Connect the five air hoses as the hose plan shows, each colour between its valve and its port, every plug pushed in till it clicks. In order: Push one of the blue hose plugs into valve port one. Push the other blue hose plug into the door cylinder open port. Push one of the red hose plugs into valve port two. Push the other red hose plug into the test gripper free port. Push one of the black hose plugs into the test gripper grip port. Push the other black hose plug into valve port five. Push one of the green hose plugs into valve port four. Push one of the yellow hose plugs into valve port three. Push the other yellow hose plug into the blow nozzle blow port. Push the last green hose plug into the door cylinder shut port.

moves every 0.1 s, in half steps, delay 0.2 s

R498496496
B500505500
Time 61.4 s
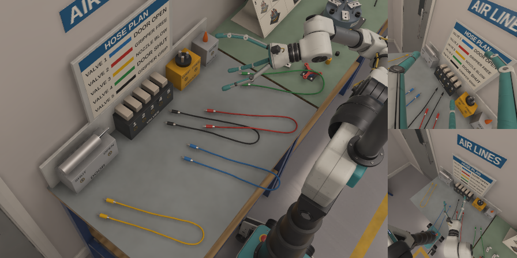C558 R534769480406533503504503600175t500404700i583548700m417548700e678781506

B500517500
B500532500
B501545500
R480494474 B501553500
R478494476 B501555500
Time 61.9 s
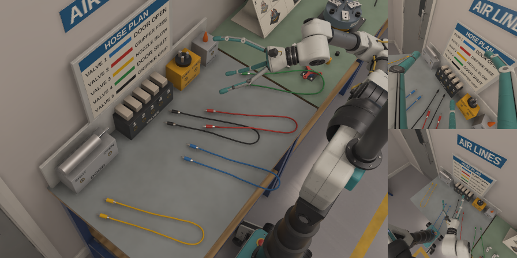C558 R528769472405532502504504600175t500404700i583548700m417548700e669781498

R483494484e513520485 B500550500
B500539499
B500525500
hold
R516502518e518490496
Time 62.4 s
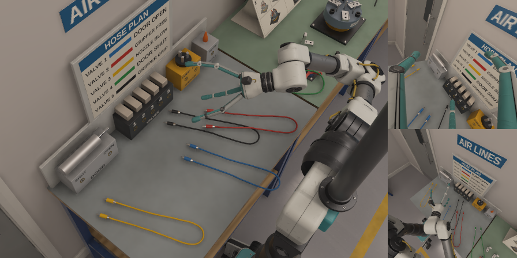C558 R508768447406533503504503600175t500404700i583548700m417548700e654783477

R519504516e514486499
R513502509e508490501
hold
hold
hold
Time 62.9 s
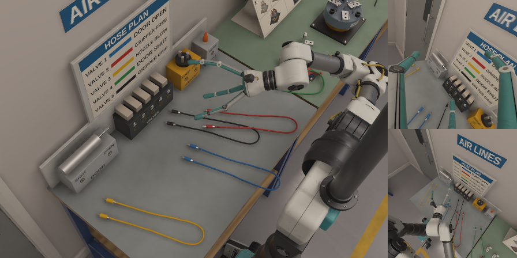C558 R513769452405532502504504600175t500404700i583548700m417548700e657781477

hold
hold
R500498496
hold
hold
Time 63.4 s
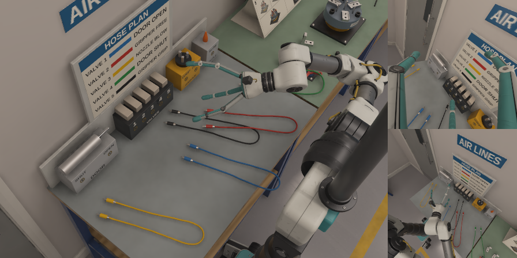C558 R511769450406533502504503600175t500404700i583548700m417548700e655781477

hold
R482504500494496501500t500505500i495497500m505497500
R465514507486490503500t500511500i491495500m509495500
R447528513473486506500t500512500i490494500m510494500
R438538517467484509500t500511500i491495500m509495500
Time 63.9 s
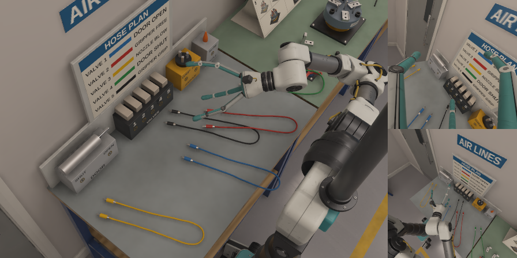C558 R509770451405532499501507600166t500410700i577545700m423545700e654782477

R441544513461484511500t500511500i490495500m510495500
R449546509459488512500t500511500i491495500m509495500
R459544504455492512500t500511500i491494500m509494500
R468542501455496512500t500511500i491494500m509494500
R478536498455498510500t500511500i490494500m510494500
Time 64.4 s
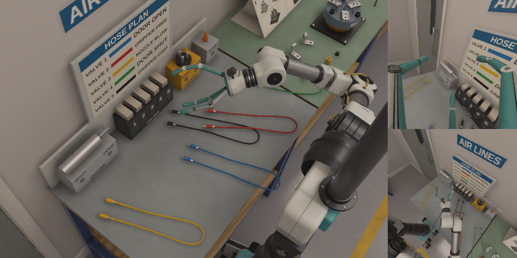C558 R497780453404521480489538592126t500431700i561535700m439535700e648797472

R486532497455500510500t500511500i490495500m510495500
R494526499453502508500t500511500i490495500m510495500
R500522500453504508500t500511500i490494500m510494500
R502518502453504506500t500512500i490494500m510494500
R504516502453506506500t500512500i490494500m510494500
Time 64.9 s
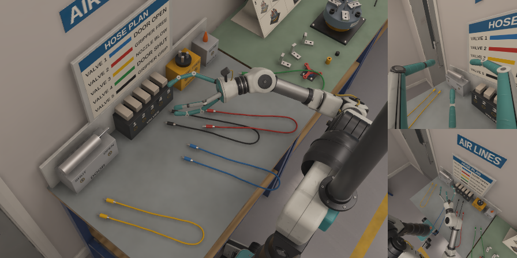C558 R495785454403508475486565575093t500448700i546527700m454527700e646812459

R506514505453506504500t500512500i490494500m510494500
R508512505454506502500t500512500i489494500m511494500
R507510507454506502500t500512500i489494500m511494500
R507510509454506502500t500513500i489494500m511494500
R505510509454504500500t500506500i489494500m511494500
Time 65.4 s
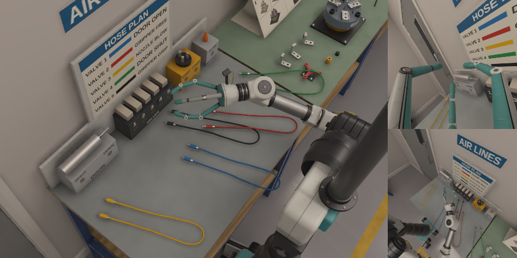C558 R496789456402496479486588545049t500471700i528516700m472516700e647821448

R503508508454504500500t500506500i495497500m505497500
R501506506454504498500t500502500
R500506504454504498500t500511497i489493496m511493496
R498504504454502498500t500501500i498498500m502498500
R494502503454502498500t500507498i491495497m509495497
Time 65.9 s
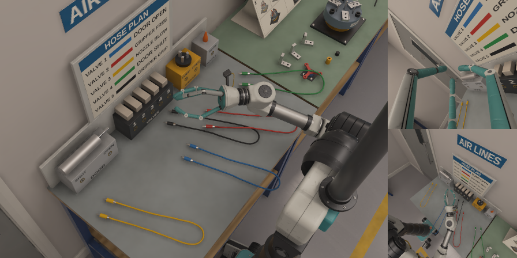C558 R496790458402490484488598515028t500480699i518510699m482510699e648824442

R490502503454500498500t500496502i504503502m496503502
R488502501454500496500t500497501
R486502499452500496500i505503502m495503502
R482502496452498494500
R478504494454498494500
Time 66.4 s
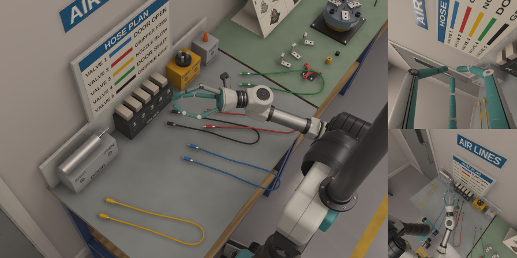C558 R494791460401488489491597476028t500479700i517510700m483510700e648824442

R476504494454496494500
R473506492454496494500
R473504490457496492500
R481504490470498493500
hold
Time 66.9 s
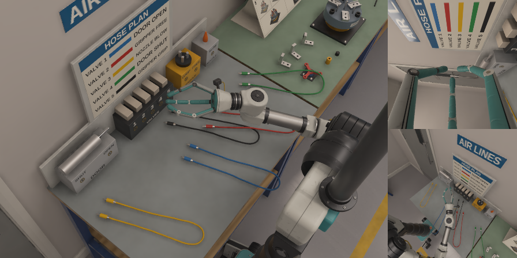C558 R488793459401489490496583444028t500479700i518510700m482510700e645822448

hold
R500496496
R500496498500500500500
R498498496498500500500
R489502493484498497500
R477506488471496491500
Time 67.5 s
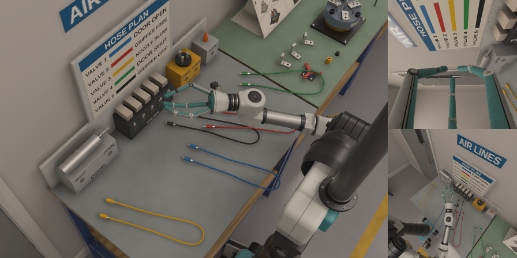C558 R488793459401489490497581441028t500479700i518510700m482510700e645821450

R467510487459496488500
R465514485457496486500
R465520485455498484500
R467524485457498482500
R471530489458500478500
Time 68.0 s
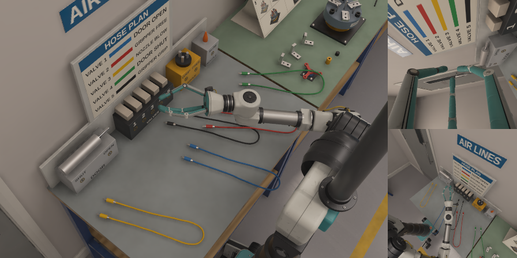C558 R482796457401494490504564423028t500479700i518510700m482510700e641815459

R472534494460500476500
R478540502462504473500
R483546511464508471500
R492550521469512467500
R499550530471514465500
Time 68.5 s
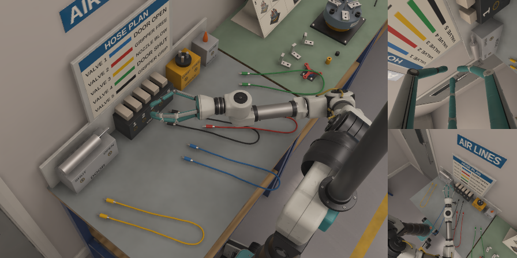C558 R476805456401507490512535407028t500479700i518510700m482510700e636802473

R505546535475518464500
R507542535477520464500
R510534527479520462500
R511526515480520460500
R512520499482520458500
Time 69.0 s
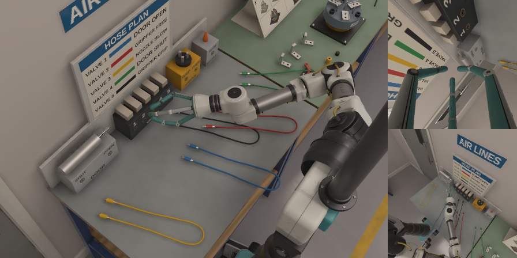C558 R476817463405530498506512401028t500479700i518510700m482510700e631783486

R516518483484518456500
R523516470486516457500
R532512461488514455500
R542510460490514453500
R550508460492514453500
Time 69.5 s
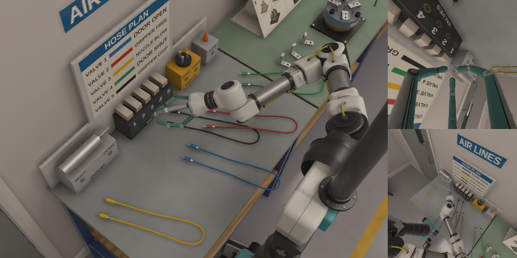C558 R481824462421560505492498400028t500479700i518510700m482510700e622771491

R559506465496514453500
R569504470500516454500
R578498477504516454500
R582494485506518454500
R579488493508518459500
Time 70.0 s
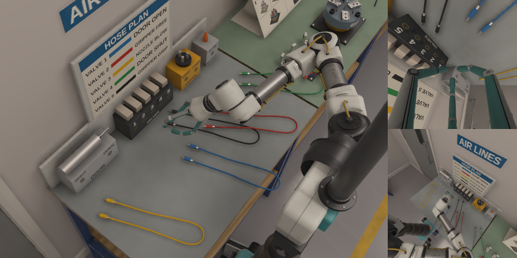C558 R494827456443582510481499402028t500479700i518510700m482510700e613763494

R572484498509516465500
R558484503510514473500
R544486502508510481500
R524490500505506488500
hold
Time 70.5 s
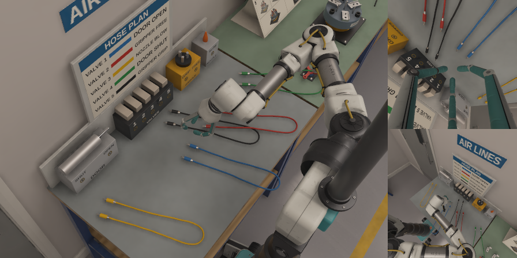C558 R511826457468593520471511405028t500479700i518510700m482510700e608758494

hold
R500498498
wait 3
R500498496
R501496494
hold
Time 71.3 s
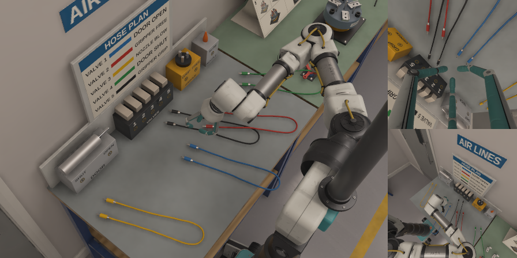C558 R514825457472593522470513406028t500479700i518510700m482510700e607757494

hold
hold
R500522496
R500548498
R500580500
R498598500
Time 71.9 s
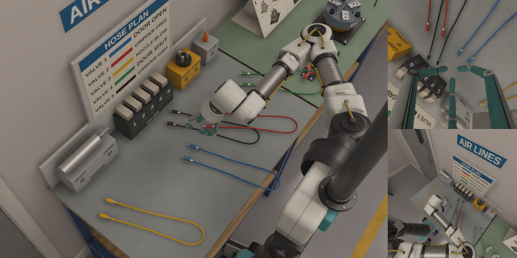C558 R514828457472593522470513406028t500479700i518510700m482510700e607759494

R500604500
R500596498
R500576500
R500556498
R500530498
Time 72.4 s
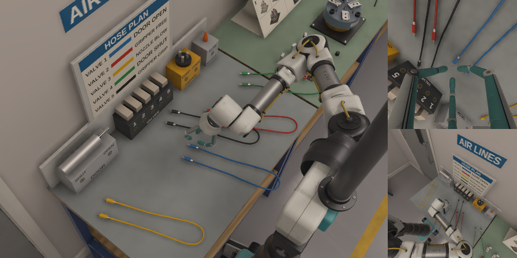C558 R514849457472594522470513406028t500479700i518510700m482510700e608770492

hold
hold
hold
R500524498
R502548500
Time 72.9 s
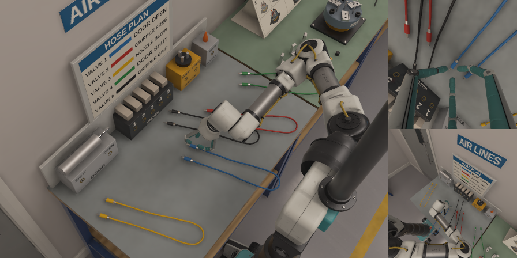C558 R513853457472593522470513406028t500479700i518510700m482510700e608772492

R502560500e501522492
R500552498502500500500t500501500i499499500m501499500e502516496
R500538498t500506498i493496498m507496498
R500528496t500501500i499499500m501499500
R500520498
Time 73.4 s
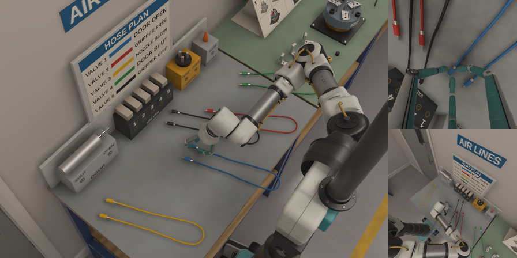C558 R514865458472593523470514406020t500483699i514508699m486508699e607776490

R502514498t500498501
R500512498i507504503
R500510500t500503500i504503504m503499500
Rt500505500i502502504m504498500
Rt500505500i502502504m504497500
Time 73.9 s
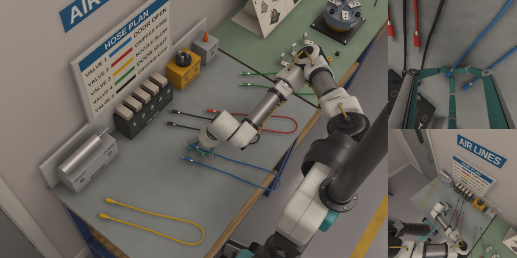C558 R514866457472593523470514406019t500482700i510505696m484509700e607777490

Rt500500499i508504504m504497500
Rt500499499m504497500
Rm505497500
Rm505497500
Rt500507498i498499501m509495496
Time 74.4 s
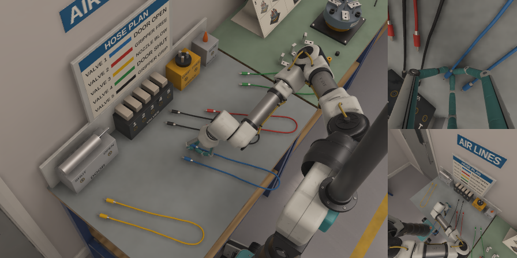C558 R513866458472593523470514406012t500482699i507504696m491505700e607777490

R502508500t500522492i481489492m526485486
Rt500534485i465481481m540477475
Rt500537483i464478477m541475473
R504500498
R504496498i466478478
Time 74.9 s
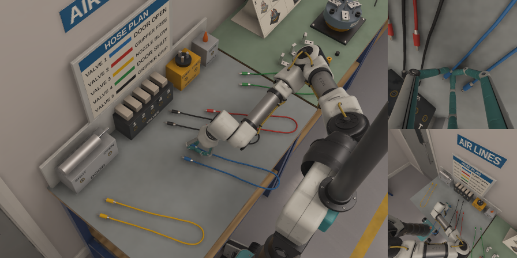C558 R513866458472593523470514406004t500485698i502504695m495504697e607777490

R504482498
R502464498
R500442496t500528489i473483485m533479481
R500432496t500524490i478485488m528482484
R500448496
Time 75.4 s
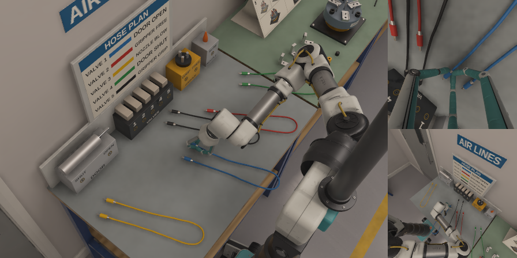C558 R514860458472593523470514406004t500485698i503504695m496504698e608775491

hold
hold
hold
hold
R476496496500502500500
R450496496500506500500
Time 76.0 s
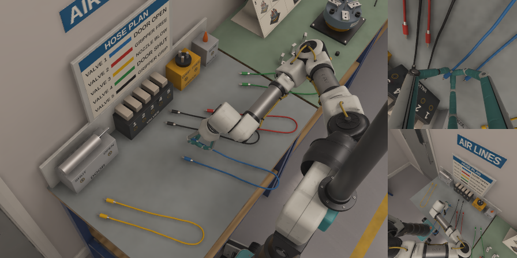C558 R514855458472593523470514406005t500485698i503504695m496504698e608772491

R416494492500510500500
R396496493500514498500
R382494491500516500500e390502478
R378494491500516500500
R378494495500516500500
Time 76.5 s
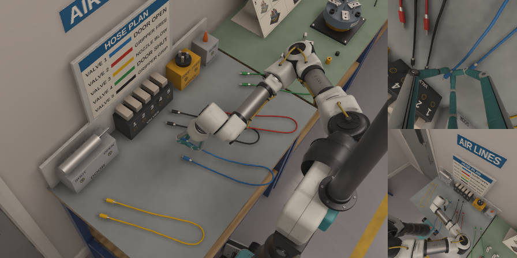C558 R499855457474594524464514408005t500485698i503504695m496504698e590774488

R379492501500516500500t500526489i475484486m530480482
R393494510500514500500t500525490i477485487m529481483
R412494516500510502500t500528489i473482485m532479481
R438496519500506502500t500525491i477485488m528482484
R460496517
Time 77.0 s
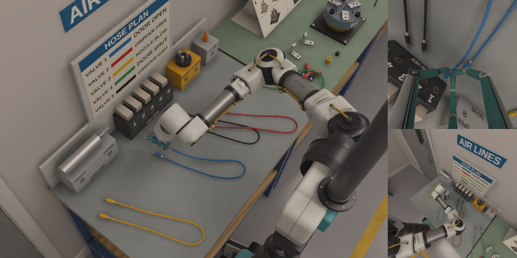C558 R472855459478594527453514413005t500485698i503504695m496504698e569774480

R481496510
hold
hold
hold
hold
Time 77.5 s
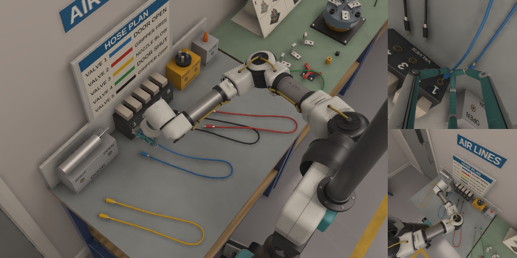C558 R466854462478594527452513413005t500485698i503504696m496505698e566774479

R492500503500502498500
R485500509498504498500
R481498510
R483498511
R487498507
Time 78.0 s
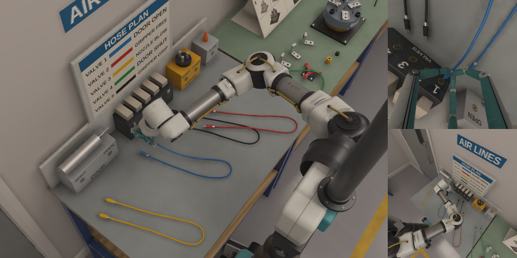C558 R464855463479594526451513414005t500485698i503504696m496505698e564774478

R490498505
R490496505
R490496505
R487494507500500500500t500526490i475483486m530480483
R485494511t500530488i470481483m534478479
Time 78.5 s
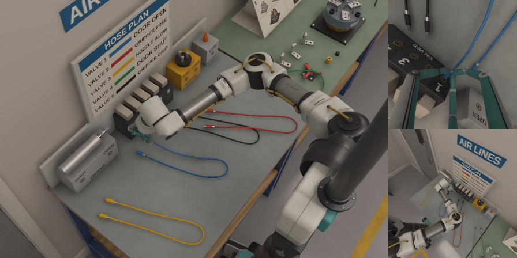C558 R462855465479594526451513414005t500485698i504504696m496505698e562774477

R483494513t500534485i466479479m538476475
R483494511t500535484i464478477m540475473
R481492512
R481492514
R479492514
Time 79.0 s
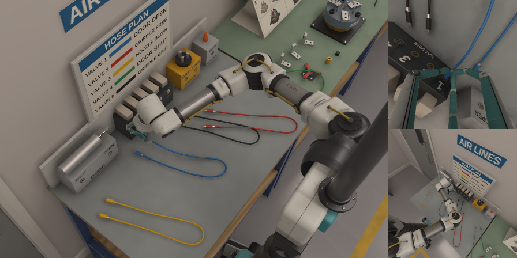C558 R461854466480595526450513414005t500486698i505504696m498505697e561773476

R479492512
hold
hold
R490494505
R496498500e504496504
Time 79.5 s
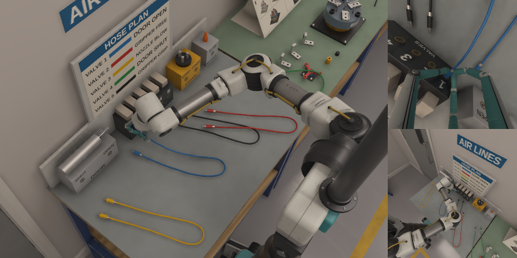C558 R460854467481595525450513414005t500486697i506504696m499505697e560773475

R500498496e507494507
R503500494
hold
hold
hold
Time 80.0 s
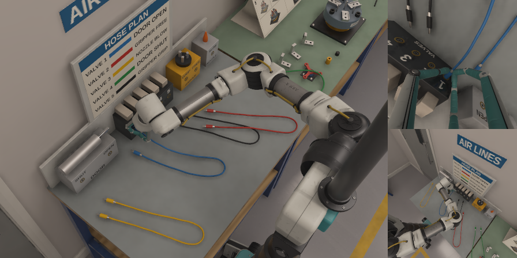C558 R460854467480594526450513414004t500486697i504504696m501505697e561773476

Rt500532486i468480480m531476478
Rt500518494i484489492m513487491
Rt500502500i504501501m492499500
Rt500496502i511505504m484504503
Ri513505504m482503503
Rt500497501i511504503m486503503
R502496496t500496501i505503501m487503502
R502490496i502501500m488502502
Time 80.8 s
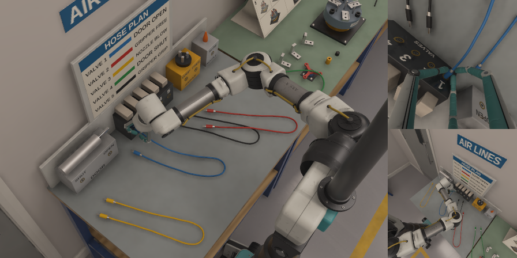C558 R460855466479594526451513414022t500481700i515509700m488510699e561773476

R502478496t500499500m489501501
R501462492
R500454474502498500500m494498500
R501454446502490502500m495497501
R501476424504484502500m498498501
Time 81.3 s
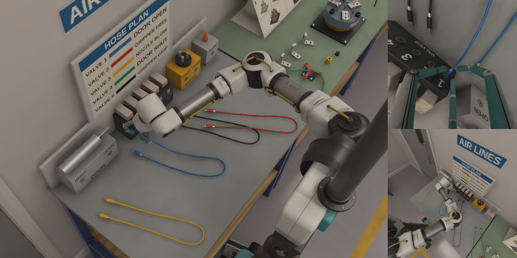C558 R460851465479594526451513414032t500479700i518510700m479512700e561771477

R502506416504482504500m505499500
R502532430504484504500m507500499
R502540452504488502500m506500499
R502534474502492502500
hold
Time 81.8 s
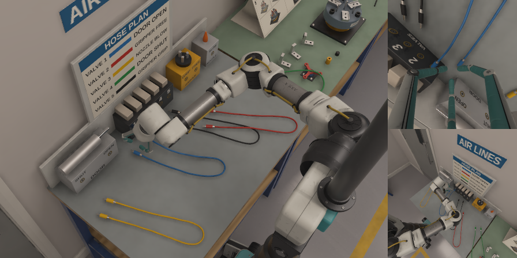C558 R460850451474593526460514409031t500479700i518510700m480510700e559774475

hold
hold
hold
R500524498
R498546498
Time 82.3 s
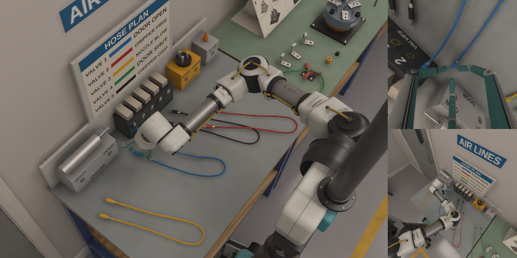C558 R460854449473593526462514408030t500479700i518510700m482510700e559775474

R498558498
R498550498t500502500i499500500m501500500e497518490
R500540496t500506498i493496498m507496498e497514492
R500528496t500502500i498499500m502499500
R502520496
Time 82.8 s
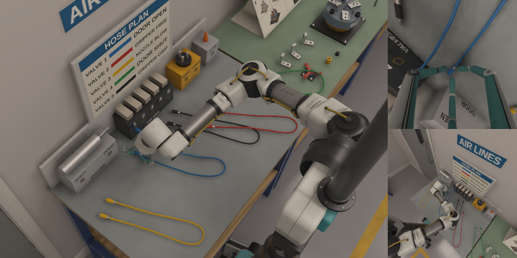C558 R460864449473593526462514408025t500482699i516509699m484509699e559779472

R502516498i505503502
R502514500500502498500i507505503
R500512502t500504500i504503504m503499500
Rt500506500i502502504m505497500
Rt500502500
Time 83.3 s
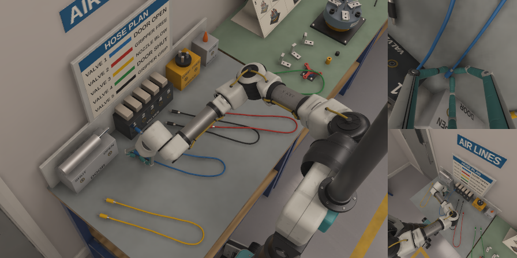C558 R460866448473593526462514409018t500482700i509505696m485509700e558780471

Ri508504504m505497500
Rt500509497i499498501m508495497
Rt500524491i482489492m525486488
Rt500537483i467480481m538477476
Rt500540481i464477477m539475474
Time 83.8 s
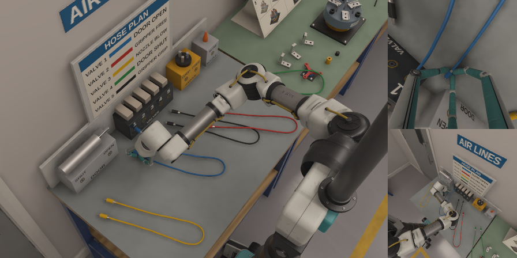C558 R460866449473593526462515409007t500485699i504504696m494506698e558780471

Rt500538482
R504502496
R504496496
R502482496
R502466496
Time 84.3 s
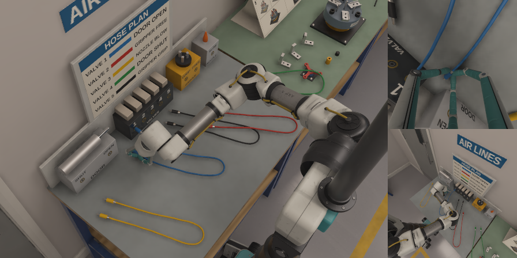C558 R460866449473593526462515409004t500487698i502505695m495506697e558780472

R500444498t500531487i475481485m527479483
R500434498t500527489i479484488m523482487
R500446498
Ri478484488
hold
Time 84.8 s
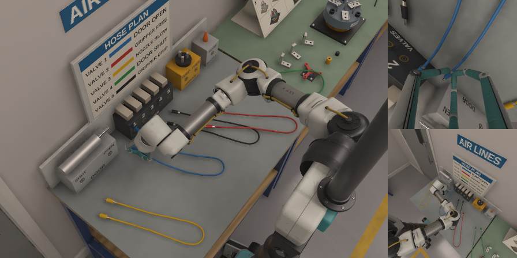C558 R460856449473593526462514409004t500487698i502505695m498506696e559776474

R500496496
hold
R499498494
R487496483500502500500
R475496468500506500500
R458496448500512500500
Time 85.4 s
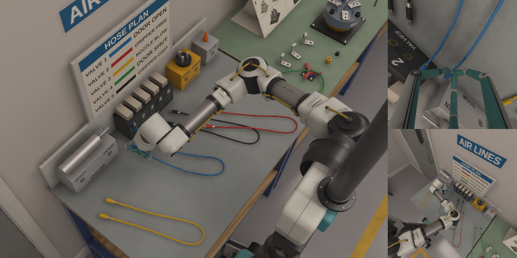C558 R459855448474593526462514409004t500487698i502505696m498506696e558776473

R448494435500518500500
R444494435498518500500e431500438
R449494443498514500500
R461494460500508500500
R474496476
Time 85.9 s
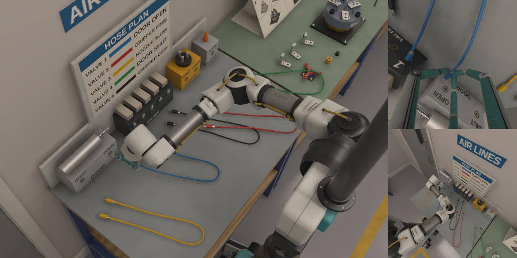C558 R448855436477593528451514414004t500487698i502505696m498506696e545776462

R487496489
hold
hold
hold
R491498505
R485498513498502498500
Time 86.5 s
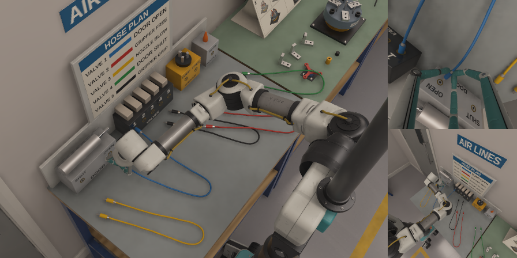C558 R445854434477593528451514414004t500487698i502505696m498506696e542776458

R481498514
R483498511
R488498505
R490496505
R490496505
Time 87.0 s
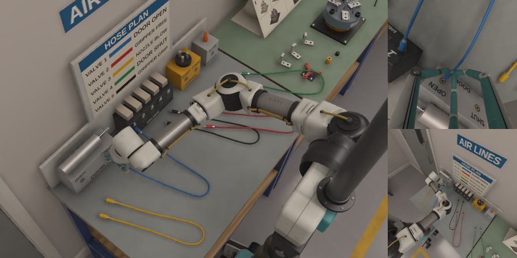C558 R442855436479594527450514414004t500487698i502505696m498506696e540776456

R489496507
R487496509t500529488i476482486m525480485
R485496511t500532486i472480483m528478481
R483494513t500536484i468478480m532476478
R483494513t500538482i466477477m534475476
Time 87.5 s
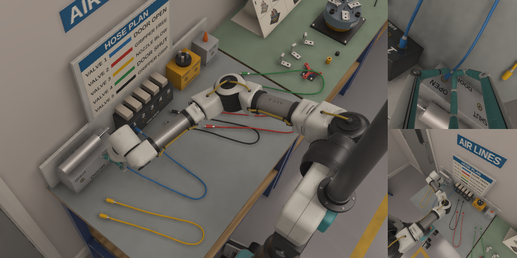C558 R440854438479594527450513414004t500487698i502505696m499506696e539775455

R481492514
R481492514
R478492516
R483492513
R483490513
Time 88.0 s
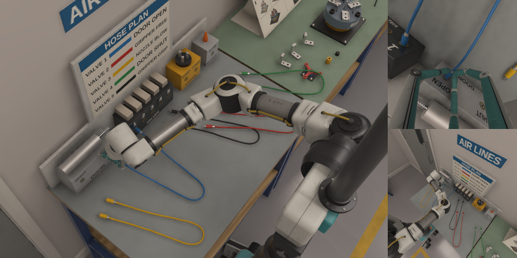C558 R439854439480594527450514414005t500487698i504505695m500507696e538775454

hold
R489494507
R494496501
R498498498
R500498496
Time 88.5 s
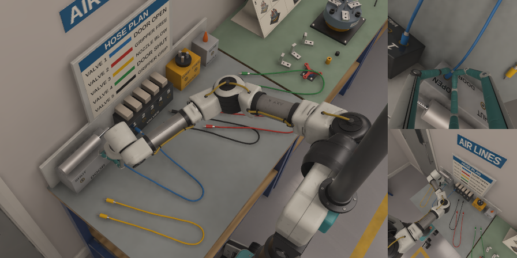C558 R439854439479594527450513414005t500487698i504505695m500507696e538775454

R500498496
R500498496
hold
hold
Rt500536483i466477478m533475477
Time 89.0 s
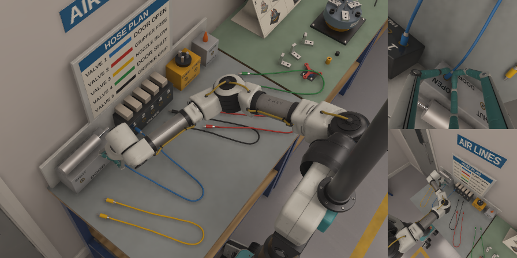C558 R439854439479594527450514415004t500487698i503505695m500507696e538775455

Rt500527488i475483486m523481485
Rt500509497i496494498m502493497
Rt500497501i511503504m487502503
Rt500495501i514504504m484503503
Rt500495501i515504504m484503503
Ri507502502m486503503
Rt500500501i500501500m486502502
Rt500498500i500501500m484504503
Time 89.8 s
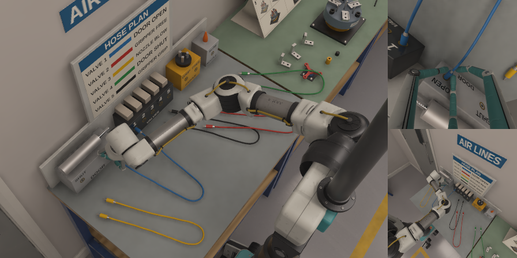C558 R439855439478594527450513414023t500481700i518509700m490508698e539775455

R496492498m483504503
R496484498m482505503
R500470500m482504502
R510456505m482504502
R536452519500498500500
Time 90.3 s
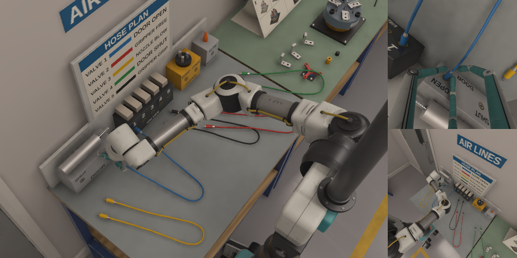C558 R440853438478594527451513414028t500479700i518510700m485511700e539775455

R567458534500494500500m485501501e556478571
R594474547500488500500m492499500e580484588
R612484550500484498500m506498499e596488591
R618492553500482498500m512498499e609494588
R618496553500480498500m512498499e615494581
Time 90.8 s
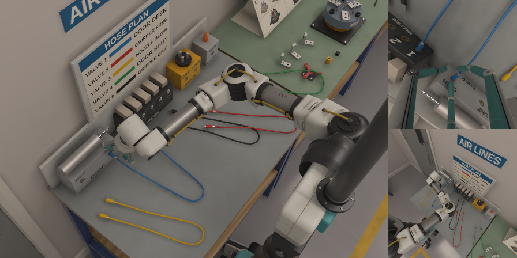C558 R451846444476593526455513412038t500479700i518510700m468513701e552771470

R616498553500478498500e620492573
R616498551500476498500e625488565
R616502551500476500500e633488558
R616504553500476500500
R616508553498476500500
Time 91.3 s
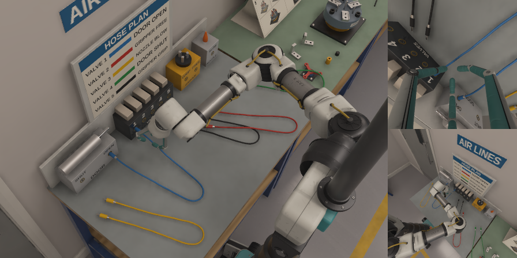C558 R479846458472593522472514405030t500479700i518510700m481511700e579769486

R616510553498476498500
R614514552500476498500
R614516552500478500500
R614520552500478500500
R612520550500480500500
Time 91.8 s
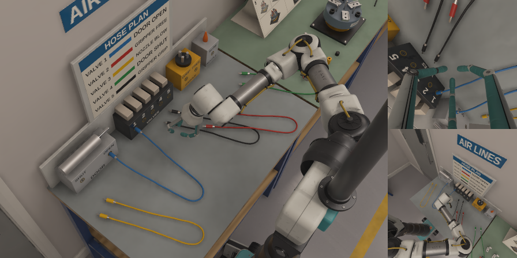C558 R504849470468593516490513401029t500479700i518510700m481511700e610766493

R604518546500482500500
R591514540500486500500
R571510533500490500500
R552508523
R529504513500496498500
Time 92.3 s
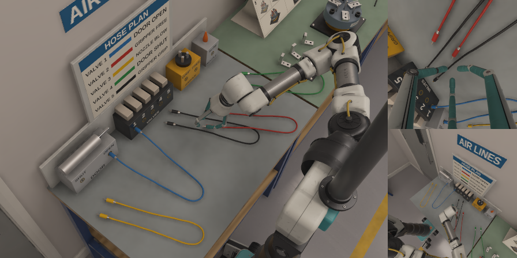C558 R525852479466593512502513401029t500479700i518510700m481511700e636761491

hold
hold
hold
R500498496
R502502496
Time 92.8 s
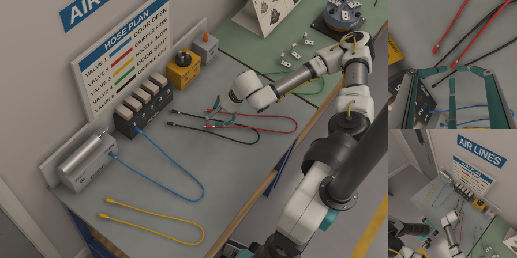C558 R530854482467594511504513401029t500479700i518510700m481511700e640760490

R502524498
R502546498502502502500
R500556498e494516499
R500550496t500502500i499499500m502499500
R500538498t500506498i492495497m508495497
R500528496t500502500i499499500m502499500
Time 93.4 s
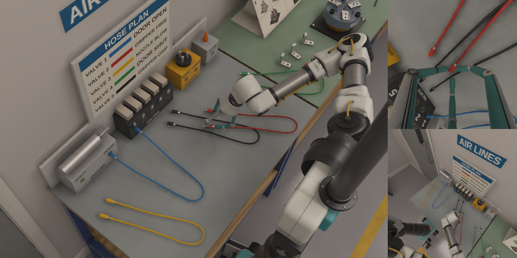C558 R530861482466593512503514401029t500479700i518510700m481511700e638763490

R502520498
R502514498i505503502
R500512498i507504503
Rt500503500i504503504m503499500
Rt500505500i503502504m505497500
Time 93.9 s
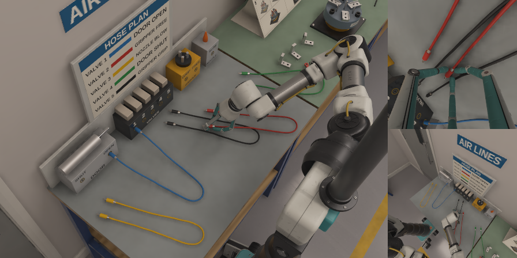C558 R530866482466593512503514401019t500481700i509505696m484509700e638764490

Rt500505500i503502504
Rt500499500i508504504m505497500
Rm505497500
Rm505497500
Rm505497500
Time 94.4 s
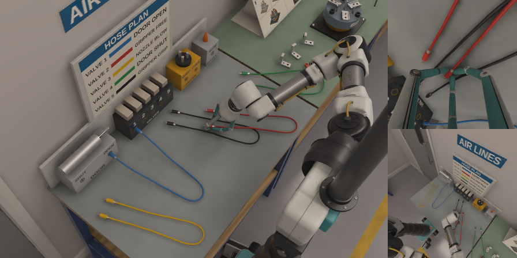C558 R530866482466593512503514401013t500482700i507504696m490506700e637764490

Rm505497499
Rt500515495i490495497m517490492
Rt500529488i473486487m532481481
Rt500539482i461478477m543475471
R504502498i464478478m542475472
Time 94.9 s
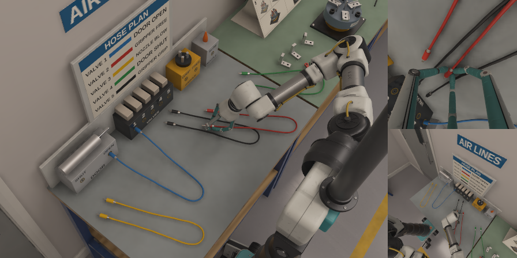C558 R529866482465593512503514401007t500483699i505504696m495504699e637765490

R506496499i466478478
R506482499
R504466498
R500442496t500529488i474482485m534478479
R498432496t500525490i478485488m529481483
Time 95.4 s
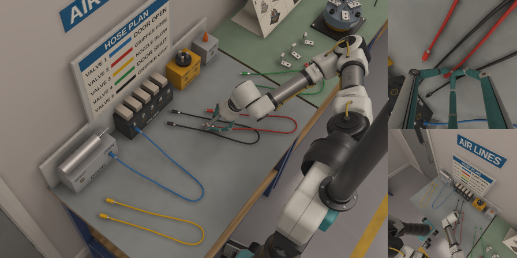C558 R530865482466593512503514401004t500485698i503504695m496504698e638764490

R498448496
R500472498
hold
hold
hold
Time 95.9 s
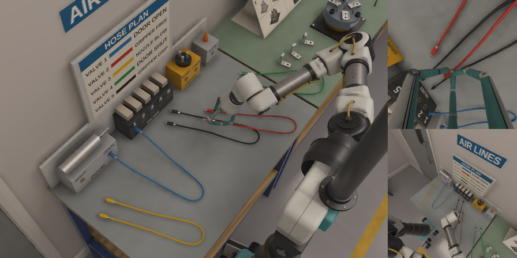C558 R530856482466593512503514401005t500485698i503504695m496504698e640760490

R487480491500504500500
R469464485500510500500
R436462474500518500500
R407472465500524498500e396516521
R385484458500530498500
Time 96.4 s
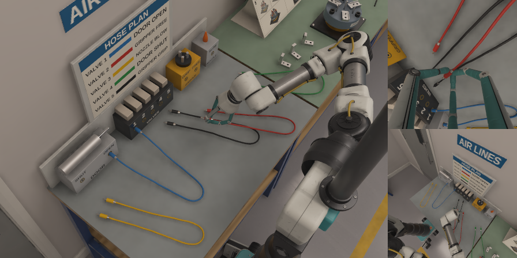C558 R525851480466593513498514401005t500485698i503504695m496504698e635761491

R375490457502534498500
R374496454502538500500
R374498454502538500500
R373502458502536502500
R376506469500532502500e364520468
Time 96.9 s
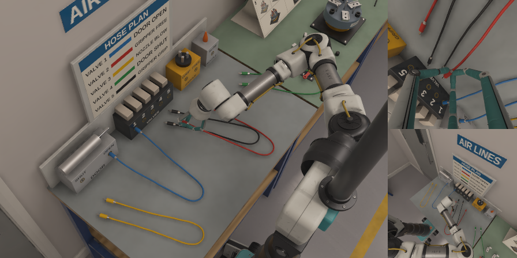C558 R499850472472593522473514405005t500485698i503504695m496504698e602768492

R391514484500526502500e387518466
R410518500502520500500
R439520509502512500500
R461516513
R483508509500502502500
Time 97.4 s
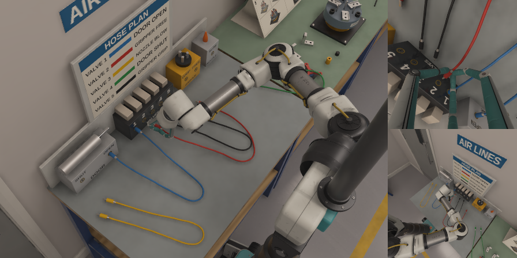C558 R476853470477593527456514412005t500485698i503504695m496504698e577772485

R494502503
hold
hold
hold
R492496503
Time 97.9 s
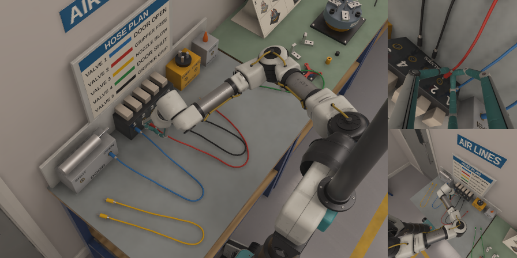C558 R474855471476593527455514412005t500485698i503504695m496504698e576773484

R483496509
R479496512
R483498511
R487498507
R490496505
R490496505
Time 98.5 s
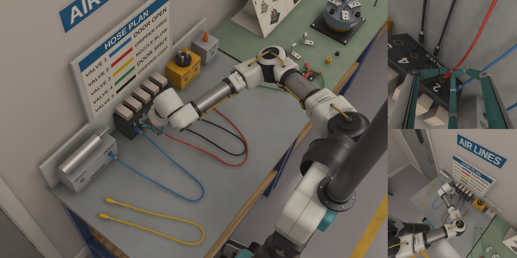C558 R471855474476593527455514412005t500485698i503504695m496504698e574773483

R490496505
R487496507500502500500t500527489i475483486m531480481
R483494509t500531487i471481483m535477478
R481492510500500500500t500534485i467479480m539475474
R481494510t500536484i465478478m540474472
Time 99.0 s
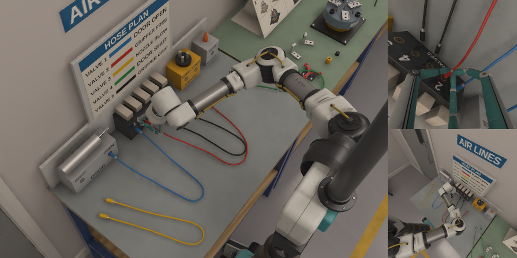C558 R469854475477593527454514412005t500485698i504504695m497505698e572773483

R481492512
R479492512
R477492512
R479492510
hold
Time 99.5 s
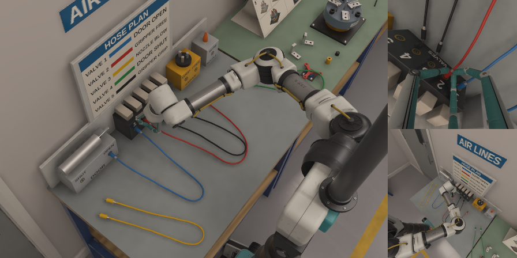C558 R467854477478594526454514412005t500485698i505505695m498505698e570773482

hold
R488492505
R496496500
R500498498
R502498496
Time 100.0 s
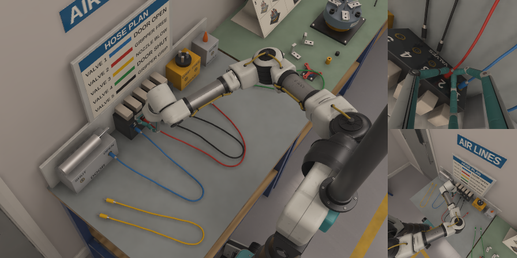C558 R467854477478594526454514412005t500486698i506505695m499505698e570773482

R502498496
R500498496
hold
hold
Rt500532486i468480481m535476476
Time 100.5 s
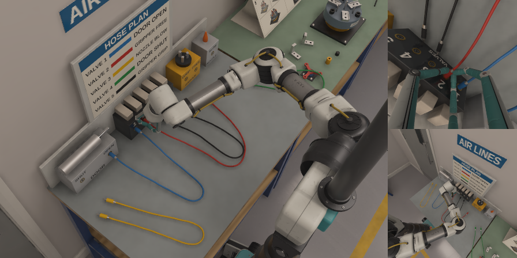C558 R467854477477594527454514412005t500485698i505505695m498505698e571773482

Rt500519494i484489493m517487490
Rt500503500i503500502m495499499
Rt500497501i511504504m487504501
Rt500497501i512505504m486504502
Ri511504503m486504502
R500496496t500496501i505503501m483506503
R498490496t500497500i502501500m483506502
R500478498m483505503
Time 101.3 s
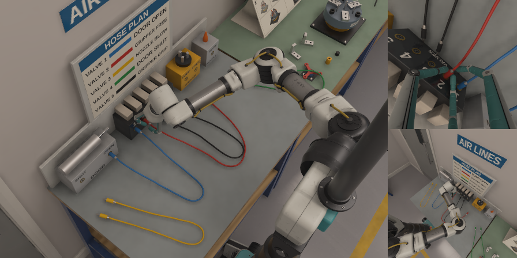C558 R468854476477594527455514412021t500482699i518510700m490508698e572773482

R504460502i499500499m484504502
R523452514500504500500m484502502e522472518
R551452531500506500500e551466531
R580464547500510500500m489499501
R603484558500512500500m496498500
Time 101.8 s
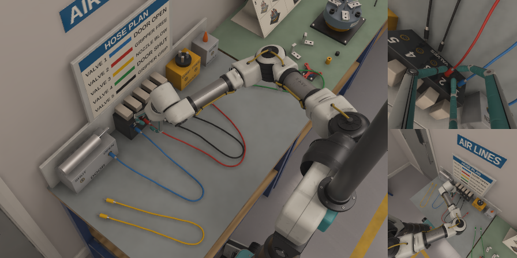C558 R470849477476593527454514412033t500479699i518510699m477514700e576769485

R613494562500514500500m508498499
R615504565500516500500m511498499
R615510565500516498500m510498499
R613516562502516498500
R613518562502516500500
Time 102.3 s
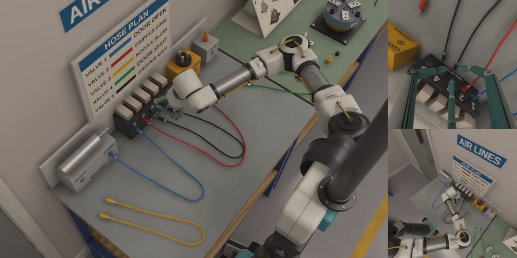C558 R493846491478593529446513417031t500479699i518510699m479511700e599767492

R613520562500516500500m501500500e610488504
R607520560500514500500e600480501
R599518555500512500500e591482496
R582516544500510500500
R563512534
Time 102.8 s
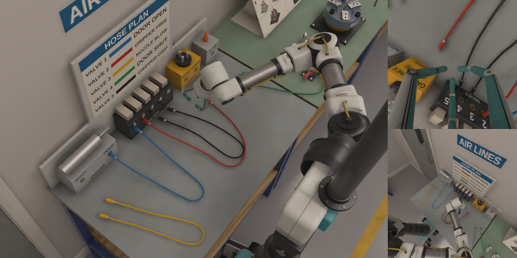C558 R517851505482593532437514424029t500479699i518510699m482510699e621764493

R540506522
hold
hold
hold
hold
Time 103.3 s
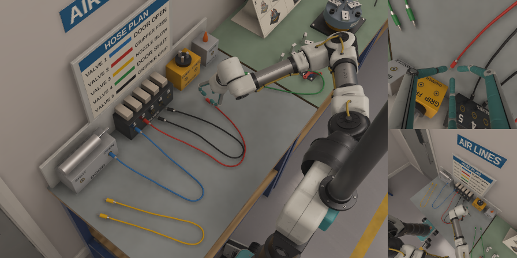C558 R528854512483593532434513426029t500479699i518510699m482510699e629763492

R502522498502500498500
R502546500
R502558498
R500552498502498500500t500502500i499499500m502499500
R502538498t500508498i491495497m509495497
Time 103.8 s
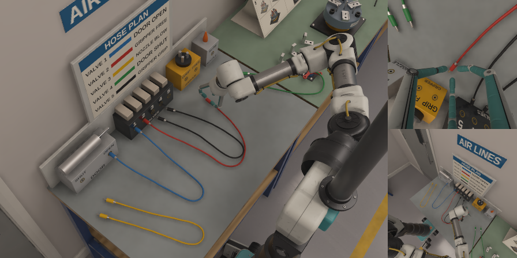C558 R529860512484593533434515426029t500479699i518510699m482510699e628766492

R502528496t500502500i499499500m501499500
R500518498500500500500
R500514498i504502502
Ri506504503
Rt500502500i504503503m502499500
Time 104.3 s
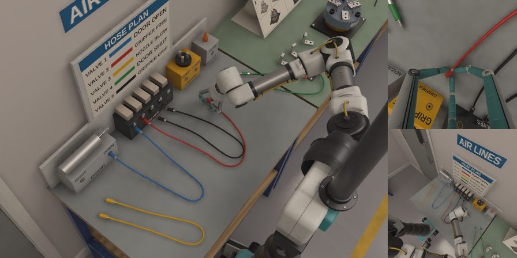C558 R528866512483593533435515426020t500482699i511506696m484509699e627768491

Rt500505500i502502504m504498500
hold
Rt500499500i507504504m504498500
Rm504498500
Rm504498500
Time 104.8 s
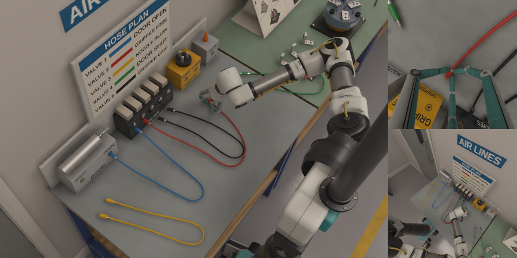C558 R528866512483593533435515426014t500482700i507505696m489506699e627768491

Rm504498500
Rm504498500
Rm504497500
Rt500509497i497498500m508495496
Rt500523492i480489492m525485487
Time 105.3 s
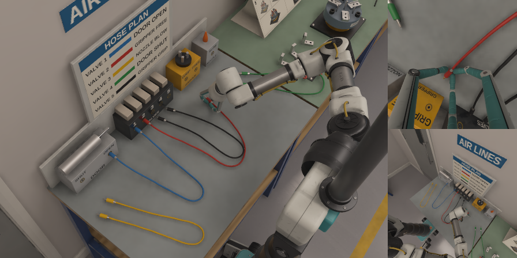C558 R528866512483593533435515426012t500481700i508504696m493505700e627768491

Rt500535485i465480481m539477475
Rt500537482i464478477m542475472
R504502496i465478478
R504496496t500536484
R504482496t500535484
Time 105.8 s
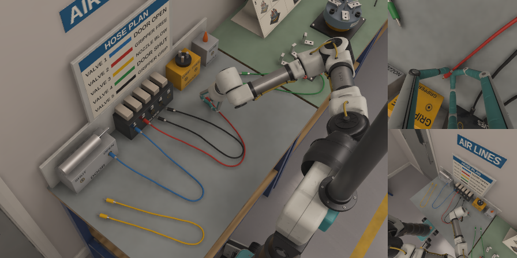C558 R528866512483593533435515426004t500486698i503504695m496504698e627769491

R502462496
R500428496t500528489i473482485m533478480
R500400496t500524491i478484489m529481484
R498382496i478484488e520452506
R500386496
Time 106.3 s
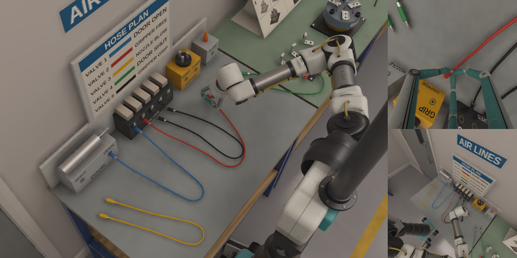C558 R529856512483593533435515426005t500486698i503505696m496505698e629765492

R498418496t500527489i475483486m531479481
R500458496t500525490i477484487m529480483
hold
hold
hold
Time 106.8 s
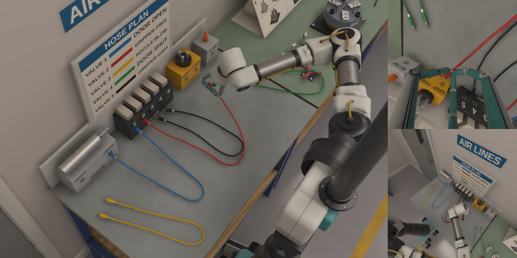C558 R529841512484593533435515426005t500486698i504505696m496505698e631759492

R503496516500496500500
R505496539498492500500
R508498567498484500500
R507506583498478500500
R498524590498474500500
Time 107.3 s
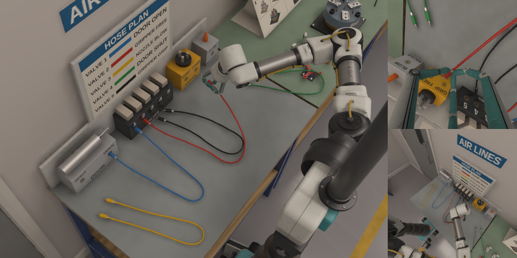C558 R529841518482593531438514423005t500486698i504505696m496505698e632758492

R488540583498474500500
R478550564498478498500
R476550544500484500500t500528488i473482484m533478479
R480542522500490500500t500532486i469479481m537476476
R487530511t500531487i470480482m535477477
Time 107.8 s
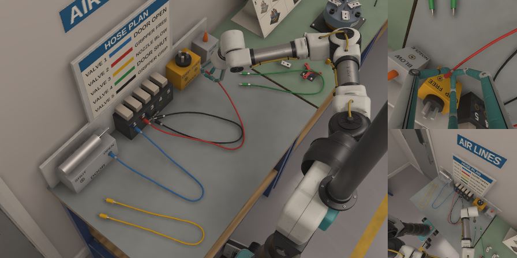C558 R526851535478594526453513412005t500486698i504505696m496505698e629760493

R492514503t500525491i477484488m529481483
hold
hold
Rt500525490
hold
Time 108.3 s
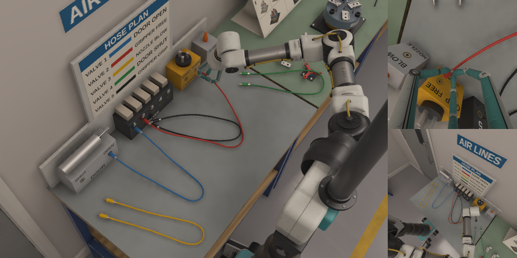C558 R524854536478594525455513412005t500486698i504505696m496505698e626762493

hold
R494496503502498500500
R487496509502498502500
R483496513
R483496509e484498503
R487496507e486494503
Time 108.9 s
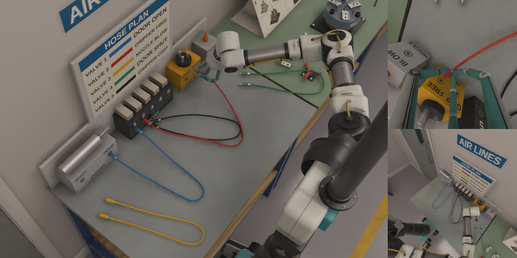C558 R522854538477594526455513412005t500486698i504505696m496505698e625762493

R490496505e486496503
R490496503e488502501
R488496503
R486496505
R483494507t500529488i472481484m533478479
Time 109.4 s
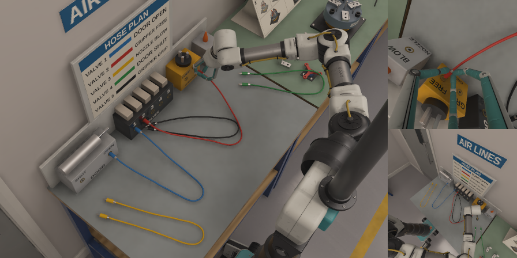C558 R520854540477594526455513412005t500486698i504505696m497505698e622762493

R479494506t500532486i468479480m537476476
R480494504t500535484i464477477m540473472
R478490504
R473490506
R471490505
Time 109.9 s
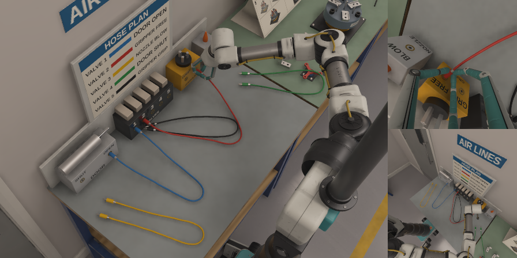C558 R518854541478594526455513412005t500486698i505505696m498505698e619762493

R471490505
R476492502
R478490500
R486492499
R494496499
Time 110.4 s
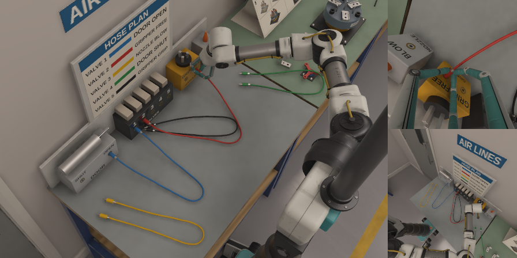C558 R517854541478594526454513412005t500486698i505505696m498505698e617763494

R500496498
R502498496
R502498496
hold
hold
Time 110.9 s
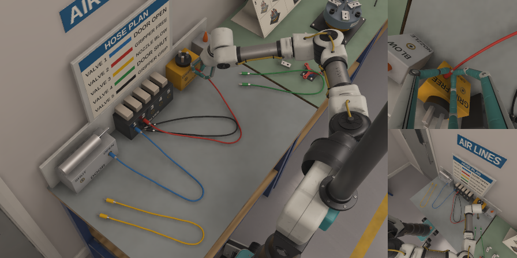C558 R518854541477594526455513412005t500486698i504505696m497505698e619762493

Ri465477478m539474473
Rt500526490i475483486m528480482
Rt500509498i495495498m506493495
Rt500497501i510503503m489503501
Rt500496501i512504503m487504501
Rt500497502i514504504m486504502
Rt500497501i508503502m487504502
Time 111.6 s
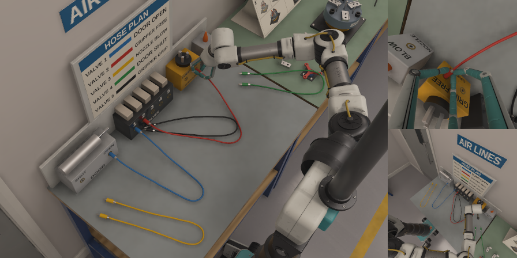C558 R518854541477594526455513412018t500482699i514508699m490507698e619762493

R498492496t500497500i503502500m486505501
R496484496m486504502
R497472494t500499500i499500500m486504502
R499460488m486502502
R509454469500496500500
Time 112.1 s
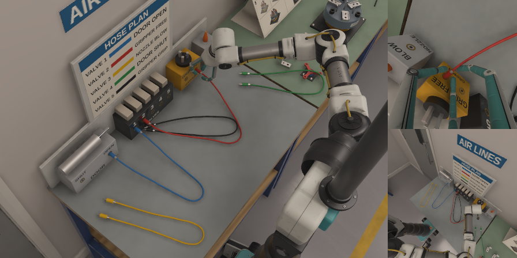C558 R519852540476594526456513411029t500479700i518510700m484512699e620762493

R521456446500488500500m488500502
R535468419500478500500m498500501
R547480400500472500500m507498500
R552494390500466500500m509498499
R552504388500462500500m507498499
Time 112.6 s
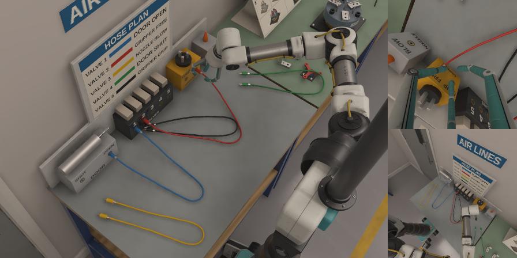C558 R524846526473593523468514406032t500479700i518510700m477511701e631759492

R552516388500460500500
R550522392500460500500
R547528400500464500500
R540528413500472500500
R530526430498480500500
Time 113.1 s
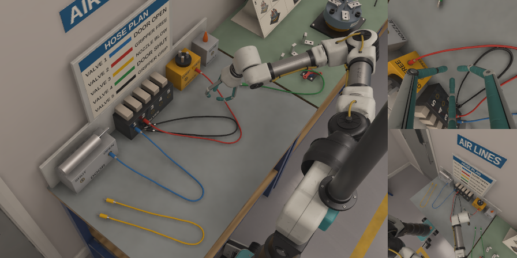C558 R534849504468593516493515401029t500479700i518510700m481510700e646757488

R523520450498486500500
R513510469
hold
hold
hold
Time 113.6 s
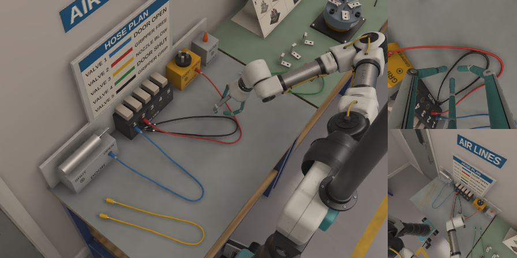C558 R539854494466593512503514401029t500479700i518510700m481510700e650757486

R492506499498496496500e485496507
R484516501497490492500
R476524502495484488500
R476530502495480486500
R482532500495478486500
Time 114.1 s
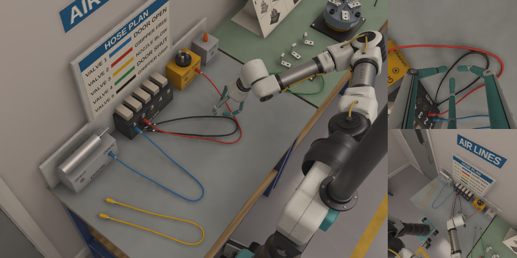C558 R537856494469595509509512401029t500479700i518510700m481510700e645757488

R486532501495480488500
R492530499497486492500
R496528498t500503500i497499500m504499500
R500524496t500506499i493496498m508496498
R500520498500500498500t500515495i481489493m519489493
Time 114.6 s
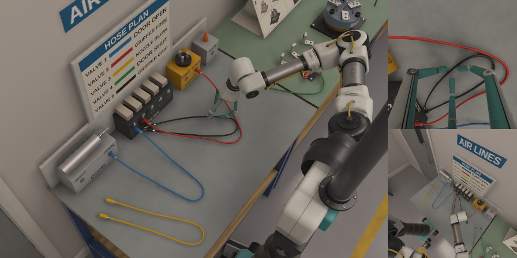C558 R534864494476597502522507403028t500480700i517510700m482510700e637760491

R500516498t500501500i499499500m501499500
Rt500508498i490494497m510494497
R500506496t500494503i508505504m492505503
Rt500500502i503501504m500500502
Rt500500502i507503504m499501503
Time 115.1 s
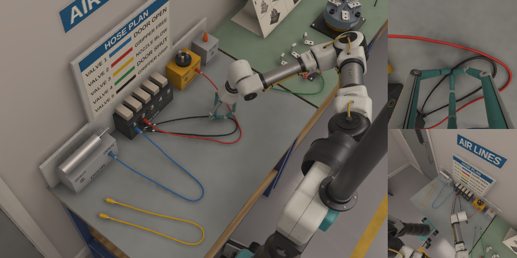C558 R534866495477597502522507403004t500489698i506504696m494503697e636761491

Rt500502501
Rt500504500m504498500
Ri506503502m505497500
Rt500504500
Rt500504500m505497500
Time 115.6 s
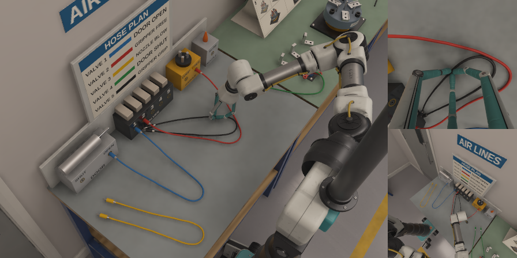C558 R534866495477597502522508403004t500490699i506505697m493504700e636761491

Rt500505500m505497500
Rt500499500m506497500
Rt500499500m506496499
Rt500515494i488491495m518489491
R504512498t500529487i471482485m534481480
Rt500540480i459476474m546474468
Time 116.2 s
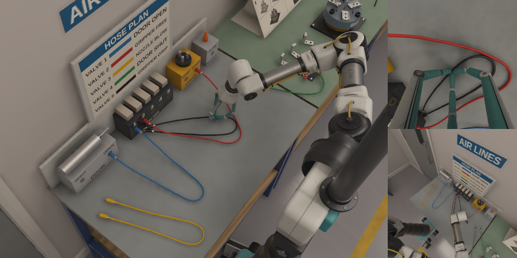C558 R534866494477597502522507403003t500491700i507505698m495503700e636761491

Rt500538480i465478476
R506506497i467479477
R505498494
R503480492i467479478
R499454490
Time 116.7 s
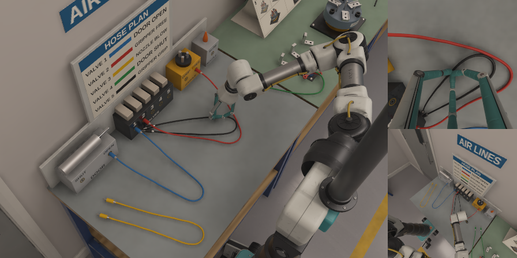C558 R533866495477597502523507403000t500493698i500502695m496503699e636761491

R507430491500502500500t500534484i470481481m542475473
R523420494500506500500t500526489i479486488m534480481
R550434501500510500500t500518493i488491494m524486488
R574460509500514500500t500517494i489492495m523487489
R591486514500516500500
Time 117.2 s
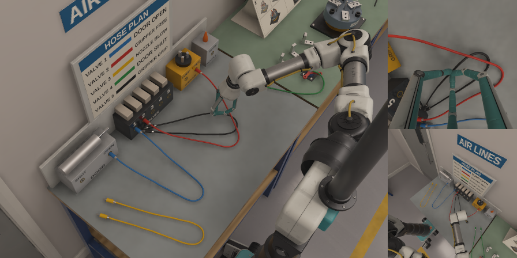C558 R537854494477597503519507402000t500493699i501502695m495503700e642757490

R597500519500518500500m523486488
R599506519500518500500t500518493
R599510519500518500500
R597512521500518500500
R597518519500516498500
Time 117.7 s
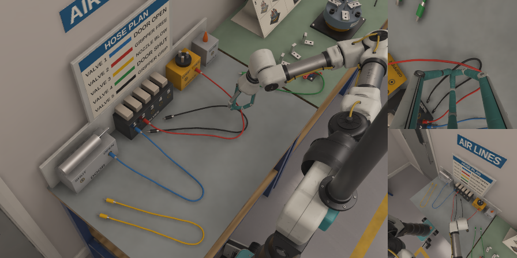C558 R556853498477597505508507401000t500493699i501502696m495503700e660751482

R587530516500514498500t500520492i486491493m526485487
R573548511500510498500t500523490i481489490m530482483
R554556505t500527488i477487487m534480480
R536556497t500531485i472485484m538478476
R514534501t500527487i476486486m534479479
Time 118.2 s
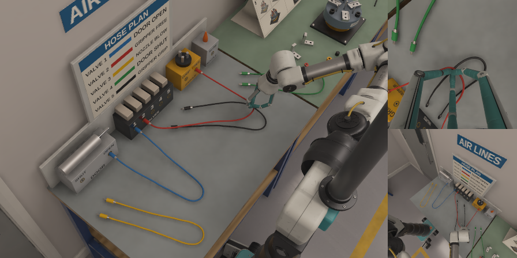C558 R573860503478597508497507400000t500493699i502501696m496503700e669747476

R504520498t500512494i490494495m517489490
Rt500494500i508503502m497502498
Rt500488502i514507505m490506500
Ri517508506m491507500
R500504498500500500500i520509507m495504501
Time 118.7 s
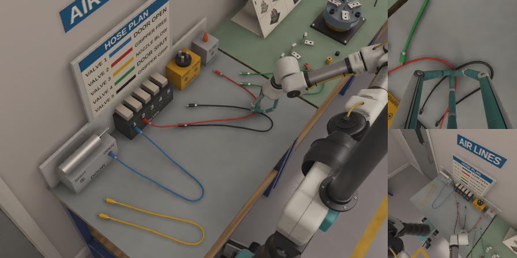C558 R576865503478597508497507400003t500489698i500502694m490504699e669748476

Rt500498500i523510507
R502506496i525511508
R503504494t500495500i531514508m496502500
R503500490i534515508
R503492486i536516508m497502500
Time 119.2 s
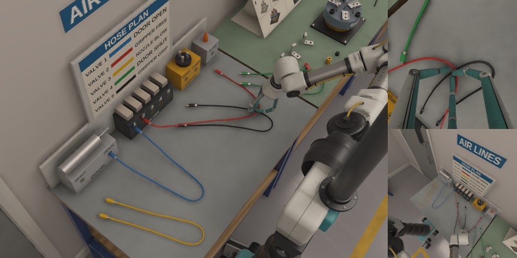C558 R576865503478597508497507400016t500481700i504504695m484509700e669748476

R505482484t500497500i537517507m497502500
R505466486t500497500i536516506
R507444491i533511503
R504430496t500506499i497493499m507496499e526488480
R498426496t500518495i460478490m521488493e524490482
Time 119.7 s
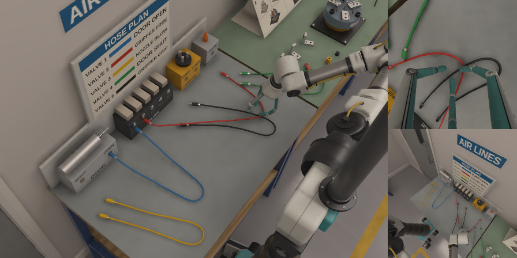C558 R576859501478597508496507400051t500476700i542522703m479512700e671746475

R496442496t500502500i500503497m501500500e517494487
R498464496i513509500e511498493
Ri514509502e505498494
Ri494497500m497502501
Ri489494500
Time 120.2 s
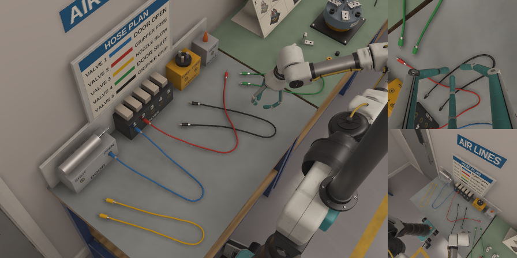C558 R576849501478597508497507400039t500480699i534519700m484510699e674745472

Ri489494500
R498498500500502500500t500505499i494496499m507496498
R489500509502510500500t500518494i480488493m523486491
R482500522502520500500t500499500i497498500m498501500
R473502532504530500500t500492502
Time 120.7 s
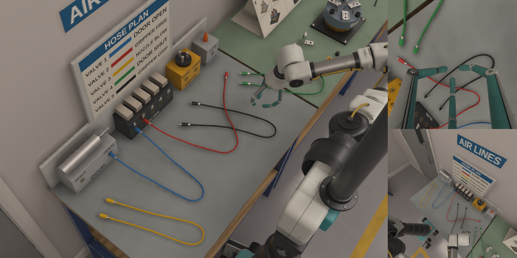C558 R576849502478597508496507400024t500483699i520511699m487508698e674745473

R468502539504538500500
R466502541506542501500
R468502539506544503500
R471502538506544503500
R471502536506546503500
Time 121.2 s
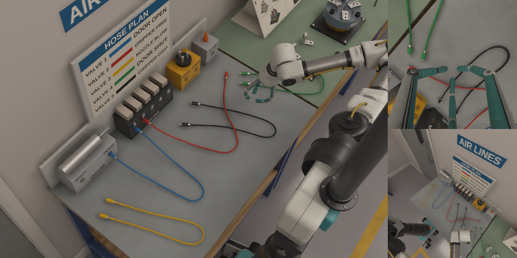C558 R570850510481597515471510405028t500480699i518510699m482510699e666748478

R471502534506546501500
R471502534506546501500
R473502532506546501500
R473500532506546501500
R473500532506544501500
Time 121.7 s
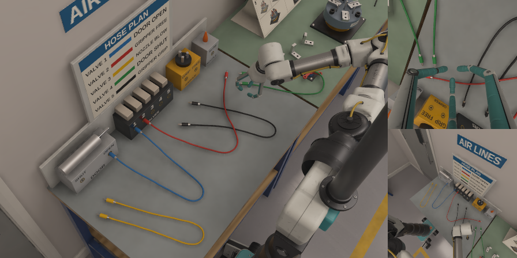C558 R564851519487596525440512421028t500480699i518510699m482511699e657752483

R471500532506544501500
R471502534506544501500
R471502534506546503500
R473502534506546503500e444512519
R473500534506546501500
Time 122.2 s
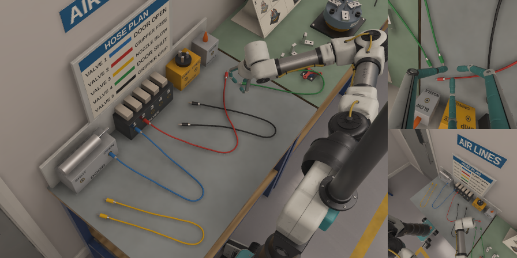C558 R558852528496595531417514446028t500479699i518510699m482511699e646756488

R471500536506544501500
R469502537506544501500
R468502539506544501500
R468502541506544501500
R468500541506542501500
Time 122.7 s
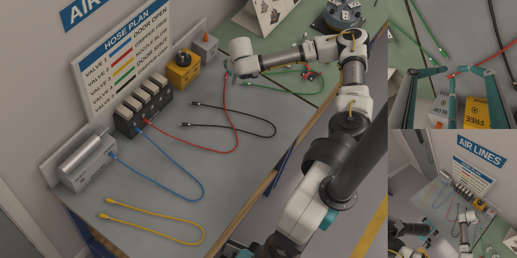C558 R553853537507594534404515478028t500480699i518510699m482511699e632759492

R469502537504536500500
R475500532504528502500
R482500524504520502500
R491498513502512500500
hold
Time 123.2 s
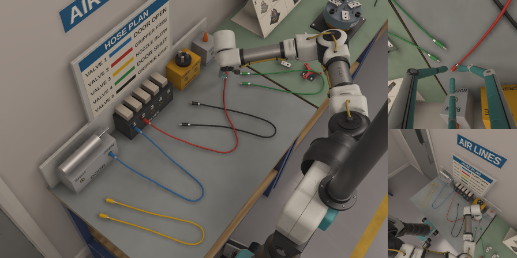C558 R546853545516593533401515506028t500480699i518510699m482511699e619763493

hold
hold
R500500496
R500522498
R502544498502500500500e488514499
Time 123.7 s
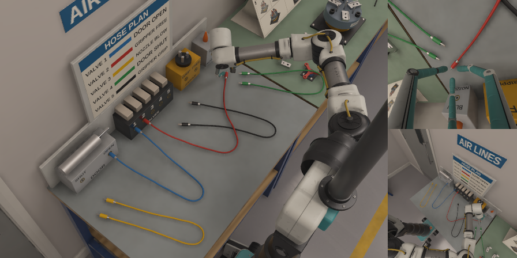C558 R546854547517593533402515510028t500479699i518510699m482511699e618763493

R502554498
R500548498502500502500t500501500i499500500m502499500
R500538498t500507498i491495497m508495497
R500528496t500501500i499500500m501499500
R500518496t500507498i491495497m508495497
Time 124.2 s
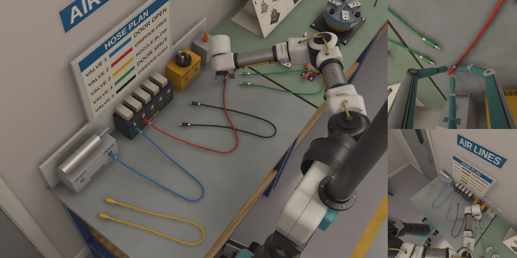C558 R546865547517593534402514510018t500484698i513507698m487508698e616766493

R500512496t500497501i505503502m497502502
Ri507504503
Ri511506504
Rt500499501i512507506
Rt500504500i504502504m504498500
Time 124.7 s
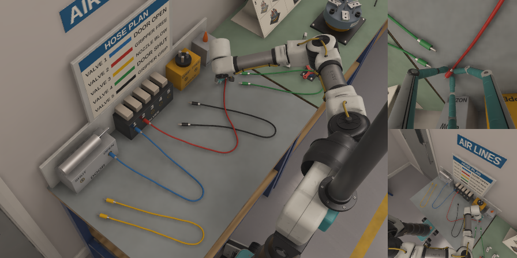C558 R545866547516593534401514510019t500481699i509505696m484509699e615767493

Ri503502504
R504508498t500505500i502501503m504497500
Rt500499500i506504503m504497500
Rm504497500
Rt500500499m505498500
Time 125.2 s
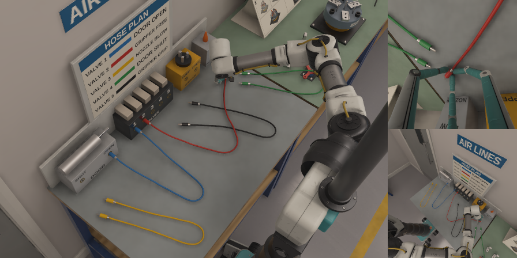C558 R545866547516593534401514510013t500482700i507504696m490506700e615767493

Rt500502499i505503503m501500499
Rt500516495i489493497m516490493
Rt500529489i473484487m531480482
Rt500538482i463477477m540474473
R504502496m541475473
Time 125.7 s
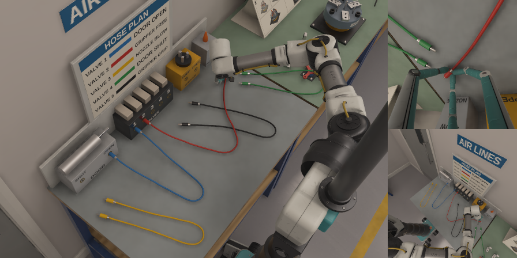C558 R545866547516593534401514510005t500485699i503504696m495504698e615768493

R504498496
R502488496
R503472494t500535484
R500452496t500532486i469479481m537476477
R500432496t500525490i477484488m528481484
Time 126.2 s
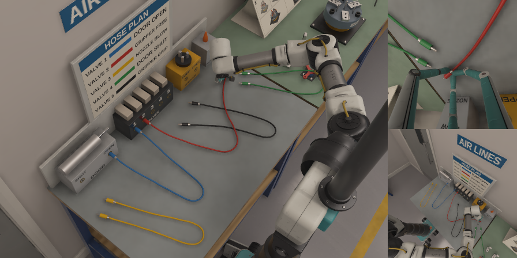C558 R546864547517593534401514510004t500486698i503504695m496505697e616767493

R500436496
R500458496
hold
hold
hold
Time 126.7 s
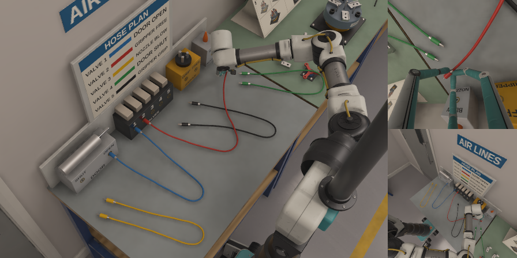C558 R546855547516593534401514510005t500486698i503505696m496505698e618763493

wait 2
R495496491500492500500
R489496485500482500500
R484496480500470500500
R480496476500462500500
R480496476500456500500e520490500
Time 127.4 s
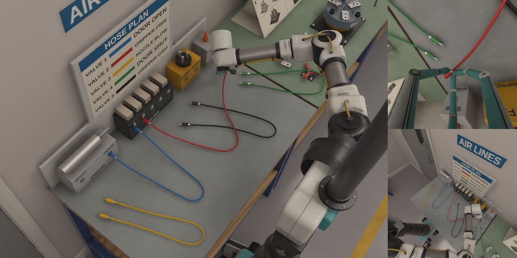C558 R544855546514593535401514504005t500486698i503505696m496505698e619763493

R480496476498454500500
R482496480498454500500
R484496480498454500500
R484496480500454500500
R484496482500454500500
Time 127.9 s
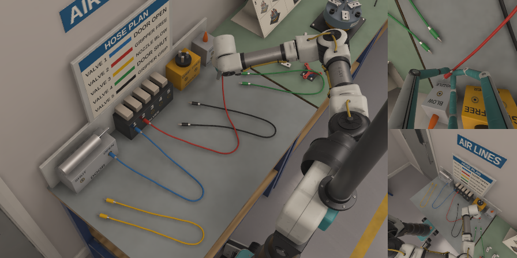C558 R539855542503593537405514471005t500486698i503505696m496505698e624761493

R484496482500452500500
R482498482498452500500
R482498482498454500500
R482496482500454500500
R477496484500454502500
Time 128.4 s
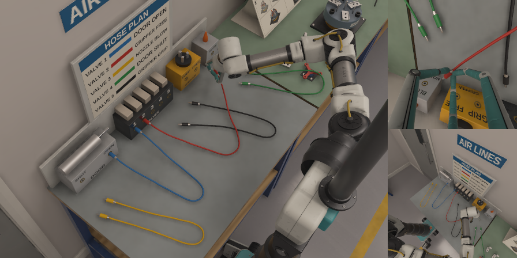C558 R534855539490593535422514439005t500486698i503505696m496505698e628761493

R475496486500454502500
R475496488500460500500
R475494492500466500500
R474496498500478500500e488494503
R476496504500488500500
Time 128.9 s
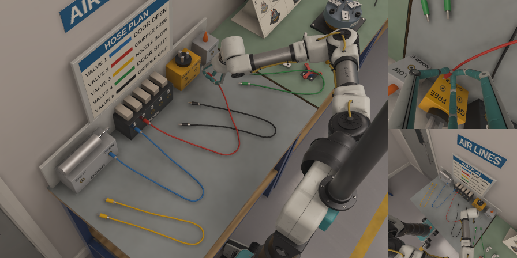C558 R528855535478593529448514416005t500486698i503505696m496505698e629760492

R484496503
hold
R498496498
hold
hold
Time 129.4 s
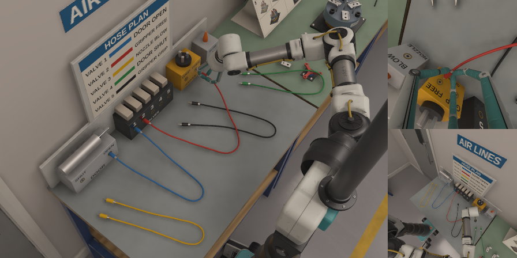C558 R524855536477593528453514413005t500486698i503505696m496505698e626759493

R492496503500496500500
R485496511500494500500
R483496513500494500500
R483496511
R487496507
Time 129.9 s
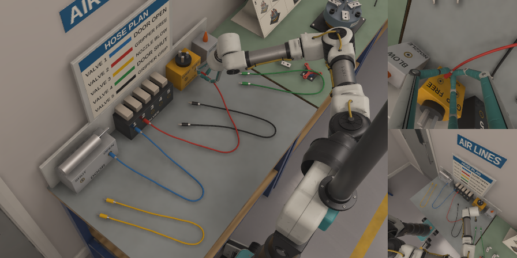C558 R522855538476593527455514412005t500486698i503505696m496505698e624760493

R490496505
R492496503
R488494503
R486494505t500527490i475482486m530480482
R481494506t500530487i470480482m534477478
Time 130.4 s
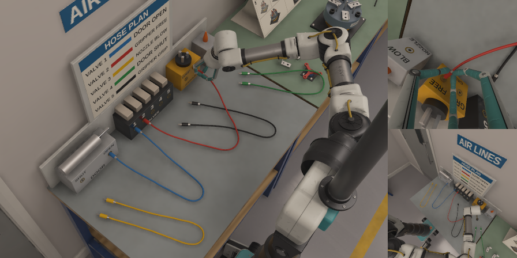C558 R520855540476593527455514412005t500486698i503505696m496505698e622760494

R477492506t500534485i466478479m538475475
R478494504t500535484i465476477m540474473
R475490506
R473490506
R471490507
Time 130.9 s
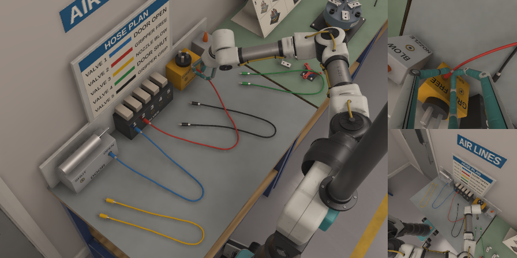C558 R519854541477594526455514412005t500486698i504505696m497505698e619760494

R471490505
R474490502
R476490500
R484492501
R494494499
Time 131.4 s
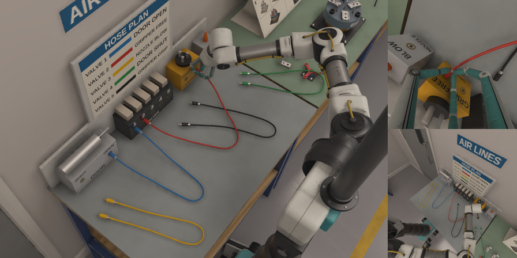C558 R518854541478594526454514412005t500486698i505505696m498505697e617761494

R500496498
R502498498
hold
hold
R498496496
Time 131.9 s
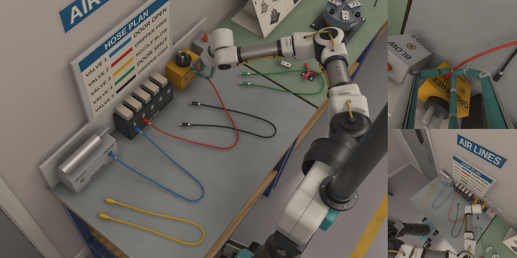C558 R518854541477593527455514412004t500486698i503505696m500506697e619761494

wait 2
Ri465477477m535474475
Rt500526490i475483486m525480484
Rt500509498i495494498m503493497
Rt500497501i510503503m487502502
Rt500496502i513504504m484503503
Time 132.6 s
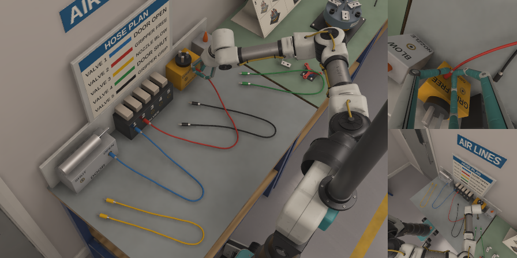C558 R518854541476593527455514412005t500486698i503505696m499506697e620761494

Ri514505503m484503502
Rt500497501m489503502
R498492498t500497500m487504502
R496484496m487504502
R495468491m486504501
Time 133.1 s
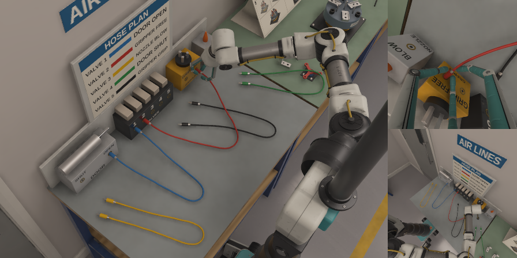C558 R518854541476593527455514412024t500481700i518510700m488508699e620761494

R493452483500498500500
R494450455500488500500m487502502
R495460425500478500500m488501502e530480499
R497486399500466500500m498500501
R500506394500460500500m507498499
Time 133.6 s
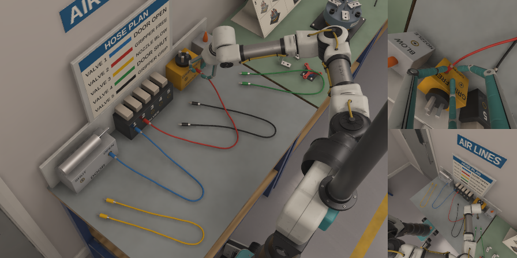C558 R517847537474593526459514410035t500479700i518511700m475512700e623758494

R499524396500460500500m508498499
R498532405500464500500m506498499
R499530426500472500500
R499524444500480500500
R499514466m501500500
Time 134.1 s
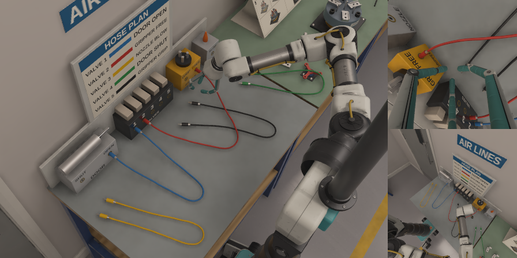C558 R516851515468593519485515402030t500479700i518511700m481510700e628759493

hold
hold
hold
hold
R498522496
R496546496498500502500
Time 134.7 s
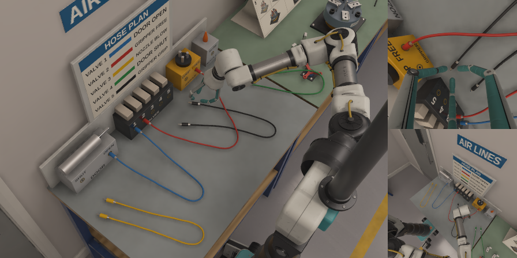C558 R516853509467593516492514401030t500479700i518511700m482510700e628760493

R497558494
R498550498t500502500i498499500m502499500
R500540496t500507498i493496498m507496498
R500530496t500502500i498499500m501499500
R500520496
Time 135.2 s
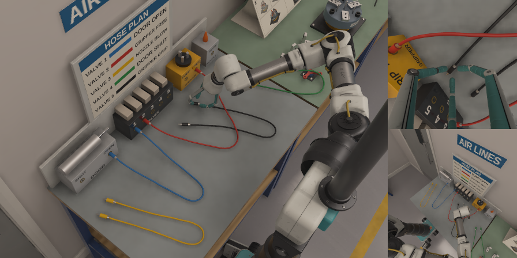C558 R515863509467593515492513401027t500480700i517510699m483510699e625764492

R502514498i505503502
Rt500499500m499501500e494498501
Rt500504500i504502504m503499500
Rt500506500i503501504m504498500
R500508498i503501504m504498500
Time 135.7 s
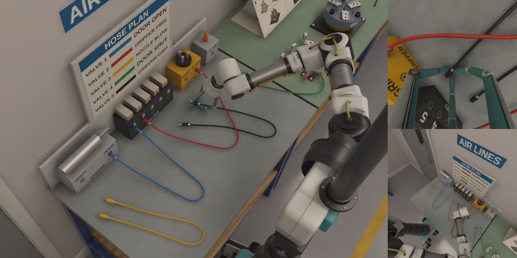C558 R515866509466593516492513401019t500482700i509506696m484509699e625764493

Rt500500499i508504503m504498500
R500508498i508504503m504498500
Rm504497500
Rm504497500
Rt500508498i498498501m508495497
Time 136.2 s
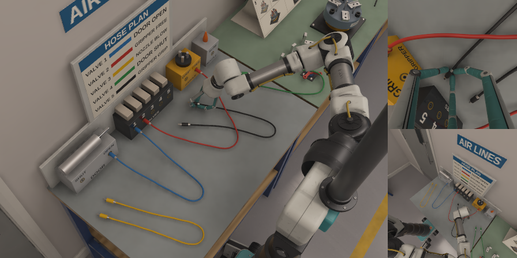C558 R515866509466593516492514401013t500483700i508505696m490506700e624764493

Rt500523491i481489492m524486487
Rt500535484i466480481m539477475
Rt500538482i464478478m541475473
R504500496i466478479
R504494498
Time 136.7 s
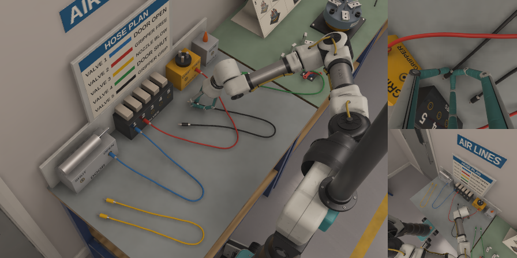C558 R515866509466593515492513401005t500486698i503505695m495505697e624764493

R504480498
R504464498
R502442498t500529488i475482486m532479481
R500432496t500525490i479484489m528481484
R498446496
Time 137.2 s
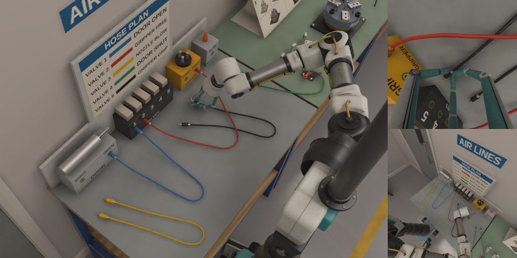C558 R516862509466593515492513401005t500486698i502505695m495505697e626762493

hold
hold
hold
hold
R503496506500508498500
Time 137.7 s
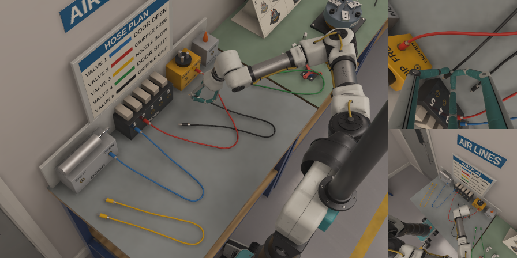C558 R515855509466593515492513401005t500486698i503505695m495505697e627760493

R505496516500516498500
R506494527500526498500
R507494531500532498500
R505494531502536498500
R503494532502538498500
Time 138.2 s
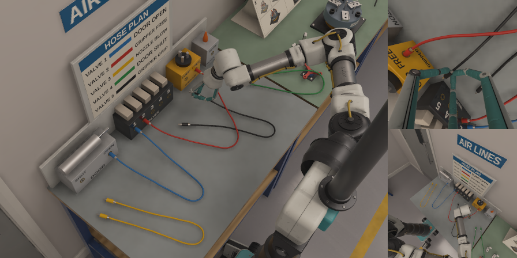C558 R516855514470593519479513403005t500486698i503505695m495505697e626760493

R497494532500534500500
R491494529500528500500
R488496525500518500500
R486496519
R489496511
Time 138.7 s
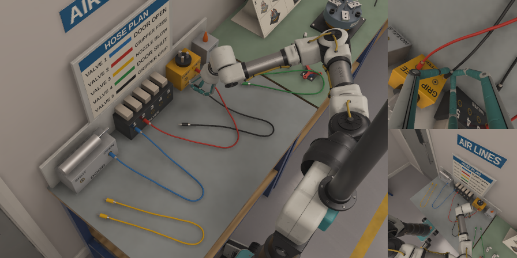C558 R516855522476593526456513411005t500486698i503505695m495505697e622762493

hold
R498496500
hold
hold
R492496503
R483496511
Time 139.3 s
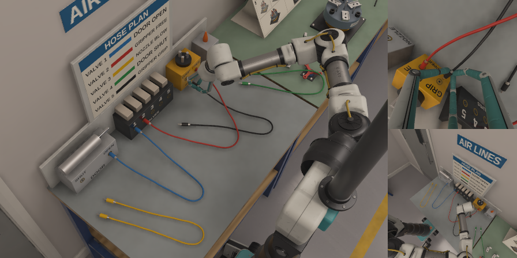C558 R515854523476593526456514411005t500486698i503505695m495505697e620762494

R479496512
R481498510
R487498507
R491496505
R490496503
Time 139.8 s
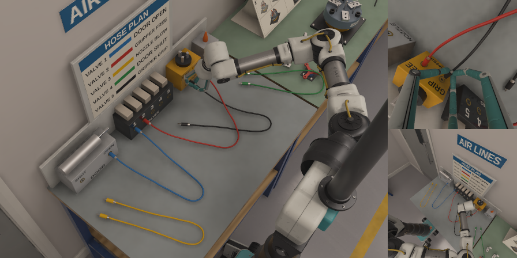C558 R511854526476593526456514411005t500486698i503505695m495505697e616762494

R488496503
R486494505t500527489i476483487m530480483e486496501
R483494507t500531487i472481484m534478479e480494502
R479492508t500534485i468478480m537475476
R479494506t500536483i466477478m539474473
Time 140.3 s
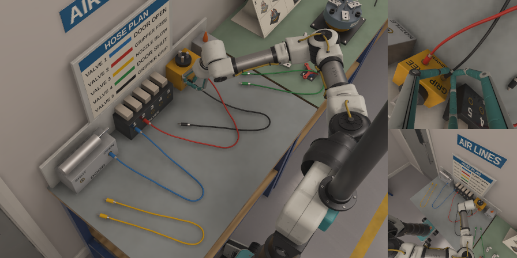C558 R509854527476594526456513411005t500486698i503505695m496505698e614762494

R477490506
R475490506
R473490508
R471490507
R476490502
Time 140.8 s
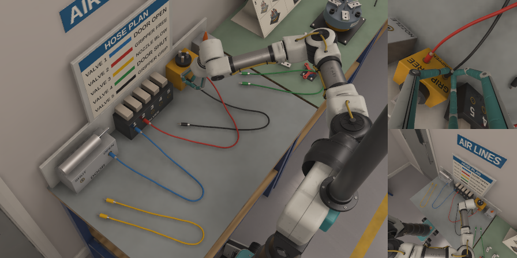C558 R508854528477594526455514412005t500487698i504505695m497506697e611762494

hold
R484492501
R494494499
R500496498
R502496496
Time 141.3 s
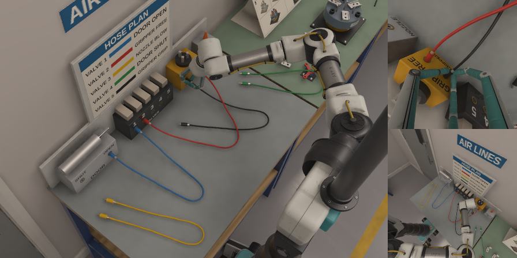C558 R508854528477594526455514412005t500486698i505505695m498506697e611762494

R502496496
hold
hold
Rt500535484i466477479m538475474
Rt500526490i476483487m527481483
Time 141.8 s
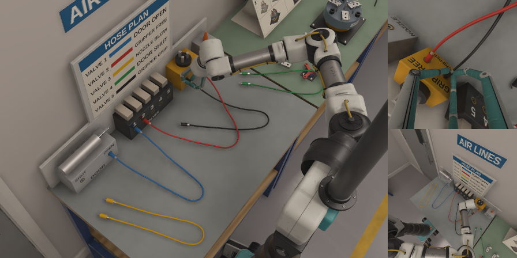C558 R508854528476593526456514411005t500487698i504505695m497506697e613762494

Rt500509498i496494499m506493496
Rt500497502i510503504m490502502
Rt500496502i513504505m488503502
Rt500496501i514504504m487504502
Ri507502501m490503501
Rt500499500i501500500m492501501
Rt500498500i500501500m491501501
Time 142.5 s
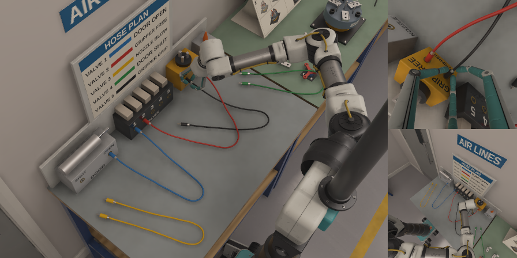C558 R508854528476593526456514411025t500481700i518510700m486510699e613762494

R498494498i500501500m491501501
R498486498m491501501
R497470494
R495456484500498500500m492499501
R496452455500492500500m493497500
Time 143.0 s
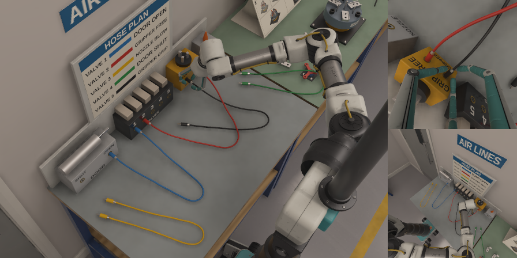C558 R508853528476593526456514411030t500479700i518511700m482513700e613761494

R497460425500484500500
R495478397500474500500m502499500
R494498383500468500500m506500500
R493516375500464498500m506500500
R493526377500462500500e502510498
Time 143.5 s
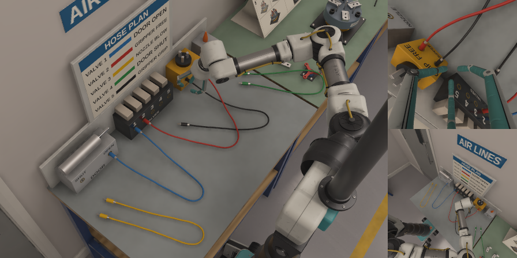C558 R506846512472593523469514406031t500479700i518511700m478510700e616760494

R494528385500464500500
R497526399500470500500m501500500
R497522419500480500500
R497516440500486500500
R499510464
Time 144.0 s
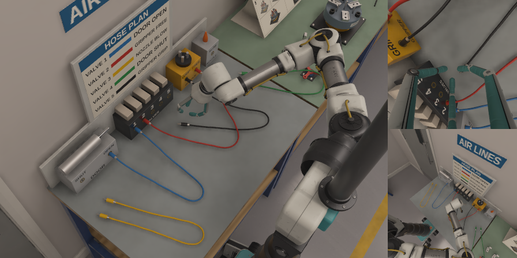C558 R505852488468593516492515401029t500479700i518511700m482510700e615763494

hold
hold
hold
R500522496
R501544494500500502500
R501556492
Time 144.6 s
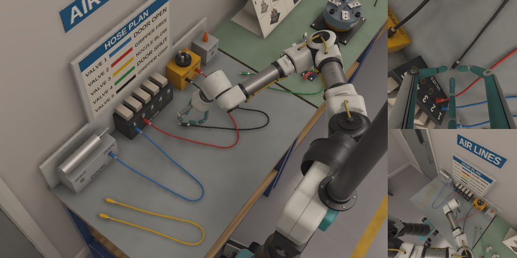C558 R505854484467593515496514401029t500479700i518511700m482510700e615764493

R501550494t500502500i498499500m501500500
R501538494m502499500
R500528496
R502520498
R502516498i503501501
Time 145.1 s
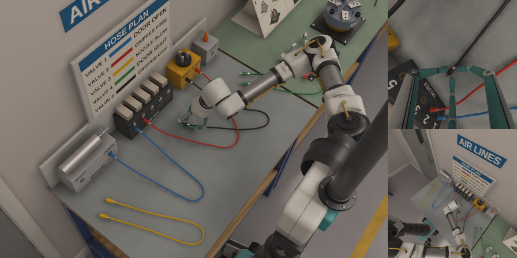C558 R504864483466593515496514401025t500481700i515509699m483510700e613769492

Ri506503502
R500510500t500504500i503501503m503499500
Rt500506500i502501503m504497500
Rt500506500i502501503m504497500
Rt500501499i507503503m504497500
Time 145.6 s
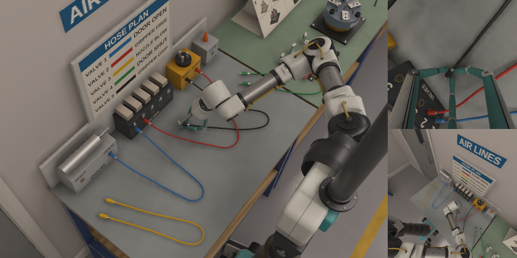C558 R505866483466593515496514401016t500483700i508505696m486508700e613770492

R500508498498500500500t500500499m505498500
Rt500504499i505502503m501500500
Rt500519494i489493497m516491493
Rt500532487i473484487m531481482
R500504498t500540480i463477477m542474472
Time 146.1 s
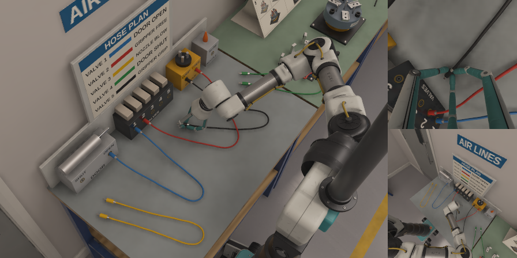C558 R505866483466593514496514401010t500485700i506505696m492506699e613770492

R500500496
R502494496t500538482m538475474
R502480496i466477479
R502464498t500534485i469478482m535476478
R500442498t500527489i478483489m526481485e509468507
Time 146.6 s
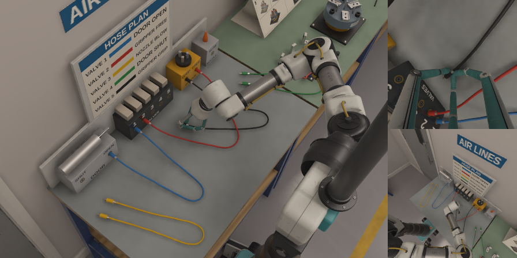C558 R505866483466593514496513401005t500488698i503506695m496506697e614770492

R500434496
R500446496
Ri477483488
hold
hold
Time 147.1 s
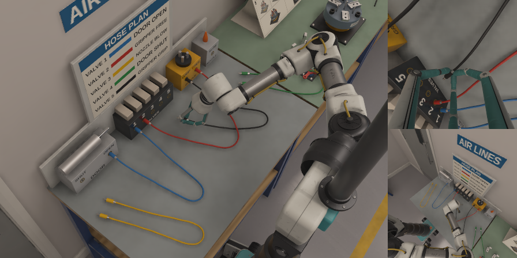C558 R505855483466593514496513401006t500487698i504506696m496507697e615764493

hold
R499496512500508498500
R496494526500516498500
R492494539500528498500
R490494545500536498500
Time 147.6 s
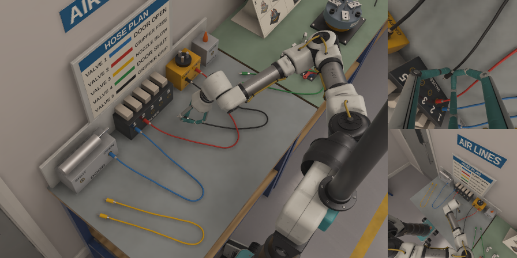C558 R505855485468593515492513401006t500487698i504506696m496507697e614764493

R486494545500542498500
R482496545502544498500
R476496542502540498500
R473496536502532498500
R473496528500520500500
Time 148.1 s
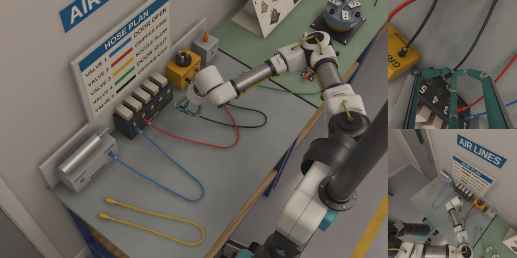C558 R502855496475594524464514408006t500487698i504506696m496507697e608765493

R474496522500510500500
hold
R492496503502502500500
hold
R500496498
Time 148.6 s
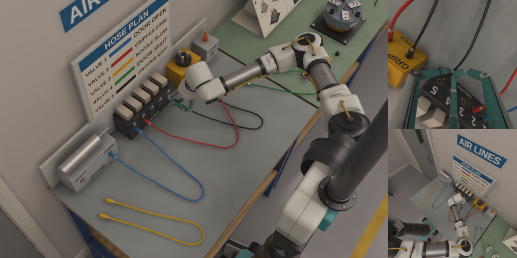C558 R497854501477594526455514412006t500487698i504506696m496507697e602766493

hold
hold
R494498503
R487498509
R483498513
R483498511
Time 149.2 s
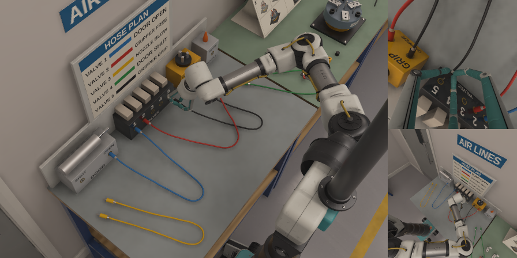C558 R496854503477594527455514412006t500487698i504506696m496507697e602766492

R487498507500500500500
R490496505
R490496503
R490496505
R486494505t500529488i475481486m528479483e488490501
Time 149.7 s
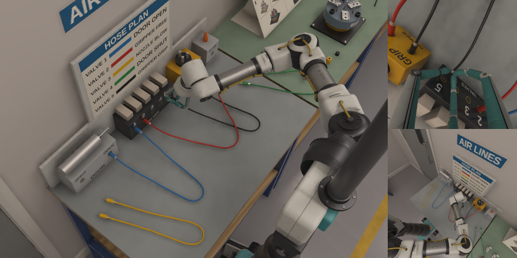C558 R493855505478594526455514412006t500487698i504506696m496507697e599766492

R483494507t500532486i471479483m532477480e486490501
R479492508t500536483i466477479m536475476e484496499
R479494508t500537482i465476477m537474474
R477490508i465476478
R475490508
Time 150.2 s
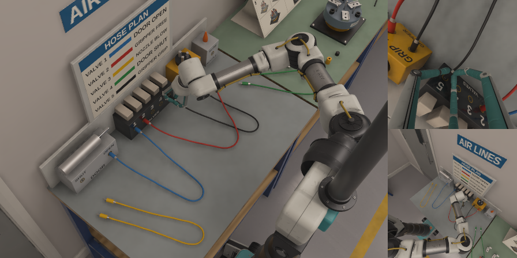C558 R492854506478594526455514412006t500488698i505507696m497507697e596765492

R473490510
R475492508
R478488504
hold
R486492501
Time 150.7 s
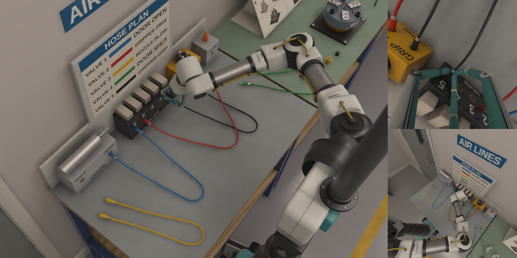C558 R490854507479594526454514412006t500488698i505507696m498507697e594766492

R494496499
R500498498
R502498496
hold
hold
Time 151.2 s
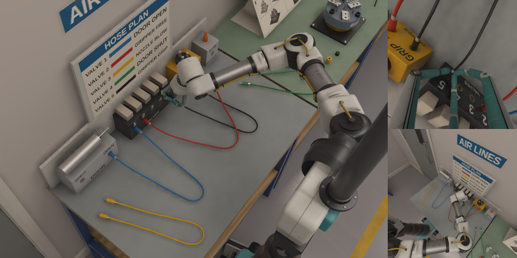C558 R491854507478594526455514412006t500488698i504506695m497507697e596766492

hold
Rt500533485i468478481m533476478
Rt500518493i484487493m516486491
Rt500501500i504498502m495498500
Rt500495501i511503504m488502502
Rt500495501i513503504m487502502
R500498498t500495501i512502503m487502502
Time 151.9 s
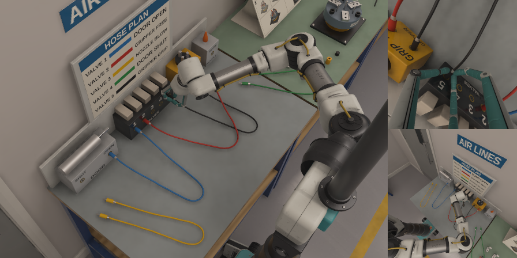C558 R491854506478594526455514412011t500485699i508507697m493507698e596766492

Rt500498501i504501501m486502503
Ri499500499m486502502
R496494498t500499499i500501499m483503502
R496488496t500498500m482504502
R500476496m482504502
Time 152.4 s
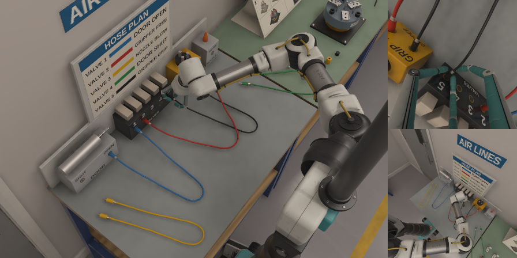C558 R492855506477594526455514412024t500480699i517510699m488509698e597766492

R504458498m482503502
R525450510500498500500
R556452523500494500500m485500502
R591464536498490500500m490499501
R617480541498486500500m503499500
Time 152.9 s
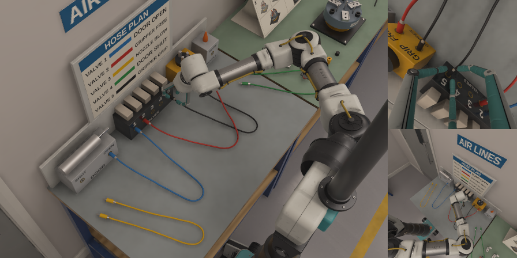C558 R495848508477594526457514411037t500479700i518511699m471512701e603763493

R626488546500484500500m511499499e635472498
R628496548500480500500m512498499e633472490
R628498548500478500500e630474482
R628498548500478500500e625472475
R628500548500478502500
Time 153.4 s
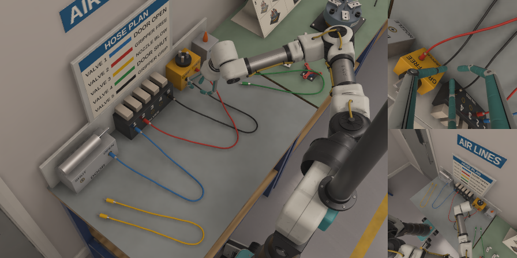C558 R522846518473594523469514406030t500479700i518511699m481510700e631757493

R626504548500478502500
R626512548500478502500
R626518548500478500500
R618524545502480500500
R607526542502484500500
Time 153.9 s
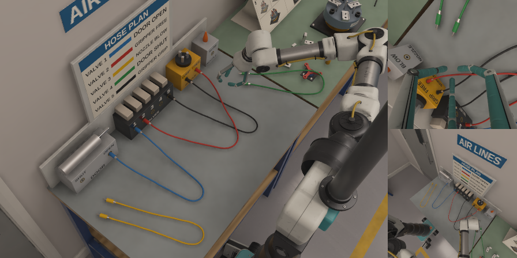C558 R550848529469593517485513402030t500479700i518511699m481510700e655752485

R587526534500488500500
R566520524500492500500
R543512514
R524504504500498500500
hold
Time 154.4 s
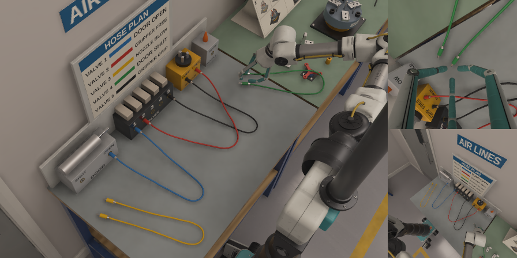C558 R568853537467593515494514401030t500479700i518511699m481510700e664749480

hold
hold
R502522498502498498500
R502546498502496498500
R502558498
R500552498500496500500t500502499i498499500m502499499
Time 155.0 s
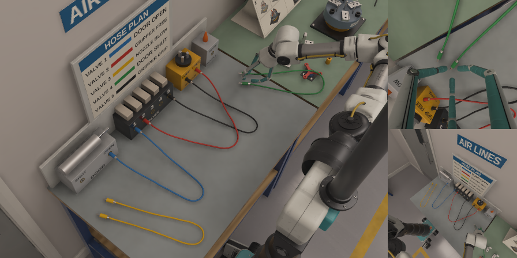C558 R569856537467593515495514401030t500479700i518511699m481510700e663750480

R500538498t500507498i494497498m508496498
R502528496t500502500i499499500m502500500
R500518496t500505499i494496498m507497498
R500514496t500498501i504502502m497502501
Ri506503504
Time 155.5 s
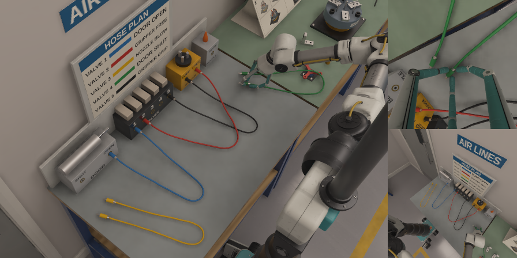C558 R569865537466593514497514401019t500483699i512507697m486508699e660752482

Rt500497501i509505505
Rt500499500i503502504m503498500
Rt500501500i502501504
Rt500501500i502501503m504497500
Ri506503503m504498500
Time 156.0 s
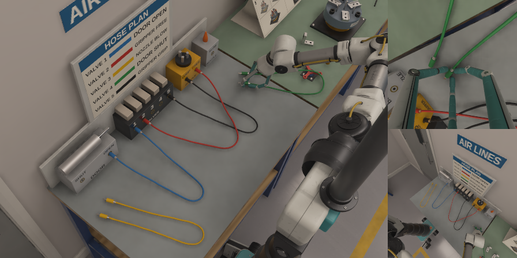C558 R569866537467593514497514401017t500481700i508505696m486508699e660752482

R500506496m504498500
Rm504498500
Rm504498500
Rm504497500
Rm504497500
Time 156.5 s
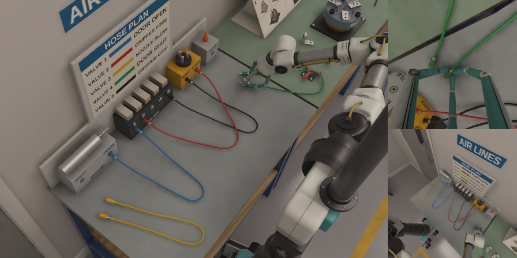C558 R569866537466593514497514401011t500481700i506504696m491505700e660752482

Rt500508498i498499501m508495497
Rt500522492i481489492m524486487
Rt500534485i466481481m540477475
R502504496t500538482i463477476m544474471
R504498496
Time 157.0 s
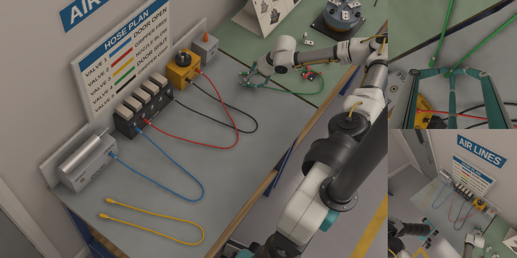C558 R569866537466593514497514401005t500485699i503504696m495504698e660752482

R504488496
R504474496
R500456496t500533485i468479480m539476475
R501444494t500525490i477484487m530481483
R498436496
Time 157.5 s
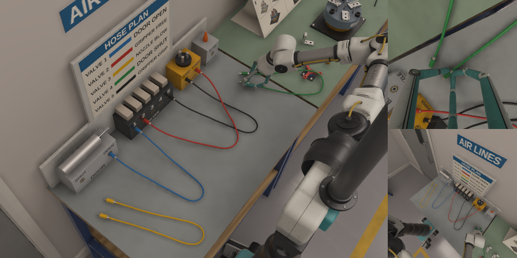C558 R569863537467593514497514401004t500486698i502504695m495504698e661751481

R498436496
R498446496
hold
hold
hold
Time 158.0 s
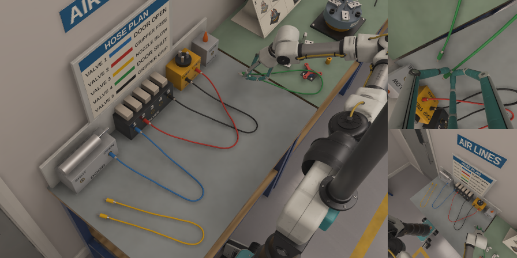C558 R569852537467593514497514401005t500485698i502504696m495504698e665749479

hold
R510476501
R520452506502500502500
R531422513501500508500
R541402516501500512500e551482464
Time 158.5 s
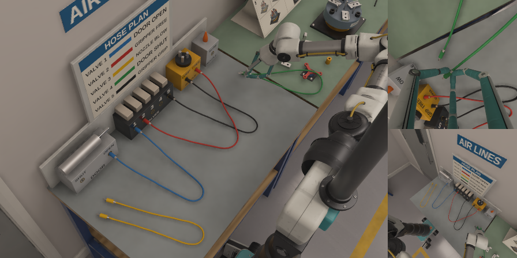C558 R571847538466593515497514401005t500485698i502504696m495504698e666748478

R548386520501500516500e558486457
R550380521502500518500
R550376521502500518500
R550376521500500518500
R550376523500498518500
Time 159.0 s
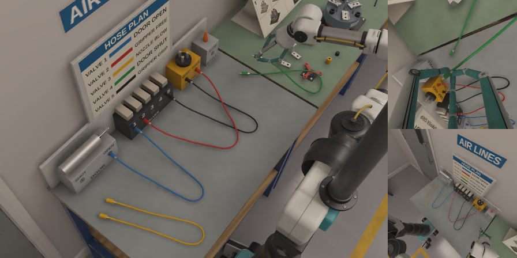C558 R581822543455588516495515401005t500485698i502504696m495504698e678744468

R550376523500498518500e529506470
R550374523501500516500
R545374516501500512500
R518380498
R488390477
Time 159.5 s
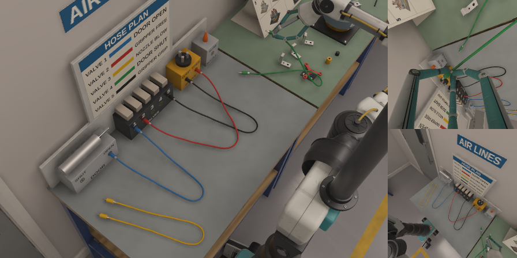C558 R590797548445582516493515401005t500485698i502504696m495504698e685744461

R448422449500502500500
R418456428500504500500
R401488417500508500500
R393506412500510500500e491502511
R393522416500512502500
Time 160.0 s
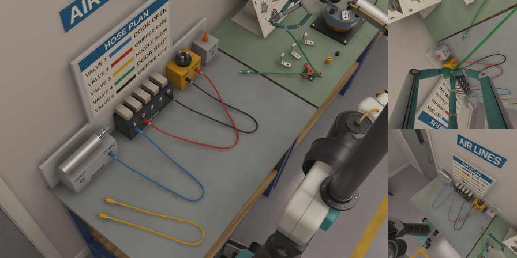C558 R577783536445581519490516402005t500485698i502504696m495504698e684743462

R395536418500512502500
R398552425500512502500
R402564429502512500500
R405576435500512498500
R409582440499512494500
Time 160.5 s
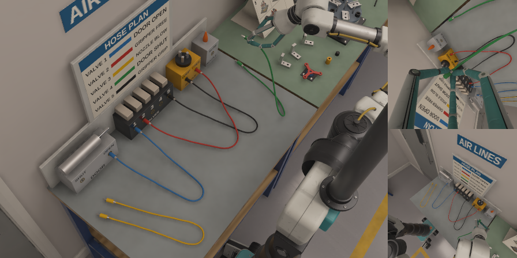C558 R557791522447581524482516403005t500485698i502504696m495504698e679743468

R409584442497514492500
R409584442497514490500
R409584442497514490500
R411586444497514490500e396536559
R411584444497514490500e385536554
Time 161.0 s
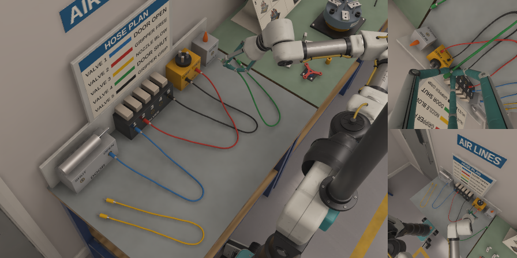C558 R537811510455585527473516405005t500485698i502504696m495505698e661747482

R411584444497512488500
R411584444495512488500
R413586444495512488500
R413586444495514490500
R411584446495514490500
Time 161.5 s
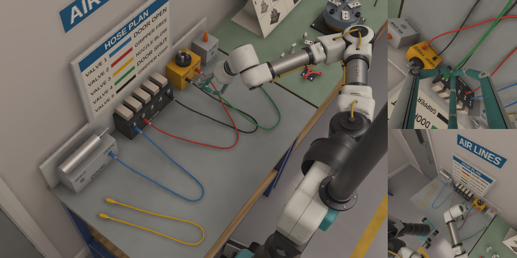C558 R518830499465590528465515408005t500485698i502504696m495505698e633757492

R408584450495514491500
R407580458495512491500
R414570472497510494500e391540486
R423554489498508498500t500529488i473482484m535478479e415528486
R444536503t500527489i475483486m533479481
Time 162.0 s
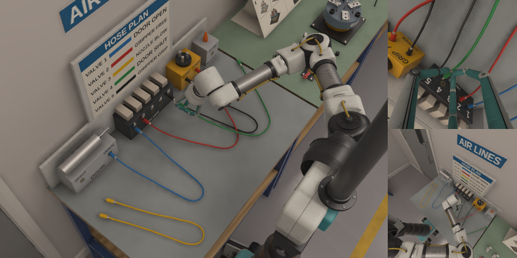C558 R497851489476593527457514411005t500485698i502504696m495505698e604768492

R463518511t500531487i471480482m537477477
R481506510t500529488i472481484m535478479
R492500503t500525490i477484487m530481483
hold
hold
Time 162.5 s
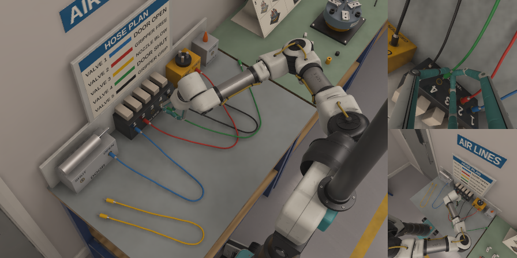C558 R490854491476593527455514412005t500485698i502504696m495505698e596771491

R492496503500502500500
R483496509498502498500
R479496512
R483496511
R487496507
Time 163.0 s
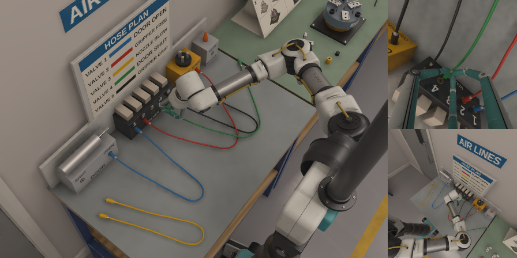C558 R487855493477594526455513412005t500485698i503504696m495505698e593771490

R490496505
R490496505
R490494505
R487494507
R483494507t500529488i472481484m534478479
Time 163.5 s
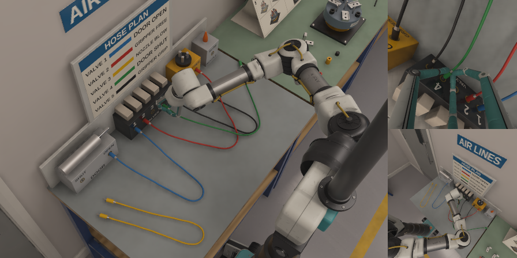C558 R485854494477594526455513412005t500485698i503504696m496505698e591771490

R479494508t500532486i468479480m538476476
R479492508t500536484i464477477m541474472
R479490508
R477490508502500502500
R477490510
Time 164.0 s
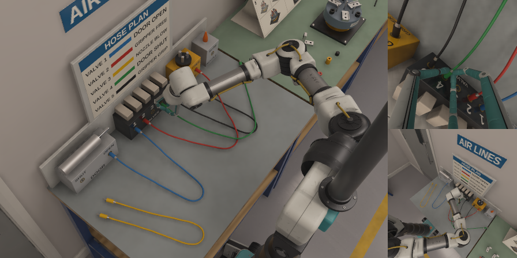C558 R484854496477594526454513412004t500486698i504504696m497505698e589771489

R477492510
R479488506
R482488504
R488492501
R496496500
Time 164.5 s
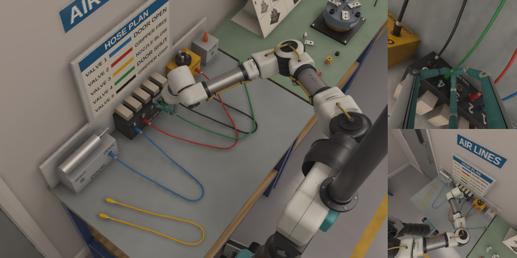C558 R483854496478594526454514412005t500486698i505504696m498505698e588771489

R500498496
R504498496
R502498496
hold
hold
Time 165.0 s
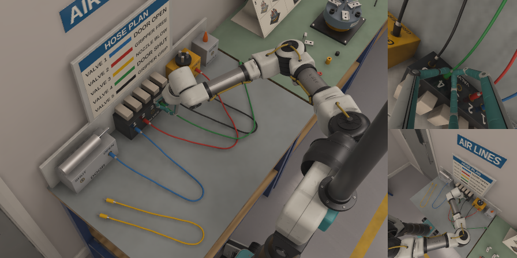C558 R483854496477593527454514412004t500486698i504504696m500505697e589771489

Rt500532486i467479480m533476477
Rt500519493i484489492m515486490
Rt500502500i504500501m493499500
Rt500496501i512505503m485504502
Rt500496502i515505504m483504503
Ri513504503m486504502
R500494496t500497501m487504502
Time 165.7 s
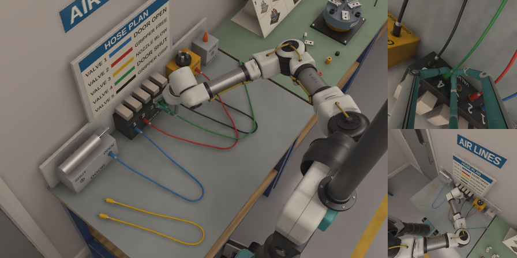C558 R483854496477593527454514412019t500482699i514508699m490508698e590771489

R496490498t500498500i501501500m487504502
R495478493m488503502
R491462487m488502501
R481452468500500500500
R469452441500498500500m489501501e466484495
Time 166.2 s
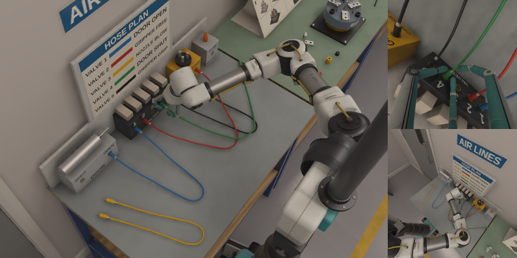C558 R483852495476593527455514412029t500479700i519511700m484512699e590770490

R458464412500496500500e449492487
R452480391502494500500m498500501e438500480
R449490379502492500500m506499500e430508474
R447496377502492500500m508498499
R447498377500490500500
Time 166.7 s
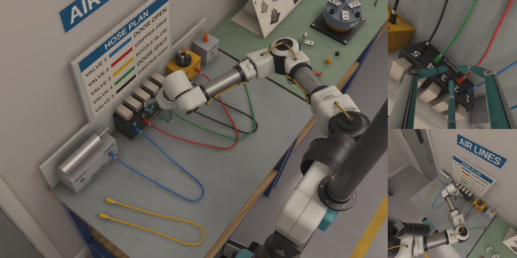C558 R474845477475593526458514410034t500479700i519511700m475512700e579769487

R447498377500490500500
R447498377500490500500
R447498377500490500500m501500500
R447498377502488502500e422506447
R447498375502488502500
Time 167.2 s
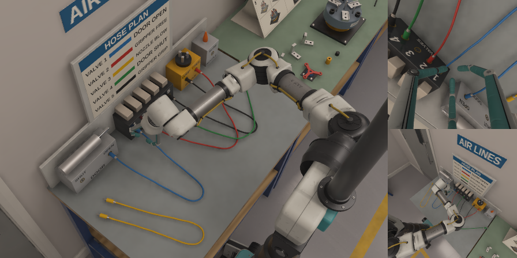C558 R462846450473593525465514408030t500479700i519511700m481510699e561772477

R447498377502488502500
R447502377500490502500
R447510377500490502500
R449518377500490500500
R450524385500492500500
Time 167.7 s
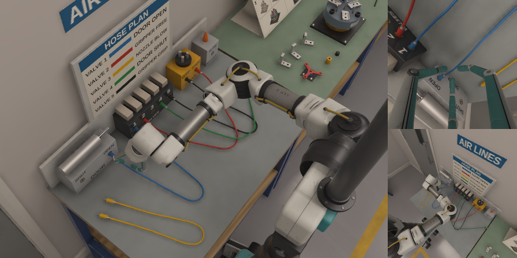C558 R450846424470593523472515405030t500479700i519511700m482510699e544774462

R455528398502492502500
R463530416e460512432
R474526435500496502500
R484516458
R494508477
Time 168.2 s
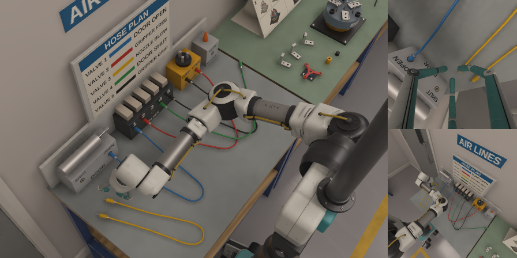C558 R441852404469592522477515404030t500479700i519511700m482510699e533777445

hold
hold
hold
R500524498
R500546500
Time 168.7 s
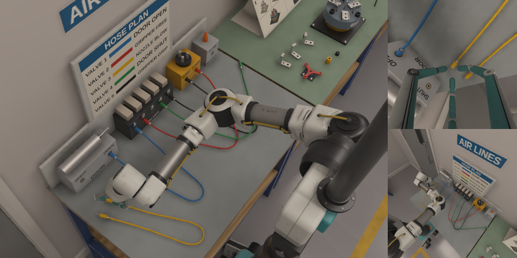C558 R440854400469593522477515404030t500479700i519511700m482510699e532778443

R502558498
R500550498t500502499i498499499m502499500
R502538498t500506498i493496498m506497498
R502528498t500501500i498499500m501499500
R500520498t500505499i494497498m506497498
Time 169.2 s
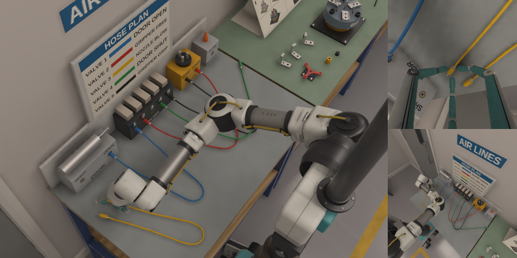C558 R440865400469593522477515404020t500483699i514508698m486508698e533783441

R500516498t500498501i504503502m498501501
Ri507504503
Rt500497501i510506505
Rt500500501i508505504m503498501
Rt500501500i507504504
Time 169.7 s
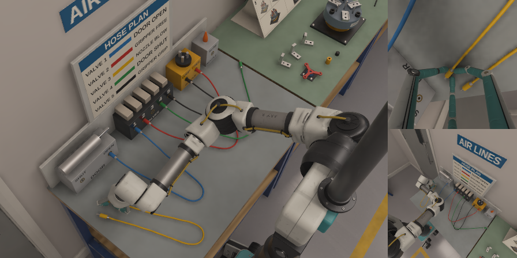C558 R440866400468592522477515404019t500481700i509505696m484509699e533784440

Rm504498500
Rm505497500
Rm505497500
Rm505497500
Rt500507498i500500502m507496497
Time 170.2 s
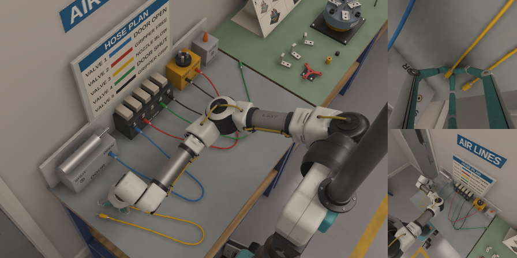C558 R440866400468592521477515404013t500481700i509505696m491505700e533784440

Rt500522492i483491494m523486488
Rt500534485i468482483m538477476
Rt500538482i464479478m542474472
R504504498
R504500498
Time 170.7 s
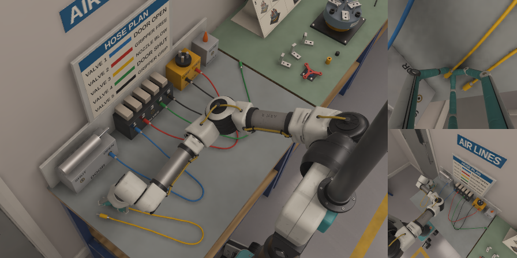C558 R439866400468592522477515404005t500486698i503505695m496505697e533784440

R504490498i467478480
R504476498
R502456498t500532486i470480483m537476477
R500440498t500525490i479485489m528481484
R500430498
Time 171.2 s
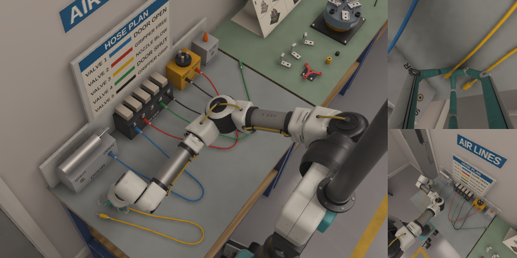C558 R440863400469593522477515404005t500486698i504505695m497505698e533783441

R500428498e493460515
R500440496
R500462496
hold
hold
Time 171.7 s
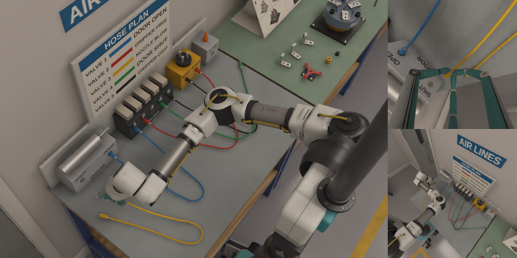C558 R440850400469592521477515404005t500486698i504505695m497505698e532776444

hold
R513492517
R527486539500502500500
R544486568500504500500
R556490587500506500500
R565494600500508500500
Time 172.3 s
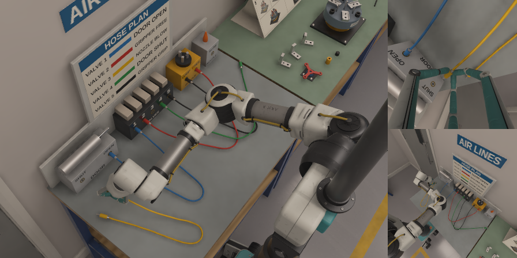C558 R443848406469592522476515404005t500486698i504505695m497505698e535776450

R569496607500510498500
R571498607500512498500e577494581
R571498607500512498500e579490577
R571498607500512498500e584488574
R571498607500512498500
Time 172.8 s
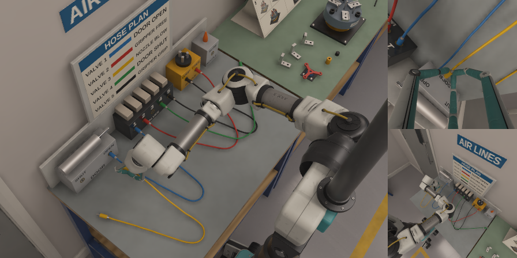C558 R457848427470593524470514406005t500486698i504505695m497505698e552775469

R569498607500512498500
R569498607500512500500
R569498609500512500500
R569498609500512498500
R564502610500510498500
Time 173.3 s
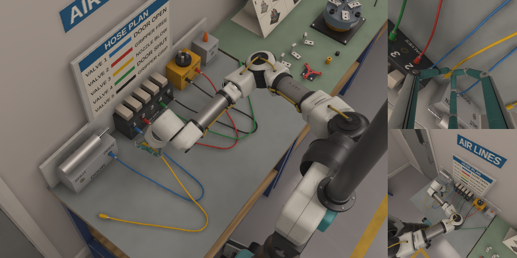C558 R474848454473593526461514409005t500486698i504505695m497505698e572773482

R554508609500510498500e583484534
R533518597500508500500e558490521
R509526581500506500500e531496511
R491528553
R483522531
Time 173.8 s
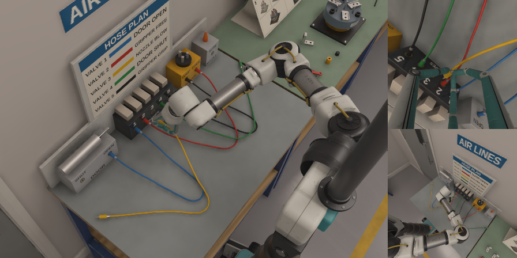C558 R484850476475593527455514412005t500486698i504505695m497505698e587771488

R487510511
hold
hold
R500498498
hold
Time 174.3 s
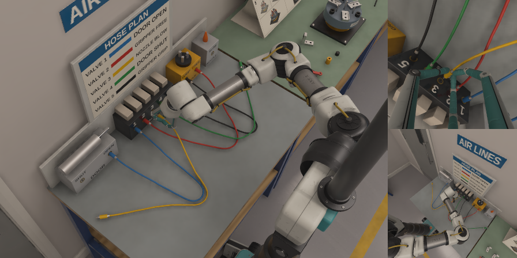C558 R482854482476593527455514412005t500486698i504505695m497505698e586772488

hold
R496498500500502500500
R490498505
R483498509498502498500
R483496509
R485496509
R490498505
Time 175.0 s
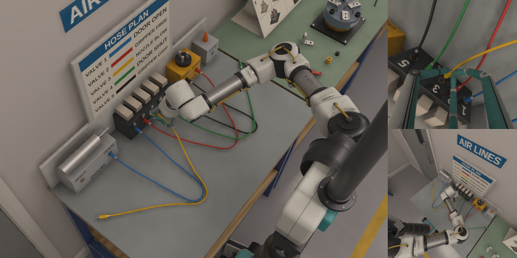C558 R480854483477593527454514412005t500486698i504505695m497505698e583772487

R491498505
R490496505
R488494505
R485494507t500527489i476483487m530479482
R483494509t500530487i471481484m534477478
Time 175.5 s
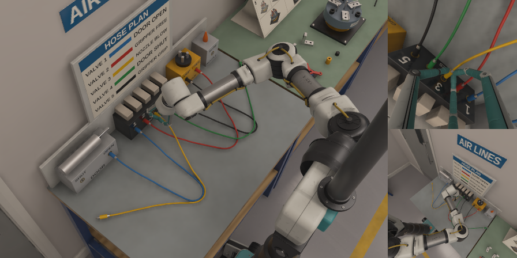C558 R477854485477594527454514412006t500486698i505505695m497506698e582772487

R481494510t500534485i467479481m537475475
R481492510t500535484i465478479m539473473
R481492512t500535484
R479492512
R477490512
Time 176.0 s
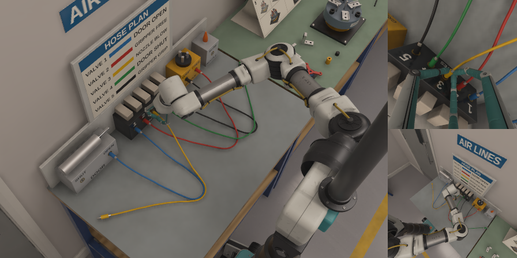C558 R476854486478594526454514413005t500486698i505505695m498506697e580772486

R479490508
hold
R486490505
R494494501
R500496498
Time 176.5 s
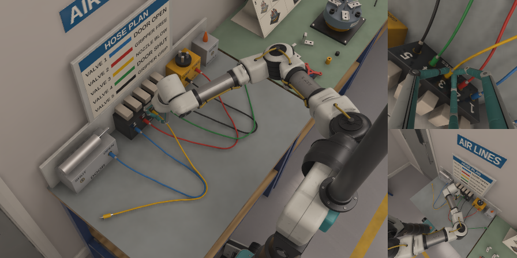C558 R475854487478594526453514413006t500486698i506505695m499506697e579772486

R502498496
R502498496
R502498496
hold
R500498496
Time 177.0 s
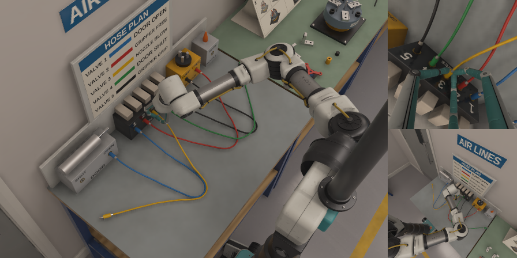C558 R475854487477594527453514413005t500486698i505505695m498506698e580772486

Rt500531487i469480483m534476477
Rt500525491i477485489m527480484
Rt500522492i481487491m522483486
Rt500511497i493494498m508491495
Rt500500501i507502503m492501500
Rt500496501i511504504m487503501
Rt500497501i512504504m486504502
Rt500497501m487503502
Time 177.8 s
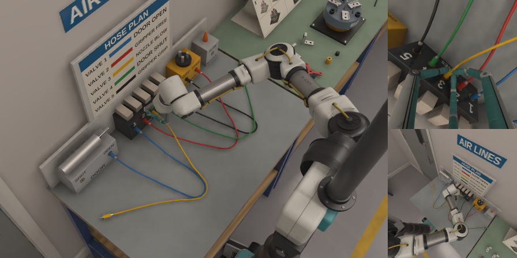C558 R475854486477594527454514412014t500483699i511507698m493507698e581772486

Rt500499500i501501500m488503502
Rt500501500i499500499m488503502
R496492498t500498500i501501500m485505502
R496488498t500498500i502501500m484505502
R495474493m483504502
R491458487m484503502
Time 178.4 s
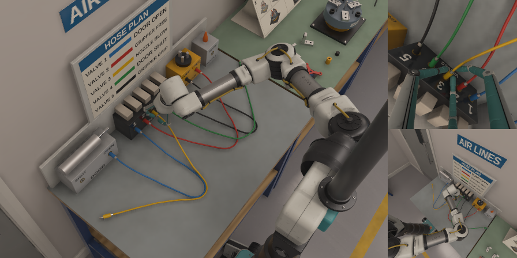C558 R476854486477594527454514412024t500480700i517510700m487510699e581772486

R483450464500498500500m484502502
R472454435500492500500e470482493
R464466408500484500500m489500501e459490486
R458480388500478500500m497500500e450496479
R457490378500472500500m509498499e446502475
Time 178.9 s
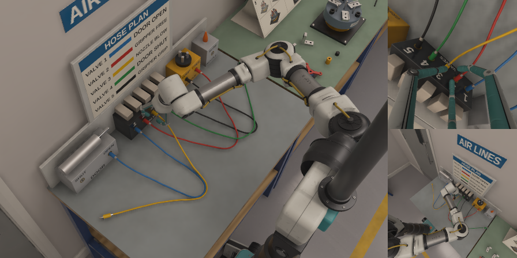C558 R473847479475593526457514411036t500479700i518510700m471513701e577769486

R457494374500470502500m512498499
R457496374502466502500m510498499
R457498374502466502500
R457498374500464500500
R455498375500464500500
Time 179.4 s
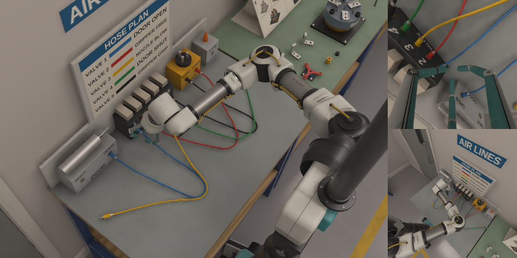C558 R462845450469593520480514403029t500479700i518511700m481510700e564770479

R455498375500462502500e441500459
R455500375500462502500
R457504376500464502500
R457510378500466502500
R457518378500466502500
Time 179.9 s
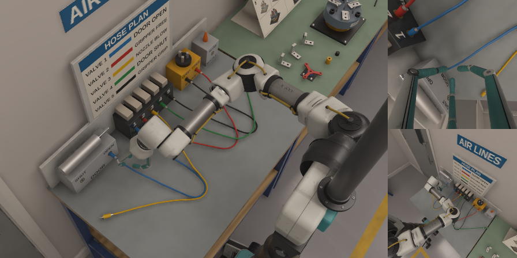C558 R452846425465593512505514401029t500479700i518511700m481510700e550771469

R457522378500468502500
R460526384500472502500
R463526396500476500500
R470524415500482500500
R476516434500488502500
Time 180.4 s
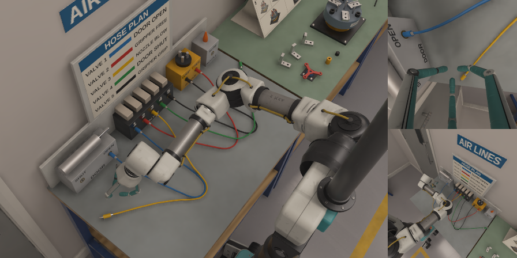C558 R442851396462593502530514406029t500479700i518511700m481510700e538775454

R486510457500492502500
hold
hold
hold
hold
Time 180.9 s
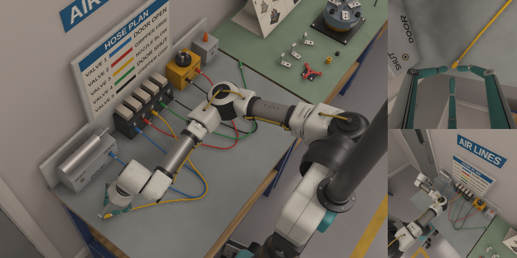C558 R438853387462592500535515408029t500479700i518511700m481510700e534776448

hold
R502524498502502500500
R504548498e501520490
R504560496
R500550498t500502500i498499500m502499500
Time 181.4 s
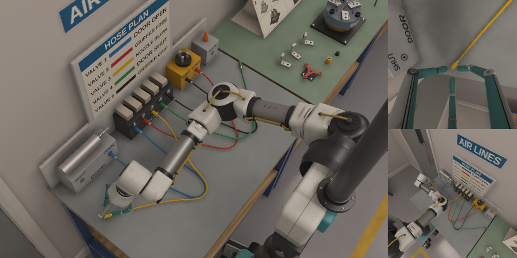C558 R439859388462592501535515407029t500479700i518511700m481510700e534778447

R500540496t500506499i493496498m508496498
R500530498t500501500i499499500m502499500
R500520496
R502514498i505503502
R500514500i507504503
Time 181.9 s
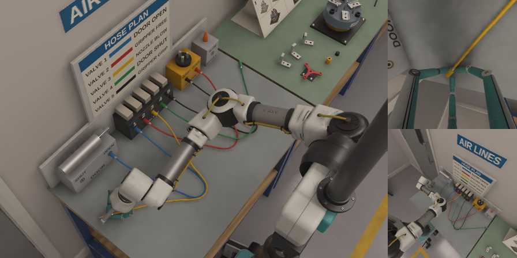C558 R439865387462592501535515407020t500482699i511506697m485509699e535782445

Rt500503500i504503503m502499500
Rt500505500i502502504m504498500
Rt500505500i502501504m504497500
Rt500499500i507504504m504497500
Rt500499499m504498500
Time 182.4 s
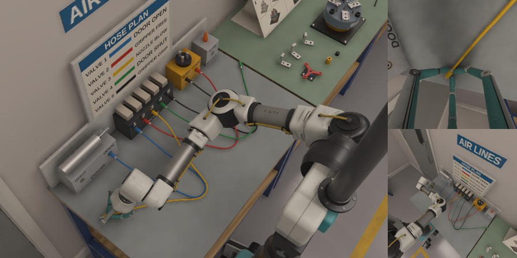C558 R439866387462592501535515407013t500484700i507505696m488507700e535782445

Rm505498500
Rm505498500
Rm505497500
Rt500508498i497498500m509494496
Rt500522492i480489491m525485486
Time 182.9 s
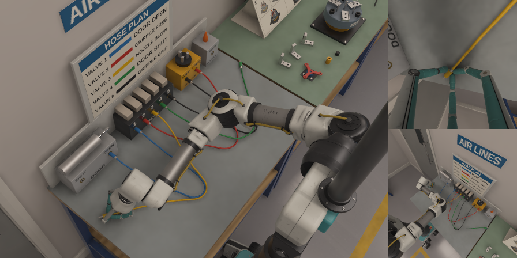C558 R439866387461592501535515407012t500481699i507504696m492505700e535782445

Rt500534485i464480480m540477474
Rt500537483i464478477m541476473
Ri465478478m541475472
R504502500
R502496500
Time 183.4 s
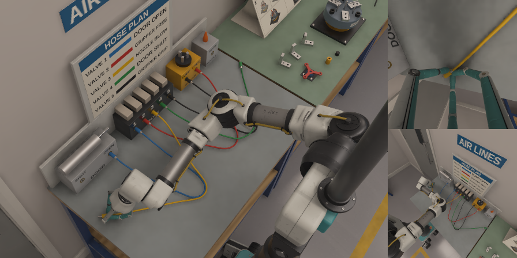C558 R439866387461592501535515407004t500485698i503504695m495504698e535782445

R502482500
R502464500
R500436498t500528488i474482485m534479479
R500418496t500524491i478485489m529482484
R500434496
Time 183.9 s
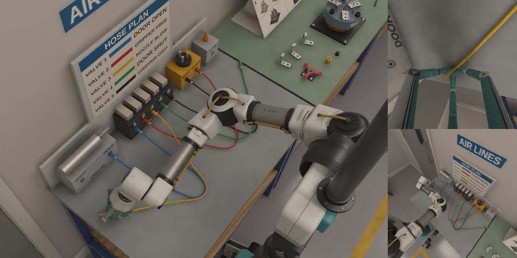C558 R439861388462592501535515407004t500485698i503504695m496504698e535780447

Rm529481483
hold
R500496498
hold
R502496500500502500500
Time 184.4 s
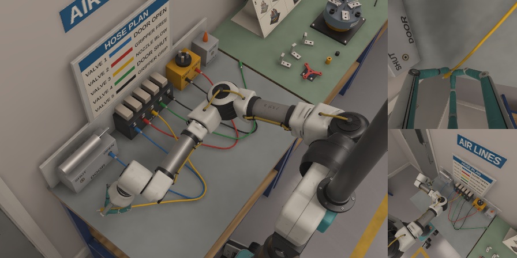C558 R439853387462592501535515407005t500485698i503504696m496504698e534776448

R517490516
R533480537500504500500
R555470563500508500500e542480568
R569462581500510500500
R578456591500512498500
R584454594500512498500
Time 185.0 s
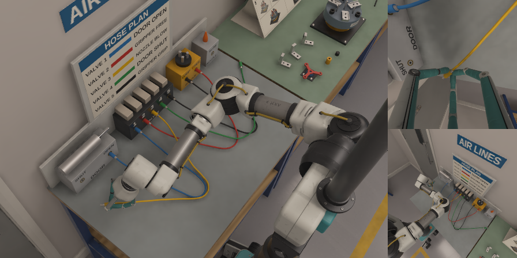C558 R445850395462592502531515406005t500485698i503504696m496504698e541773459

R584454596500512498500t500526489i475483486m532480481
R584456598500514498500t500530488i471481483m536478478
R583460600500516498500t500533485i467479479m539475474
R581462600500516498500t500535484i465478478m541474472
R581464600500516498500t500528488i473482484m534479479
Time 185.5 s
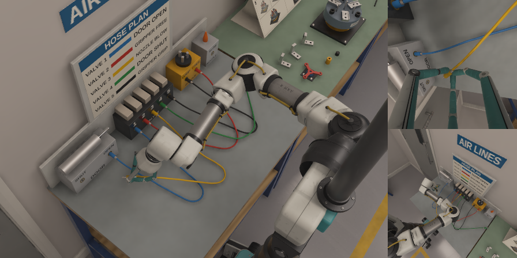C558 R463840417462592505522515404005t500485698i503504695m496504698e560768477

R581466602500516498500t500524491i477484488m529481483
R581468602500518498500e610470552
R581470604500518500500e612468544
R579472606500518500500
R579476606500518498500
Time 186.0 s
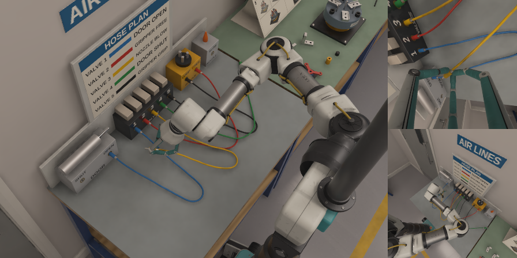C558 R481833441463593510510514402005t500485698i503504695m496504698e583763490

R579478607500518498500
R579482607502518498500
R576488609502520498500
R574494611502520498500
R570500613500518498500
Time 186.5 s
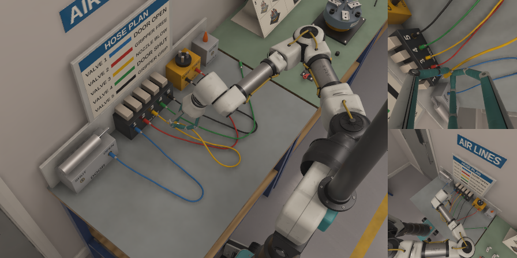C558 R501828468465593515495514401005t500485698i503504695m496504698e609758494

R568506615500518500500e601484493
R566514616500518500500e593486490
R564520616502518500500e579484489
R562526616502518500500e567490488
R560528616502518500500
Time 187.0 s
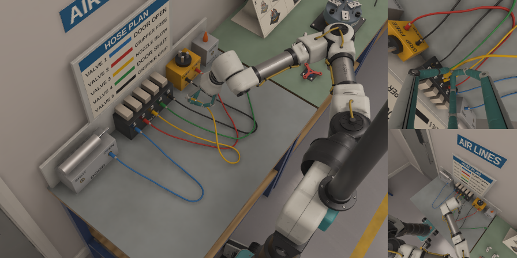C558 R516831494468593520481514403005t500485698i503504695m496504698e629755493

R560532616500518500500
R560534616500518498500
R558534616500516500500
R560536614502516500500
R562538612502514500500
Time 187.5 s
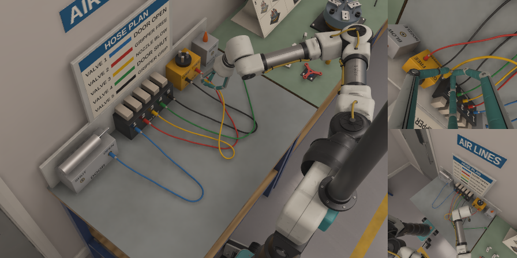C558 R529838521471593523468514406005t500485698i503504695m496504698e639754491

R566540610502514500500
R567544608502514500500
R561546604500512500500
R540542594500510500500e479506506
R513534579502508500500
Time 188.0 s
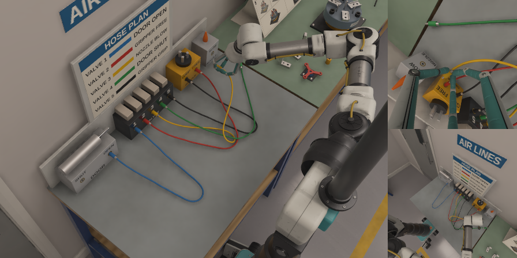C558 R542847544474593526459514410005t500485698i503505695m496504698e643756489

R491522557
R483510535
R487502515
R494498503
hold
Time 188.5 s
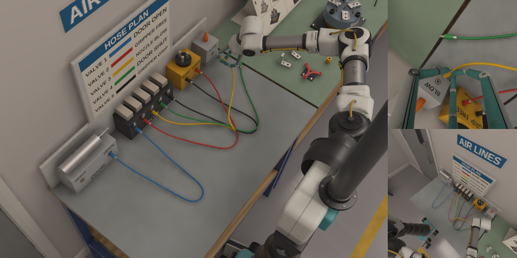C558 R544854559475593527456514411005t500485698i503505695m496505698e636757491

hold
hold
R490498505500494500500
R481500512500490500500
R476498516500490500500
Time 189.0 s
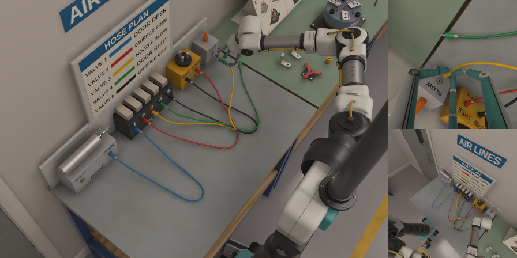C558 R543854559475593527456514411005t500485698i503505695m496505698e635758492

R481498512
R487496507
R491496505
R490496503
R488496503
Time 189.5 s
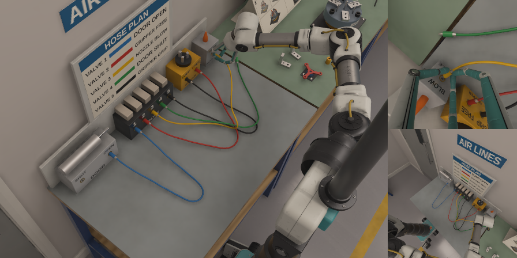C558 R539854562473593526460514409005t500485698i503505695m496505698e630759492

R486494505t500526490i475483486m532480481
R481494506t500530488i471480483m535477478
R477492506t500533485i467478479m539475474
R478494504t500535484i465477477m541474472
R475492506
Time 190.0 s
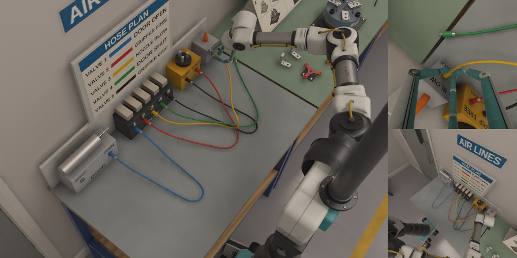C558 R537854564474593526460514410005t500486697i503505695m497505698e627759493

R473492506t500534485
R471490505
R469490505
hold
hold
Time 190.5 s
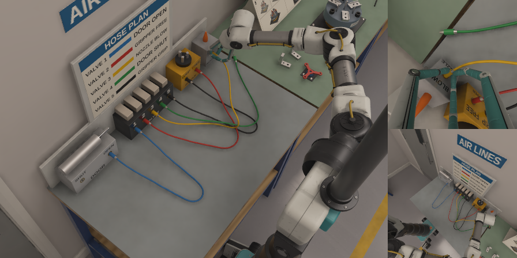C558 R536854565475593526459514410005t500486697i504506696m497505698e625760493

R484494499
R492496499
R498496498
R502498496
hold
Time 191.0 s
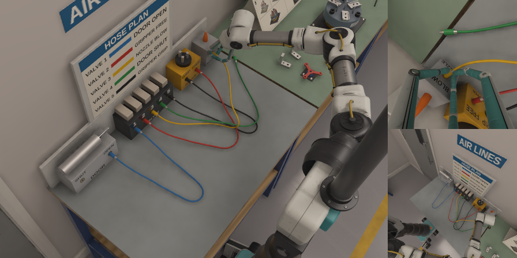C558 R536854564474593526460514410005t500486697i503505695m497505698e626760493

hold
hold
Rt500531487i469479481m536476476
Rt500517495i485488493m518486489
Rt500502501i505499502m496499499
Rt500496502i512504504m488504501
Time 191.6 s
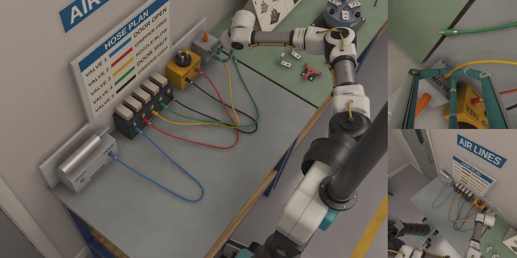C558 R536854564474593526460514409005t500486697i503505695m496505698e627759493

Ri514504504m487504501
Rt500497501i513503503m489504502
Ri508502502
hold
R498494498t500498500i506502501m490503502
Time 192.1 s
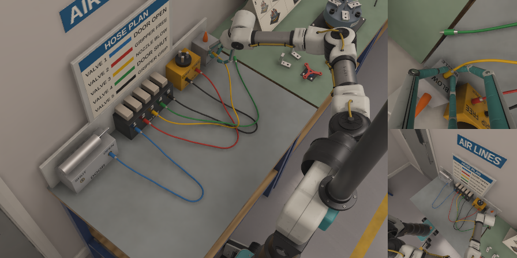C558 R536854565473593526460514409024t500481700i517510700m487509699e627759493

R496490498i505501500m489503502
R496476498m488503502
R500460496m488502501
R508450499500508500500i501499499m488501501
R520454502500522500500i499498499m488500501
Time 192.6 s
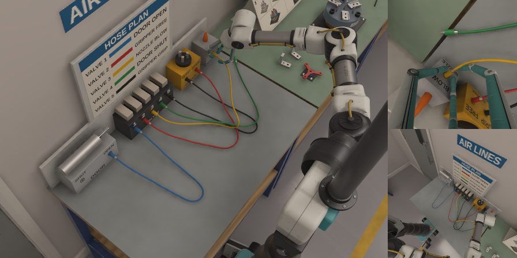C558 R536852564473593526461514409032t500479700i523513701m484512699e628759493

R528464505500534500500i498497499
R534478505500542500500i496499500m495499501
R536488505500544500500m500499500
R536494503500546500500i497500500m507499499
R534496505500546498500m508499499e500496498
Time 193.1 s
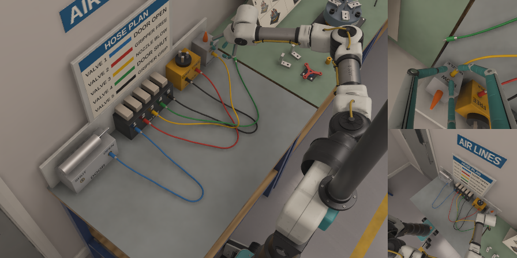C558 R543846566481593532438514423034t500479700i519510700m474512700e632757492

R532498505500546498500
R530500505502544498500m503499500
R532504503502544500500
R532510503502544500500
R530514505500546500500
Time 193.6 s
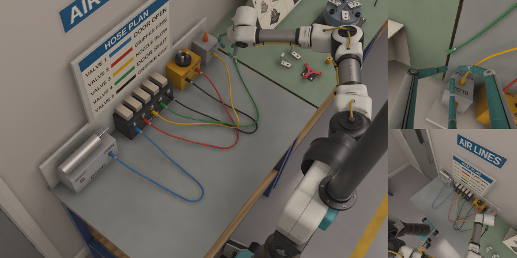C558 R550846568492593537417515446029t500479700i518510700m482510700e631757492

R524520504500544500500
R518524504500540500500
R514524501502532500500
R512522499502524498500
R506514499502516498500
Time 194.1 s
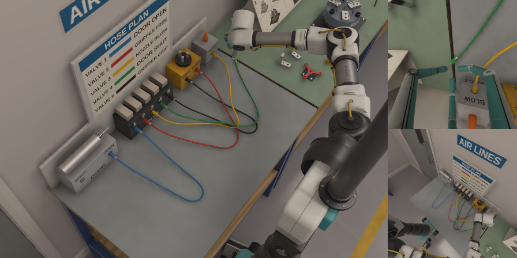C558 R556852570505593538404514476029t500479700i518510700m482510700e628759493

hold
R502500498500504500500
hold
hold
hold
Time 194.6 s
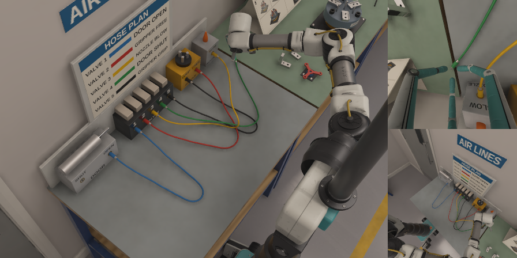C558 R557854570507592538403515482029t500479700i518510700m482510700e626761493

R501522494500496500500
R501546492500492500500
R503556492
R500550496t500501500i499500500m501500500e488514497
R500538496502498500500t500506498i493496498m507496498
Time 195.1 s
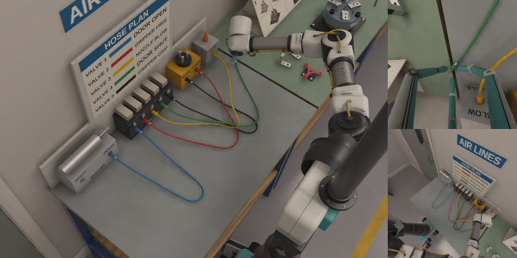C558 R557861570506593537404515478029t500479700i518510700m482510700e625763493

R500526496t500501500i499499500m501499500
R502518496
R502514496t500498501
Ri507504503m499501500
Rt500503500i504502504m503499500
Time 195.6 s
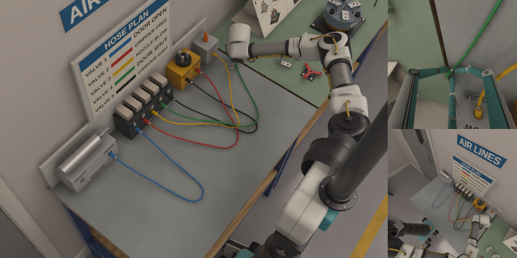C558 R557866569505592538404515478021t500481700i510506696m484509700e624764493

Rt500505500i502501504m505498500
Rt500506500
R504508500t500500499i506503503m504497500
Rt500499499m504497500
Rm505497500
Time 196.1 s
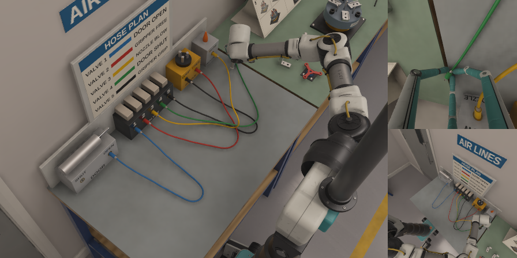C558 R557866569505592538404515478013t500484700i506505696m488507700e623765493

Rm505497500
Rt500507498i498498501m509495496
Rt500522492i481489492m526485486
Rt500535484i466480480m540476474
Rt500537483i464478477m542475473
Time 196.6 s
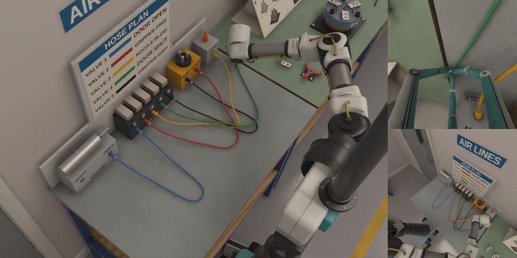C558 R557866570505592539404515478005t500485698i503503696m495505698e623765493

R503500494
R503494494m538475475
R503480494
R502464496
R500442496t500528488i473482484m530479482
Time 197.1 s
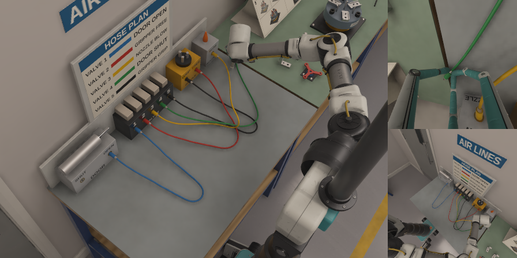C558 R557865570506592538404515478003t500486698i502503695m498505696e624765493

R500428496t500525491i478485488m525481486
R500422496
R500424496
R500446496
R500472496
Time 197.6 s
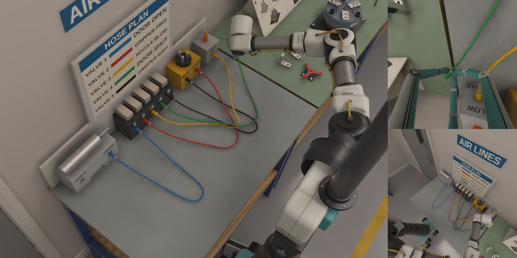C558 R557852570505592538404515478004t500486698i503503696m499505697e628760493

hold
hold
hold
R502482474500498502500
R502468450
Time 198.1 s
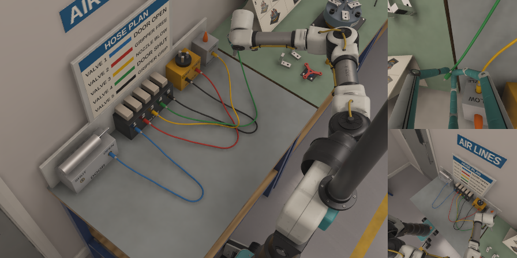C558 R557849570506592538404515478004t500486698i503503696m499505697e628759493

R499452418498494502500
R491446397498494502500
R480444384496492504500
R469446379496490504500t500529488i472482484m529478482e527482494
R459448378496490504500t500533486i468480480m533476478e514482497
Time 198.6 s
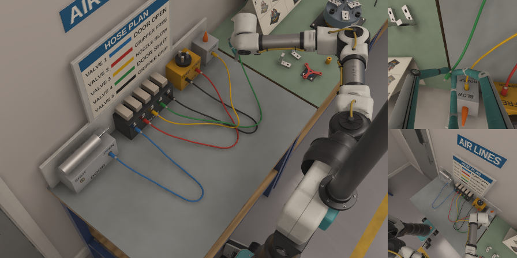C558 R556840553502593538404513474004t500486698i503503696m499505697e638755491

R453452377496490504500t500536483i464478476m537474474e504484500
R449454377496490504500t500533486i468480480m533476478
R449456377496488504500t500525490i476485487m525481485
R447458379496488504500
R443460378496486504500
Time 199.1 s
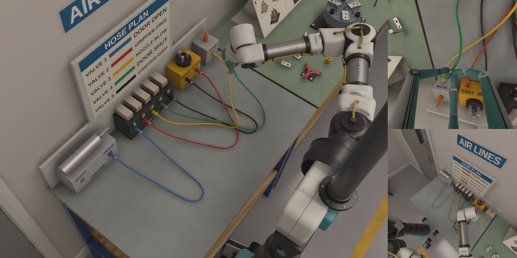C558 R545830526496593536406509466003t500486698i503503696m500505697e638752491

R439462380496486504500
R436466382496486504500
R434472384495488506500e445498511
R430476383495486506500
R426482385495486506500
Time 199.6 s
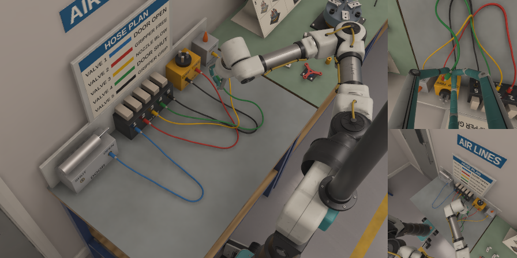C558 R531823501490594532410505456004t500486698i503503696m500506697e628753493

R422486385493486505500
R420490388493486505500
R418494390493486505500e410506500
R418496390495484506500
R415496392495486506500
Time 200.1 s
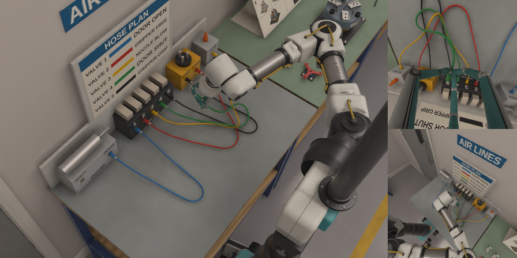C558 R513820476483595527415500447002t500487697i503502696m501505696e608754495

R416496390495486506500
R415498392495486508500
R415498392495486508500
R415500394495484508500e401510465
R413506396495486506500e401508461
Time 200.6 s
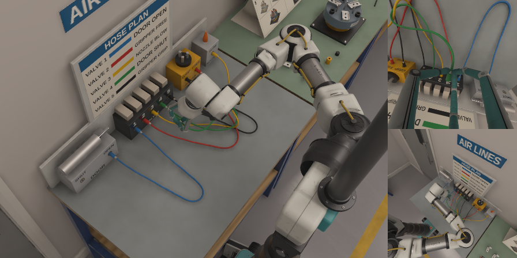C558 R494820452476594522422494438002t500487697i504502696m501505696e584757491

R411514398497486506500
R406522401497486506500
R406530405495486508500
R406540411495486508500
R405548417495488508500
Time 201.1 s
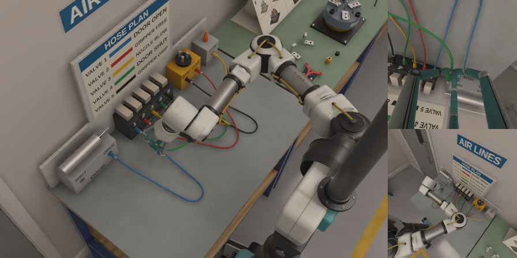C558 R471825428470594516430489430002t500487698i504502696m501505696e562761480

R403554423497488506500e429530437
R402560429497488506500t500528489i471484484m527478482e432530434
R402564433497488506500t500531486i467481480m531476478
R401568437497490506500t500535484i463479477m535474475
R399568441497490506500
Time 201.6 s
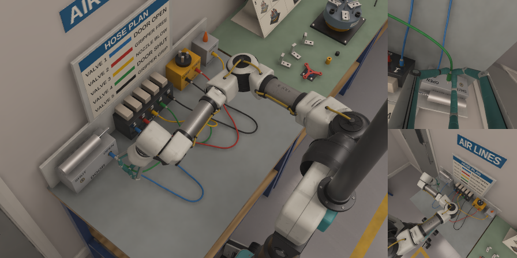C558 R451836414466593511436486424002t500487697i504501696m501505696e545768465

R398566449497492506500
R405558465497492506500
R417546482497494506500
R440530501
R459516508
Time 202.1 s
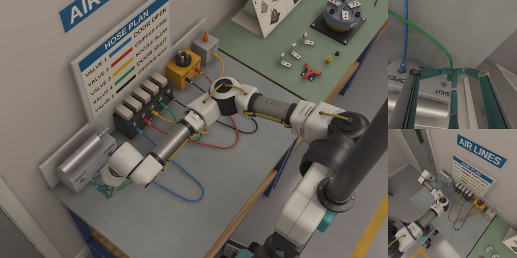C558 R430851404463593507442483421002t500487697i504501696m501505696e534775448

R479506508t500531486i466481480m532476478
Rt500524491i475486487m523481486
hold
R500498498m523481485
hold
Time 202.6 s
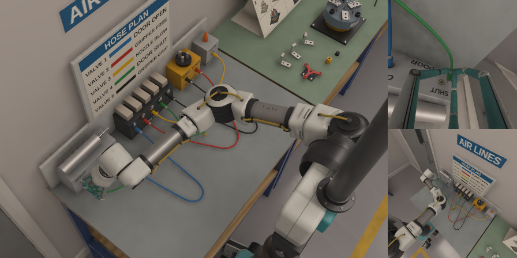C558 R424853406462592507442482420003t500487698i504501696m502505697e532775445

hold
R500500496500508500500
R500500496500516498500
R499500494498526496500e482496472
R496500496499532494500
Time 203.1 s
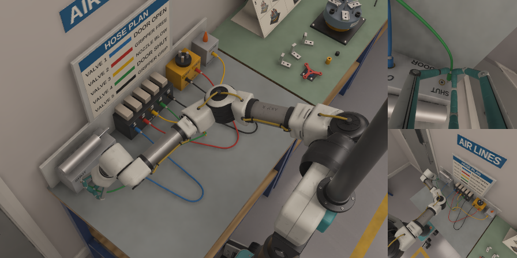C558 R424853406462592508439482423003t500487698i504501696m502505697e532776444

R498500496497536494500
R498502496497534494500
R500502496498526496500
R500500496500520498500
hold
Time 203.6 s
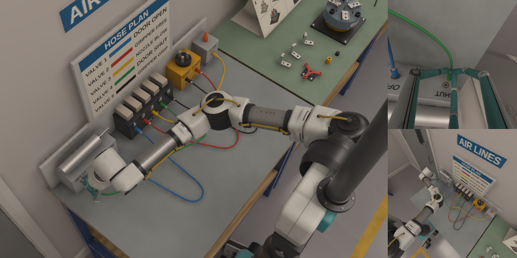C558 R424854406469594514422483440003t500487698i504501696m502505697e528776437

hold
R500498498
hold
hold
R490498503498502496500
R483496511497504494500
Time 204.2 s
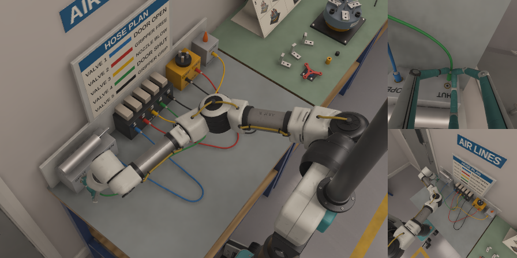C558 R424854406470594516419484444003t500487698i504501696m502505697e528776436

R479496512496504496500
R483498509
R489498507
R491498505
R491498505
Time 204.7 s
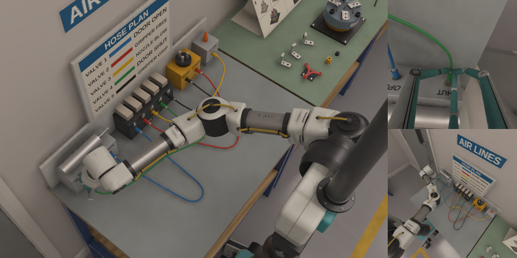C558 R420854409473595514418485445003t500487698i504501696m502505697e525775432

R490496505
R489496509t500527489i472485485m525480483
R487496513t500530487i468483482m529478480
R485496515t500534485i464481478m533475476
R485496515t500535483i462480476m534474474
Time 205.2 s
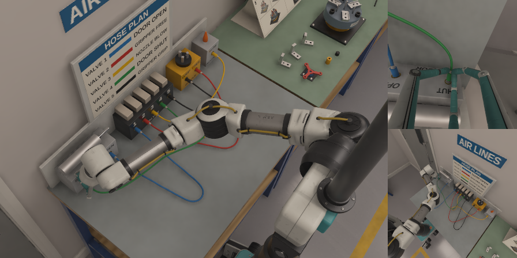C558 R419854410473595514418485445003t500487698i505501696m502505696e525774430

R482494516
R482494518t500536484
R480494518m534476475
R482494518
hold
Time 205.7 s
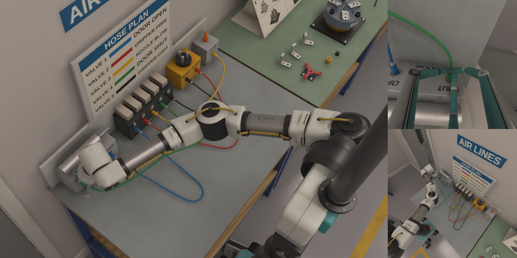C558 R417854411473595514418485445004t500486698i506499696m504502697e524774428

hold
R491496511m532477474
R495498506
R498500502
R500500498
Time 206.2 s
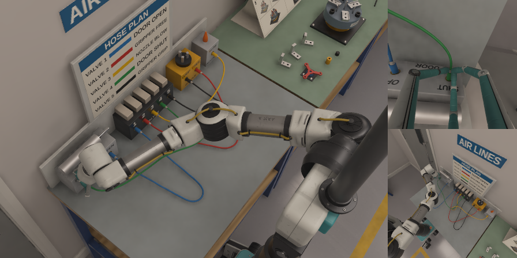C558 R417854411472595515418484445005t500486698i507499696m504502697e524774428

R500500498
R500500498
hold
hold
R500500498
R502500496
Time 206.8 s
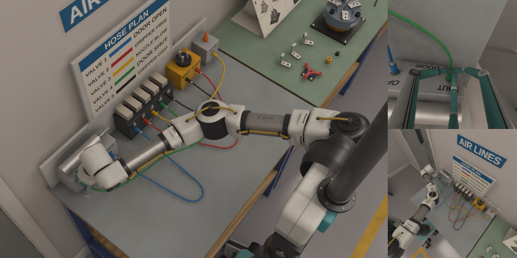C558 R417854411472595515418484445004t500486698i506499696m504503697e524774429

hold
R505500494
hold
hold
hold
Rt500532486i464482479m530477478
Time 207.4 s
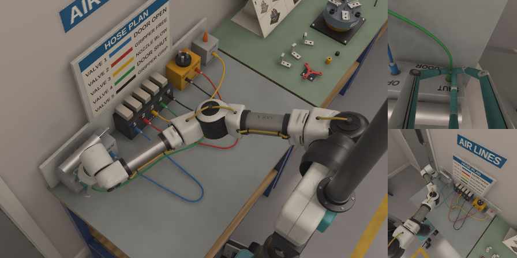C558 R418854411472595515418484445003t500487698i506500696m503504697e525774430

Rt500520493i480491491m513487490
R505498492t500503500i501503501m491500500
R509498489t500497502i508508503m483504503
R513496487t500494502i513509504m479505503e501494508
R513494489t500494501i511508503m479504503
R511490491t500495500i505503500m482504502
R509486493m485504501
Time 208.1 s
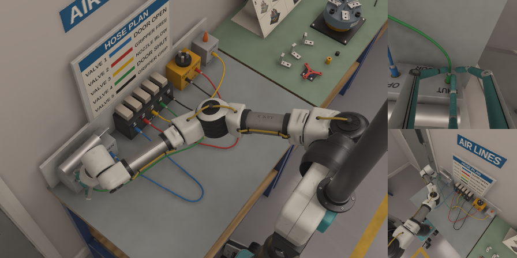C558 R420854409472595514418484445023t500481700i517510700m487509699e525774432

R507476493t500500499m488504501
R507462493t500501500
R515446487t500495500i506503500m488506500
R528432476t500488500i511506500m491506499
R544422462t500485500i513508500m495506499
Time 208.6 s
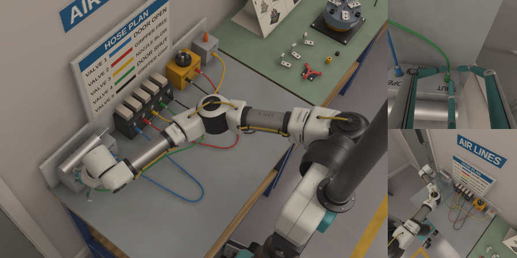C558 R422847407472595514418484446043t500476700i521512699m469515700e526772434

R556416453i509505500m500503500
R561418451e507470531
R560426453e504470524
R552440460m501500500
R541454468
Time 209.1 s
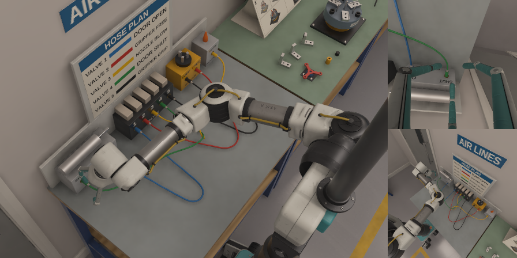C558 R434830397472595515418484445062t500463699i532518699m467519699e527766442

R526470478
hold
R505494492
hold
hold
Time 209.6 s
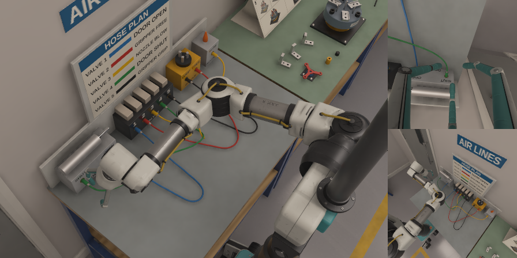C558 R438825394472595514418484446062t500463699i532518699m468519699e528764443

hold
hold
hold
hold
hold
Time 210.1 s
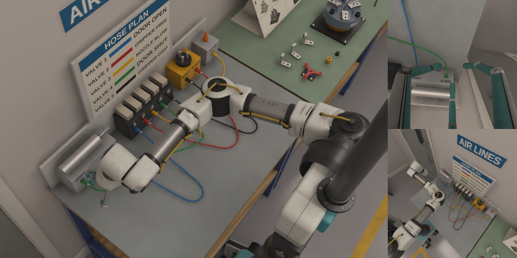C558 R438825394473595514418485446062t500463699i532518699m468519699e528764443

hold
hold
hold
hold
hold
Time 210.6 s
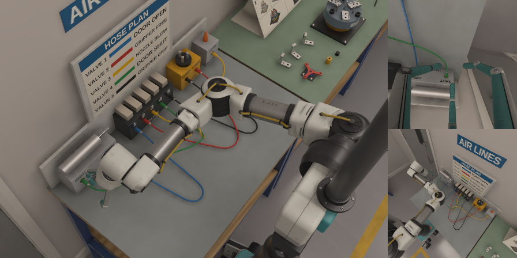C558 R438825394473595514418485446062t500463699i532518699m468519699e528764443

done
